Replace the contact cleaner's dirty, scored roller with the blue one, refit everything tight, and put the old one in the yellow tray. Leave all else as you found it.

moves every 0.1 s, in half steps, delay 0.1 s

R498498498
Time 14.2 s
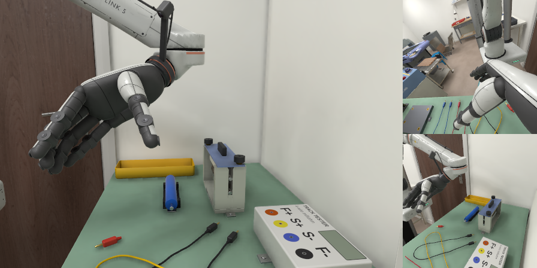C511 R461523346506560421401514503137t521485675i530648677m506649678r482650673l460647646e399442376

hold
Ri501500500m501500500r500485502l500497502
R498500500i503500500m502500500r501441491l502469509
Rm503500500r502417458l509424494
Ri502501500r503434425l510416453
Rr501474440l505452435
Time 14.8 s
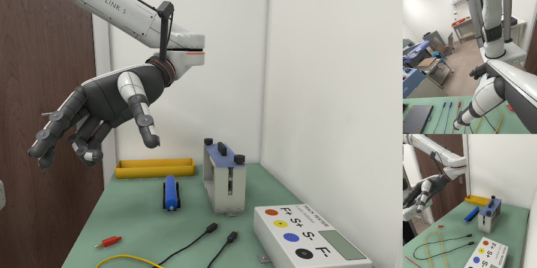C511 R461523346506560421401514503137t521485675i533649677m509649678r484561626l468566635e399442376

Rr501495474l502489452
Rr501500497l500500484
Ri501499500r501500494l501500494
R500496500504496500500t500506502i501494501m500494500
R502494504508492502500t500511501i500490500m500488500
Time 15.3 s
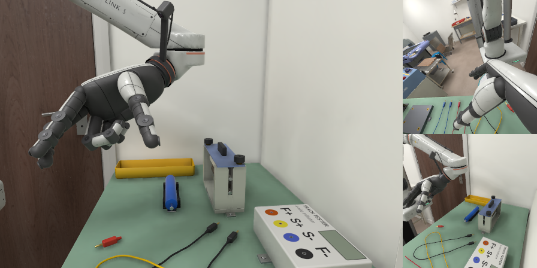C511 R462523346507561421401513502137t521486676i534641679m509647678r486557595l470555586e399442376

R504490508516486506500t500511501i500494499m500488500
R508490512522478509500t500511500i500496498m500488500
R510488512524474507500t500511500i500493499m500488500
R512488514524474507500t500511500i500489500m500488500
R514486514524474509500t500511500i500489500m500488500
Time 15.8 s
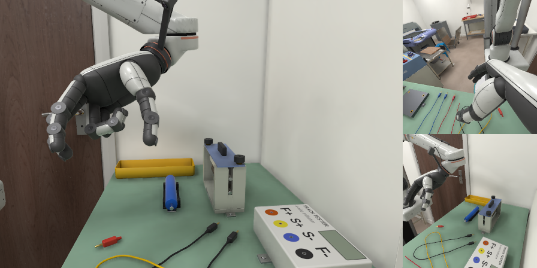C511 R465521351517577439402508482097t522507677i533626678m509624678r486557594l470555585e393439375

R514488514524472509500t500511500i500488500m500488500
R514490512524472509500t500510500i500489500m500488500
R514490512522472507500t500509500i500488500m500488500
R510490510516480504500t500509500i500488500m500488500
R504494504508490502500t500509500i500488500m500488500
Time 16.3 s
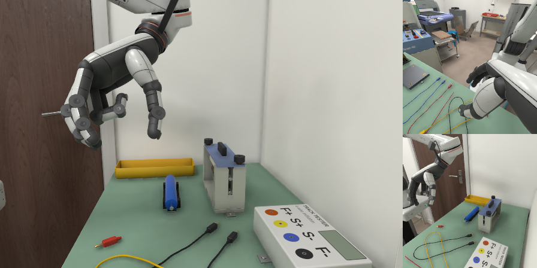C511 R469520355523588458408506462065t522521677i533608678m509606678r486557594l470555585e387436374

Rt500510500i500488500m500494500
Rt500510500i500494500m500495500
Rt500505500i500499500m500499500
Rt500508498i500494498m500493498r500500498l500501498
Rt500502500i500497500m500498500r500499500l500501500
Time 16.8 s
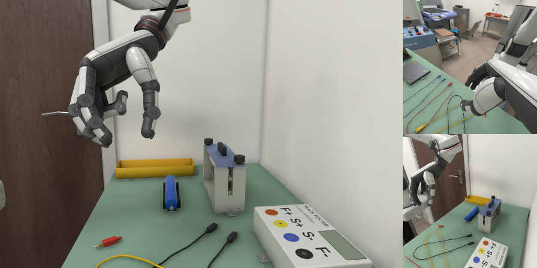C511 R470520355523588460408507461042t522534676i533597678m509597677r486557593l470555584e387436374

R496498498t500504500i500498500m500499500
Rt501517497i499493499m500493498r500500497l501500498
Rt500501500i500501500m500501500r500501500l501500500
hold
Rr500500502
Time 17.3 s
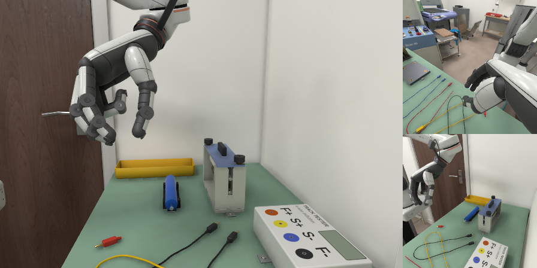C511 R469520355523588460408507461036t522539676i533595678m509596677r486557593l470556584e386436374

R500498500502498500500
R506494506510486502500
R512490512518476507500
R514490514520470507500
R518490515520468507500
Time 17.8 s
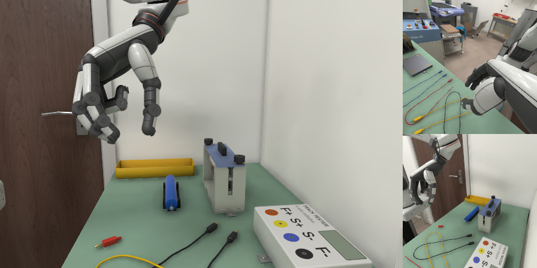C511 R472518359526594476416509446038t521537676i533596678m509596677r486557594l470556585e384435373

R516490514520468507500
R518490515520468507500
R518490517518468505500
R518490517516468504500
R518490515516466504500
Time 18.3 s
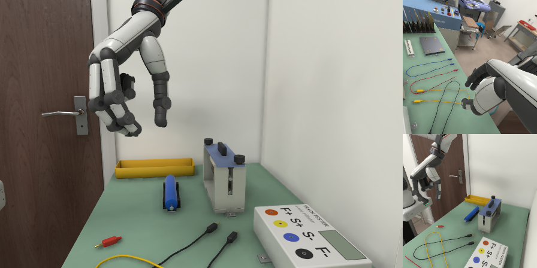C511 R477517364524597497434514427038t521537676i533596678m509596677r486557594l470556585e381434371

R518490515516466502500
R518490517516466502500
R519490519514466502500
R519492519512466502500
R520492517512466502500
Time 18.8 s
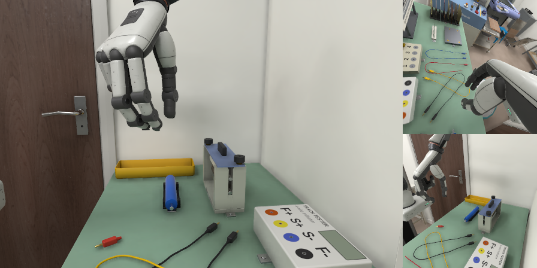C511 R482515371517597518460523412038t521537676i533596678m509596677r486557594l470556585e379433370

R520492517512466500500
R520492517512464500500
R519490519510464500500
R519490521510464498500
R519492521508466498500
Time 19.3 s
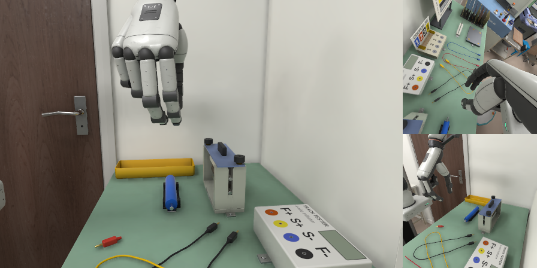C511 R488512377506594533494533406038t521537676i533596678m509596677r486557594l470556585e380433370

R519492519508466498500
R519492521508464498500
R519490521506464496500
R519490521506464496500
R519492521506464496500
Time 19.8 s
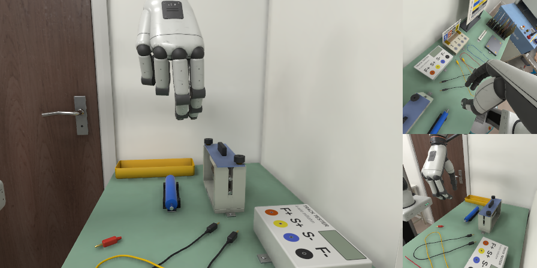C511 R493510383495592538524538411038t521537676i533596678m509596677r486557594l470556585e381434370

R519492519504464494500
R519492521504464494500
R519490523502464494500
R519492523502466492500
R517490523502464492500
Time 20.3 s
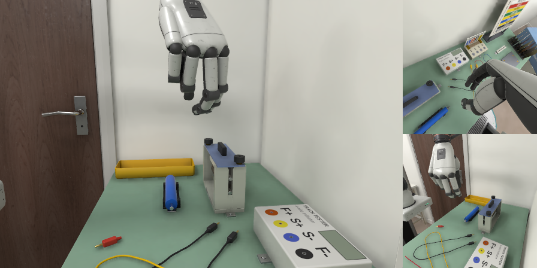C511 R499509390485592537557538427038t521537676i533596678m509596677r486557594l470556585e383434370

R517490521502464492500
R519490523500464492500
R517492525500466490500
R517492525500466490500
R517490523498466490500
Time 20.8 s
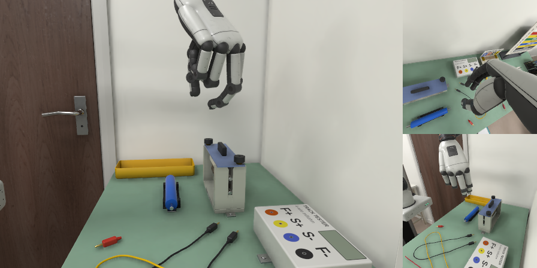C511 R504507395480593531579534449038t521537676i533596678m509596677r486557594l470556585e385435371

R517490523498466490500
R515490524498466488500
R515490524496466488500
R515490524496466488500
R515490526496466488500
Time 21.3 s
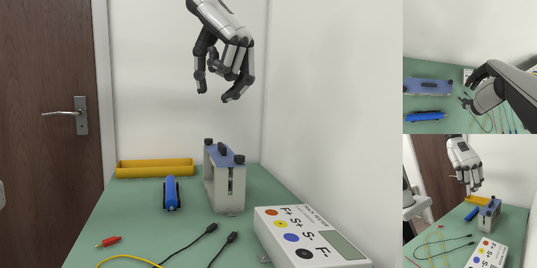C511 R510504402481596519595523480038t521537676i533596678m509596677r486557594l470556585e387436372

R515490524496466486500
R515490524494466486500
R515490522494468486500
R515490524494468484500
R513490524494468484500
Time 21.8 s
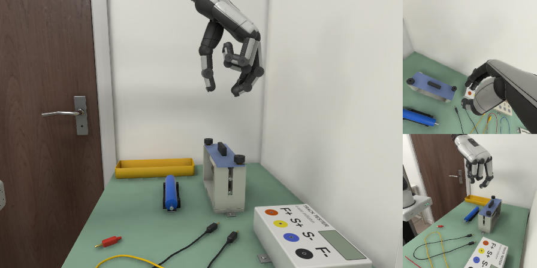C511 R515503408488599509599511508038t521537676i533596678m509596677r486557594l470556585e388437373

R513490524492468484500
R513492524492470484500
R509494518494476488500
R506494512496484492500
R502496504498492494500
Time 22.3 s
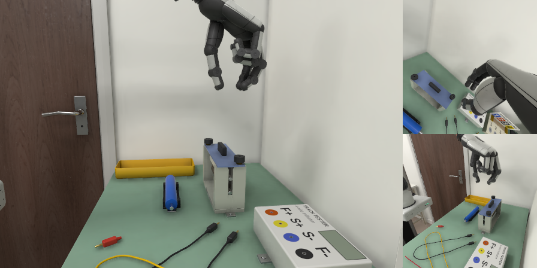C511 R519501413499600500595501532038t521537676i533596678m509596677r486557594l470556585e389437374

hold
R498498498
hold
hold
R498508500e502510500
R498522500e502524500
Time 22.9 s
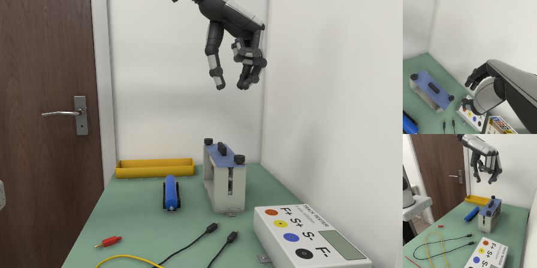C511 R519501414500600500594500533038t521537676i533596678m509596677r486557594l470556585e388437374

R498536498e502538500
R498544498e502542500
R498550498e500542500
R498546498e502542500
R498542498e500542500
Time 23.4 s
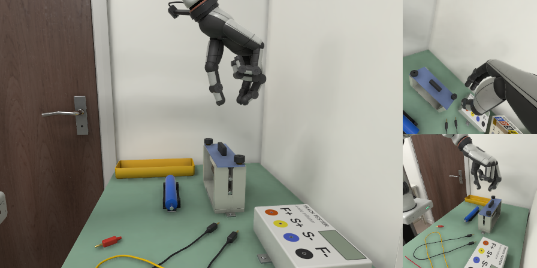C511 R519513414500600500594500533038t521537676i533596678m509596677r486557594l470556585e389448374

R498538498e500542500
R498538500e502542500
R498536500e502542500
R498540498e502542500
R498538498e502542500
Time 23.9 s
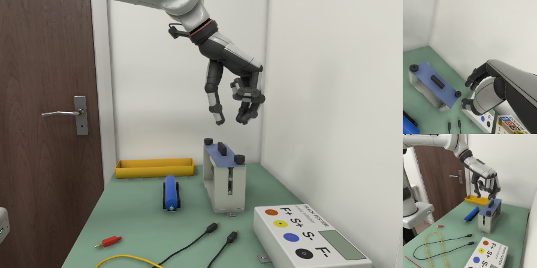C511 R519524414500600500594500533038t521537676i533596678m509596677r486557594l470556585e389460374

R498528498e502542500
R498514500e500528500
hold
hold
hold
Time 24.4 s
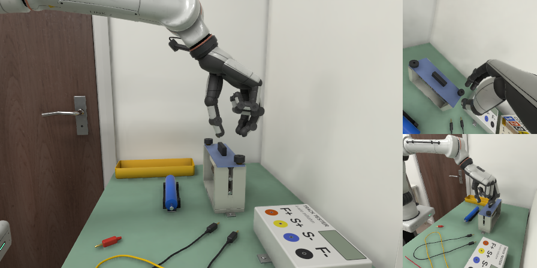C511 R519529414500600500594500533038t521537676i533596678m509596677r486557594l470556585e389465374

R498500498
hold
R502506498
R506518500
R514534502
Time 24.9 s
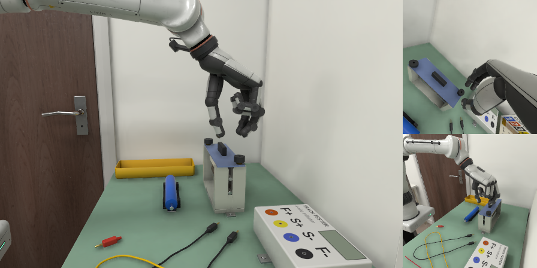C511 R520532414500600500594500533038t521537676i533596678m509596677r486557594l470556585e389466374

R520546505502502500500
R518548503
R512546500
R506538500500500500500
R500532500
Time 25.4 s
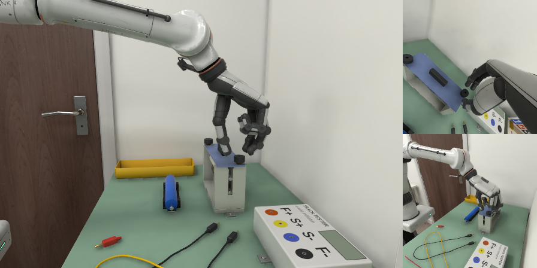C511 R524544415499600500595501532038t521537676i533596678m509596677r486557594l470556585e395468375

R498520500
hold
hold
hold
hold
R514498504
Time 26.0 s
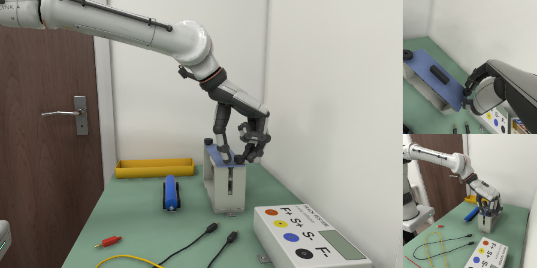C511 R524547415499600500595501532038t521537676i533596678m509596677r486557594l470556585e395468375

R528498509
R532500497
R531498483
R536498487t499507499
R540500505t500510499
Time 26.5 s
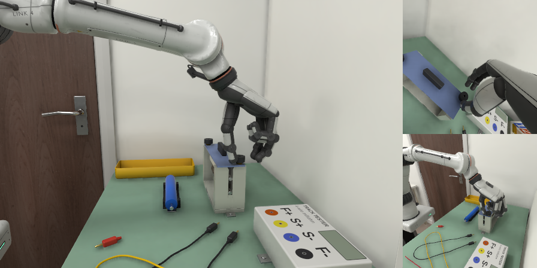C511 R533546413499600500595501532045t519530677i533596678m509596677r486557594l470556585e403473376

R527500527t502510499
R509498540t505509499
R487498542t507506499
R469498535t508500500
R458500513t507495502
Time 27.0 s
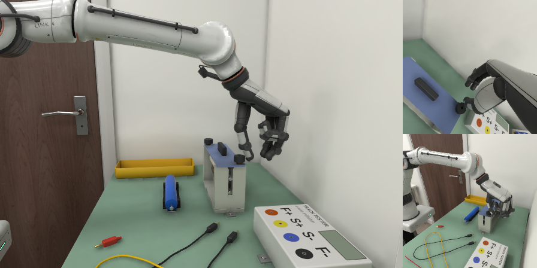C511 R535546421499600500594501533028t520547674i533596678m509596677r486557594l470556585e405475379

R456500491t504491502
R469500471t500489502
R485498458t496489502
R507498456t493491502
R525500463t490496501
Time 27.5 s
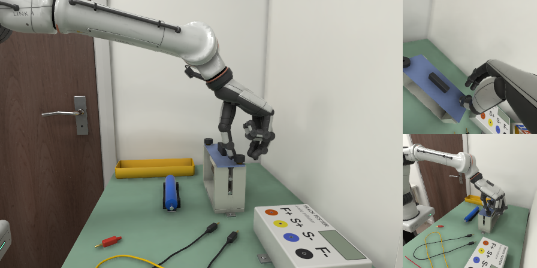C511 R529546416500600501595500532044t529531678i533596678m509596677r486557594l470556585e399471376

R539502483t490503499
R540502505t493508499
R527498527t498510499
R511498538t502510499
R489496540t507508499
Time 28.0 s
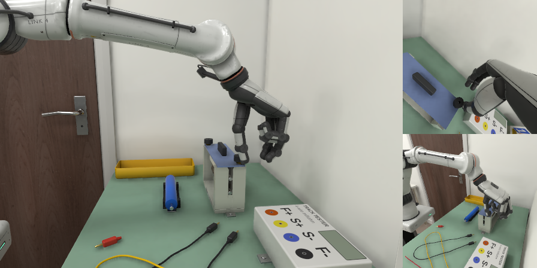C511 R537546418499600500594501533038t512537676i533596678m509596677r486557594l470556585e407477378

R469498533t510503500
R456498515t510496501
R454500493t507490502
R467500471t502485503
R479500457t497485503
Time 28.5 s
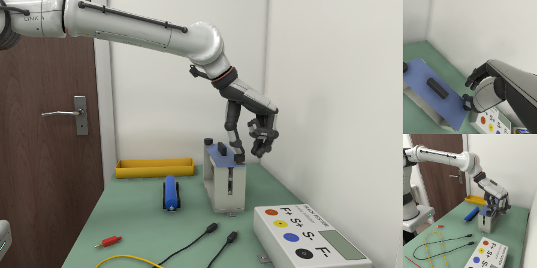C511 R529546422500600500595500532030t527545675i533596678m509596677r486557594l470556585e399471378

R479500459t494489502
R475502471t492495501
R478500487t495500500
Rt498504499
Rt500505499
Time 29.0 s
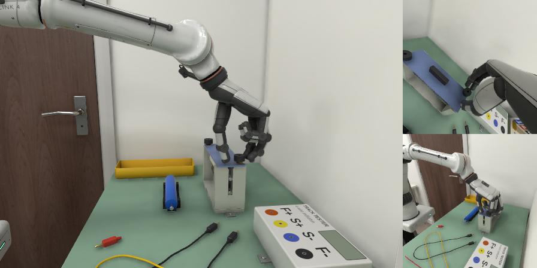C511 R524546415500600501595500532043t521533677i533596678m509596677r486557594l470556585e395468375

hold
R502498496
R523496477
R545496461
R563498478
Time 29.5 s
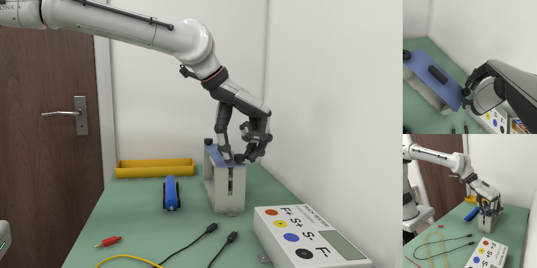C511 R529546410499600500595501532039t521537676i533596678m509596677r486557594l470556585e399471374

R566500510
R537500543
R498498560
R476494553
R467496539
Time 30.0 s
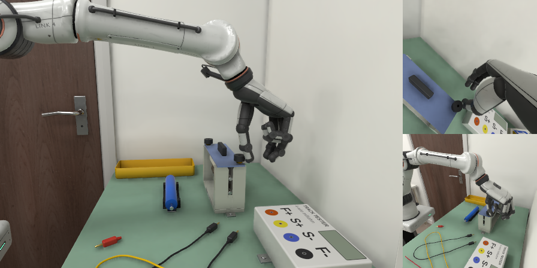C511 R538546418499600500595501533033t517542675i533596678m509596677r486557594l470556585e407477379

R459500519t505492502
R456502501t504488503
R463502479t500485503
R475502465t496487502
R493500458t494491501
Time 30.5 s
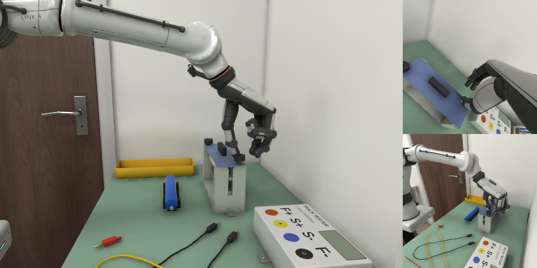C511 R529546421500600500595500532039t527536677i533596678m509596677r486557594l470556585e399471377

R509500460t493496500
R525498471t494501500
R534498485t496504500
R534498505t498506499
R525498523t500508499
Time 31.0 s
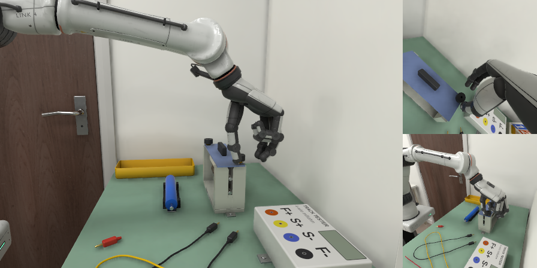C511 R535546414499600500595501532046t517529678i533596678m509596677r486557594l470556585e405475376

R511496534t503508499
R495496540t506508499
R477498535t509505500
R461498527t510499501
R456498505t507493502
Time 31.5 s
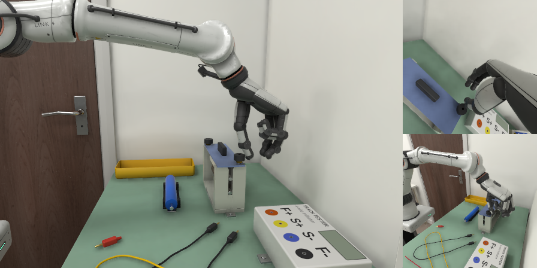C511 R535545422499600500594501533029t520546675i533596678m509596677r486557594l470556585e404475379

R460500485t503491502
R475498469t500493501
R485500464t497494501
R481500467t496496501
R473500477t495499500
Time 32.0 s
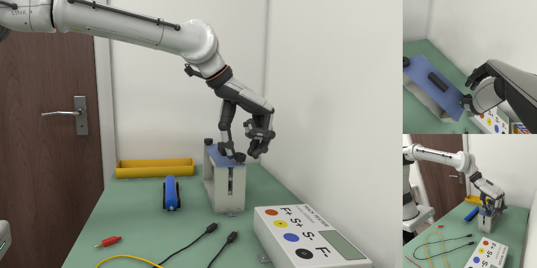C511 R527546416500600500595500532041t524534677i533596678m509596677r486557594l470556585e397470376

R478498489t497502499
R492498496
Rt500502499
Rt500503500i500498500m500498500
Rt500504500i500496500m500496500
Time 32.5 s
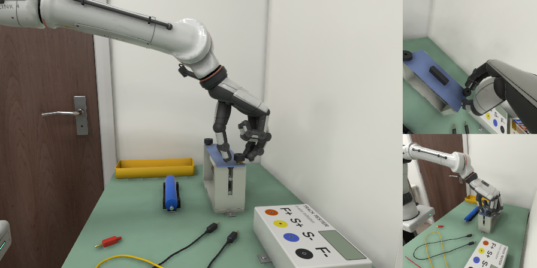C511 R525546415499600500595500532038t522537676i533596678m509596678r486557594l470556585e395469375

Ri500496500m500496500
Rt500504500i500496500m500496500
Rt500503500i500495500m500496500
Rt500503500i500501500m500496500
Rt500503500m500496500
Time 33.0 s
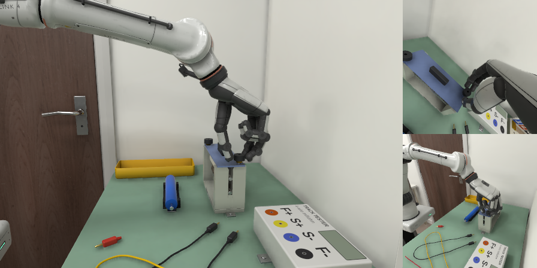C511 R525546415499600500595500532027t522542676i534591678m509590678r486557594l470556585e395469375

Rt500503500m500496500
Rt499504500m500501500
hold
Rt500504500
Rt500501500i500499500m500498500
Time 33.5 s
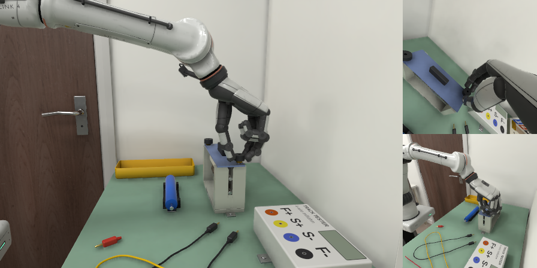C511 R524546415499600500595501532023t521547677i534593678m509589678r486557594l470556585e395469375

Rt501504499i500496499m500496499r500501497l500500498
Rm500496499r500500496l500500496
R498498498500496500500t501505498m500496498r500500496
R498498498500478500500t501506498i499496499r500500496l501501496
R498498498500458500500t501507498m500496499r500500496l501501496
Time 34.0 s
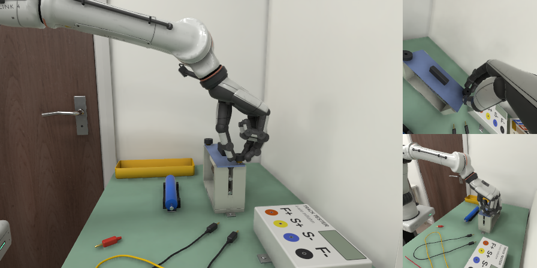C511 R524546415499600500593501535021t522548676i534592678m509587677r486557589l470556581e396469375

R498498498500446500500t501507498r500501496
R498498498502442500500t500508498i499495499m500495499r500501496l500501497
R498496498502446500500t500509498i499494499m500494498r499501496l500501497
R498488498502468502500t501509498r499501496l500501497
R496476498502490502500l500501497
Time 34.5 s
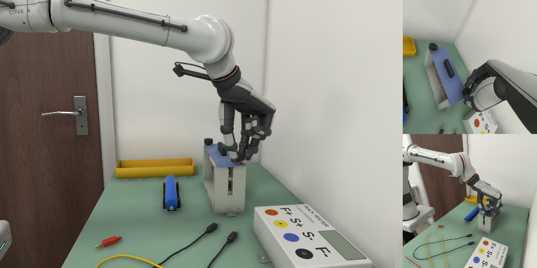C511 R525545414500600499566501575020t521548676i533592678m509587678r486558582l469558575e404474372

R496462498r500502498
R498460498r500502498
R500476498
hold
R498500500
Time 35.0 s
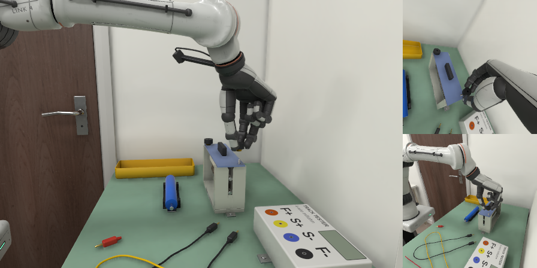C511 R525538414500600500566500575020t522548676i533591678m509587678r486560580l469559573e404474372

hold
hold
R490498486
R483498471
R467500451
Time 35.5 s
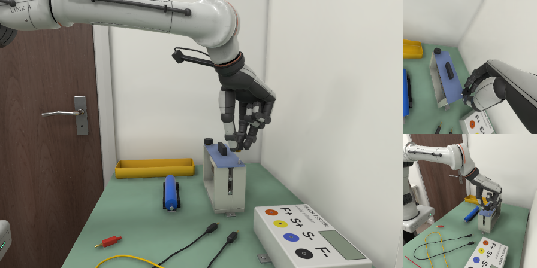C511 R522538410500600500566500575020t522548676i533591678m509587678r486560580l469559573e402472371

R452508441
R440522434500502500500
R436536440
R435552452
R439564464498502502500
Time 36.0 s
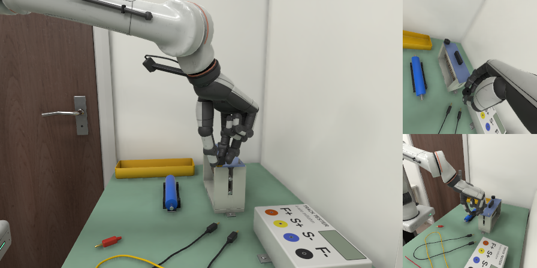C511 R506548395501600500567499574020t522548676i533591678m509586678r486560580l469559573e387464366

R447576478
R454584487
R466588495500500500500
R474588499500502500500
R484578500
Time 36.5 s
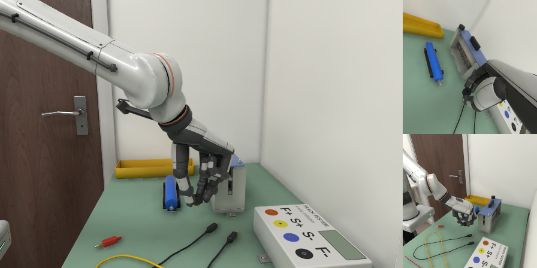C511 R497569393500600500568500573020t522548676i533591678m509586678r486560580l469559573e383463365

R494558500
R498538500
R498524500
R498508500
R498502500
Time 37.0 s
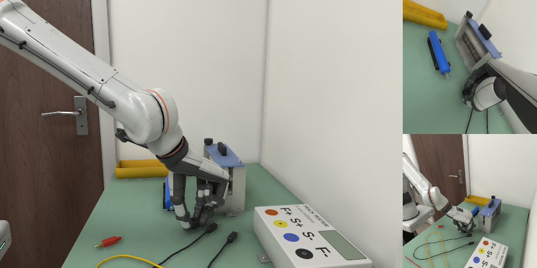C511 R496580393500600500568500573020t522548676i533591678m509586678r486560580l469559573e387464365

hold
hold
Rt500507498i500496499m500497499r500501499
Rt500502500i500499500m500499500
Rt500499500i500501500m500501500r500499500
Rt500499500i500502500m500501500r500499500
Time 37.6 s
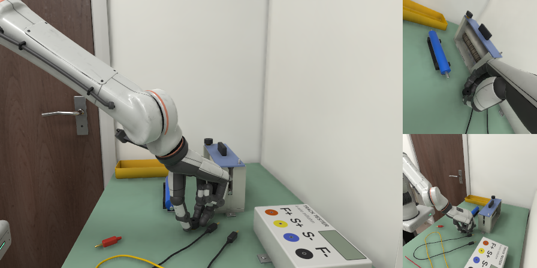C511 R496580393500600500568500573022t522547677i534592678m509587678r486560579l469559573e387464365

Rt500498500i500502500m500502500
Rt500498500i500503500m500503500
Rt500493500i500505500m500507500r500500502l500499502
Rt500493500r500499502l501497504
Rt500494500i500501500m500504500r500498508l501498507
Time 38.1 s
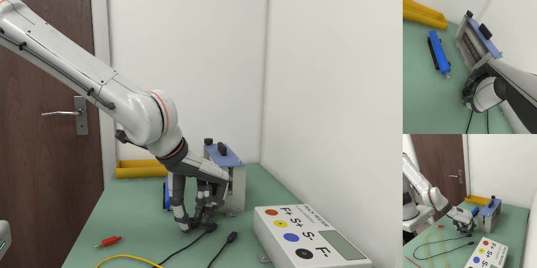C511 R496580393500600500568500573035t521540677i534597678m509594678r486559582l469557575e387464365

Ri500498500r500499506l501499505
R498494500m500501500r499499504
R498480500r499500503l500500502
R498462500l500500502
R500434500500502500500r500500503l500500502
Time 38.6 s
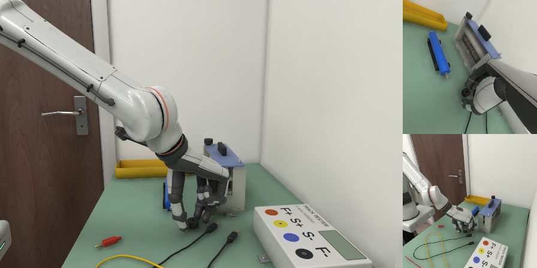C511 R496576393500600500568500573037t521538677i534596678m509596678r486558589l469556581e385464365

R500410502500504500500r500500503l501500502
R500396506500506500500r500500503l501500502
R502392512500506500500r500500503l501500502
R504394516500506500500l500499502
R503392522500508502500
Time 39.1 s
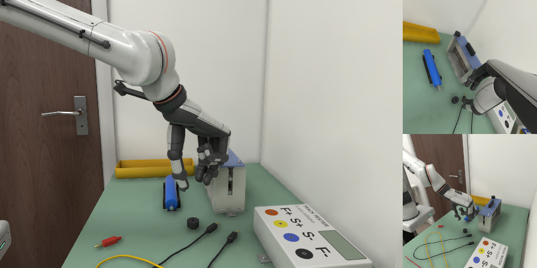C511 R497549396501600500572499569037t521537677i534596678m509596678r486557594l470556584e375461366

R505396530500508502500
R507398534500506500500l501500500
R507402542500506500500
R509402548500506500500
R508410556500506500500
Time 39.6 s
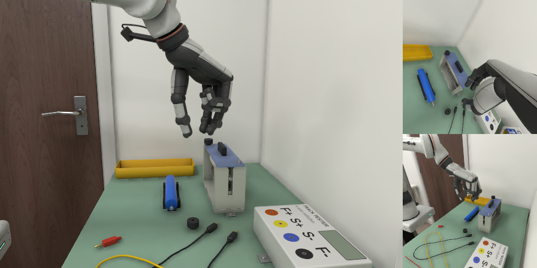C511 R499519408500600500577500564037t521537677i534596678m509596678r486557594l470555585e374460368

R510416564502508500500
R510424576502508500500
R511436584500506500500
R511454594500506498500
R511474598502506498500
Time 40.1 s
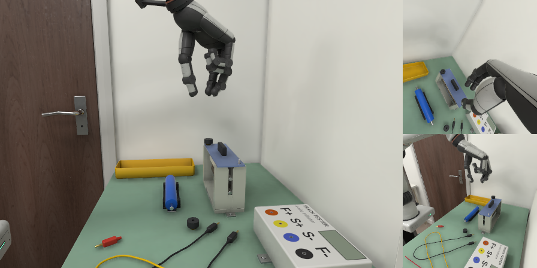C511 R503503431500600500581500558037t521537677i534596678m509596678r486557594l470555585e383463374

R511496602502506500500
R511518600500506500500
R509542594502506498500
R505560584502506498500
R504576568502506498500
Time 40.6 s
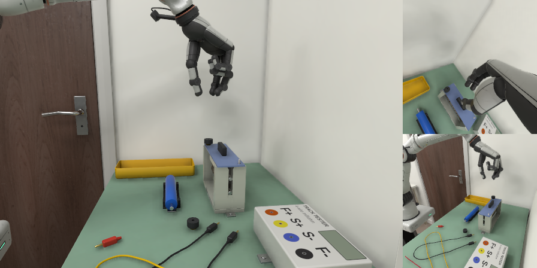C511 R506512456499600499585501553037t521537677i534596678m509596678r486557594l470555585e392469385

R504588556502506498500
R503594538502506498500
R499590522502506498500
R498572510502506498500
R498546502
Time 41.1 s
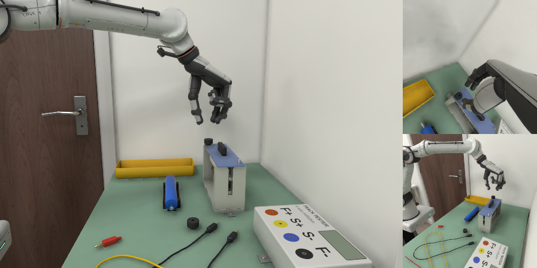C511 R506534465499600500587501549037t521537677i534596678m509596678r486557594l470555585e392470389

R500522498
hold
hold
R498498496
R498500496
R498510496
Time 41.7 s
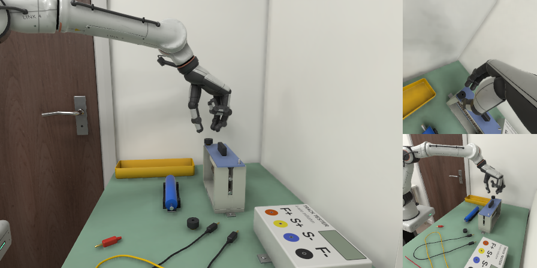C511 R506537465500600500587500549037t521537677i534596678m509596678r486557594l470555585e392470389

R498520498
R498530498
R498532498
R498530496
R498522498
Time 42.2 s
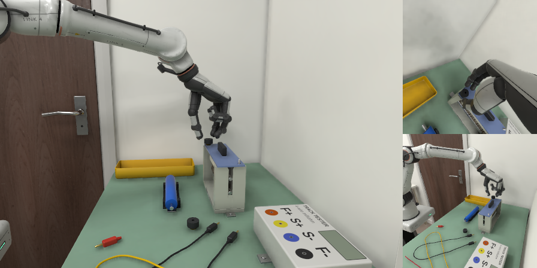C511 R506545465500600500587500549037t521537677i534596678m509596678r486557594l470555585e392470389

R498512498
hold
R498498498500502500500
hold
hold
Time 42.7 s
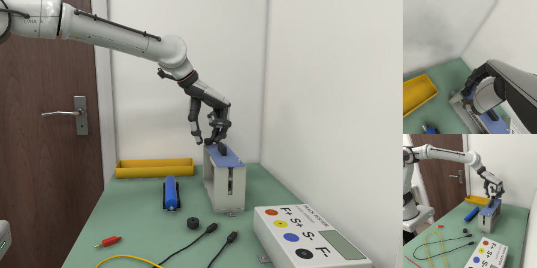C511 R506546465500600500588500548037t521537677i534596678m509596678r486557594l470555585e392470389

R512498506
R526498513
R532498501
R534496485
R540498493t500506499
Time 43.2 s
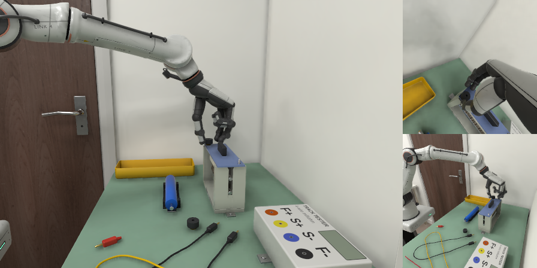C511 R511546466499600499588501548044t521531677i534596678m509596678r486557594l470555585e398474392

R538498513502500498500t500508499
R521498531t503509499
R503496540t506509499
R481496537t508506500
R463498527t509500501
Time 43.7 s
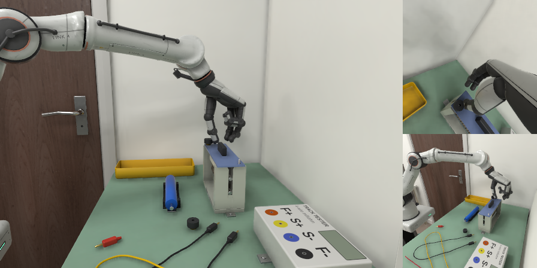C511 R517546472500600500588500548029t519546675i534596678m509596678r486557594l470555585e403479396

R456498505t506494501
R461500483t503491502
R475498465t499489502
R493498456t496490502
R515498456t493492501
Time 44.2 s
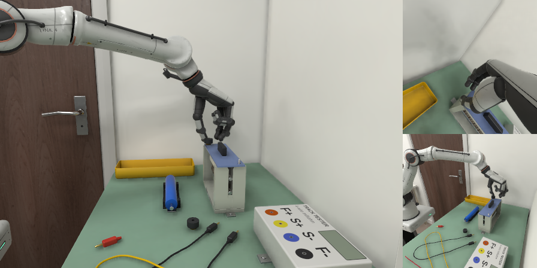C511 R509546469500600501588499548039t530536677i534596678m509596678r486557594l470555585e396473392

R533500467t491497500
R538500491t492503499
R538500511t494508499
R523498529t499510499
R505498538t503510499
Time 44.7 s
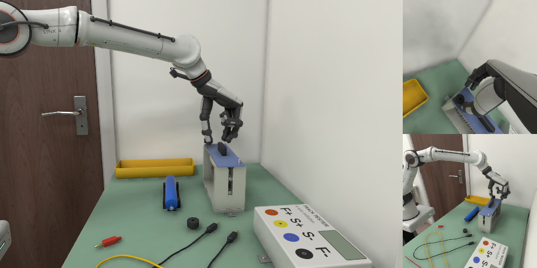C511 R518546468500600500588500548042t514533677i534596678m509596678r486557594l470555585e403478394

R481496535t506507499
R463496527t509503500
R454496509t510496501
R456502485t507490503
R473502463t503485504
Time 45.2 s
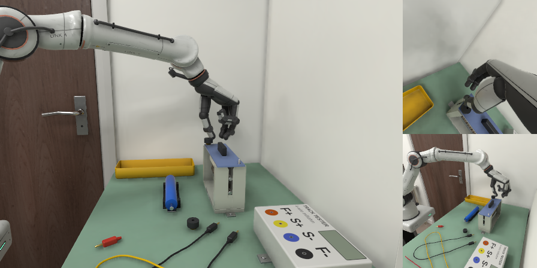C511 R512546474500600500588499548025t525549674i534596678m509596678r486557594l470555585e398475395

R487500454t497486503
R487500458t493489502
R479500467t492495500
R483496483t496500500
R492496494t498504499
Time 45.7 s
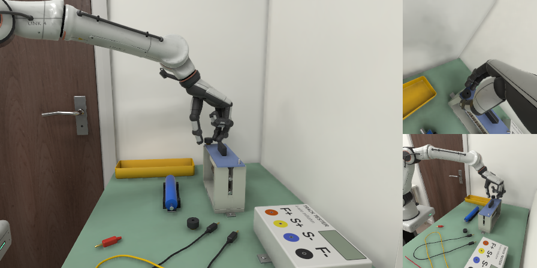C511 R507546465501600501588499548043t522532677i534596678m509596678r486557594l470555585e392470389

R498500498
Rt500503499
R496496504
R495496532t500501500
R498496562
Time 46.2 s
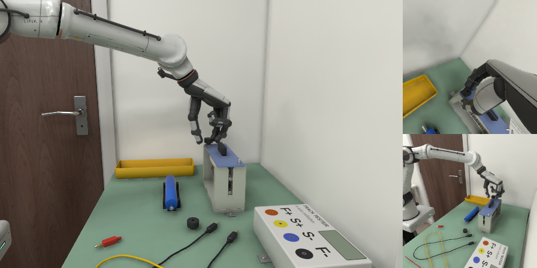C511 R506546468500600500588500548038t521537676i534596678m509596678r486557594l470555585e393471391

R524498565
R547498545
R532500503
R499498468
R481492453
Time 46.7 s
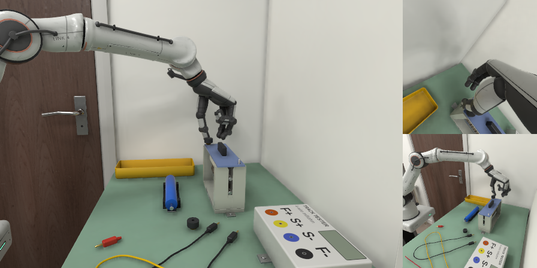C511 R512546476499600499588501548038t521537676i534596678m509596678r486557594l470555585e399477396

R481494457
R495496458t495498500
R513496458t494499500
R529498467t493502500
R539498483t494506499
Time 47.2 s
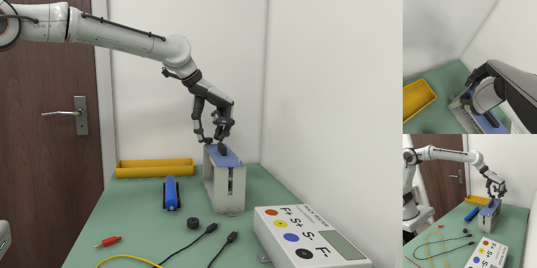C511 R511545466500600500588500548044t523531678i534596678m509596678r486557594l470555585e397473391

R538500505t497508499
R529498521t501509499
R511496534t503507499
R493496538t504505499
R475498531t506502500
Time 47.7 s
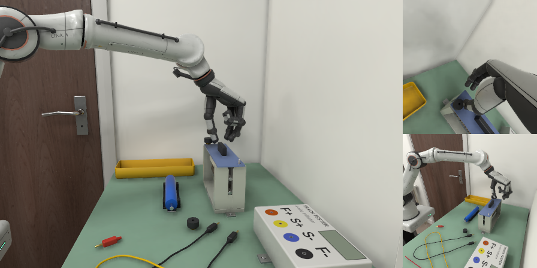C511 R518545470500600500588500548033t515542676i534596678m509596678r486557594l470555585e403479396

R461498519t508497501
R458498499t506492502
R463500479t503488502
R479500463t499487502
R491498458t498491501
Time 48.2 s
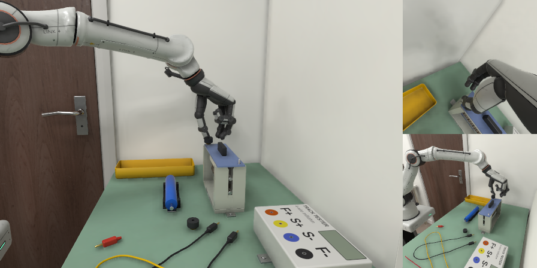C511 R510545472500600500588499548035t526540676i534596678m509596678r486557594l470555585e396473393

R487500464t496495501
R479500471
R482498485t498502500
Rt499504500
hold
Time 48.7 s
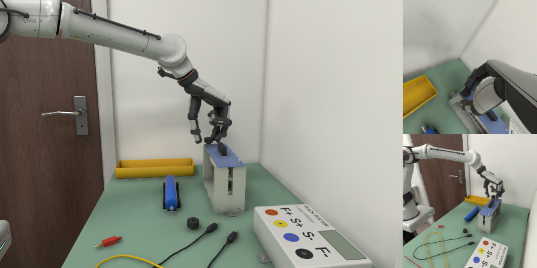C511 R506545465501600501588499548041t522534677i534596678m509596678r486557594l470555585e392470389

R498498498t500504500i500497500m500497500
Rt500506500i500495500m500495500
Rt500506500i500494500m500495500
Rt500506500i500494500m500495500
Rt500506500i499500500m500495500
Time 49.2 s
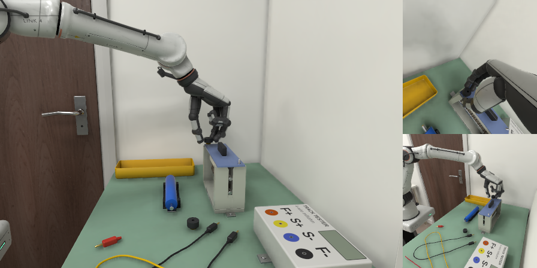C511 R506545465500600500588500548028t522542677i534591679m509591678r486557594l470555585e392470389

Rt500506500m500495500
Rt499506500m500499500
Rt499503499i500496499m500498499
Rt500506497i500493498m500496498r500500497l500501498
Rt501510496i499491498m500494497r500500496l501500496
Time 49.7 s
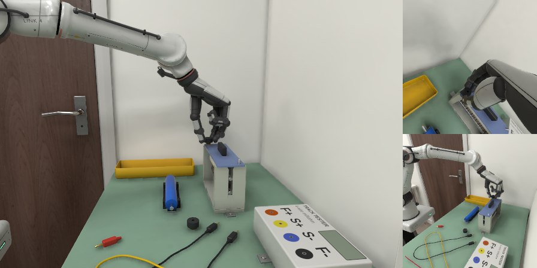C511 R506545465500600500588500548022t522547677i534591678m509588678r486557594l470555585e392470389

R498498498500496500500t501509498i499493499r500500496l501501496
R498498496500476500500t501510497m500494498r500500496l501501496
R498498496500456500500i499493498r500500496l501501496
R500498496500446500500r500501496
R500498496502444502500r500501496l500501497
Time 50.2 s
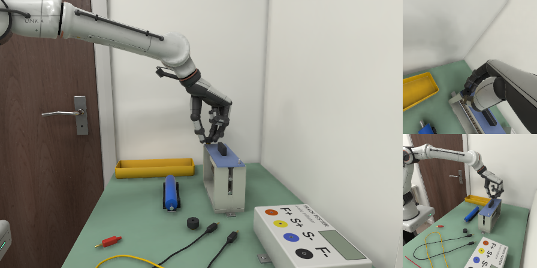C511 R507545465501600499575500566020t522548676i534590679m509588678r486557587l470557578e395472388

R500494494502448502500
R498486496502468500500r500501496l500501497
R496476496
R498462496r499501497l500501497
R498458496500500502500
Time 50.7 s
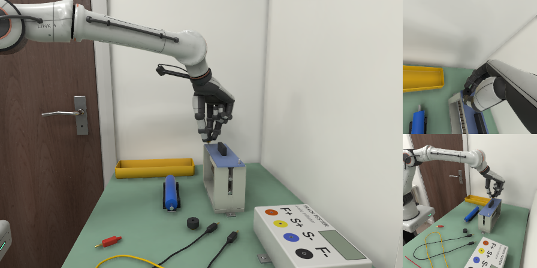C511 R507542465501600500552499585020t522547676i534590678m509587678r486559582l470558574e400474388

R500472498t501507499i499495499m500496499r499502498
hold
Rt501508498i499496499r500502499
hold
R498498500
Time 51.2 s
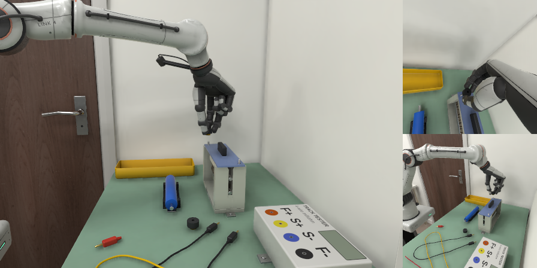C511 R507538465500600500552500585020t521547677i534589678m509587678r486561579l469559572e401475388

R502498512
R507502530
R512518552500502500500
R516534567
R518554567
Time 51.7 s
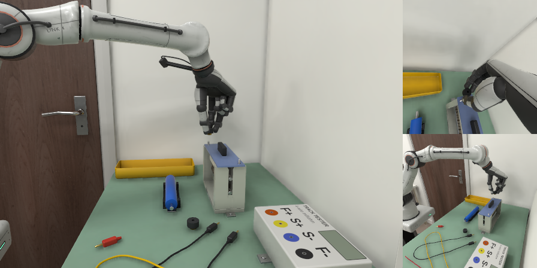C511 R509541473499600500553501585020t522547677i534589678m509587678r486561579l469559572e406481394

R516568561502502498500t502510498i499495499m500496498
R513582548t502511497i499494498m499495498
R509586538502502498500
R507592526
R503592518502502498500m500495498
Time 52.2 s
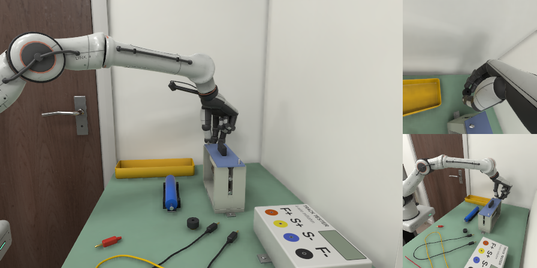C511 R513562488499600499554501584020t522547677i534590678m508587678r486561579l469559572e413491403

R502578508
R500560502502502498500
R500538498
R500522496
Rt501510497m500496498
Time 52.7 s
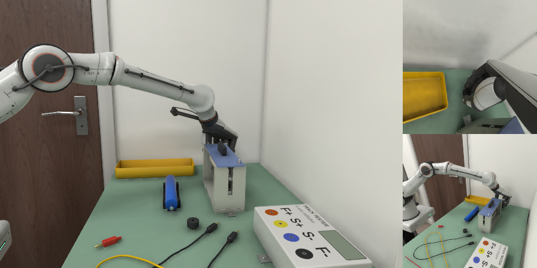C511 R514579490500600500555500584020t522547677i534590678m508587678r486561579l469559572e414494404

R498502496t501507498i499495499m500497499
R498500498
Rt501508498
Rt500506499i499496499
Rt500502500i500499500m500499500
Rt500499500i500501500m500501500
Ri500502500m500502500
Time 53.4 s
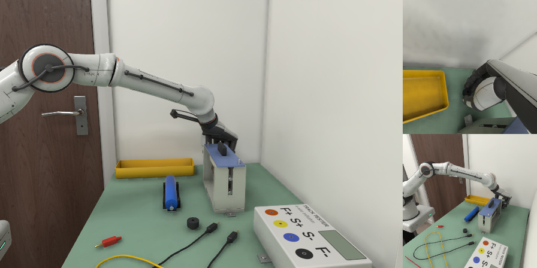C511 R514580490500600500555500584022t522546677i534590678m508587678r486561579l469559572e414494404

Rt500498500i500502500m500502500
Rt500498500i500503500m500503500
Rt500493500i500506500m500506500r500499502l500499502
Rt500493500i500504500m500506500r500498506l500498505
Rr500498505
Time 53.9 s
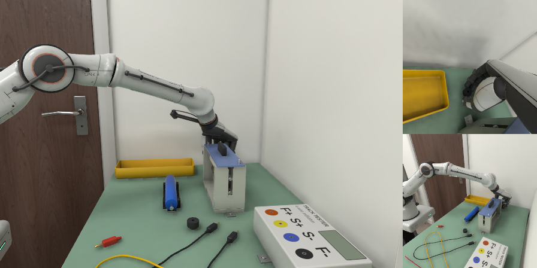C511 R514580490500600500555500584033t522540677i534596678m509593678r486560581l469558574e414494404

Rr500498509l501498507
Rl501499506
Ri500499500r500499506l501499506
R498494498r500500503l501500502
R498482498r500500502l501500502
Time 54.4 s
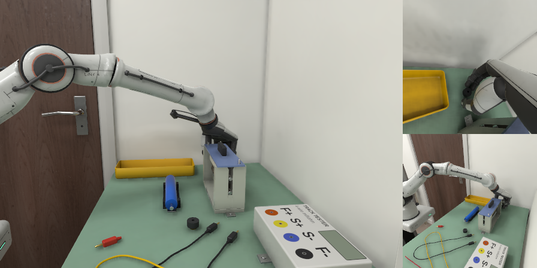C511 R514580490500600500555500584037t521537677i534596678m509595678r486557592l469556583e414494404

R498464498500502500500t500504500i500496500m500496500
R500438496500508500500t500504499i500497499m500498499
R500420492500516500500t500508498i499496499m500497499r500500497l500500498
R500410484500524500500t500501500i500499500m500499500r500500501l500499500
R499408476500532500500t500503500i500497500m500498500r500500499l500500499
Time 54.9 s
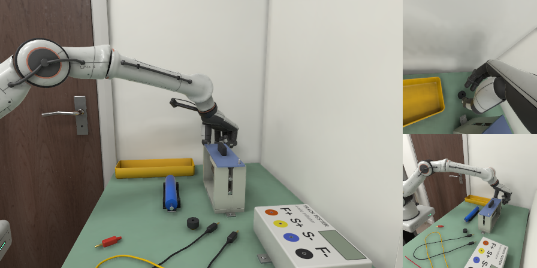C511 R514563488500600501564500577027t522544676i533591678m508592677r486557592l470555583e410489402

R501410464500534500500t500506499i500496499m500496499r500500496l501501497
R502416450498534500500t500498500i500501500m501500500r500500501l500500501
R504428434498534500500
R502440426498534500500m500502501
R505450416498532500500
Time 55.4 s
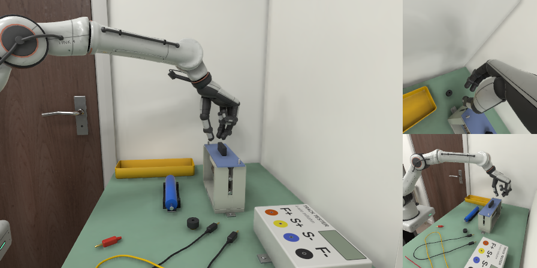C511 R515542474500600501586499552029t521542676i534592678m509591677r486557594l469555585e401478396

R505460410498532500500l501500500
R505474406498534500500
R503482404498534500500
R503490408496532502500
R501496416496528502500
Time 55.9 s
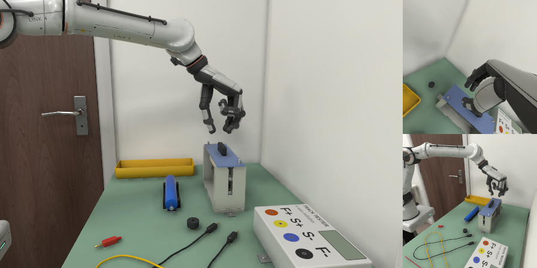C511 R516535450501600501597499523030t521541676i534592678m509592678r486557594l470555585e393470387

R500502436498520500500
R499502458498514500500
R499502480
hold
R498500498
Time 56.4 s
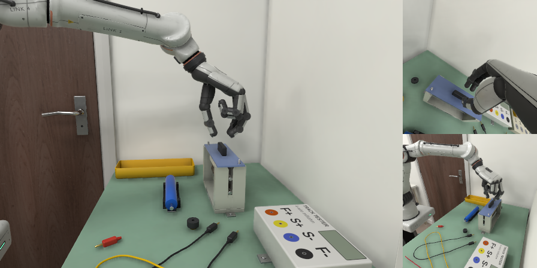C511 R516536440500600501599500512030t521541676i534592678m509592678r486557594l470555585e391468384

hold
R498502498
R498514498
R498528500498500500500
R498536500
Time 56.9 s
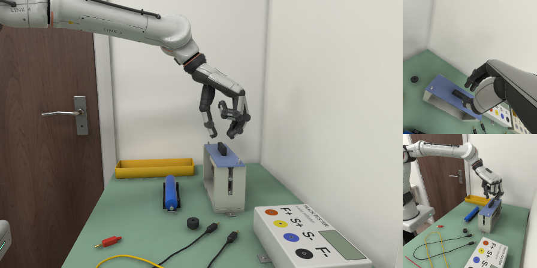C511 R516538440500600500599500512030t521541676i534592678m509592678r486557594l470555585e391468384

R498536498
R498530496
R498522498
R498512498
hold
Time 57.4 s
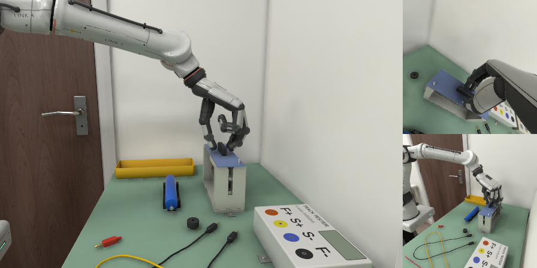C511 R516547440500600499599500512030t521541676i534592678m509592678r486557594l470555585e392469385

R498498498
Rt500502500i500497500m500497500
Rt500504500i500496500m500495500
Ri500495500m500495500
Rt500503500i500495500m500495500
Rt500503500i500495500m500495500
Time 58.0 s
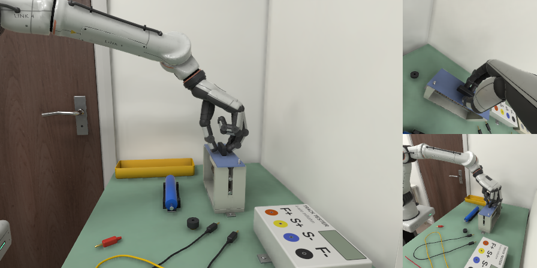C511 R516547440500600499599500512020t522545676i534586678m509586678r486557594l470555585e392469385

Ri500495500m500495500
Rt500503501i500495500m500500499
Rt500503501i500501500m500501500
Rt500504500m500501500
Rt500506500
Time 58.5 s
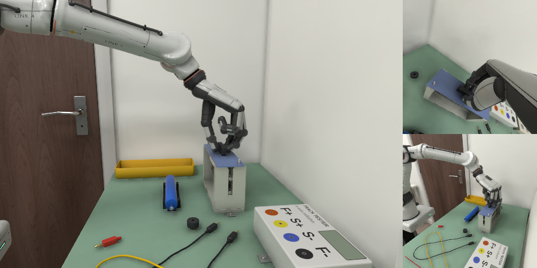C511 R516547440500600499599500512013t522550677i534584678m509584678r486557594l470555585e392469385

Rt500501500i500499500
Rt500508498i499495499m500496499r500500498l500501498
Rt501515495i499492498m500493497r500500496l501500496
Rt502520493i498490497m499491496r500500496l501501496
R498496498r500500496l501501496
R498486498t502520493i498490496m499490496r500500496l501501496
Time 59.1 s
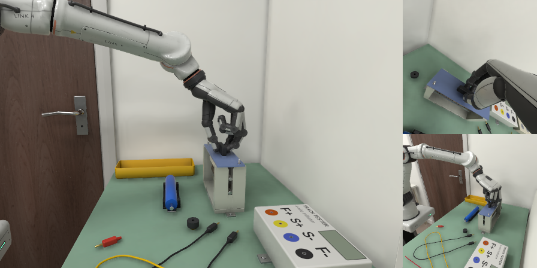C511 R516547440500600499599500512009t522553676i533582678m508583678r486557589l470556580e392469385

R498478498r500500496
R500472498r500501496l500501497
R500470498r499501496l500501497
R498466498
R498468498m500491496r499501497l500501497
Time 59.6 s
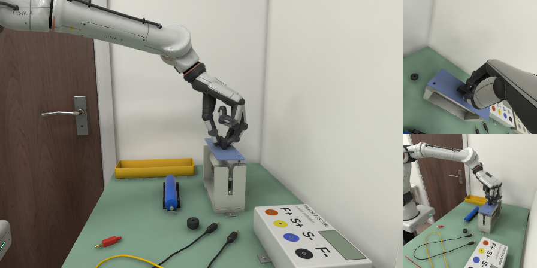C511 R516540440500600499599500512009t521553676i533582678m508582678r486558583l470558575e391468384

R498480498
hold
Rr500502498l500501499
R498496498
hold
hold
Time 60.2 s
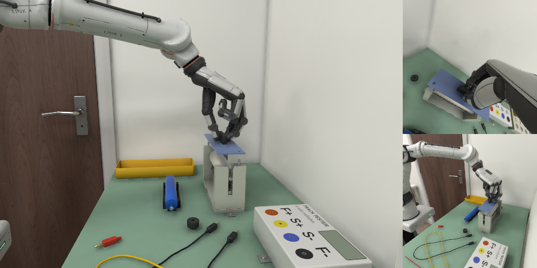C511 R516538440500600499599500512009t522553676i533582678m509582678r486560579l469560572e391468384

hold
R500494498
hold
R498496498
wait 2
R508496498
R522496501
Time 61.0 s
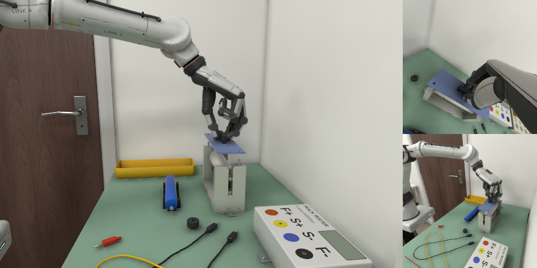C511 R517538440500600499599500512009t522553676i533582678m509582678r486560579l469560572e392469384

R542498503
R564500508
R580508508
R588518509
R578538508
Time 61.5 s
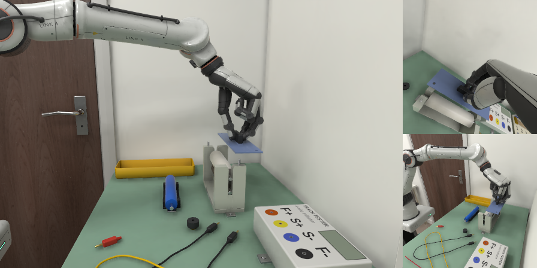C511 R532539442499600499599501512009t522553676i533582678m509582678r486560579l469560572e409481391

R562560508
R542580505
R524588501
R510592498
R504592498
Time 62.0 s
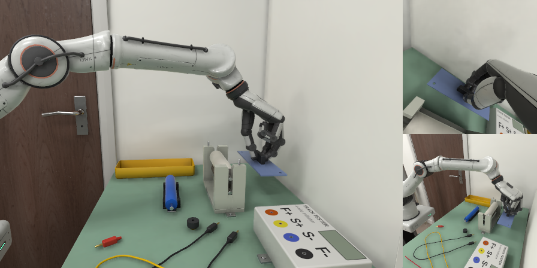C511 R545562444499600499599501512009t522553676i533582678m509582678r486560579l469560572e418492394

R500582500
R498566500
R498542498
R498526498
R498512498
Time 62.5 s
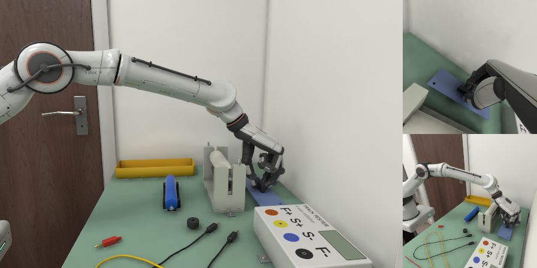C511 R546578444500600499599500512009t522553676i533582678m509582678r486560579l469560572e420494394

R498504498
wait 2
Rt501513496i499493498m499493497r500501500
Rt500504499i500498499m500498499
Rt500499500i500501500m500501500r500499500
Rt500499500i500501500m500501500r500499500
Rt500499500i500502500m500502500
Rt500498500i500503500m500503500
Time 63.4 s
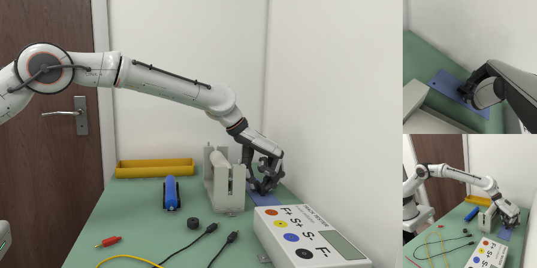C511 R546579444500600499599500512013t521550677i534584678m509584678r486559580l469560572e420494394

Rt500493500i500506500m500506500r500499502l500499502
Rt500491500i500506500m500506500r500499505l501498505
Rt500494500r500499505l502496506
Rr500499509l501498507
hold
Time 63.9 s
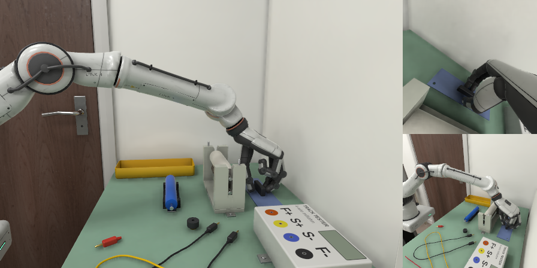C511 R546579444500600499599500512028t521542677i534591678m509591678r486557589l470556580e420494394

Rr500499506l500501504
R498494498l500500503
R498482498r500500502
R498464498t500497500i500503500m500503500
R494438498502500494500t500491500i500509500m500509500l501499501
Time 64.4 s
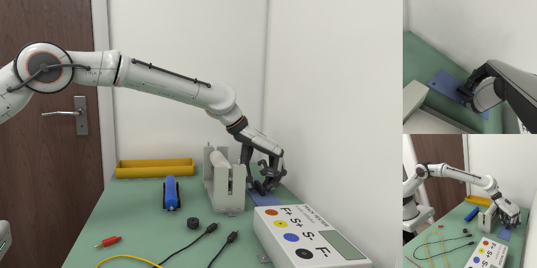C511 R546574444501600500599499512032t521540677i534593678m509593678r486557593l469556584e419493394

R486420498502500486500t500486500i500513500m500514500
R470410495503500478500t500488500i500512500m500512500
R454410493503500472500
R442414490503500468500
R436422490503500468500
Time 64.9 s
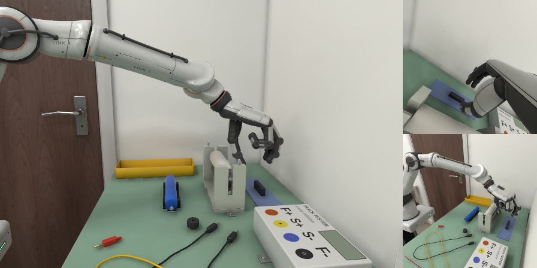C511 R538553443523597502597477511060t521526677i534607678m509607678r486557593l470555585e401475388

R438442490503500474500
R440456492503500478500
R444468492503500482500
R446480492502500484500
R448494490500500484500
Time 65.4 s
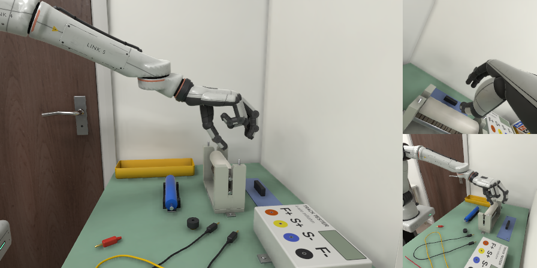C511 R523541441543590506589456511060t521526677i534607678m509607678r486557593l470555585e381463380

R448500490500500484500
R448504492502500484500
R450514490502502484500
R450528490502502484500
R454532493502500484500
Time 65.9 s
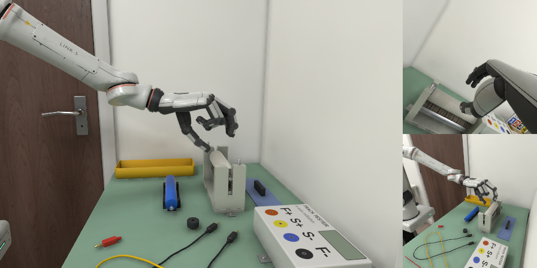C511 R508544439559581507580441510060t521526677i534607678m509607678r486557593l470555585e370460376

R464530495502500486500
R476526495500500490500
R490516496500500494500
R498504498
hold
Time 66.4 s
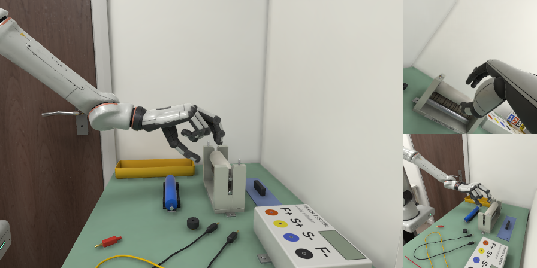C511 R504548439564576508576435509060t521526677i534607678m509607678r486557593l470555585e370460376

hold
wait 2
R500500498
hold
hold
R500500498
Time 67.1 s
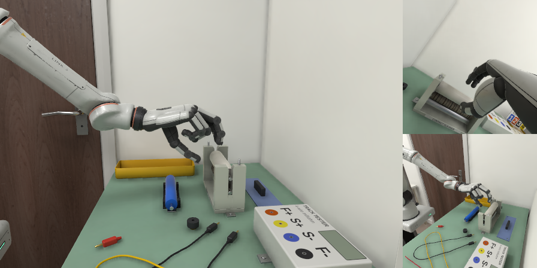C511 R504549439564576508576436509060t521526677i534607678m509607678r486557593l470555585e370460377

R506510498
R516520498
R524530501
R528534501
R526532501
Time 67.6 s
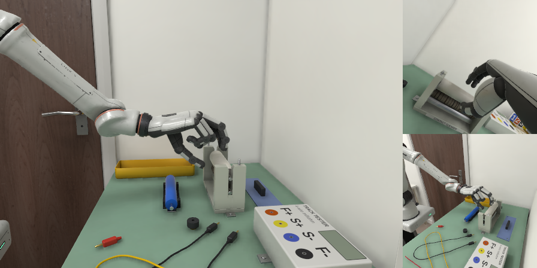C511 R509555439564577508576436509060t521526677i534607678m509607678r486557593l470555585e377462380

R522526501
R518522501
R516518500
R508510500
hold
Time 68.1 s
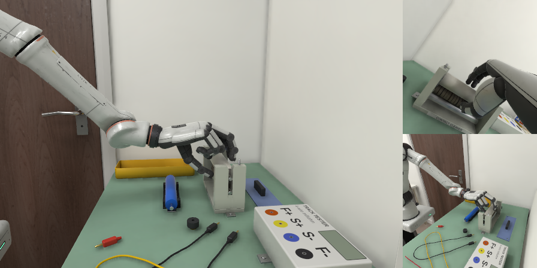C511 R514561440564577508576436510060t521526677i534607678m509607678r486557593l470555585e383465384

R498496498
Rt500506500i500498500m500497500
Rt500508500i500495500m500495500
Rm500495500
Rt500505500i500495500m500495500
Rt500504500i500495500m500495500
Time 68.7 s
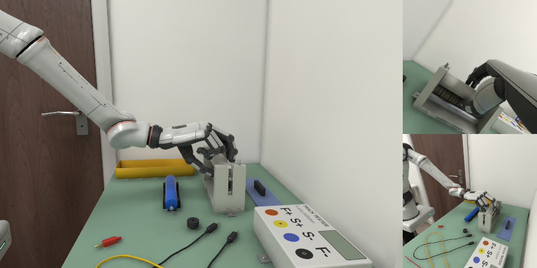C511 R514561440564577508576436509046t521534677i534602678m509601678r486557593l470555585e383465384

Rt500504500i500496500m500495500
Rt500505500i500495500m500499500
Rt500504499i500499500m500499499
Rt501509497i499497499m500496498r499501497l500501497
Rt501514496i499494498m500493498r500500496l501500496
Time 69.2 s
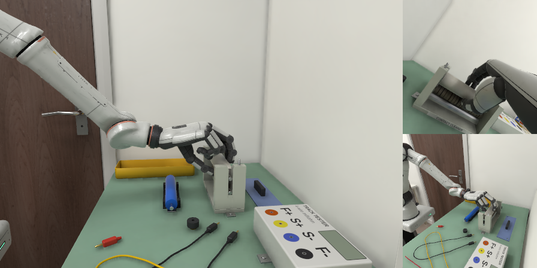C511 R514561440564577508576436509041t521537677i534599678m509599678r486557593l470555585e383465384

R498496498i499493498m500493498r500500496l501501496
R498486498t501513497m500493498r500500496l501501496
R498476498r500500496l501501496
R498462498t501514497r500501496l500501497
R498454498r500501496l500501497
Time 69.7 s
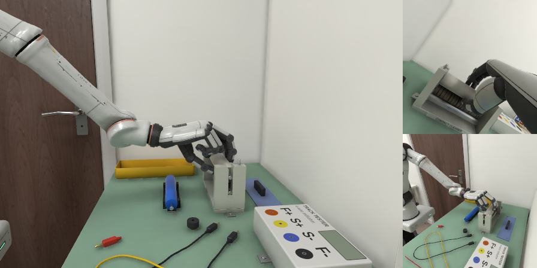C511 R514557440564576508576436509039t521538676i533598678m509598677r486557586l470557577e381464383

R498448498
R498444498r499501496l500501497
R496448498
R498458498
R498474498r500502498l500501499
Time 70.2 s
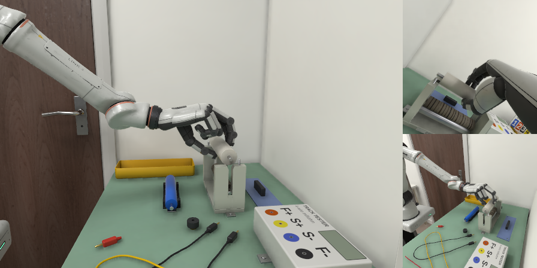C511 R514545440564577508576436509039t521538676i533598677m509598677r486559581l469559573e375462379

hold
hold
hold
R486486498500502502500
R472478495500502506500
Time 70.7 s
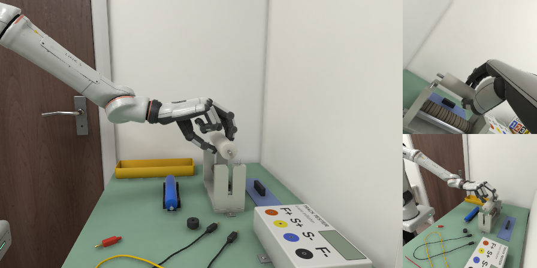C511 R513544440563577507577436509039t521538676i533598677m509598677r486560580l469560573e374461378

R448468494500500512500
R428470492498500516500
R412480491497500518500
R404496491497500520500
R406514491497500522500
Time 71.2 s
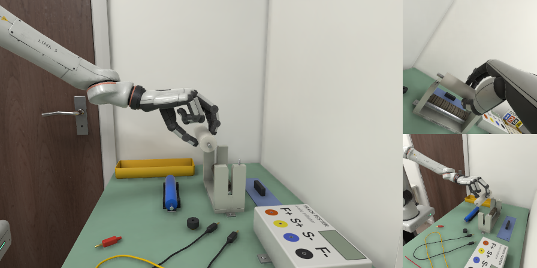C511 R496539438554584506583446509039t521538676i533598677m509598677r486560580l469560573e358458368

R410530493497500522500
R414546493497498522500
R420556492495500522500
R428564492495500522500
R434570494497500524500
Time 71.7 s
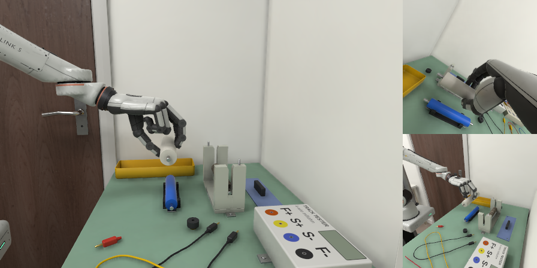C511 R470552437536593504592463510039t521538676i533598677m509598677r486560580l469560573e350458361

R440578494497500524500
R448580496497498522500
R460576495497500518500
R472566495498500516500
R484546498
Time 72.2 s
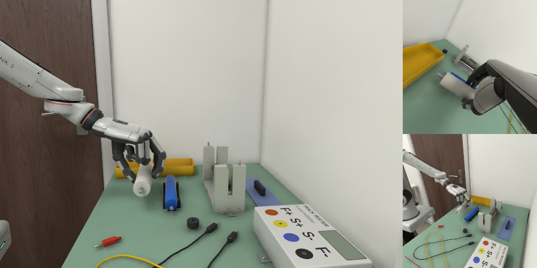C511 R457571436521598502597479511039t521538676i533598677m509598677r486560580l469560573e353458364

R494528498500500506500
R498510498
hold
hold
R500498500
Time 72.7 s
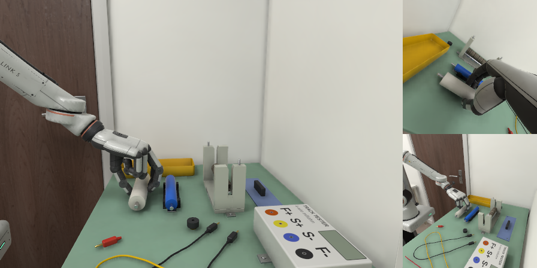C511 R456577436517599502598483511039t521538676i533598677m509598677r486560580l469560573e355458365

R500502500
R500506498
R500508498
R500508498
R498496498
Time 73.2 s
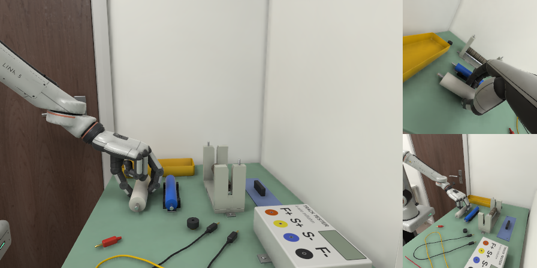C511 R456578436517599502598483511039t521538676i533598677m509598677r486560580l469560573e356458366

R498496498
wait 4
R500500498t501510498i500496500m499495499
Rt500503500i500499500m500499500
Rt500499500i500501500m500501500
Rt500499500m500501500
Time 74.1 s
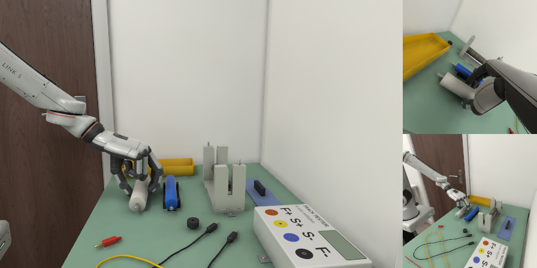C511 R456578436517599502598483511041t521536677i534599678m509599678r486560580l469560573e355458366

Rt500498500i500502500m500502500
Rt500498500i500502500m500502500
Rt500492500i500506500m500506500r500499502l500499502
Rr500499505l501497504
Ri500503500r500499505l501497508
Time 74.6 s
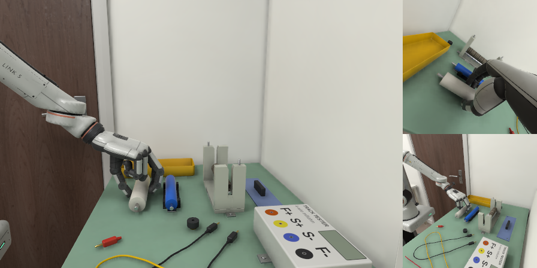C511 R456578436517599502598483511055t521529677i534605678m509605678r486559582l469558575e356458366

Rr500498509l500499505
R500494498l500500503
R500480498r500499506l501500502
R500460498t500504500i500497500m500497500r500500504l501499505
R502438498500500496500i500496500m500495500l501499504
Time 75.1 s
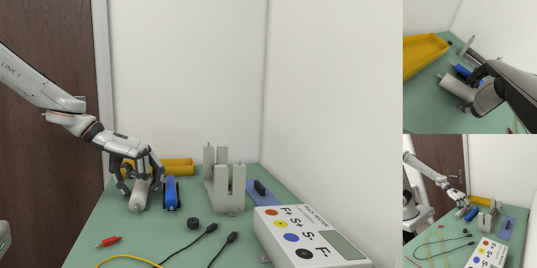C511 R456575436517599502598483511057t521528677i534605678m509606678r486557592l469556581e353458364

R512426498500500492500t500502500i500499500m500499500
R544434501502500486500t501507499i500498500m500497499r500500498l500500499
R576452502503500478500t500501500i500499500m500499500r499500500l501500500
R596472503503500474500t500506499i500497500m500496500r500500498l500500498
R598484505503500474500t500498500i500499500m500500501r500500501l500500501
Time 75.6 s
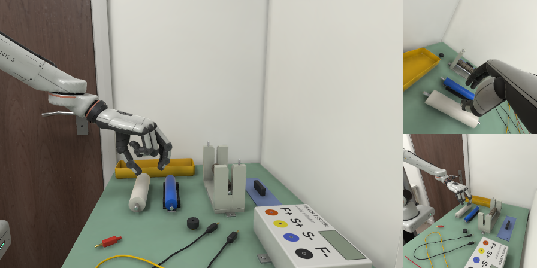C511 R468559436530595503595470511046t522534676i534601678m509601678r486557593l470556584e353458364

R602490507503498472500
R600494507505498472500m500501500
R594496507505500472500
R586496507505500474500
R564498506505500480500
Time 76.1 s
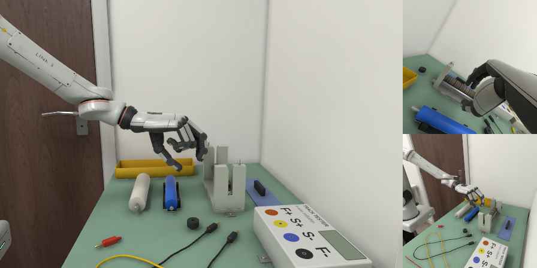C511 R498557438552585506585448511047t521533676i534600678m509601678r486557594l470556585e369460376

R542500501502500486500
R518500501
hold
hold
R500502498
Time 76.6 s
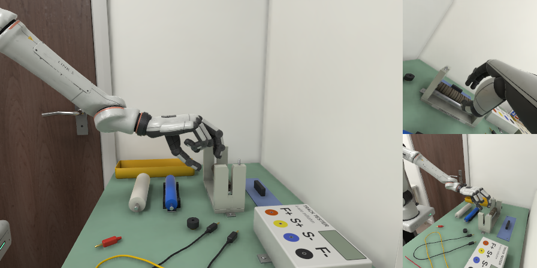C511 R504556439557582507581443510047t521533676i534600678m509601678r486557594l470556585e373461378

R506510498
R514520500
R522532501502502498500
R526540501
R524536503
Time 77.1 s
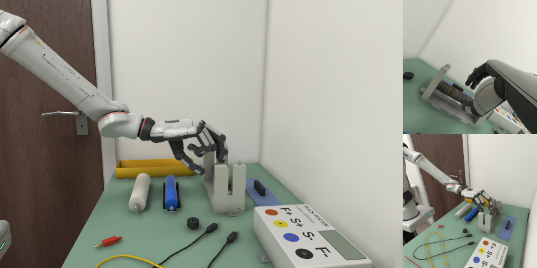C511 R509564439557582507581442509047t521533676i534600678m509601678r486557594l470556585e380464382

R520528503
R516524500
R512518498
R506510498
hold
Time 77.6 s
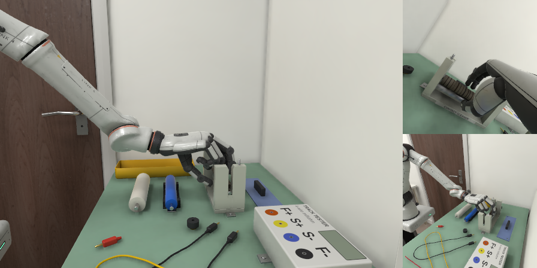C511 R513570440557582507581442509047t521533676i534600678m509601678r486557594l470556585e386467386

hold
Rt500502500i500498500m500497500
Rt500504500i500496500m500495500
Ri500496500m500495500
Rt500503500i500496500m500495500
Rt500503500i500496500m500495500
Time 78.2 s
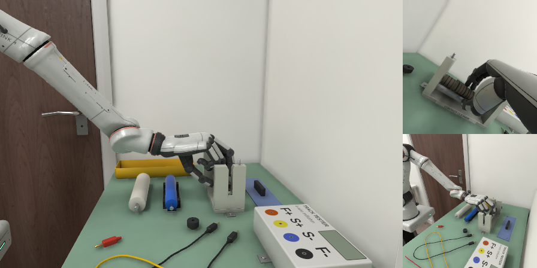C511 R513570440558581507581442509038t522536676i534596678m509595678r486557594l470556585e386467386

Ri500496500m500499500
Rt500503500i500496500m500501499
Rt500503500i500501500
Rt499503500i500501500
Rt499503501m500501501
Rt500503501
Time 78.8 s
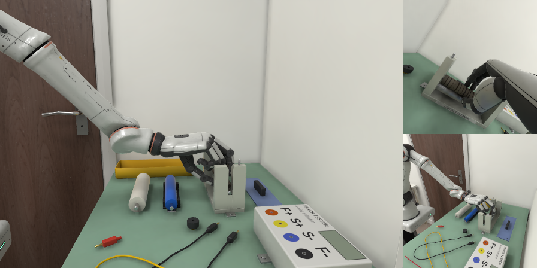C511 R513570440558581507581442509032t521542677i534594678m509595678r486557594l470556585e386467386

Rt500504500
Rt500506500
Rt500506500
R500498498t500503499i499497499m500497499r500500499
Rt501508497i499494499m500494498r500501496l501500497
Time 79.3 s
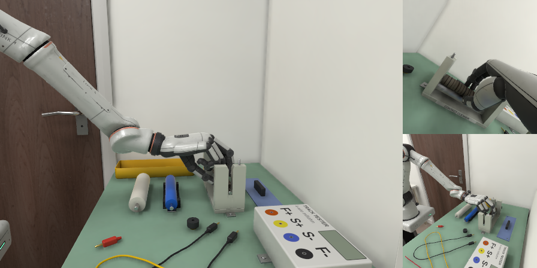C511 R513570440558582507581442509028t521546677i534595678m509595678r486557593l470556585e386467386

Rt501513495i499491498m500492497r500500496l501501496
Rt501514496r500500496
R498496498t501514496i499492498r500500496l501501496
R498488498r500500496
R498476498r500501496l500501497
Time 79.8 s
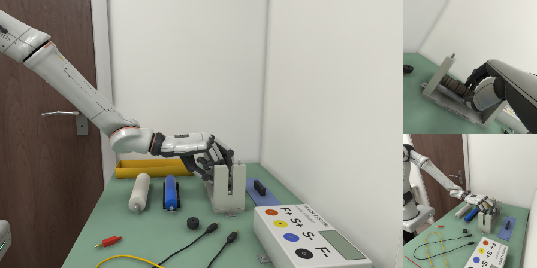C511 R513569440557582507581442509026t521546676i534593678m509594678r486557586l470557578e386466386

R498462498r500501496l500501497
R498450498
R498442498r499501496l500501497
R498440498
R498438498r499501497l500501497
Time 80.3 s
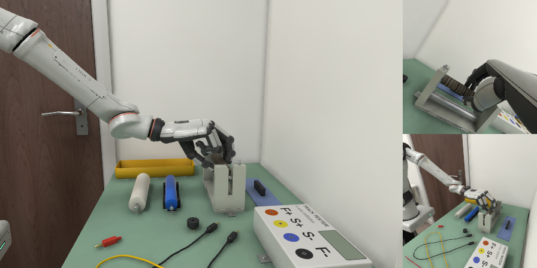C511 R513555440557582507581442509026t521546676i534593678m509594678r486559581l469559574e379463381

R498438498t502514496r500502498
R498444498
R498458498
R500476498
hold
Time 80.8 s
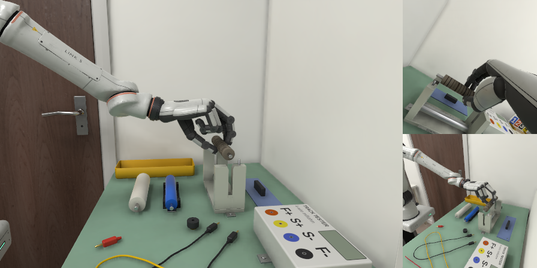C511 R513545440557582507581442509026t521546676i534593678m509594677r486560579l469559572e374461378

hold
R498498498
R498494498500500502500
R496482502498498506500
R490468506498496512500
R482466513498496516500
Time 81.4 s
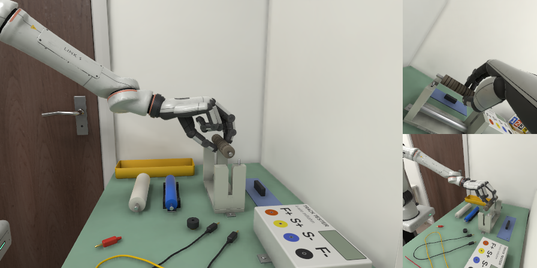C511 R513543440555583507583445510026t521546676i534593678m509594677r486560579l469559572e372461377

R475474521495494518500
R473480525496494516500
R471482525497494518500
R465490529497492520500
R461496535495492522500
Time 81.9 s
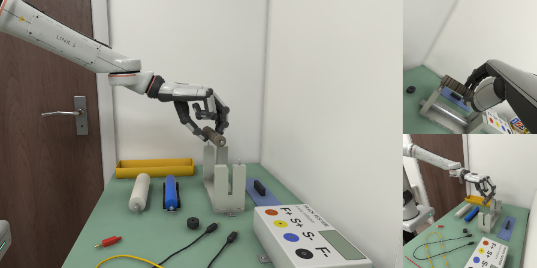C511 R504538448538592507591461517026t521546676i534593678m509594677r486560579l469559572e370460376

R457502539495490524500
R453506545493484524500
R451512543493476520500
R455514539494470512500
R461512531496466504500
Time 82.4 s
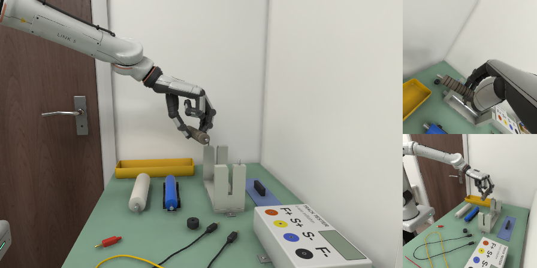C511 R493540459521598505592478532026t521546676i534593678m509594677r486560579l469559572e370460378

R463512527496462502500
R465514523496462500500
R465516525498462500500
R465518525498462500500
R465518525498464500500
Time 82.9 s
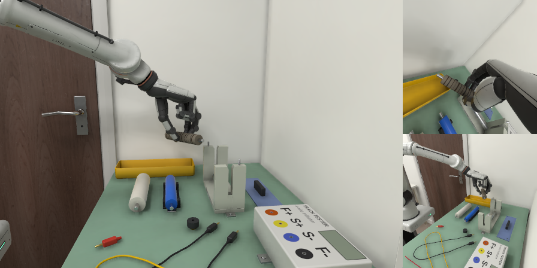C511 R483544467519598507575481563026t521546676i534593678m509594677r486560579l469559572e369460377

R465520525496464502500
R467518525496462502500
R467520527498462502500
R467520525498464500500
R467522523496464500500
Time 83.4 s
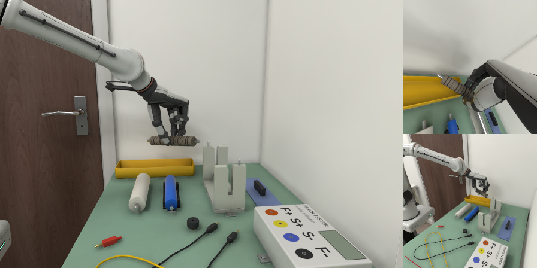C511 R474549475517598509549484586026t521546676i534593678m509594678r486560579l469559572e372461379

R467522523496462502500
R467522523496462502500
R467524523496464502500
R467524523498464500500
R469524523498464500500
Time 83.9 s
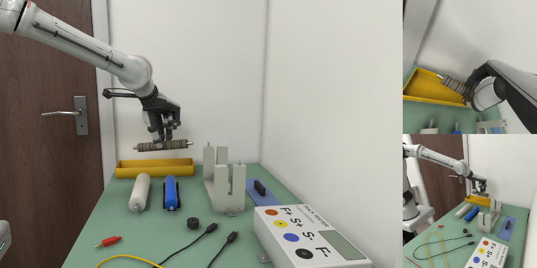C511 R465556483514599510516488598026t521546676i534593678m509594677r486560579l469559572e378463384

R471522521496466502500
R475520517496472502500
R484514510498480500500
R492506502
R498500498500498502500
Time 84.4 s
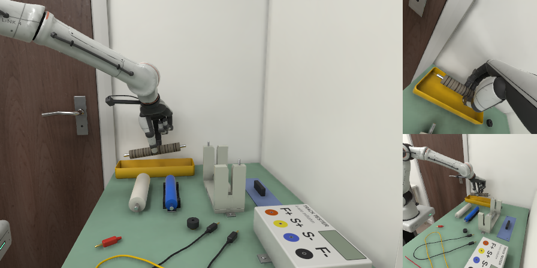C511 R459561488512599510491491599026t521546676i534593678m509594678r486560579l469559572e383466388

hold
hold
R500510496
R502524496
R502536498500498500500
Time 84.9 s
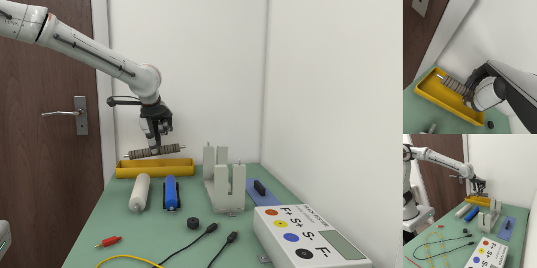C511 R459563488511599510491491599026t521546676i534593678m509594677r486560579l469559572e384467389

R502538498
R502534498
R500528496
R498522496
R498514498
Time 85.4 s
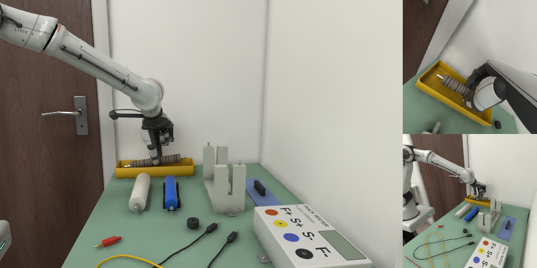C511 R460573488511599510490491599026t521546676i534593678m509594677r486560579l469559572e387469391

R498504498
R498500498
hold
Ri499492498m499494499r499501500
Rt502511497i499494498m499496499
Rt501504499i500498499m500499499r500500499
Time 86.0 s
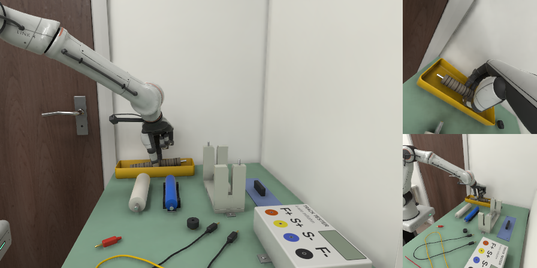C511 R460575488511599510490491599026t521546676i534593678m509594678r485561579l469559572e388469392

Rt500499500i500501500m501500499r501500500
Rt500499500i500501500m501501500
Rt500498500i500502500m500502500
Rt500498500i500502500m500503500
Rt500494500m500502500r500497503l500499502
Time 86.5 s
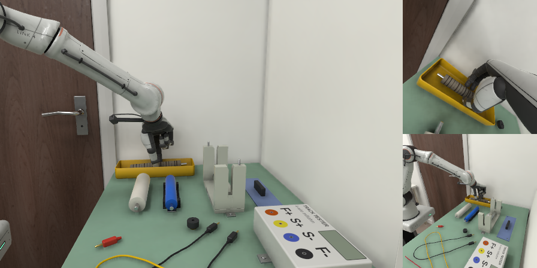C511 R460575488511599510490491599032t521543677i534596678m510597678r487561579l469559572e388469391

Ri500499500m500499500r499498506l501497507
R500496496m499498500l500498505
R500482496t500498500r500499509l500499503
R498464498t500497500i500501500m500501500l500500502
R498440498500502500500r500499504l501500502
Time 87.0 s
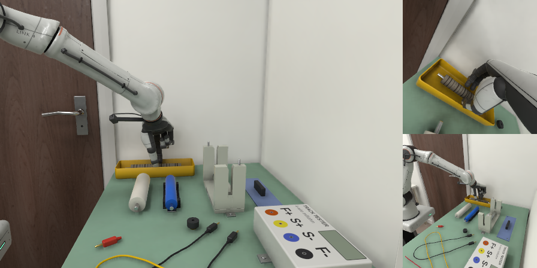C511 R460572488511599510490491599036t521538676i534595678m509596678r486557589l469557578e387468391

R500428496500506502500t500497500i500503500m500503500r500500502l501500502
R502436488502518504500t500496500i500504500m500504500r500500502l501500502
R509452478504530506500m500503500l500500502
R511470468502534506500l500500502
R513480462502534506500l500500503
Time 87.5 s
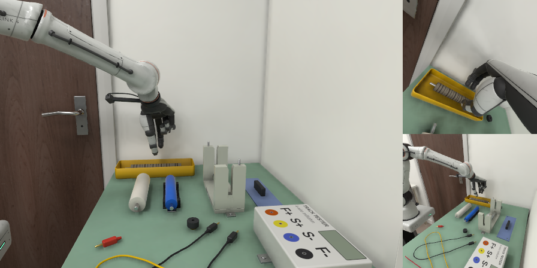C511 R462557484509599510510490599046t521533677i534600678m509600678r486557593l469556582e380464385

R515488460502534506500
R515492456502534506500l501499502
R515496456502534506500
R513498456502534506500
R511500456502534502500
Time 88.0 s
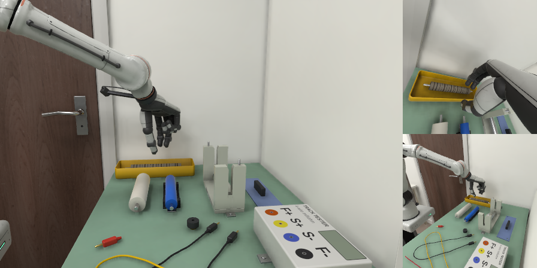C511 R466555473505599510542489590046t521533677i534600678m509600678r486557593l470555585e373461378

R511502452502534498500
R511504452502534494500
R511506452502536492500
R509506454502534492500
R509508456502532492500
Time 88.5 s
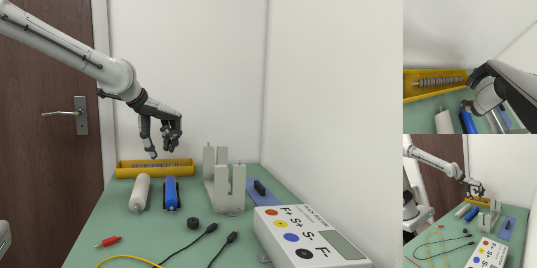C511 R469557461512599511569484571046t521533677i534600678m509600678r486557593l470555585e364459372

R509508462502526494500
R507506470500520496500
R507504474498518496500
R505504476500516494500
R505504476500516496500
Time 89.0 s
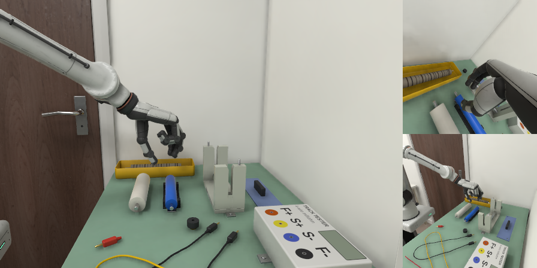C511 R472559453518598510581479555046t521533677i534600678m509600678r486557593l470555585e360458369

R505504476500516496500
R505504478500516496500
R505504478502518496500
R507506472502522496500
R507508468502524494500
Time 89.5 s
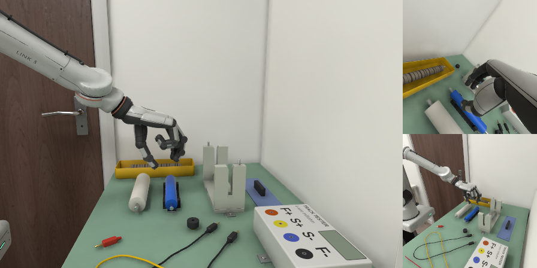C511 R473560447523597508588476540046t521533677i534600678m509600678r486557593l470555585e358458368

R507508466502526494500
R509508462504530494500
R509510460504532494500
R507510466502526494500
R505508476500520496500
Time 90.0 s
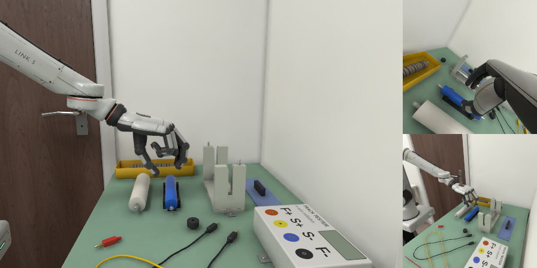C511 R476563437530595505594470515046t521533677i534600678m509600678r486557593l470555585e357458368

R502504486
hold
R500498498500500498500
hold
R500500498500500500500
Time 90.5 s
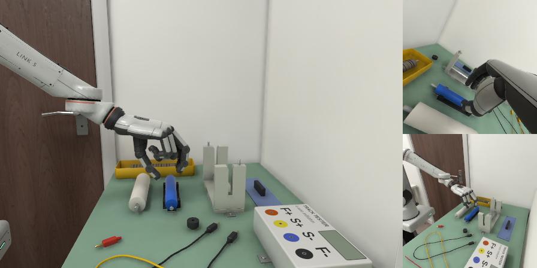C511 R476564435531595504594469511046t521533677i534600678m509600678r486557593l470555585e358458368

hold
hold
R500506498500500506500
R502516500498500512500
R506528500497500518500
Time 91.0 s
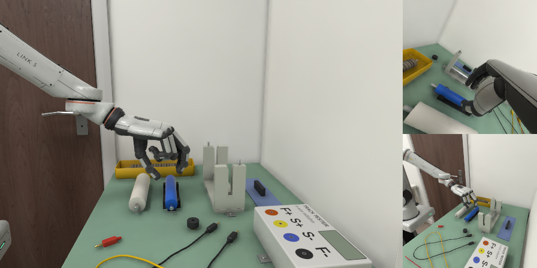C511 R476565435528596503595472511046t521533677i534600678m509600678r486557593l470555585e359458369

R506538500497500520500
R504538498500498512500
R502532498500498504500
R498528498
R498524498
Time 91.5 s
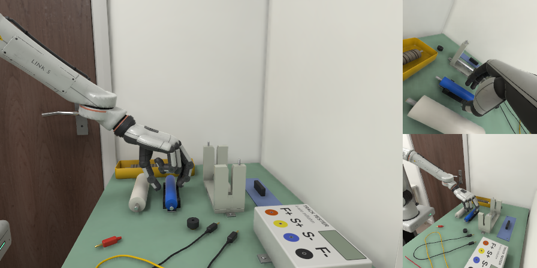C511 R477575436517599502598483512046t521533677i534600678m509600678r486557593l470555585e366459374

hold
R500502500
hold
Rt500503500i500498500m500498500
Rt500505500i500495500m500495500
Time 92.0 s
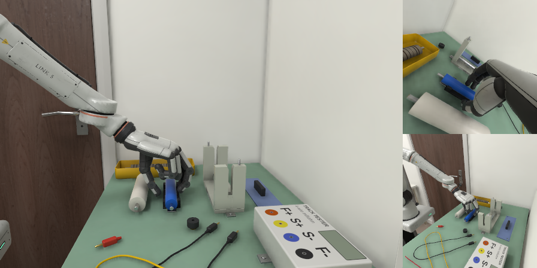C511 R477577436517598502598483512046t521533677i534600678m509600678r486557593l470555585e367460375

hold
Rt500504500i500495500m500495500
Rt500504500i499500500m500495500
Ri500501500m500501500
Rt500504500i500501500
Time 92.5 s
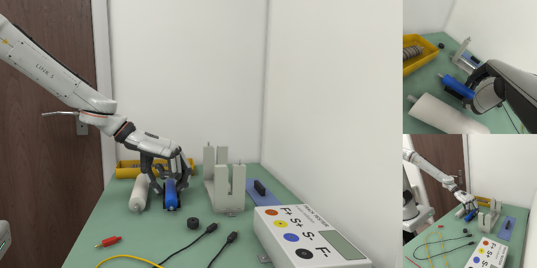C511 R477577436517598502598482512034t521540677i533596678m509595678r486557593l470555585e367459374

Rt500504500
Rt500504500
Rt500504500
Rt500504500
Rt500499500i500499500
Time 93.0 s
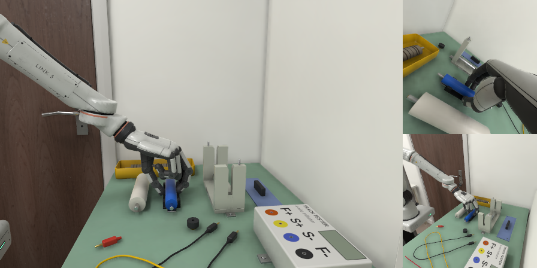C511 R477577436517598502598483512030t522546677i534597678m509597678r486557593l470555585e367459374

Rt500503499i500496499m500497499r499500499l500500499
Rt501509497i499493498m500494498r500500496l500500496
R500496498t501514496i499492498m499493498l501500496
R500482498r500500496l501501496
R500462498r500500496l501501496
R502434498500500492500r500500496
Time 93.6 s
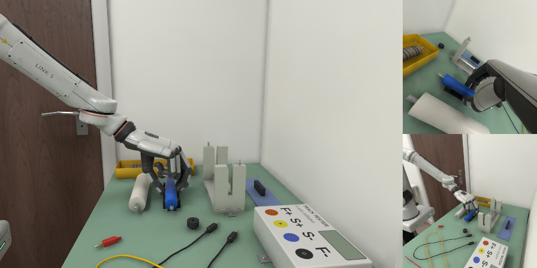C511 R477574436517598502598482512027t521547676i534594678m509595677r486557588l470556579e365459373

R508414498500500484500r500501496l500501497
R522406503501500480500r499501496l500501497
R536406505499500478500
R552412506499500478500r499501497l500501497
R562422506499500478500
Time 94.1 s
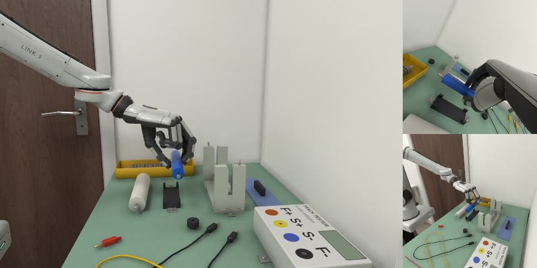C511 R486550437535594502593465512027t521547676i534594678m508595677r486558582l469558574e359458368

R576434506499500476500
R584452509499500476500r500502499l500501499
R586482509501500476500
R582508509501500478500
R556526508501498482500r500502499
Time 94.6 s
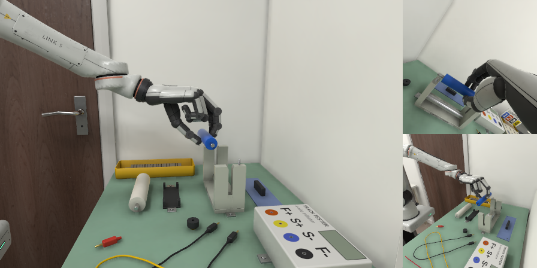C511 R509540439552585500584448513027t521547676i534594678m508595677r486560580l469559573e370460376

R530528503502498486500
R510518500502500492500
hold
R496498498500500498500
R496498498
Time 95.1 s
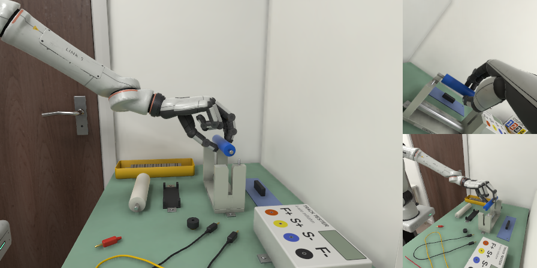C511 R513544440557582501581443513027t521547676i534594678m508595677r486561580l469559572e374461378

hold
hold
R500502498500500498500
R498506498
R498512498
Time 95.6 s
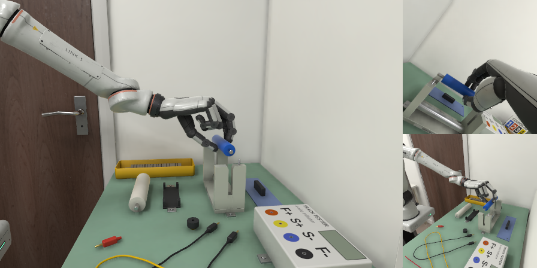C511 R513545440558581501581442514027t521547676i534594678m508595677r486561580l469559572e375462379

R498514500
R498514502502500500500
R498508506
R498506504504498500500
R498508498508498500500
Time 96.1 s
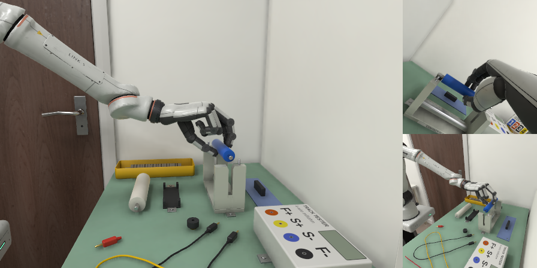C511 R513549441558581502580442513027t521547676i534594678m508595677r486561580l469559572e376462380

R498512494508500500500
R498512494506500500500
R500506494
hold
hold
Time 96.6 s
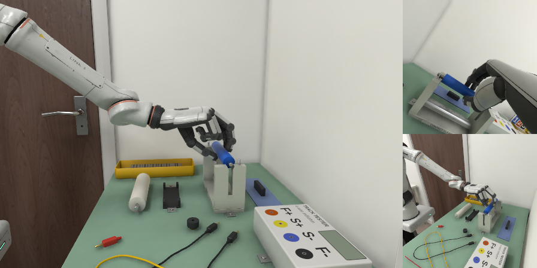C511 R513551440558581506581442511027t521547676i534594678m508594677r486561580l469559572e377462380

hold
R498506498
R498518498502500500500
R498532498
R498542496
R498548498
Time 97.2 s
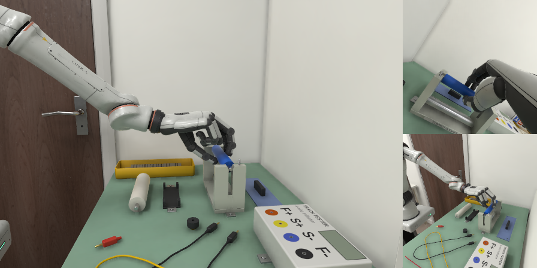C511 R513558440558581507581442510027t521547676i534594678m508594677r486561580l469559572e380464382

R500548498
R500540498
R498534498
R498526498
R498518498
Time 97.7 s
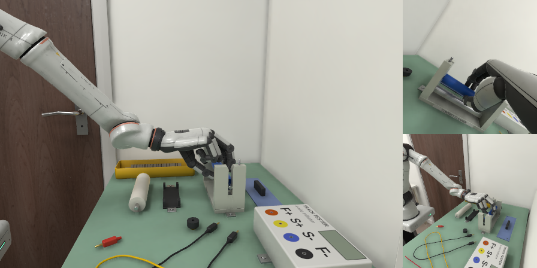C511 R513569440558581507581442510027t521547676i534594678m508594677r486561580l469559572e386466386

hold
hold
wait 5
Rt500506498i500497499m500497499
Rt500499500i500499500m500499500
Ri500501500m500501500
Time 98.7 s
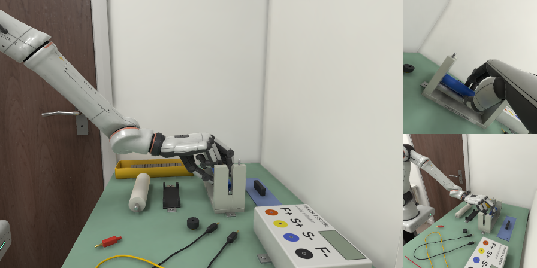C511 R513570440558581507581442510028t521546676i534594678m508594677r486561580l469559572e386467386

Rt500499500i500502500m500502500
R498498500t500499500i500503500m500503500
Rt500498500i500503500m500503500
Rt500490500i500506500m500506500r500497504l501497503
Rt500490500i500504500m500504500r500496505l500498504
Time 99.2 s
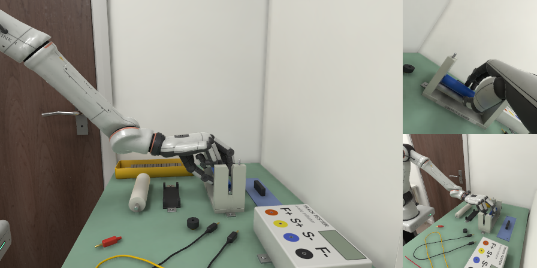C511 R513570440558581507581442510035t521543676i534598678m509598678r486561580l469559573e386467386

Ri500501500m500501500r500498508l501498508
Rr500499506l501499506
R494492496t501499500l501500503
R486480496r500500503l500500502
R474462495t500499500r500500503l500500502
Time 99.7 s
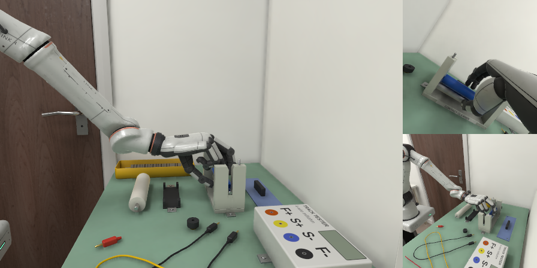C511 R513569440558581507581442510046t521534676i534600678m509601678r486557589l469556581e384466385

R464446495r500500503l500500502
R454438493500500502500t500493500i500506500m500506500r500500503l501500502
R446434492500500504500t500492500i500507500m500507500
R432450490500500508500t500494500l501499501
R414476491498500514500
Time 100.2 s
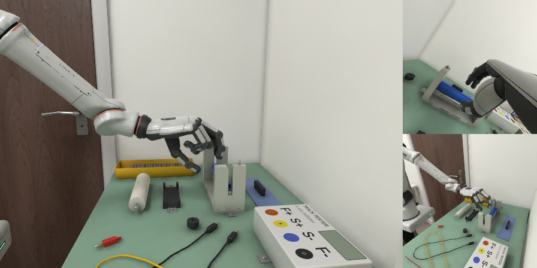C511 R501554439557582507581443510059t521527676i534606678m509607678r486557594l470556584e368460375

R406502493497500518500
R406518493497500520500
R406526493497500520500
R406530493497500520500
R408532493497500520500
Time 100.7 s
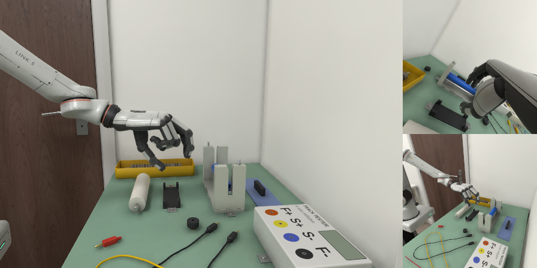C511 R472558437543590506590457510061t521526676i534607678m509607678r486557594l470555584e353458364

R414530495495500520500
R430526496495500518500
R452520497498500514500
R470514497
hold
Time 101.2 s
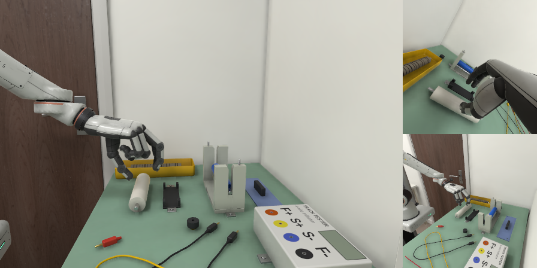C511 R455564436532595504594468511061t521526676i534607678m509607678r486557594l470555584e348459358

hold
hold
R500500498500500502500
hold
R502506498500500506500
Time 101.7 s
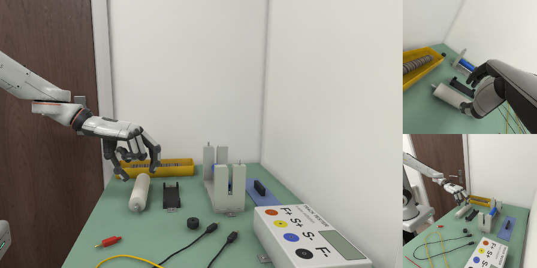C511 R455565436531595503594469511061t521526676i534607678m509607678r486557594l470555584e348459358

R502516498500500512500
R504530498497500518500
R504538496497500520500
R504538498500500514500
R502534498500500506500
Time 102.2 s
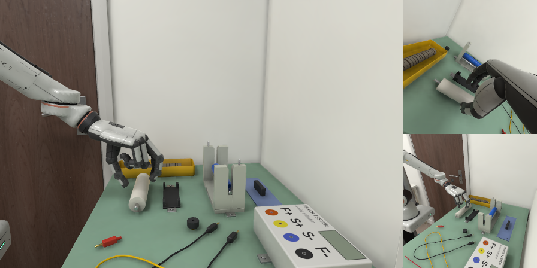C511 R455572436518598502598482511061t521526676i534607678m509607678r486557594l470555584e353458363

R498530498
R498524498
R498514498
hold
hold
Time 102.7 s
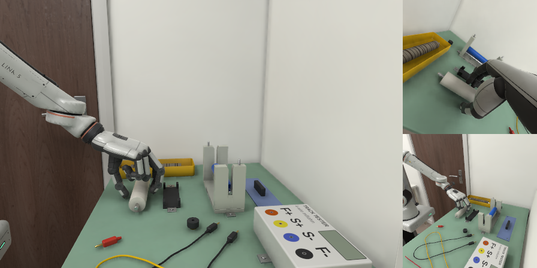C511 R455579436516599502598484511061t521526676i534607678m509607678r486557594l470555584e355458366

Rt500504500i500498500m500498500
Rt500506500i500496500m500496500
Ri500496500m500496500
Rt500504500i500496500m500496500
Rt500503500i500496500m500496500
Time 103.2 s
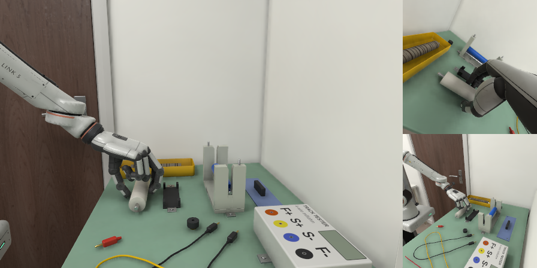C511 R455579436516599502598483511049t521532676i534602678m508602678r486557594l470555584e355458366

Rt500503500i500496500m500496500
Rt500503500i500496500m500496500
Rt500503500i500496500m500496500
Rt500503500i500496500m500496500
Rt500501500i499500500m501500500
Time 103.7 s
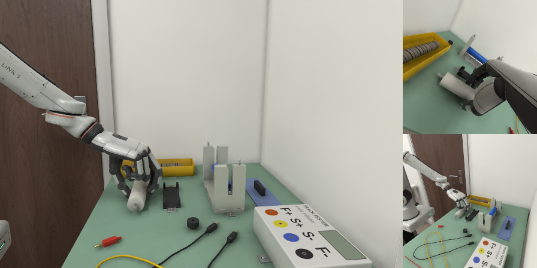C511 R455578436516599502598483511042t521534677i534597678m509597678r486557594l470555584e355458366

Rt500507498i499498499m500498499r500500498l500500498
Rt501513497i499496499m500496498r500500496l501500496
R500496498t501514497i500494499m500494498r500500496
R502484498i500493499m500493498r500500496l501501496
R504466500500500498500r500500496l501501496
R512442500500500494500t501513497r500500496
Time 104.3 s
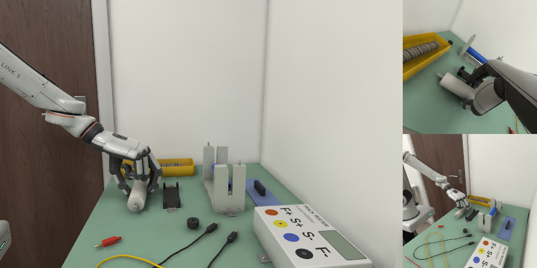C511 R456575436517599502598483511039t521537676i534597678m509597677r486557587l471556578e354458365

R524426501500500488500r499501496l500501497
R540420501500500484500r499501496l500501497
R554420504501500480500
R562424504499500480500r500501497l500501497
R566430504499498480500
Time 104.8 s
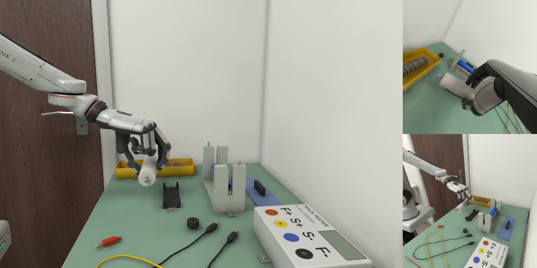C511 R466557436530595502595470511039t521537676i534597678m509597677r486557583l470558574e351458362

R572434504501498478500
R574440504501500478500r499502499l500501499
R578448504501500478500
R584454505501500478500
R588468505501498478500r500502499
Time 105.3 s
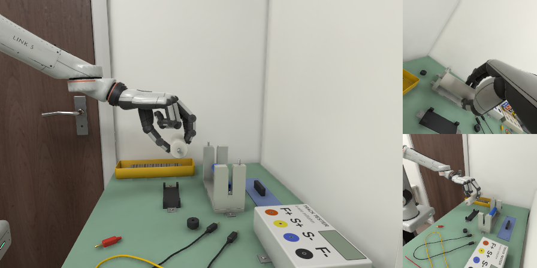C511 R490540438548588501587452513039t521536676i534597678m509597677r485560580l469559572e358458368

R590482507501498476500
R584504505501500478500
R572520504503500480500
R552526504502498484500
R530524501502498488500
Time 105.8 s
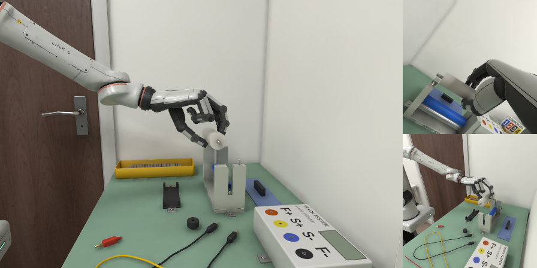C511 R512542439561579502578439514039t521536676i534597678m509597677r486561579l469559572e372461377

R512512500502500492500
hold
hold
hold
hold
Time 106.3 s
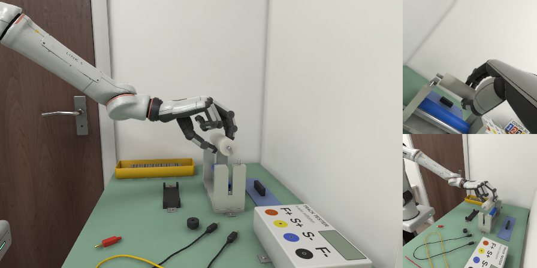C511 R514544440564577502576436513039t521536676i534597678m509597677r486561579l469559572e375462379

hold
R498500496500500498500
R500502496
R500510496
R498514498
R496512502502500498500
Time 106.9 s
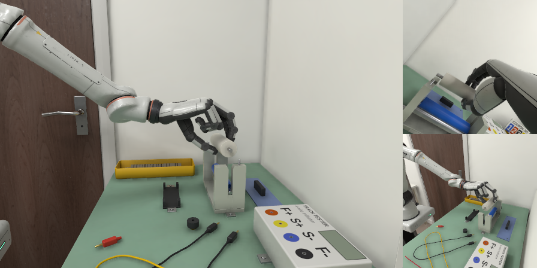C511 R515546439564576502576436514039t521536676i534597678m509597677r486561579l469559572e376462380

R496504504504500498500
R498504502506500500500
R498508498506500502500
R498512494506500502500
R498510492506500500500
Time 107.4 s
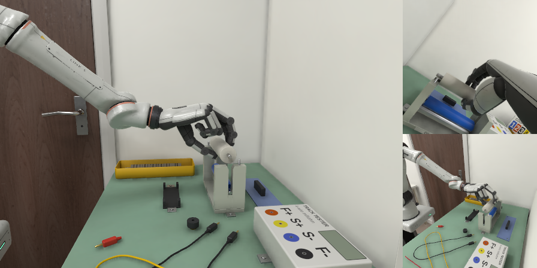C511 R514549440564576505576436511039t521536676i534597678m509597677r486561579l469559572e377463381

R498504494
hold
hold
R498506498
R500514498502500500500
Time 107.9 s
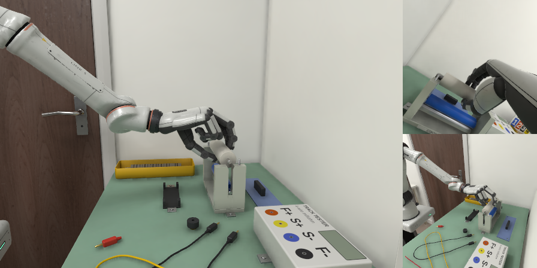C511 R514551440564576507576435509039t521536676i534597678m509597677r486561579l469559572e378463381

R500522498
R498524498
R496528498
R498528498
R498522498
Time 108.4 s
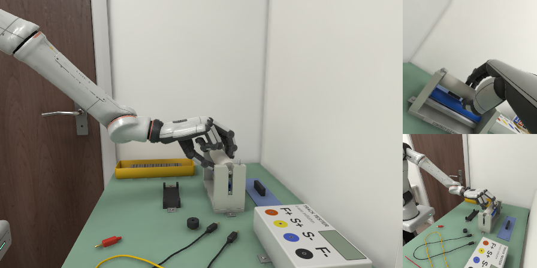C511 R515559440564576508576435509039t521536676i534596678m509597677r486561579l469559572e382465383

R498514496t502514497
R498502498
R498498498
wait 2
R498498498t501507499i500497499m500497499
Rt499500500i500499500m500499500
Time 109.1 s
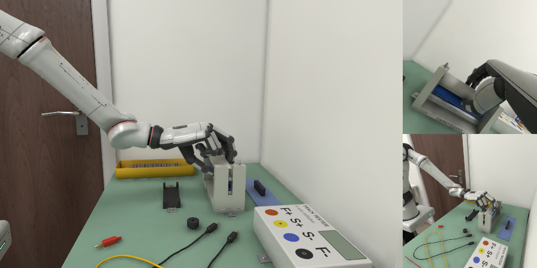C511 R515561440564576508576435509040t522536676i534597678m509597678r486561579l469559572e383465384

Rt500499500i500501500m500501500
R498498498t500499500i500502500m500502500
Rt500499500i500503500m500503500
Rt500498500i500503500m500503500
Rt500492500i500508500m500508500r500497504l501498505
Rr500496505l500498505
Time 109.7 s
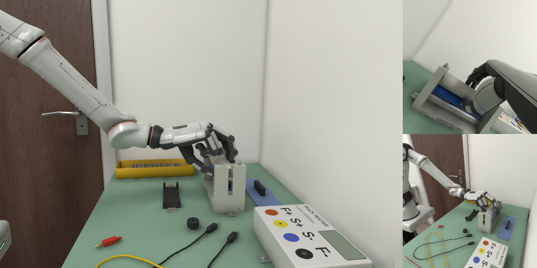C511 R515561440564576507576435509054t521529676i534604678m509605678r486559582l469558575e383465384

Rr500498508l501498508
Rt500498500r500499505
Rl500500504
Rr500500503l500500502
R494492498r500500503l500500502
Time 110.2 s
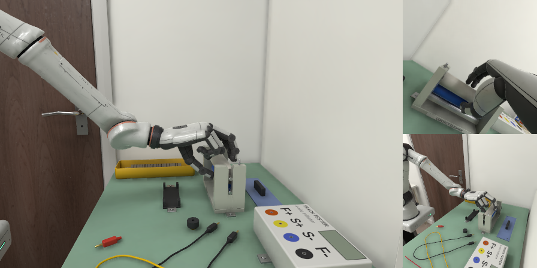C511 R515561440564576507576435509060t521526676i534607678m509607678r486557590l469557582e383465384

R484480496r500500503l501500502
R472464495t500506500i500495500m500495500r500500503l501499502
R458446493500500502500t500510500i500490500m500490500
R470442493500500508500t500504500i499498500m500498500r500500501
R502448498498500516500i500499500m500499500r500500501
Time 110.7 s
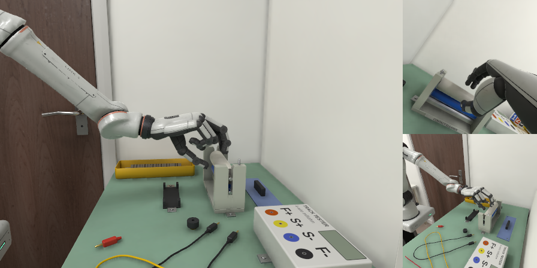C511 R508551439563578508577437509046t521533676i534600678m509600678r486557593l470556584e373461378

R528458501495500520500t500503500i500495500m500495500
R536458503497500520500t500509500i500491500m500492500
R540470503497500520500t500504500i500495500m500495500
R546486503497500518500t500504500i500496500m500496500
R548496503500500516500t500501500i500499500m500499500
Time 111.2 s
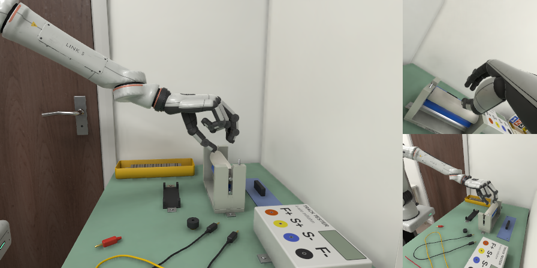C511 R517544440547588505587453511035t521538677i534593678m509594678r486557594l470556584e377462379

R550496504500500514500t500501500i500499500m500499500
R548502503498500514500t500501500i500499500m500499500
R548510503498502516500t500507498i499496499m500496499r500500498l500500498
R548516503498502516500t500501500i500499500m500499500r499500500l501500500
R548518503498500516500t500505499i500498499m500498499r500500499l501500499
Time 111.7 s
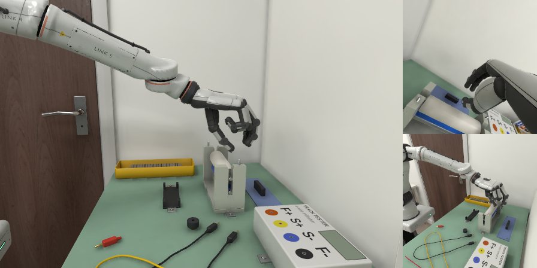C511 R530546442533594503594467511026t522543676i533590678m509591677r486557593l470556583e390468384

R556532504497500522500t500498501i500501501m500501501r500500501l500500501
R566550506497500528500l500500501
R558568506497500530500
R544574503497500528500
R526560503499500520500
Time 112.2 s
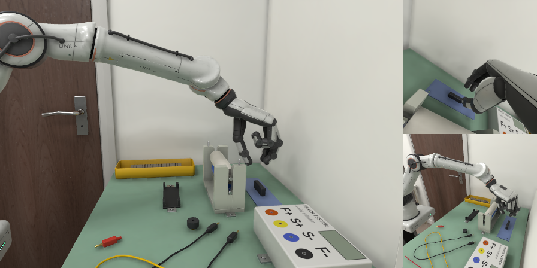C511 R545563443504600500599496511029t521542677i533591679m509592678r486557594l470555585e413486392

R512542500500500514500
R502518496500500506500
R498506498
hold
hold
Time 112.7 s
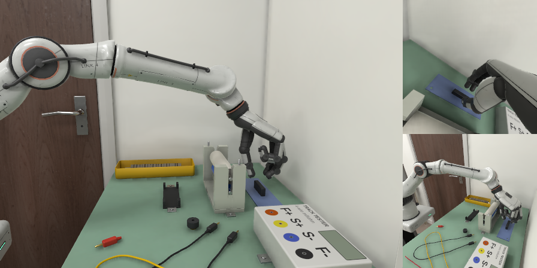C511 R545568443500600500599500511029t521541677i533591679m509592678r486557594l470555585e418492393

R502514500
R504530500
R502538500
R502536500
R500532500
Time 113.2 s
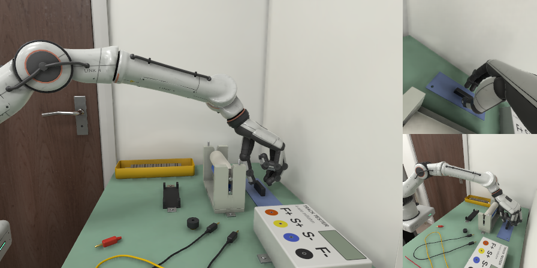C511 R546575444500600500599500511029t521541677i533591679m509592678r486557594l470555585e420494394

R498528500
R498514498
hold
hold
Rt500503500i500496499m500496499
Rt500505500i500493499m500494499
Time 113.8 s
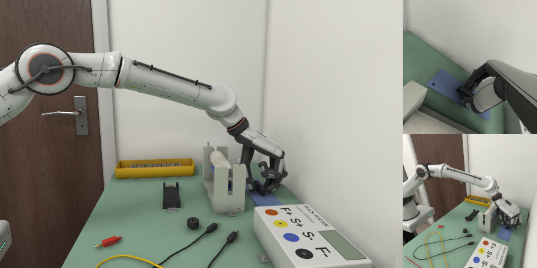C511 R546579444500600500599500511027t521542677i533590678m509591678r486557594l470555585e420495394

Rt500505500
Rt500504500i500496500m500496500
Rt500504500i500496500m500496500
Rt500504500m500496500
Rt500501500i500496500m500496500
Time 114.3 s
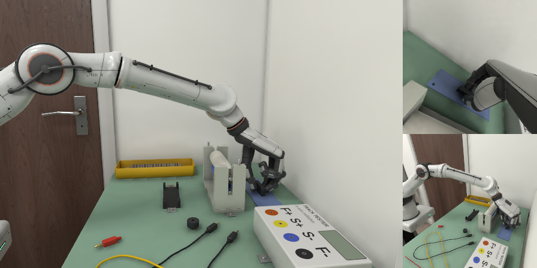C511 R546579444500600500599500511013t522549677i533582678m509583677r486557594l470555585e420495394

Rt500499500i500501500m500496500
Rt500504499i500499500m500499500
Rt500510498i500497499m499498499r500500497l501500498
Rt501516495i499494498m499496497r500500496l501500496
Rt501516495i499494498m499494497r500500496
R498496498i499493498m500493497r500500496l501501496
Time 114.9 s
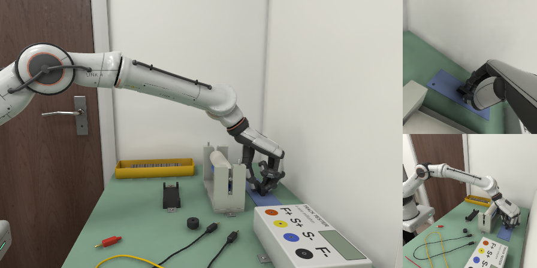C511 R546579444500600500599500511010t521551676i534581678m509582677r486557590l470556581e420495394

R498480498r500500496l501501496
R498460498r500501496
R498430498r500501496l500501497
R494410498
R488396498r500501496l500501497
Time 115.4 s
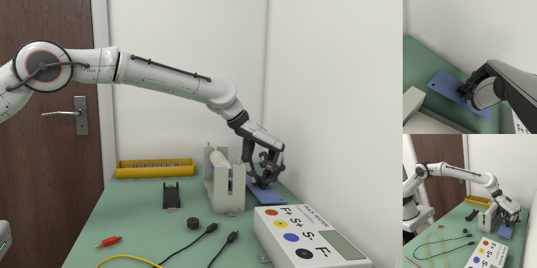C511 R546569444500600500599500511009t521551676i534581678m509582678r486557584l470557576e418492393

R480394497
R470394495r499501497l500501497
R458400493
R438414490i498492497r499502499l500501499
R420434488
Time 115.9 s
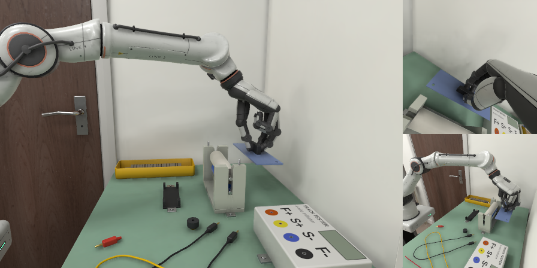C511 R536540443501600500599499511009t521551676i534581678m509582678r486559580l469559572e409481390

R410468487
R410498487t502514496r500502499
R432516490
R456518493
R478512495
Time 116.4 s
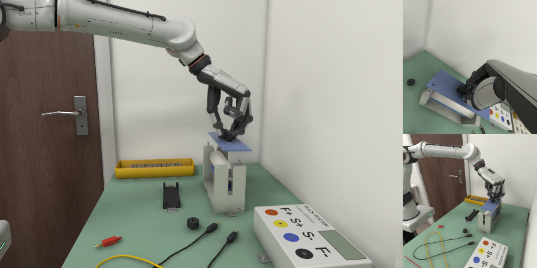C511 R518538440501600500599499511009t521551676i534581678m509581678r486561579l469559572e391469384

hold
hold
hold
hold
hold
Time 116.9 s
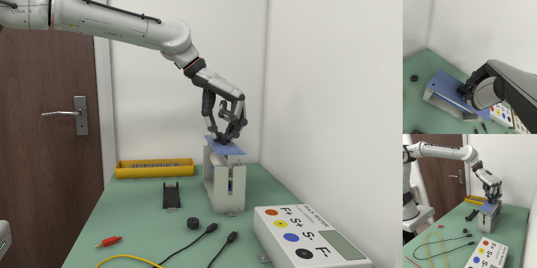C511 R516539440500600500599500511009t522551676i534581678m509581678r486561579l469559572e391468384

R498500500
R498504500500500498500
R498508498
R498508498502500496500
R500504498
R500500498
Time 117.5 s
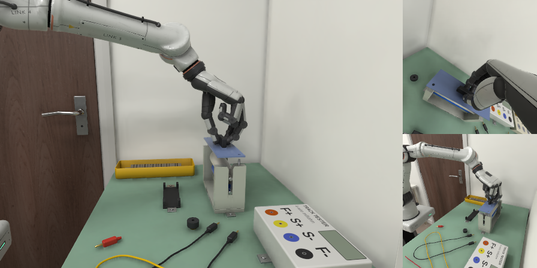C511 R516542440502600501599498511009t522551676i534581678m509581678r486561579l469559572e390468384

R498500498500502500500
R498498498
hold
hold
hold
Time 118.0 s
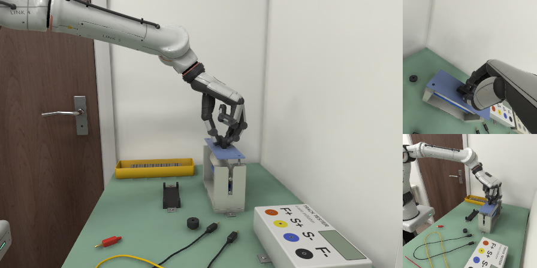C511 R516542440502600500599498511009t522551676i534581678m509581678r486561579l469559572e390468384

R498498498
R498500498
R498502498
hold
R498502498
R498506498
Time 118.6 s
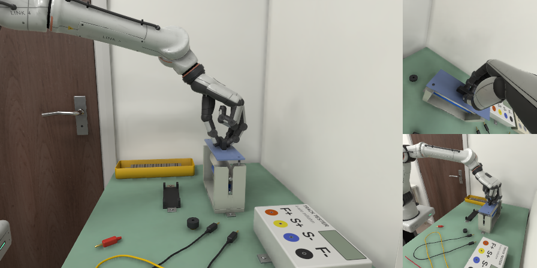C511 R516543440502600501599498510009t522551676i534581678m509581678r486561579l469559572e390468384

R500510498
R500510498
R498508496
R498506498
R498506498
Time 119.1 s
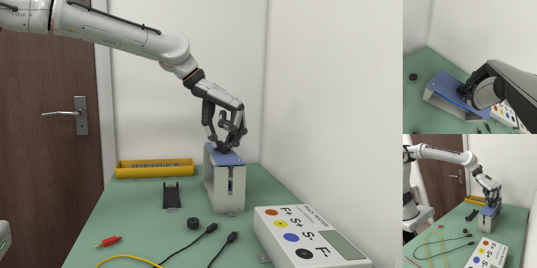C511 R516546440502600501599498510009t522551676i534581678m509581678r486561579l469559572e391468384

R498506498
R498502498
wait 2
Rt501508498i499496499m500496498
Rt500501500i500499500m500499500
Rt500499500i500501500m500501500
Rt500499500i500502500m500502500
Rt500498500i500502500m500502500
R498500498t500498500i500503500m500503500
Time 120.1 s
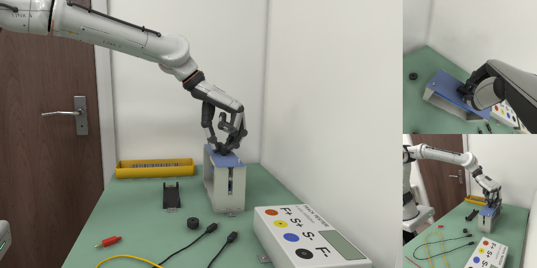C511 R516547440502600501599498510014t521548677i534583678m509583678r486561579l469559572e391468384

Rt500492500i500508500m500508500r500499502l500499502
Rt500489500i500509500m500509500r500499505l501497507
Rt500489499r500498505l501498505
Rt500492499r500497509l502497505
Rt500497500r500498507l501498504
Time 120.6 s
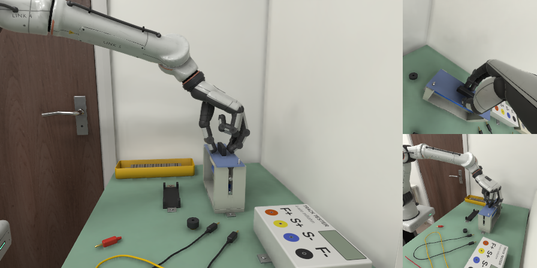C511 R516548440502600501599498510035t521537676i534592678m509593678r486559585l469557578e391468384

Rt500502501r500501505l501498504
R498490498t500504501r500500503
R498476498t500505500l500501502
R500456504500498498500t501500500i500503500m500503500r500499502
R498438514500490498500t500498500l500501502
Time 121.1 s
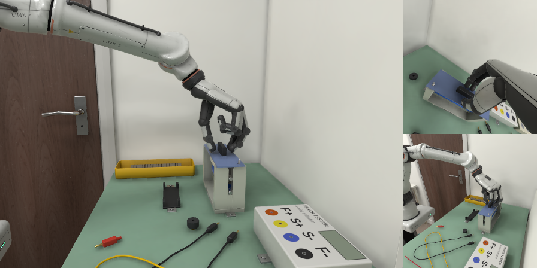C511 R516543441503600501599497511034t521539677i534593678m509594678r486557593l470555583e390468384

R495440534500482500500
R494458562500474502500
R493484586500468502500
R493504594500464500500
R493520594500464500500
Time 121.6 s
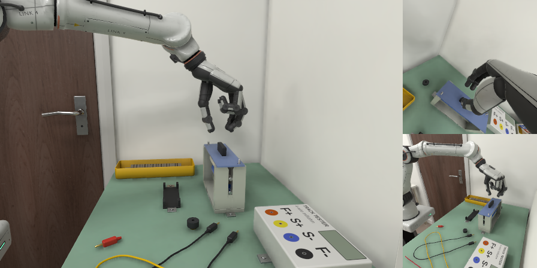C511 R515534456502600500595498532038t521537677i534596678m509596678r486557594l470555585e395472389

R493532590502466500500
R493546584502466502500
R494556576502464500500
R494566568502464500500
R494574558504466500500
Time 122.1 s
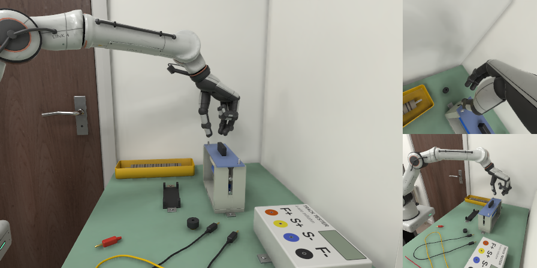C511 R514546479501600499578500562038t521537677i534596678m509596678r486557594l470555585e405482399

R497580546504468502500
R499582532502468500500
R499574518502472500500
R498554506504480500500
R500532500504488500500
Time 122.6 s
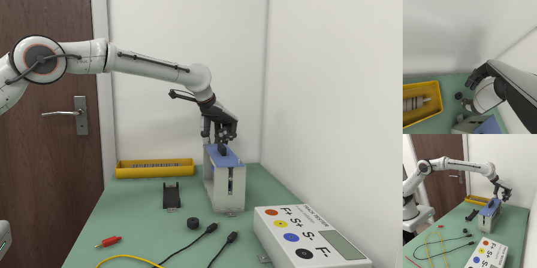C511 R513568490500600499556500583038t521537677i534596678m509596678r486557594l470555585e412491403

hold
hold
R498498496
hold
R498498498
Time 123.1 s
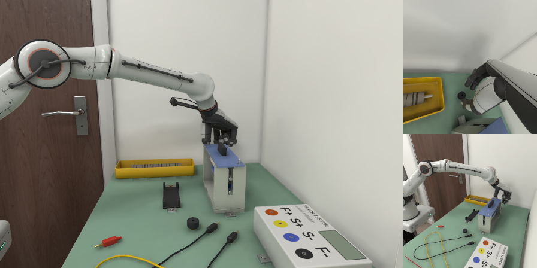C511 R513570490500600500554500584038t521537677i534596678m509596678r486557594l470555585e413492403

R498502498
R498516498
R500528498
R500534498
R498530496500502500500
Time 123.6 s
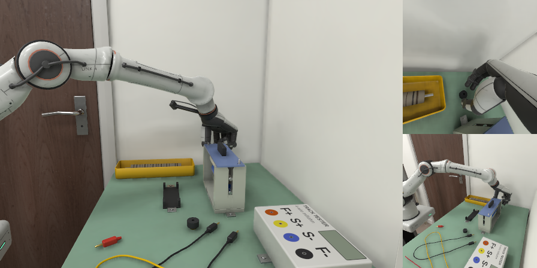C511 R513574490500600500554500584038t521537677i534596678m509596678r486557594l470555585e413493404

R498526496
R498518498500500500500
hold
hold
Rt500503500i500497500m499498500
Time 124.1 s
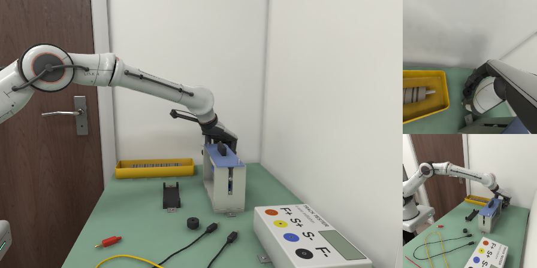C511 R513580489500600500555500584038t521537677i534596678m509596678r486557594l470555585e414494404

Rt500506500i500494500m499495500
Rm500495500
Rt500505500i500494500m500495500
Rt500504500i500494500m500495500
Rt500504500i500494500m500495500
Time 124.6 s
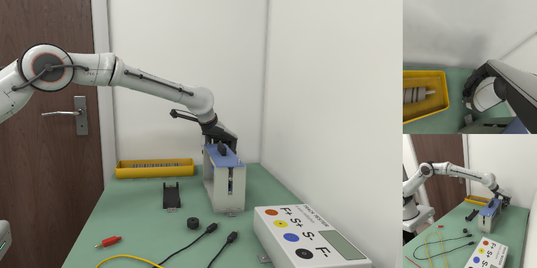C511 R513579489500600500555500584024t521544677i534588679m509589678r486557594l470555585e414494404

Rt500499500i500500499m500495500
Rm500495500
Rt501506498i499495499m500499499
Rt501513497i499492499m500498498r500500497l501501497
Rt501515497i499492499m500497498r500500496l501501496
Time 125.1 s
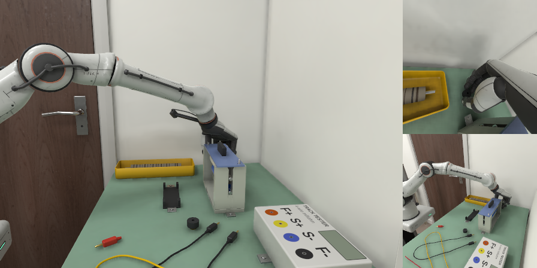C511 R513579489500600500555500584021t521544677i534586678m509586678r486557593l470556584e414494404

R498484498t501513497r500500496
R498464498r500500496l501501496
R496434494i498492497m500495498r500500496
R490412488500498500500r500500496l500501497
R483400477t502513496i498491497r499501496l500501497
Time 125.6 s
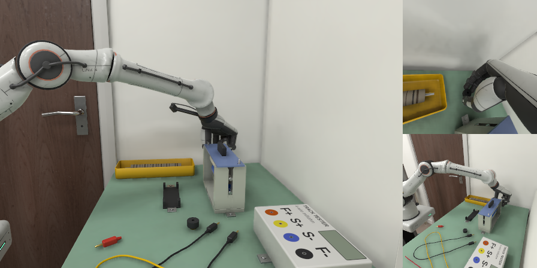C511 R513570489500600500555500584020t521545677i534586679m509586678r486557587l470557578e412490402

R475398469t502514496r499501496l500501497
R469404455500498502500t502516495i499490497m499494497r500501496l500501497
R470414441t502516496r500501497l500501497
R476432427498496502500i498490497r500502498
R486450420m500494498r499502498
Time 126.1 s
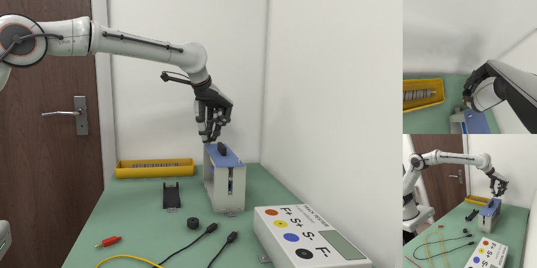C511 R506545478501600501553499585019t521545677i535585678m508585677r486558581l469559573e402477393

R500472430
R509492452
R509502474
hold
hold
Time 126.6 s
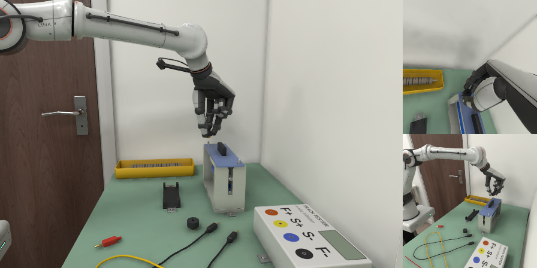C511 R507540465500600500552500585019t521545677i534586678m509585678r485560580l469559573e401475388

hold
R498500498
R500502500
R500506502
R500508504
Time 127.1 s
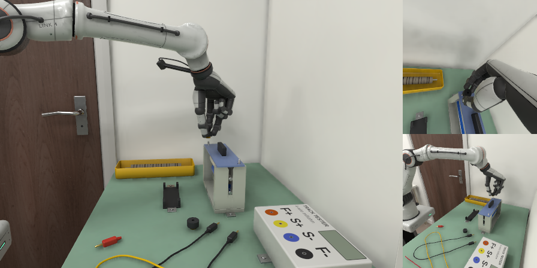C511 R507541465500600500552501585019t521545677i534586678m509585678r485560580l469559573e401475389

R500508502
R500508500
R498508498
R498510498
R498510498
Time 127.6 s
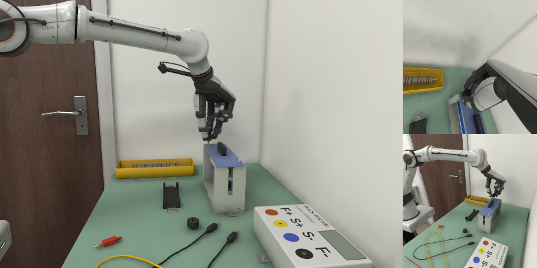C511 R507544466500600500552501585019t521545677i534586678m509585678r485560580l469559573e402476389

R498510498
R498508498
hold
hold
R498500498500524500500
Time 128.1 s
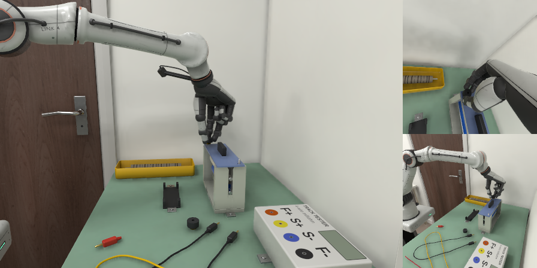C511 R507545466500600500552500585019t521545677i534585678m509585678r485560580l469559573e402475389

R498500496500548500500
R498502496500556500500
R498502498498556500500
R498500498498550498500t503511497i499492497m500496498r500501499
R498500498498530498500t501503499i500498499m500499499
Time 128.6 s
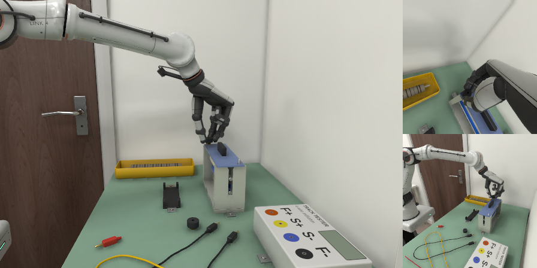C511 R507545466499600501583501555019t520545677i534585678m509585678r485560580l469559573e394471390

Rt500499500i500501500m500501500r500499500
Rt500499500i499502500m500501500r500499500
Rt500499500i499502500m500502500
Rt500498500i500503500m500503500
Rt500494500i500508500m500506500r500499502l500499502
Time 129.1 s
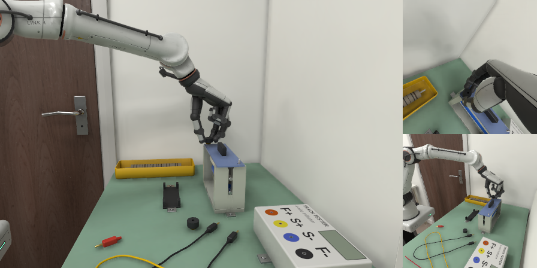C511 R507546466499600500588500548024t520543677i534588678m509588678r486559580l469559573e393471390

R500498498t501493500i500509500m500508500r500499505l501498505
Rt501496500i500506500r500499505l500499504
Ri500501500r500499509l501498507
hold
Rt500501500r500500506l501499505
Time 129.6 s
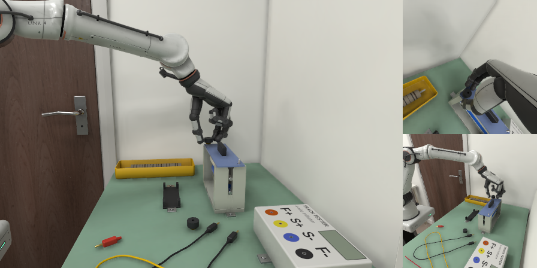C511 R507546466499600500588501548039t521536677i534596678m509596678r486557589l469556580e394471390

Rr500500503
Rr500500502l501500502
hold
R500498498
R508498504
R516496512
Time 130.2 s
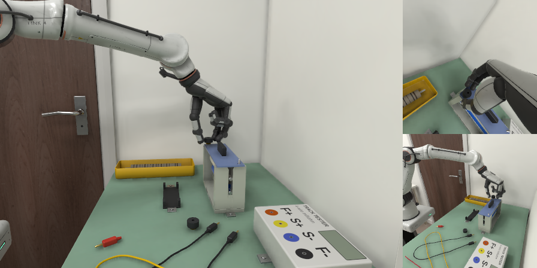C511 R508546466500600500588500548038t521537677i534596678m509596678r486557594l470556584e394472391

R511498526
R507498534t501503499
R519498533t502508499
R535500519t501511498
R540500497t498511498
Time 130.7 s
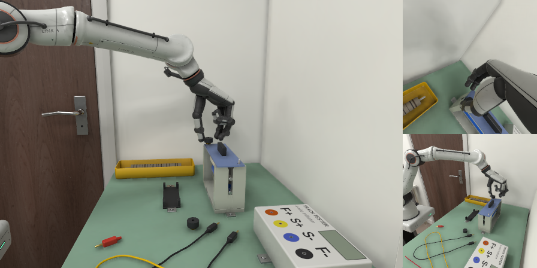C511 R513546474499600500588501548042t526533677i534596678m509596678r486557594l470556584e401478396

R537498475t495509498
R523498459t492504499
R503496454t492498500
R479500461t494494501
R465500475t497492502
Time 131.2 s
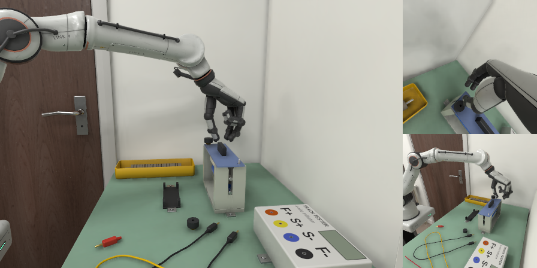C511 R518546467499600500588500548029t520546674i534596678m509596678r486557594l470556584e401477393

R458500497t500490502
R461500517t503490502
R475500533t506493502
R493502540t509499501
R515502534t509505500
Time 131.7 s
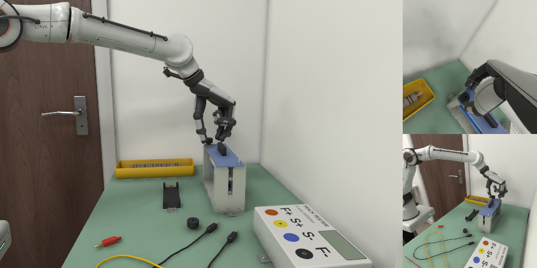C511 R510545470500600500588500548047t516528677i534596678m509596678r486557594l470556584e397474394

R533502521t506510499
R540502499t502512499
R537502477t497511499
R523498459t493507499
R506498450t490501499
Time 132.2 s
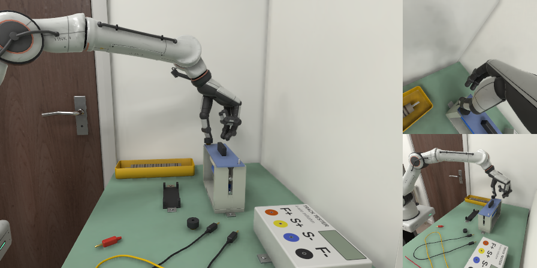C511 R517546472499600500588501548032t530543676i534596678m509596678r486557594l470556584e403479396

R481500459t491494501
R465502473t493489502
R456500497t497488502
R459500517t501488502
R475500533t505492501
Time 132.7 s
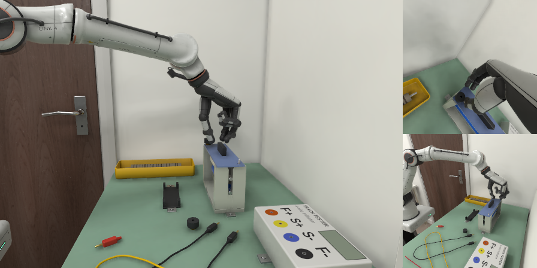C511 R512546466500600500588500548038t513537676i534596678m509596678r486557594l470556584e396473391

R495502540t508498501
R515502536t509504500
R531502521t507509500
R540502499t502513499
R539502477t498512499
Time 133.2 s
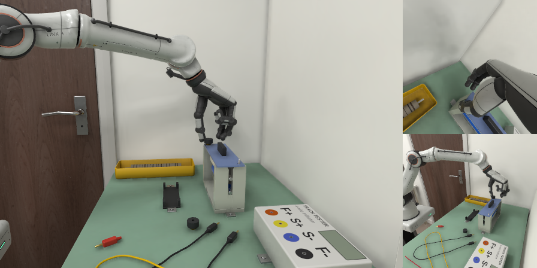C511 R514546474499600500588501548045t527530678i534596678m509596678r486557594l470556584e402479397

R523498459t493509499
R506498450t490503499
R479500457t490495500
R465502473t493490501
R458500497t497488502
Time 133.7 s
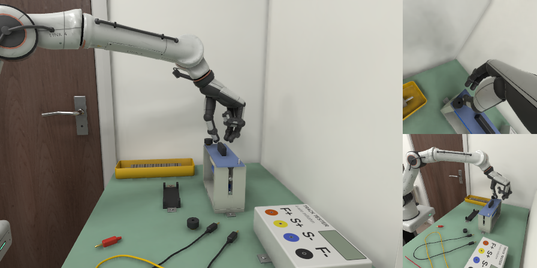C511 R515546465500600500588500548028t517547674i534596678m509596678r486557594l470556584e399475392

R458500511t501487503
R458500503t505487503
R460502493t510487503
R478500491t507495501
Rt503502500
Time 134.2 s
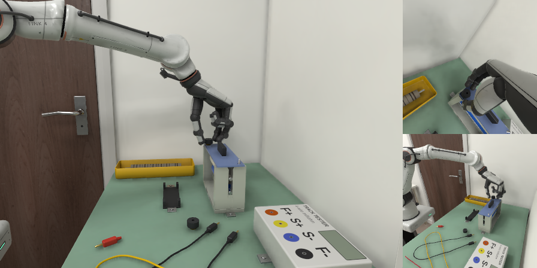C511 R507546465500600500588500548043t520532677i534596678m509596678r486557594l470556584e392471390

Rt501505500
hold
hold
R498498502
R495498530
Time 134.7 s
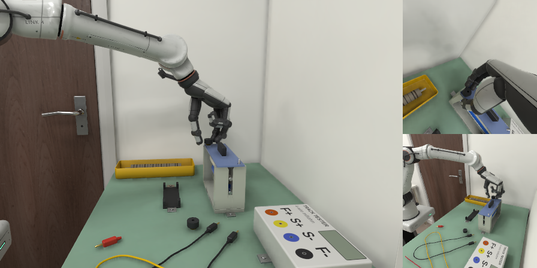C511 R507547465500600500588500548038t522537677i534596678m509596678r486557594l470556584e393471390

R496498560
R518500563
R545500545
R566498514
R564496486
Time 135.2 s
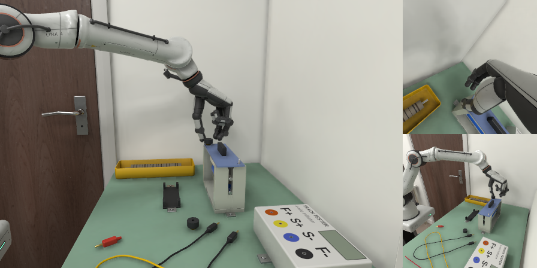C511 R515547478499600499588501548038t522537677i534596678m509596678r486557594l470556584e403481399

R537496455
R502498440
R484494445
R475498459
R469502475t498490501
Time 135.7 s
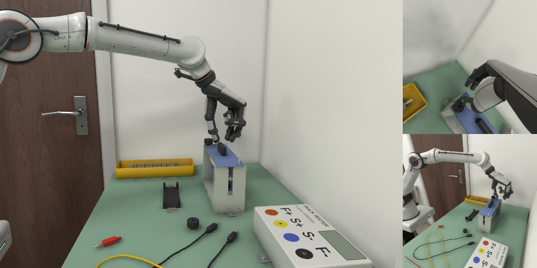C511 R518546466500600500588500548028t521548675i534596678m509596678r486557594l470556584e401477393

R460502487t499486502
R458502505t502484502
R465500521t505487502
R477500531t507492502
R489500530t507499501
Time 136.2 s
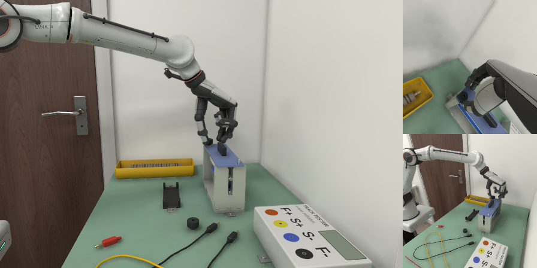C511 R510547468500600500588500548046t520529677i534596678m509596678r486557594l470556584e396473392

R486500496t504503500
R479498459t501506499
R481494461t498506499
Rt498505499
hold
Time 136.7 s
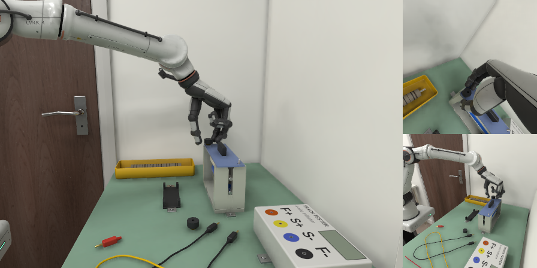C511 R506546465500600500588500548040t522535677i534596678m509596678r486557594l470556584e392470389

Rt499502500i500497500m500498500
R498498496t499504500i500495500m500496500
Ri500495500m500496500
Rt500504500i500494500m500496500
Rt500504500i500500499m500496500
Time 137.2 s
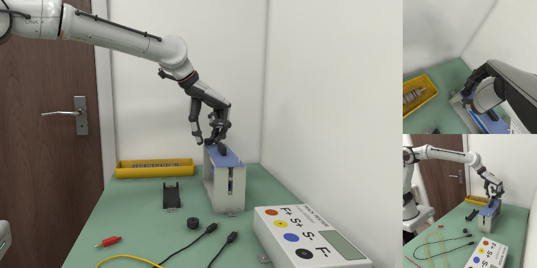C511 R507547465500600500588500548030t521540676i534591679m509592678r486557594l470556584e393471390

R498498498t500504500i499500499m500496500
Rt500504500m500495500
Rt500504500i499500500m500501500
Rt500504500m500501500
Rt500504500
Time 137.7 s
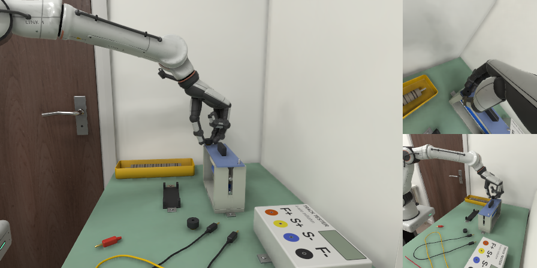C511 R507547465499600500588501548023t522547677i533593678m509590678r486557594l470556584e393471390

Rt500501500
Rt500506498i500496499m500496498r500500499l500500499
Rt501514495i499492498m500492497r500500496l500500496
Rt502521493i499489497m499489496l501500496
Rr500500496l501501496
Ri499490497r500500496l501501496
Rr500500496
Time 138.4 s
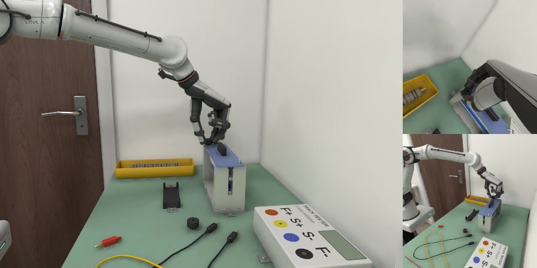C511 R506547465499600500588501548019t522549676i534591678m508587677r486557588l470556579e393471390

Rr500501496l500501497
Rr500501496l500501497
R498496498500502500500
R498496498500516500500i498490497r499501497l500501497
R498496498500530500500
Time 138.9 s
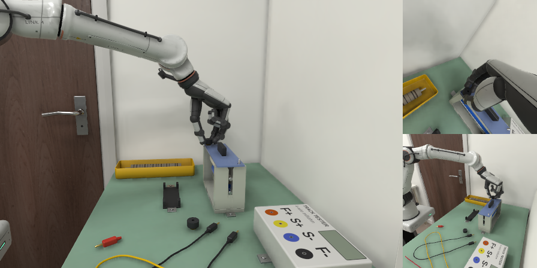C511 R506547465499600500589501546018t521549676i534591678m508587677r486558583l470558574e392471390

R498496498500534498500m500492497r499502498l500501498
R500496498500536498500
R500496498500538500500
R500496498498536500500t506519494r500502499
R500496498498536500500
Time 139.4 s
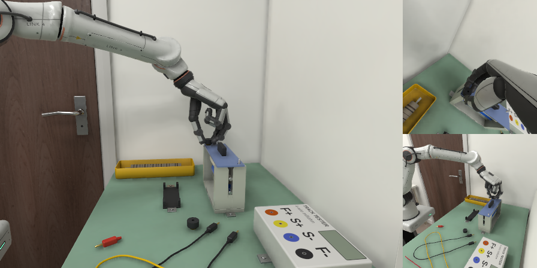C511 R506547465499600501599500511018t518549676i534590677m508587677r486560580l469559572e392472394

R502496498498536498500
R502496498498536498500
R500496498500538500500t509520493
R502496498500538500500
R502496498498536500500
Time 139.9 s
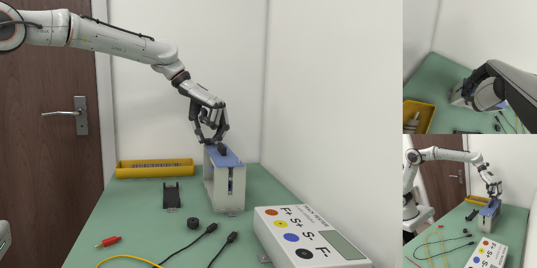C511 R506547465500600501597500477018t517549676i534589677m508586677r486561580l469559572e394475400

R502496498498526500500
R500496498500518500500t512521494
R500496498500514500500
R502496498500512500500
R498498498500496500500t514521493
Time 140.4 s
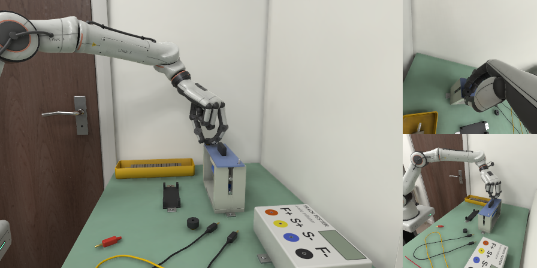C511 R506547466500600501592500461018t516549676i534589677m508586677r486561580l469559572e396479404

hold
hold
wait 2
R498498498500500500500t514521493i497491497
hold
hold
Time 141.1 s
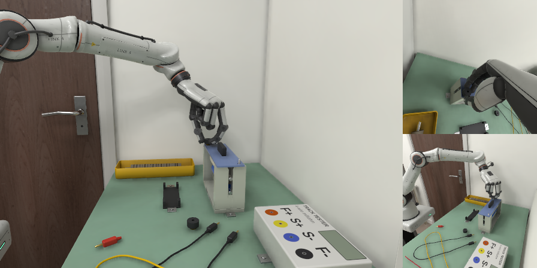C511 R506547465501600501594500465018t518549676i533590677m508586677r486561580l469559572e395478403

hold
R498498498500500500500t515521493i498490497
hold
hold
hold
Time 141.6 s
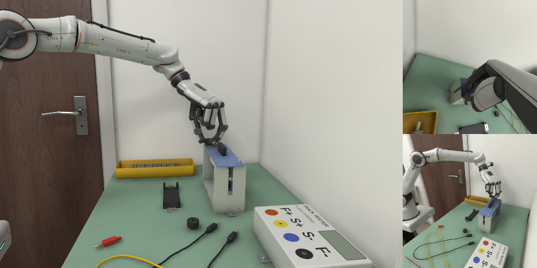C511 R506547465501600500594499465019t518549676i533590677m508586677r486561580l469559572e395477403

Rt512517495i498492498m500495498
Rt505507498i499497499m500498499
Rt500499500i500501500m500501500
Rt500499500i500501500m500501500r501500500l499500500
Rt501498500i500502500m500502500
R498498498t502498500i500502500m500502500
Rt502494500i500505500m500506500r500499501l501499501
Rt502491500i500506500m500507500r499499502l501500504
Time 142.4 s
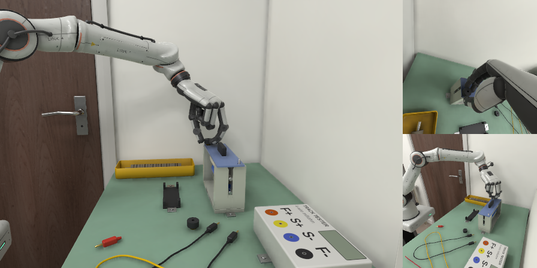C511 R506547466501600500594499465027t519544676i533594677m508590677r487561580l468559572e395478403

Rt502493501r499497509l501498505
Ri500500501r499498506l501497508
Ri500498501m501501501l501498506
Ri500497500r500500503l500501504
Rl501500503
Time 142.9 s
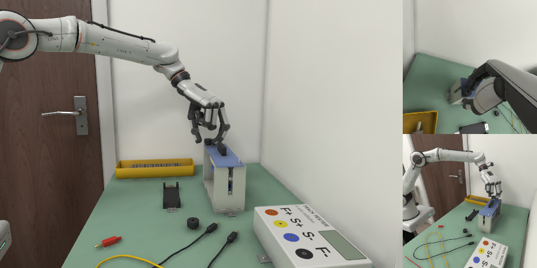C511 R506547466501600500594500465038t521537677i533597678m509596678r486558587l469556581e395478403

Rr500500503l501500502
Rr500500503
R498496498r500500503l501499502
R500484498502502500500r500499502
R500468496r500499502
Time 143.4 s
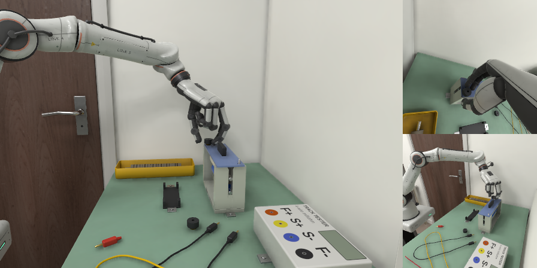C511 R506546466501600501593500464037t521537677i533595678m509596678r486558593l470555585e395478403

R499452480500494500500
R495442462500484500500
R490452438500474500500
R487472418500468500500
R487490406500466500500
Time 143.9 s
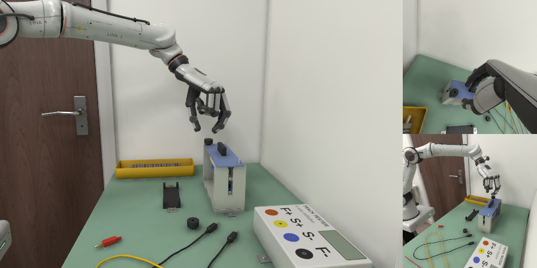C511 R504535451500600501599500485037t521537677i533595678m509596678r486557594l470555585e388469391

R487498404500466500500
R485506405500466500500
R485510405500466500500
R487516408500466500500
R487522408500466502500
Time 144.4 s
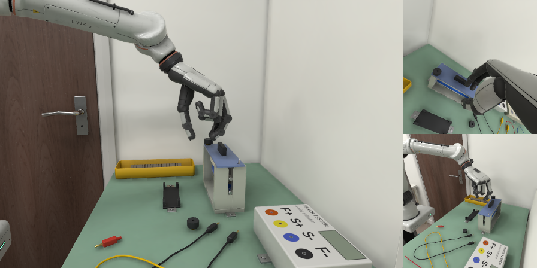C511 R501538426500600500598500518037t521537677i533595678m509596678r486557594l470555585e375461375

R487530410500466502500
R487534414500466500500
R486542420500466500500
R488548424500466500500
R490558430500466502500
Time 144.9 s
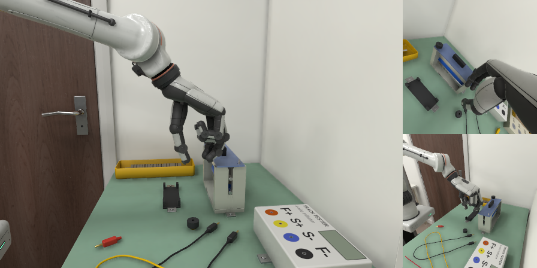C511 R498548405500600500589500546037t521537677i533595678m509596678r486557594l470555585e371460368

R492566438500466502500
R492574450500466500500
R493572464500468500500
R495562478500474500500
R498542490500484500500
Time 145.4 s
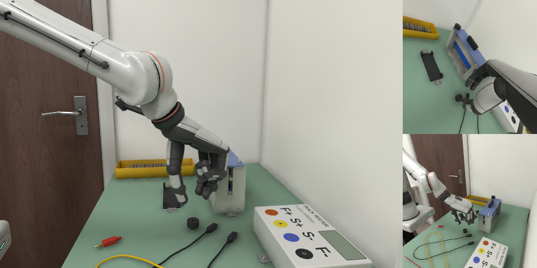C511 R496567393500600501572500570037t521537677i533595678m509596678r486557594l470555585e381462365

R498520498498492500500
hold
R498498500
hold
hold
R498510500
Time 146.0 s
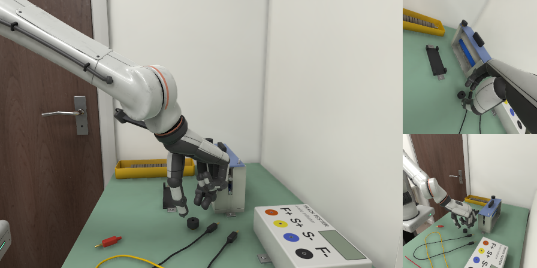C511 R496569393500600500569500572037t521537677i533595678m509596678r486557594l470555585e382463365

R498522500
R498532500
R498534500502498498500
R498532500
R498524498
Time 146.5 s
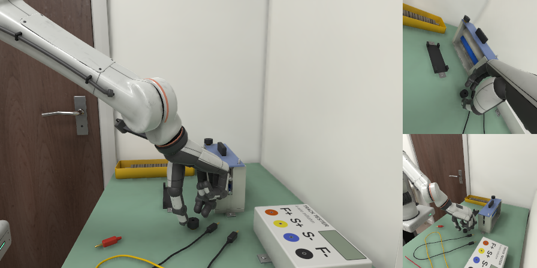C511 R496577393500600500569500573037t521537677i533595678m509596678r486557594l470555585e386464365

R498512500
hold
hold
Rt501503500i500499500m500497500
Rt501506500i500496500m500494500
hold
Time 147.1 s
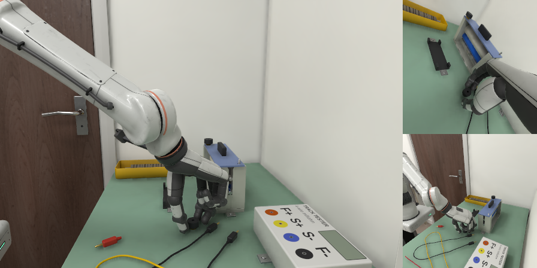C511 R496579393500600501569499573032t521540677i533594678m509593678r486557594l470555585e387464365

Rt500505500i500496500m500494500
Rt500504500i500496500m500494500
Rt500504500i500496500m500494500
Rt500501500i501500500m500499500
Rt500506498i500499499m499498498r500500499l500501499
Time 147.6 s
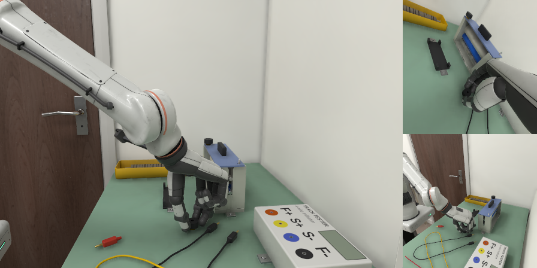C511 R496579393500600501569499573022t522544677i534589678m509586679r486557594l470555585e387464365

Rt501512496i499496498m499495497r500500496l500500496
Rt501515495i499493498m499493497r500500496l501500496
R498496498r500500496l501501496
R498484500m500493497r500500496l501501496
R500466500t500512497r500500496
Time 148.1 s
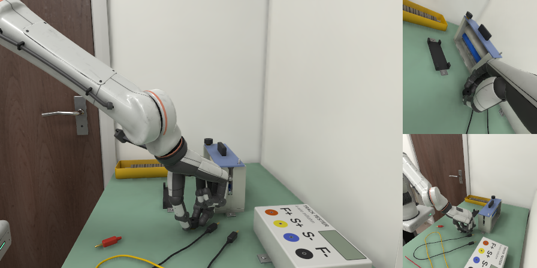C511 R496579393500600501569499573019t522547676i534589678m508586678r486557589l470556580e386464365

R504438498r500501496l500501497
R508414498i498493498r500501496l500501497
R518402501
R530400503500498500500r499501496l500501497
R546406511
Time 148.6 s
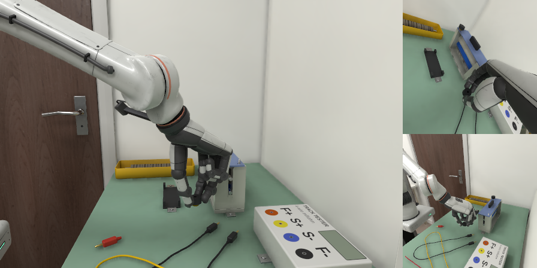C511 R500557393501600501568499573020t521547676i533589678m509586677r486558582l470558575e382462365

R557416522500498502500
R567434538500498502500r500502499l500501499
R570450552500498500500
R566468564
R558482570500498498500r499502499
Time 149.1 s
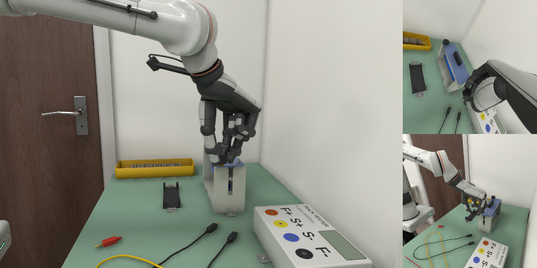C511 R518540405499600500567501574020t521547676i533589678m509586677r486560580l469559573e397469369

R540496557
R525500541
R511500520
hold
hold
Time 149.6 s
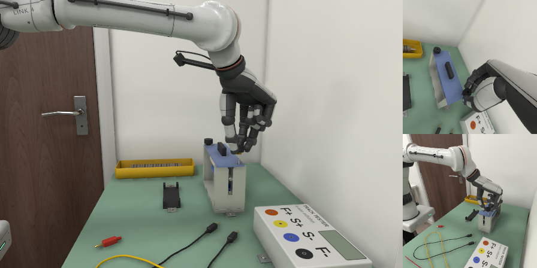C511 R525540414499600500566501575020t521547676i533589678m509586677r485561580l469559573e404474372

hold
R500500500
R500506500
R500508500
R500510500
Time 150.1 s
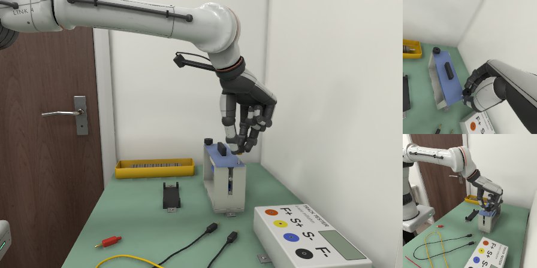C511 R525541415500600500566500575020t521547676i533589678m509586677r485561580l469559573e404474372

R498510500
R498510500
R498508500
R498508498
R498508498
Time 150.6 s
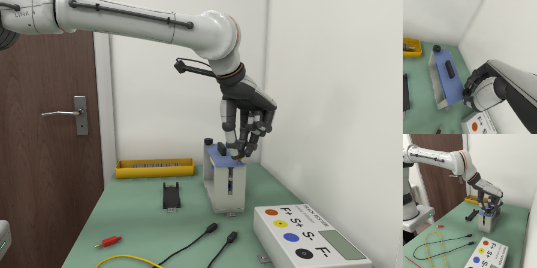C511 R525544415500600500566500575020t521547676i533589678m509586677r485561580l469559573e405474372

R498508498
hold
hold
hold
R498498500500524500500
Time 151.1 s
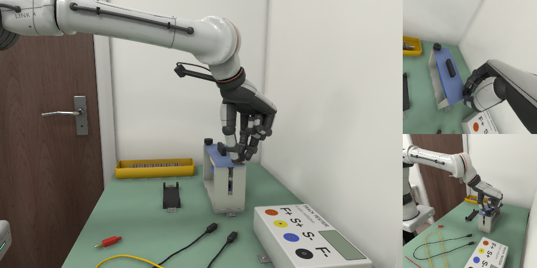C511 R525546415500600500566500575020t521547676i533589678m509586678r485561580l469559573e405474372

R498498500500550500500
R496498500500556498500
R496498500498554498500
R498498500498548500500t501509498i499495499m500496499
R498498500498530500500t500503500i500499500m500499500
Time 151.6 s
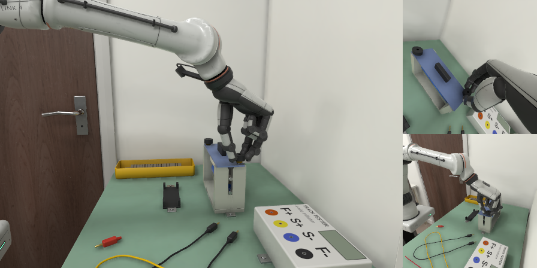C511 R525546415500600501592500540020t521547676i533589677m509586677r485561580l469559573e396469375

R498498500498510498500t500499500i500501500m500501500
Ri500502500m500501500
Rt500498500i500502500m500502500
Rt500498500i500502500m500503500
Rt500493500i500506500m500508500r500499502l500499502
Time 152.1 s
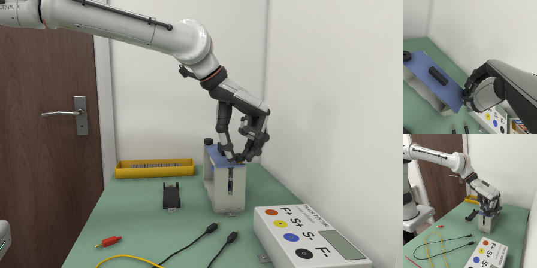C511 R525546415500600500595500532026t521544677i533592678m509589678r485561580l469559573e395469375

Ri500505500r501496505l501497504
Ri500502500r500497509l502496506
Rr500500506l501498507
Rr500500504
Rr500500503l500501504
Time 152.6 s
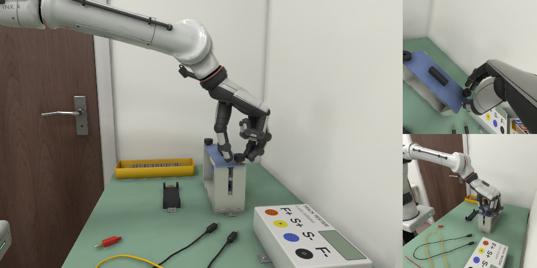C511 R525546415500600500595500532037t521538677i533596678m509596678r486558589l469556581e395469375

Rr500500503l501500503
Rr500500503
Rr500500503l501500501
R502498500r500499502
R512496504
R520496513
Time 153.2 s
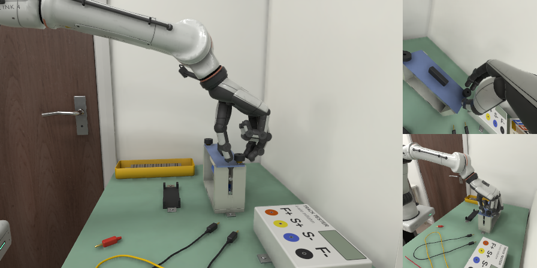C511 R526546415500600500595500532037t521538677i533596678m509596678r486557594l470556584e396469376

R515498526
R513500536
R525500533t503507499
R538500515t502512498
R538502491t499513498
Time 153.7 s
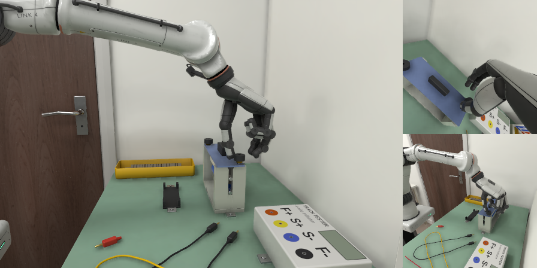C511 R531545423500600500595500532045t525529678i533596678m509596678r486557594l470556584e403474379

R533500471t495511498
R515500456t492505499
R495498454t492499500
R473500465t494495501
R461500481t497492502
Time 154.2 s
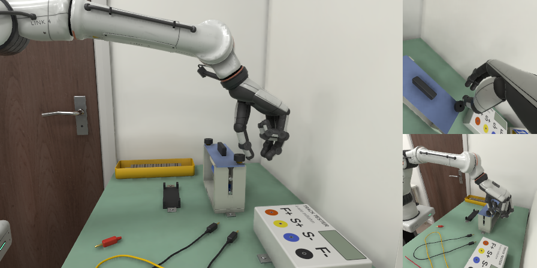C511 R535546414500600500595500532028t518547674i533596678m509596678r486557594l470556584e404474376

R458500505t500490502
R465500525t502490502
R481500539t506493502
R501502542t509499501
R521502535t510505500
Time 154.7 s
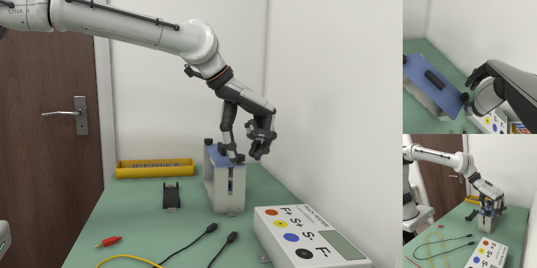C511 R529545418501600500595499532047t515528678i533596678m509596678r486557594l470556584e399471377

R535502517t507511499
R540502493t502513498
R533502473t497512498
R515500458t493508498
R496498452t490501500
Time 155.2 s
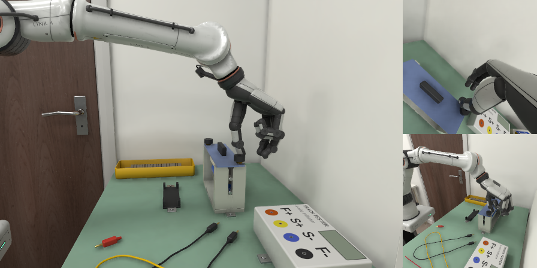C511 R537546420500600500595500532032t529543675i533596678m509596678r486557594l470556584e406476378

R473500463t491495501
R461502481t494491502
R458500505t498489502
R463500525t502488503
R481500539t506491502
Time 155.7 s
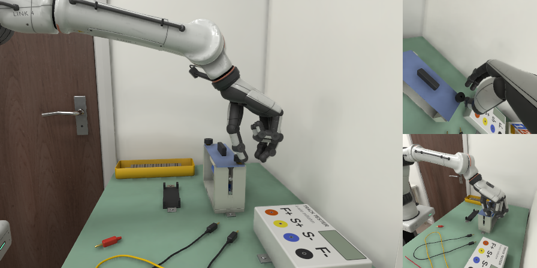C511 R530546414501600500595499532036t513539676i533596678m509596678r486557594l470556584e399471376

R501502544t509497501
R521504535t509504500
R535504517t507510499
R538502493t502513499
R533502473t498513499
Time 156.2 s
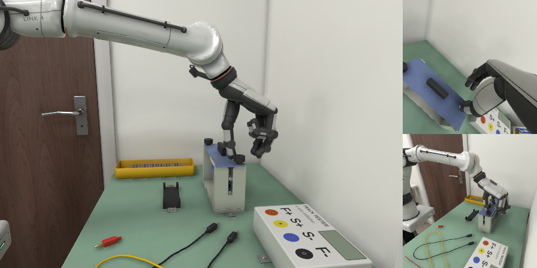C511 R534546422499600500595501532042t529533677i533596678m509596678r486557594l470556584e405475379

R515500456t493509499
R498500452t490503499
R473500463t490495500
R461502481t493491501
R458500503t497487503
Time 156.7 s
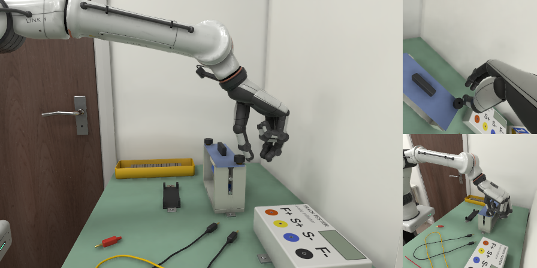C511 R533546413501600500595499532028t517547674i533596678m509596678r486557594l470556584e402472376

R459500519t501488503
R460502513t505491502
R466502497t508495501
R480498491t505500500
Rt502503500
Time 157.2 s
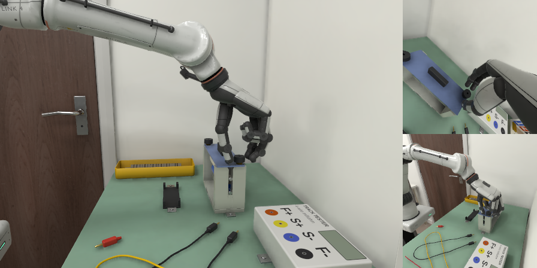C511 R524546415501600500595499532041t520533677i533596678m509596678r486557594l470556584e394468375

hold
hold
R499498532
R506498562
R530500563
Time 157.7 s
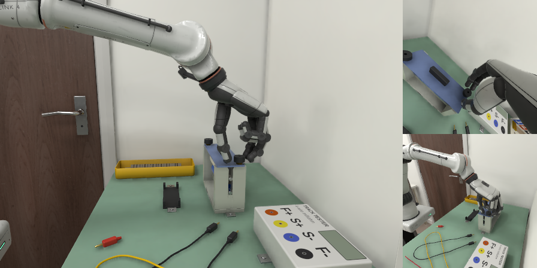C511 R525546420500600500595500532038t521536677i533595678m509596678r486557594l470556584e396470377

R555500538
R566500504
R559498476
R528496451
R492496442
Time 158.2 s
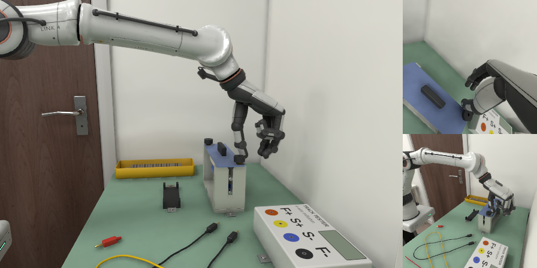C511 R539547421499600500595501532038t521536677i533596678m509596678r486557594l470556584e409478380

R474496449
R469500463t499495500
R465502481t499491501
R460502497t500487502
R462502515t502487502
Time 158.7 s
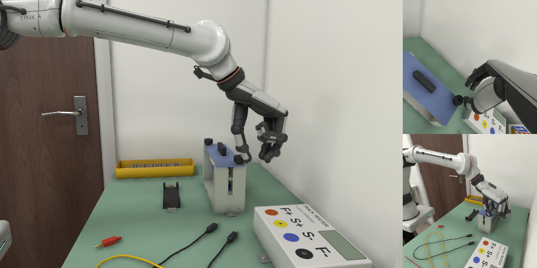C511 R532546413501600500595499532030t517544675i533595678m509596678r486557594l470556584e401472376

R467502527t505486503
R479502537t509485503
R487502540t515485504
R474504513t518486503
R458504487t520498503i500499500m500497500
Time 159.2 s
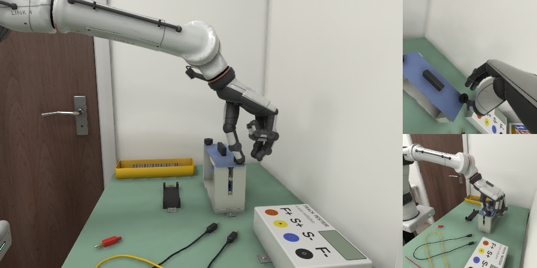C511 R529546416501600499594500533042t511532676i533596678m509596678r486557594l470556584e398470376

R466502483t512503500i500496500m500495500
Rt499505499m500495500
R498500496i500496500m500495500
Rt498500500i500496500m501500500
R498498498i500501500m500499500
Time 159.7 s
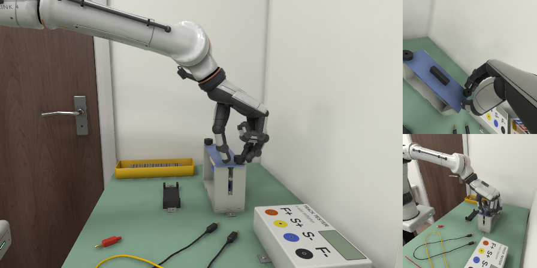C511 R524547415501600500595499532034t522535677i534591678m509590678r486557594l470556584e394468375

Rt500506499i500499500m500497499r500500499
Rt501514497i499495498m499493497r500500496l500500497
Rt502521495i499490497m499490496r500500496l501500496
Rt501517495r500500496l501501496
Rt501513497i498489498m500490497r500500496l501501496
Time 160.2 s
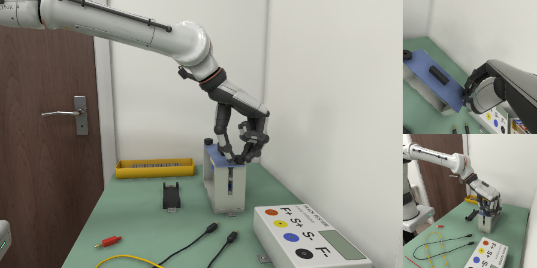C511 R525547415500600500595500532020t522547674i534590677m508586677r486557589l470556580e395468375

Rr500501496
Rt501514496i498488497m500490497r500501496l500501497
Rr500501496l500501497
Rr500501496l500501497
Rr499501496l500501497
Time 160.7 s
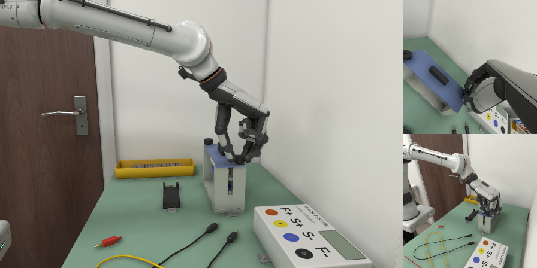C511 R525547415501600500595499532019t522547675i534589678m509585678r486558583l470558575e395468375

hold
R496498498500502500500r499502498l500501498
R496498498500516500500
R496498498500530500500
R496498498500536500500
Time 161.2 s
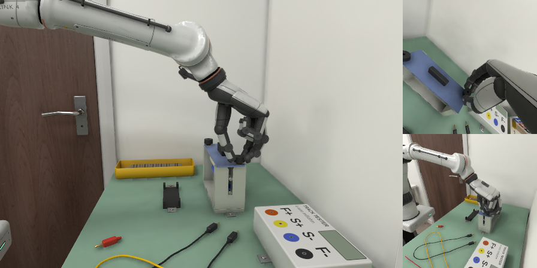C511 R525547415501600501598499521019t520547675i534589678m509586678r485560580l469559572e393468376

R498498498500536500500
R498498498498536500500t505515496i498490497m500489495r500501499
R498498496498538502500
R498498496498538500500
R498498496498536500500t508515496
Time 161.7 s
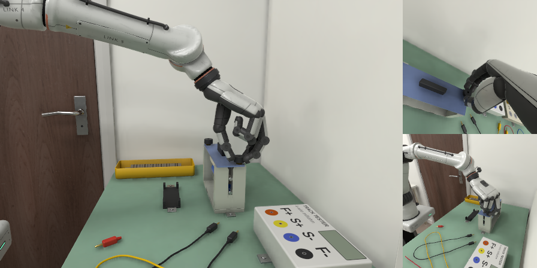C511 R525547416500600501599500488019t518547675i534586677m510587678r486561579l469559572e394469379

R498498498500498500500
Rt510515496m498488495
hold
hold
Rt510516495
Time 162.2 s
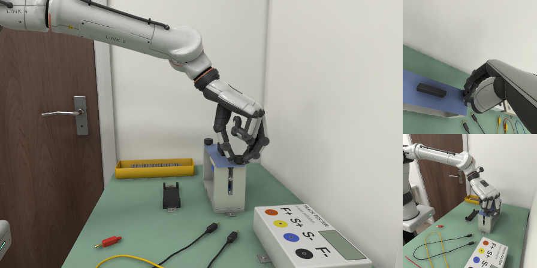C511 R525547416500600501599500489020t519546675i534587678m509587678r486561579l469559572e394469379

Rt509515496i498493498m500490496
Rt504507498i499497499m500496498
Rt499500500i500500499m500501500
Rt500499500i500501500
Rt500498500i500501500m500501500
Rt501498500i500502500m500502500
Rt501496500i500504500m500504500
Rt502494501i499507500m500507500r500500504l501498505
Rr500498505l500498505
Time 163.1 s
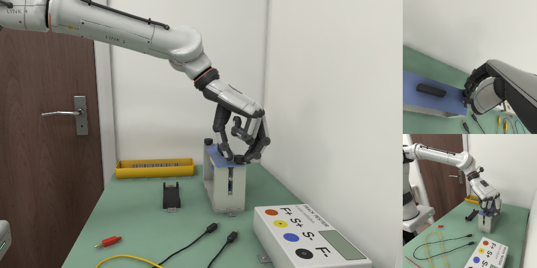C511 R525547415500600501599500489034t520539676i534594678m509594678r486560582l469558575e394469379

Rt502497501r500497510l501497508
Rr500499506l501499505
Rr500500505l500500504
Rr500500503l501500502
Rr500500503l501500502
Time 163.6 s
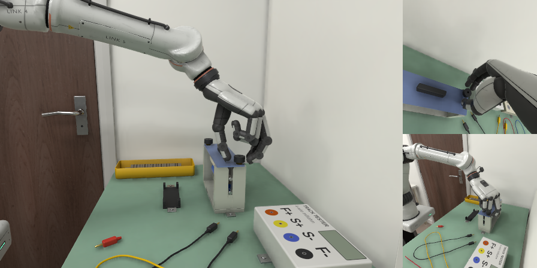C511 R525547415500600501599500489037t521537676i533596678m509595678r486558592l470556582e394469379

Rr500500502l501500502
Rr500499502l500500502
R498486498
R498470498t500498500i500501500m500502500
R488446502500498494500t500493500i500507500m500508500l501499500
R472428503500496490500t500490500i500510500m500510500
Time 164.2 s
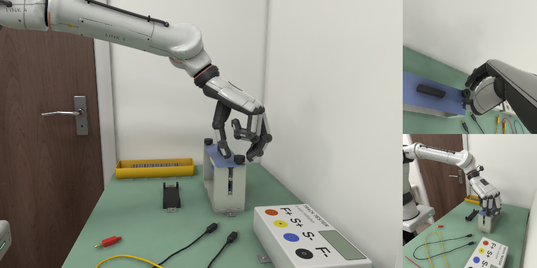C511 R525543415501600501599499489040t521536676i533597678m509597678r486557594l469556584e392467379

R444426506500492484500
R420438510501490480500
R404450509499488476500
R398460509499488478500
R396468507501488480500
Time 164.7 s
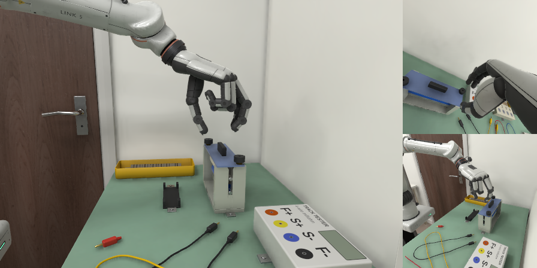C511 R506526418520598501598480498058t521527676i533606678m509606678r486557594l470555584e364459369

R394472505501488480500
R396474503501488480500
R402478503499490482500
R422484502498492486500
R446490500500494492500
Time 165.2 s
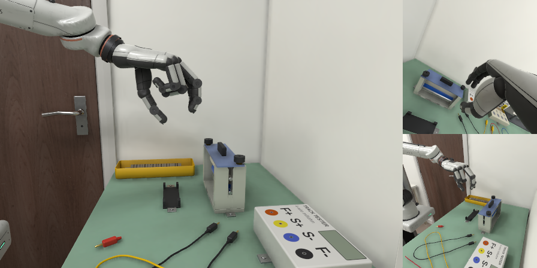C511 R478517420541591504591459508058t521527676i533606678m509606678r486557594l470555584e336461353

R472498499500496498500
R492500500
R500500500500500502500
hold
hold
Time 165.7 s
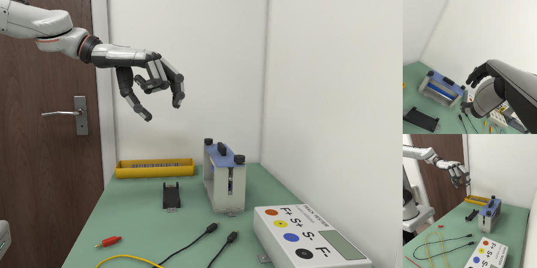C511 R475517420542591505590457510058t521527676i533606678m509606678r486557594l470555584e333462351

hold
hold
hold
R502502500
hold
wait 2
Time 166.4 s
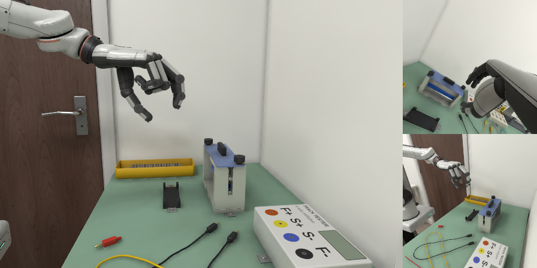C511 R475517420542591505590458510058t521527676i533606678m509606678r486557594l470555584e334462351

hold
hold
hold
hold
hold
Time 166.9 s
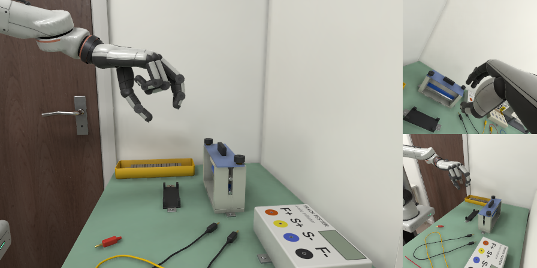C511 R475517420542591505590458510058t521527676i533606678m509606678r486557594l470555584e334462351

hold
hold
hold
hold
hold
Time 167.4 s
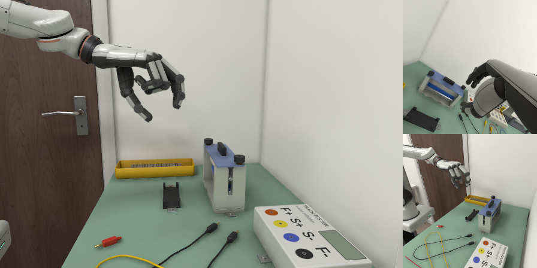C511 R475517420542591505590458510058t521527676i533606678m509606678r486557594l470555584e334462351

done
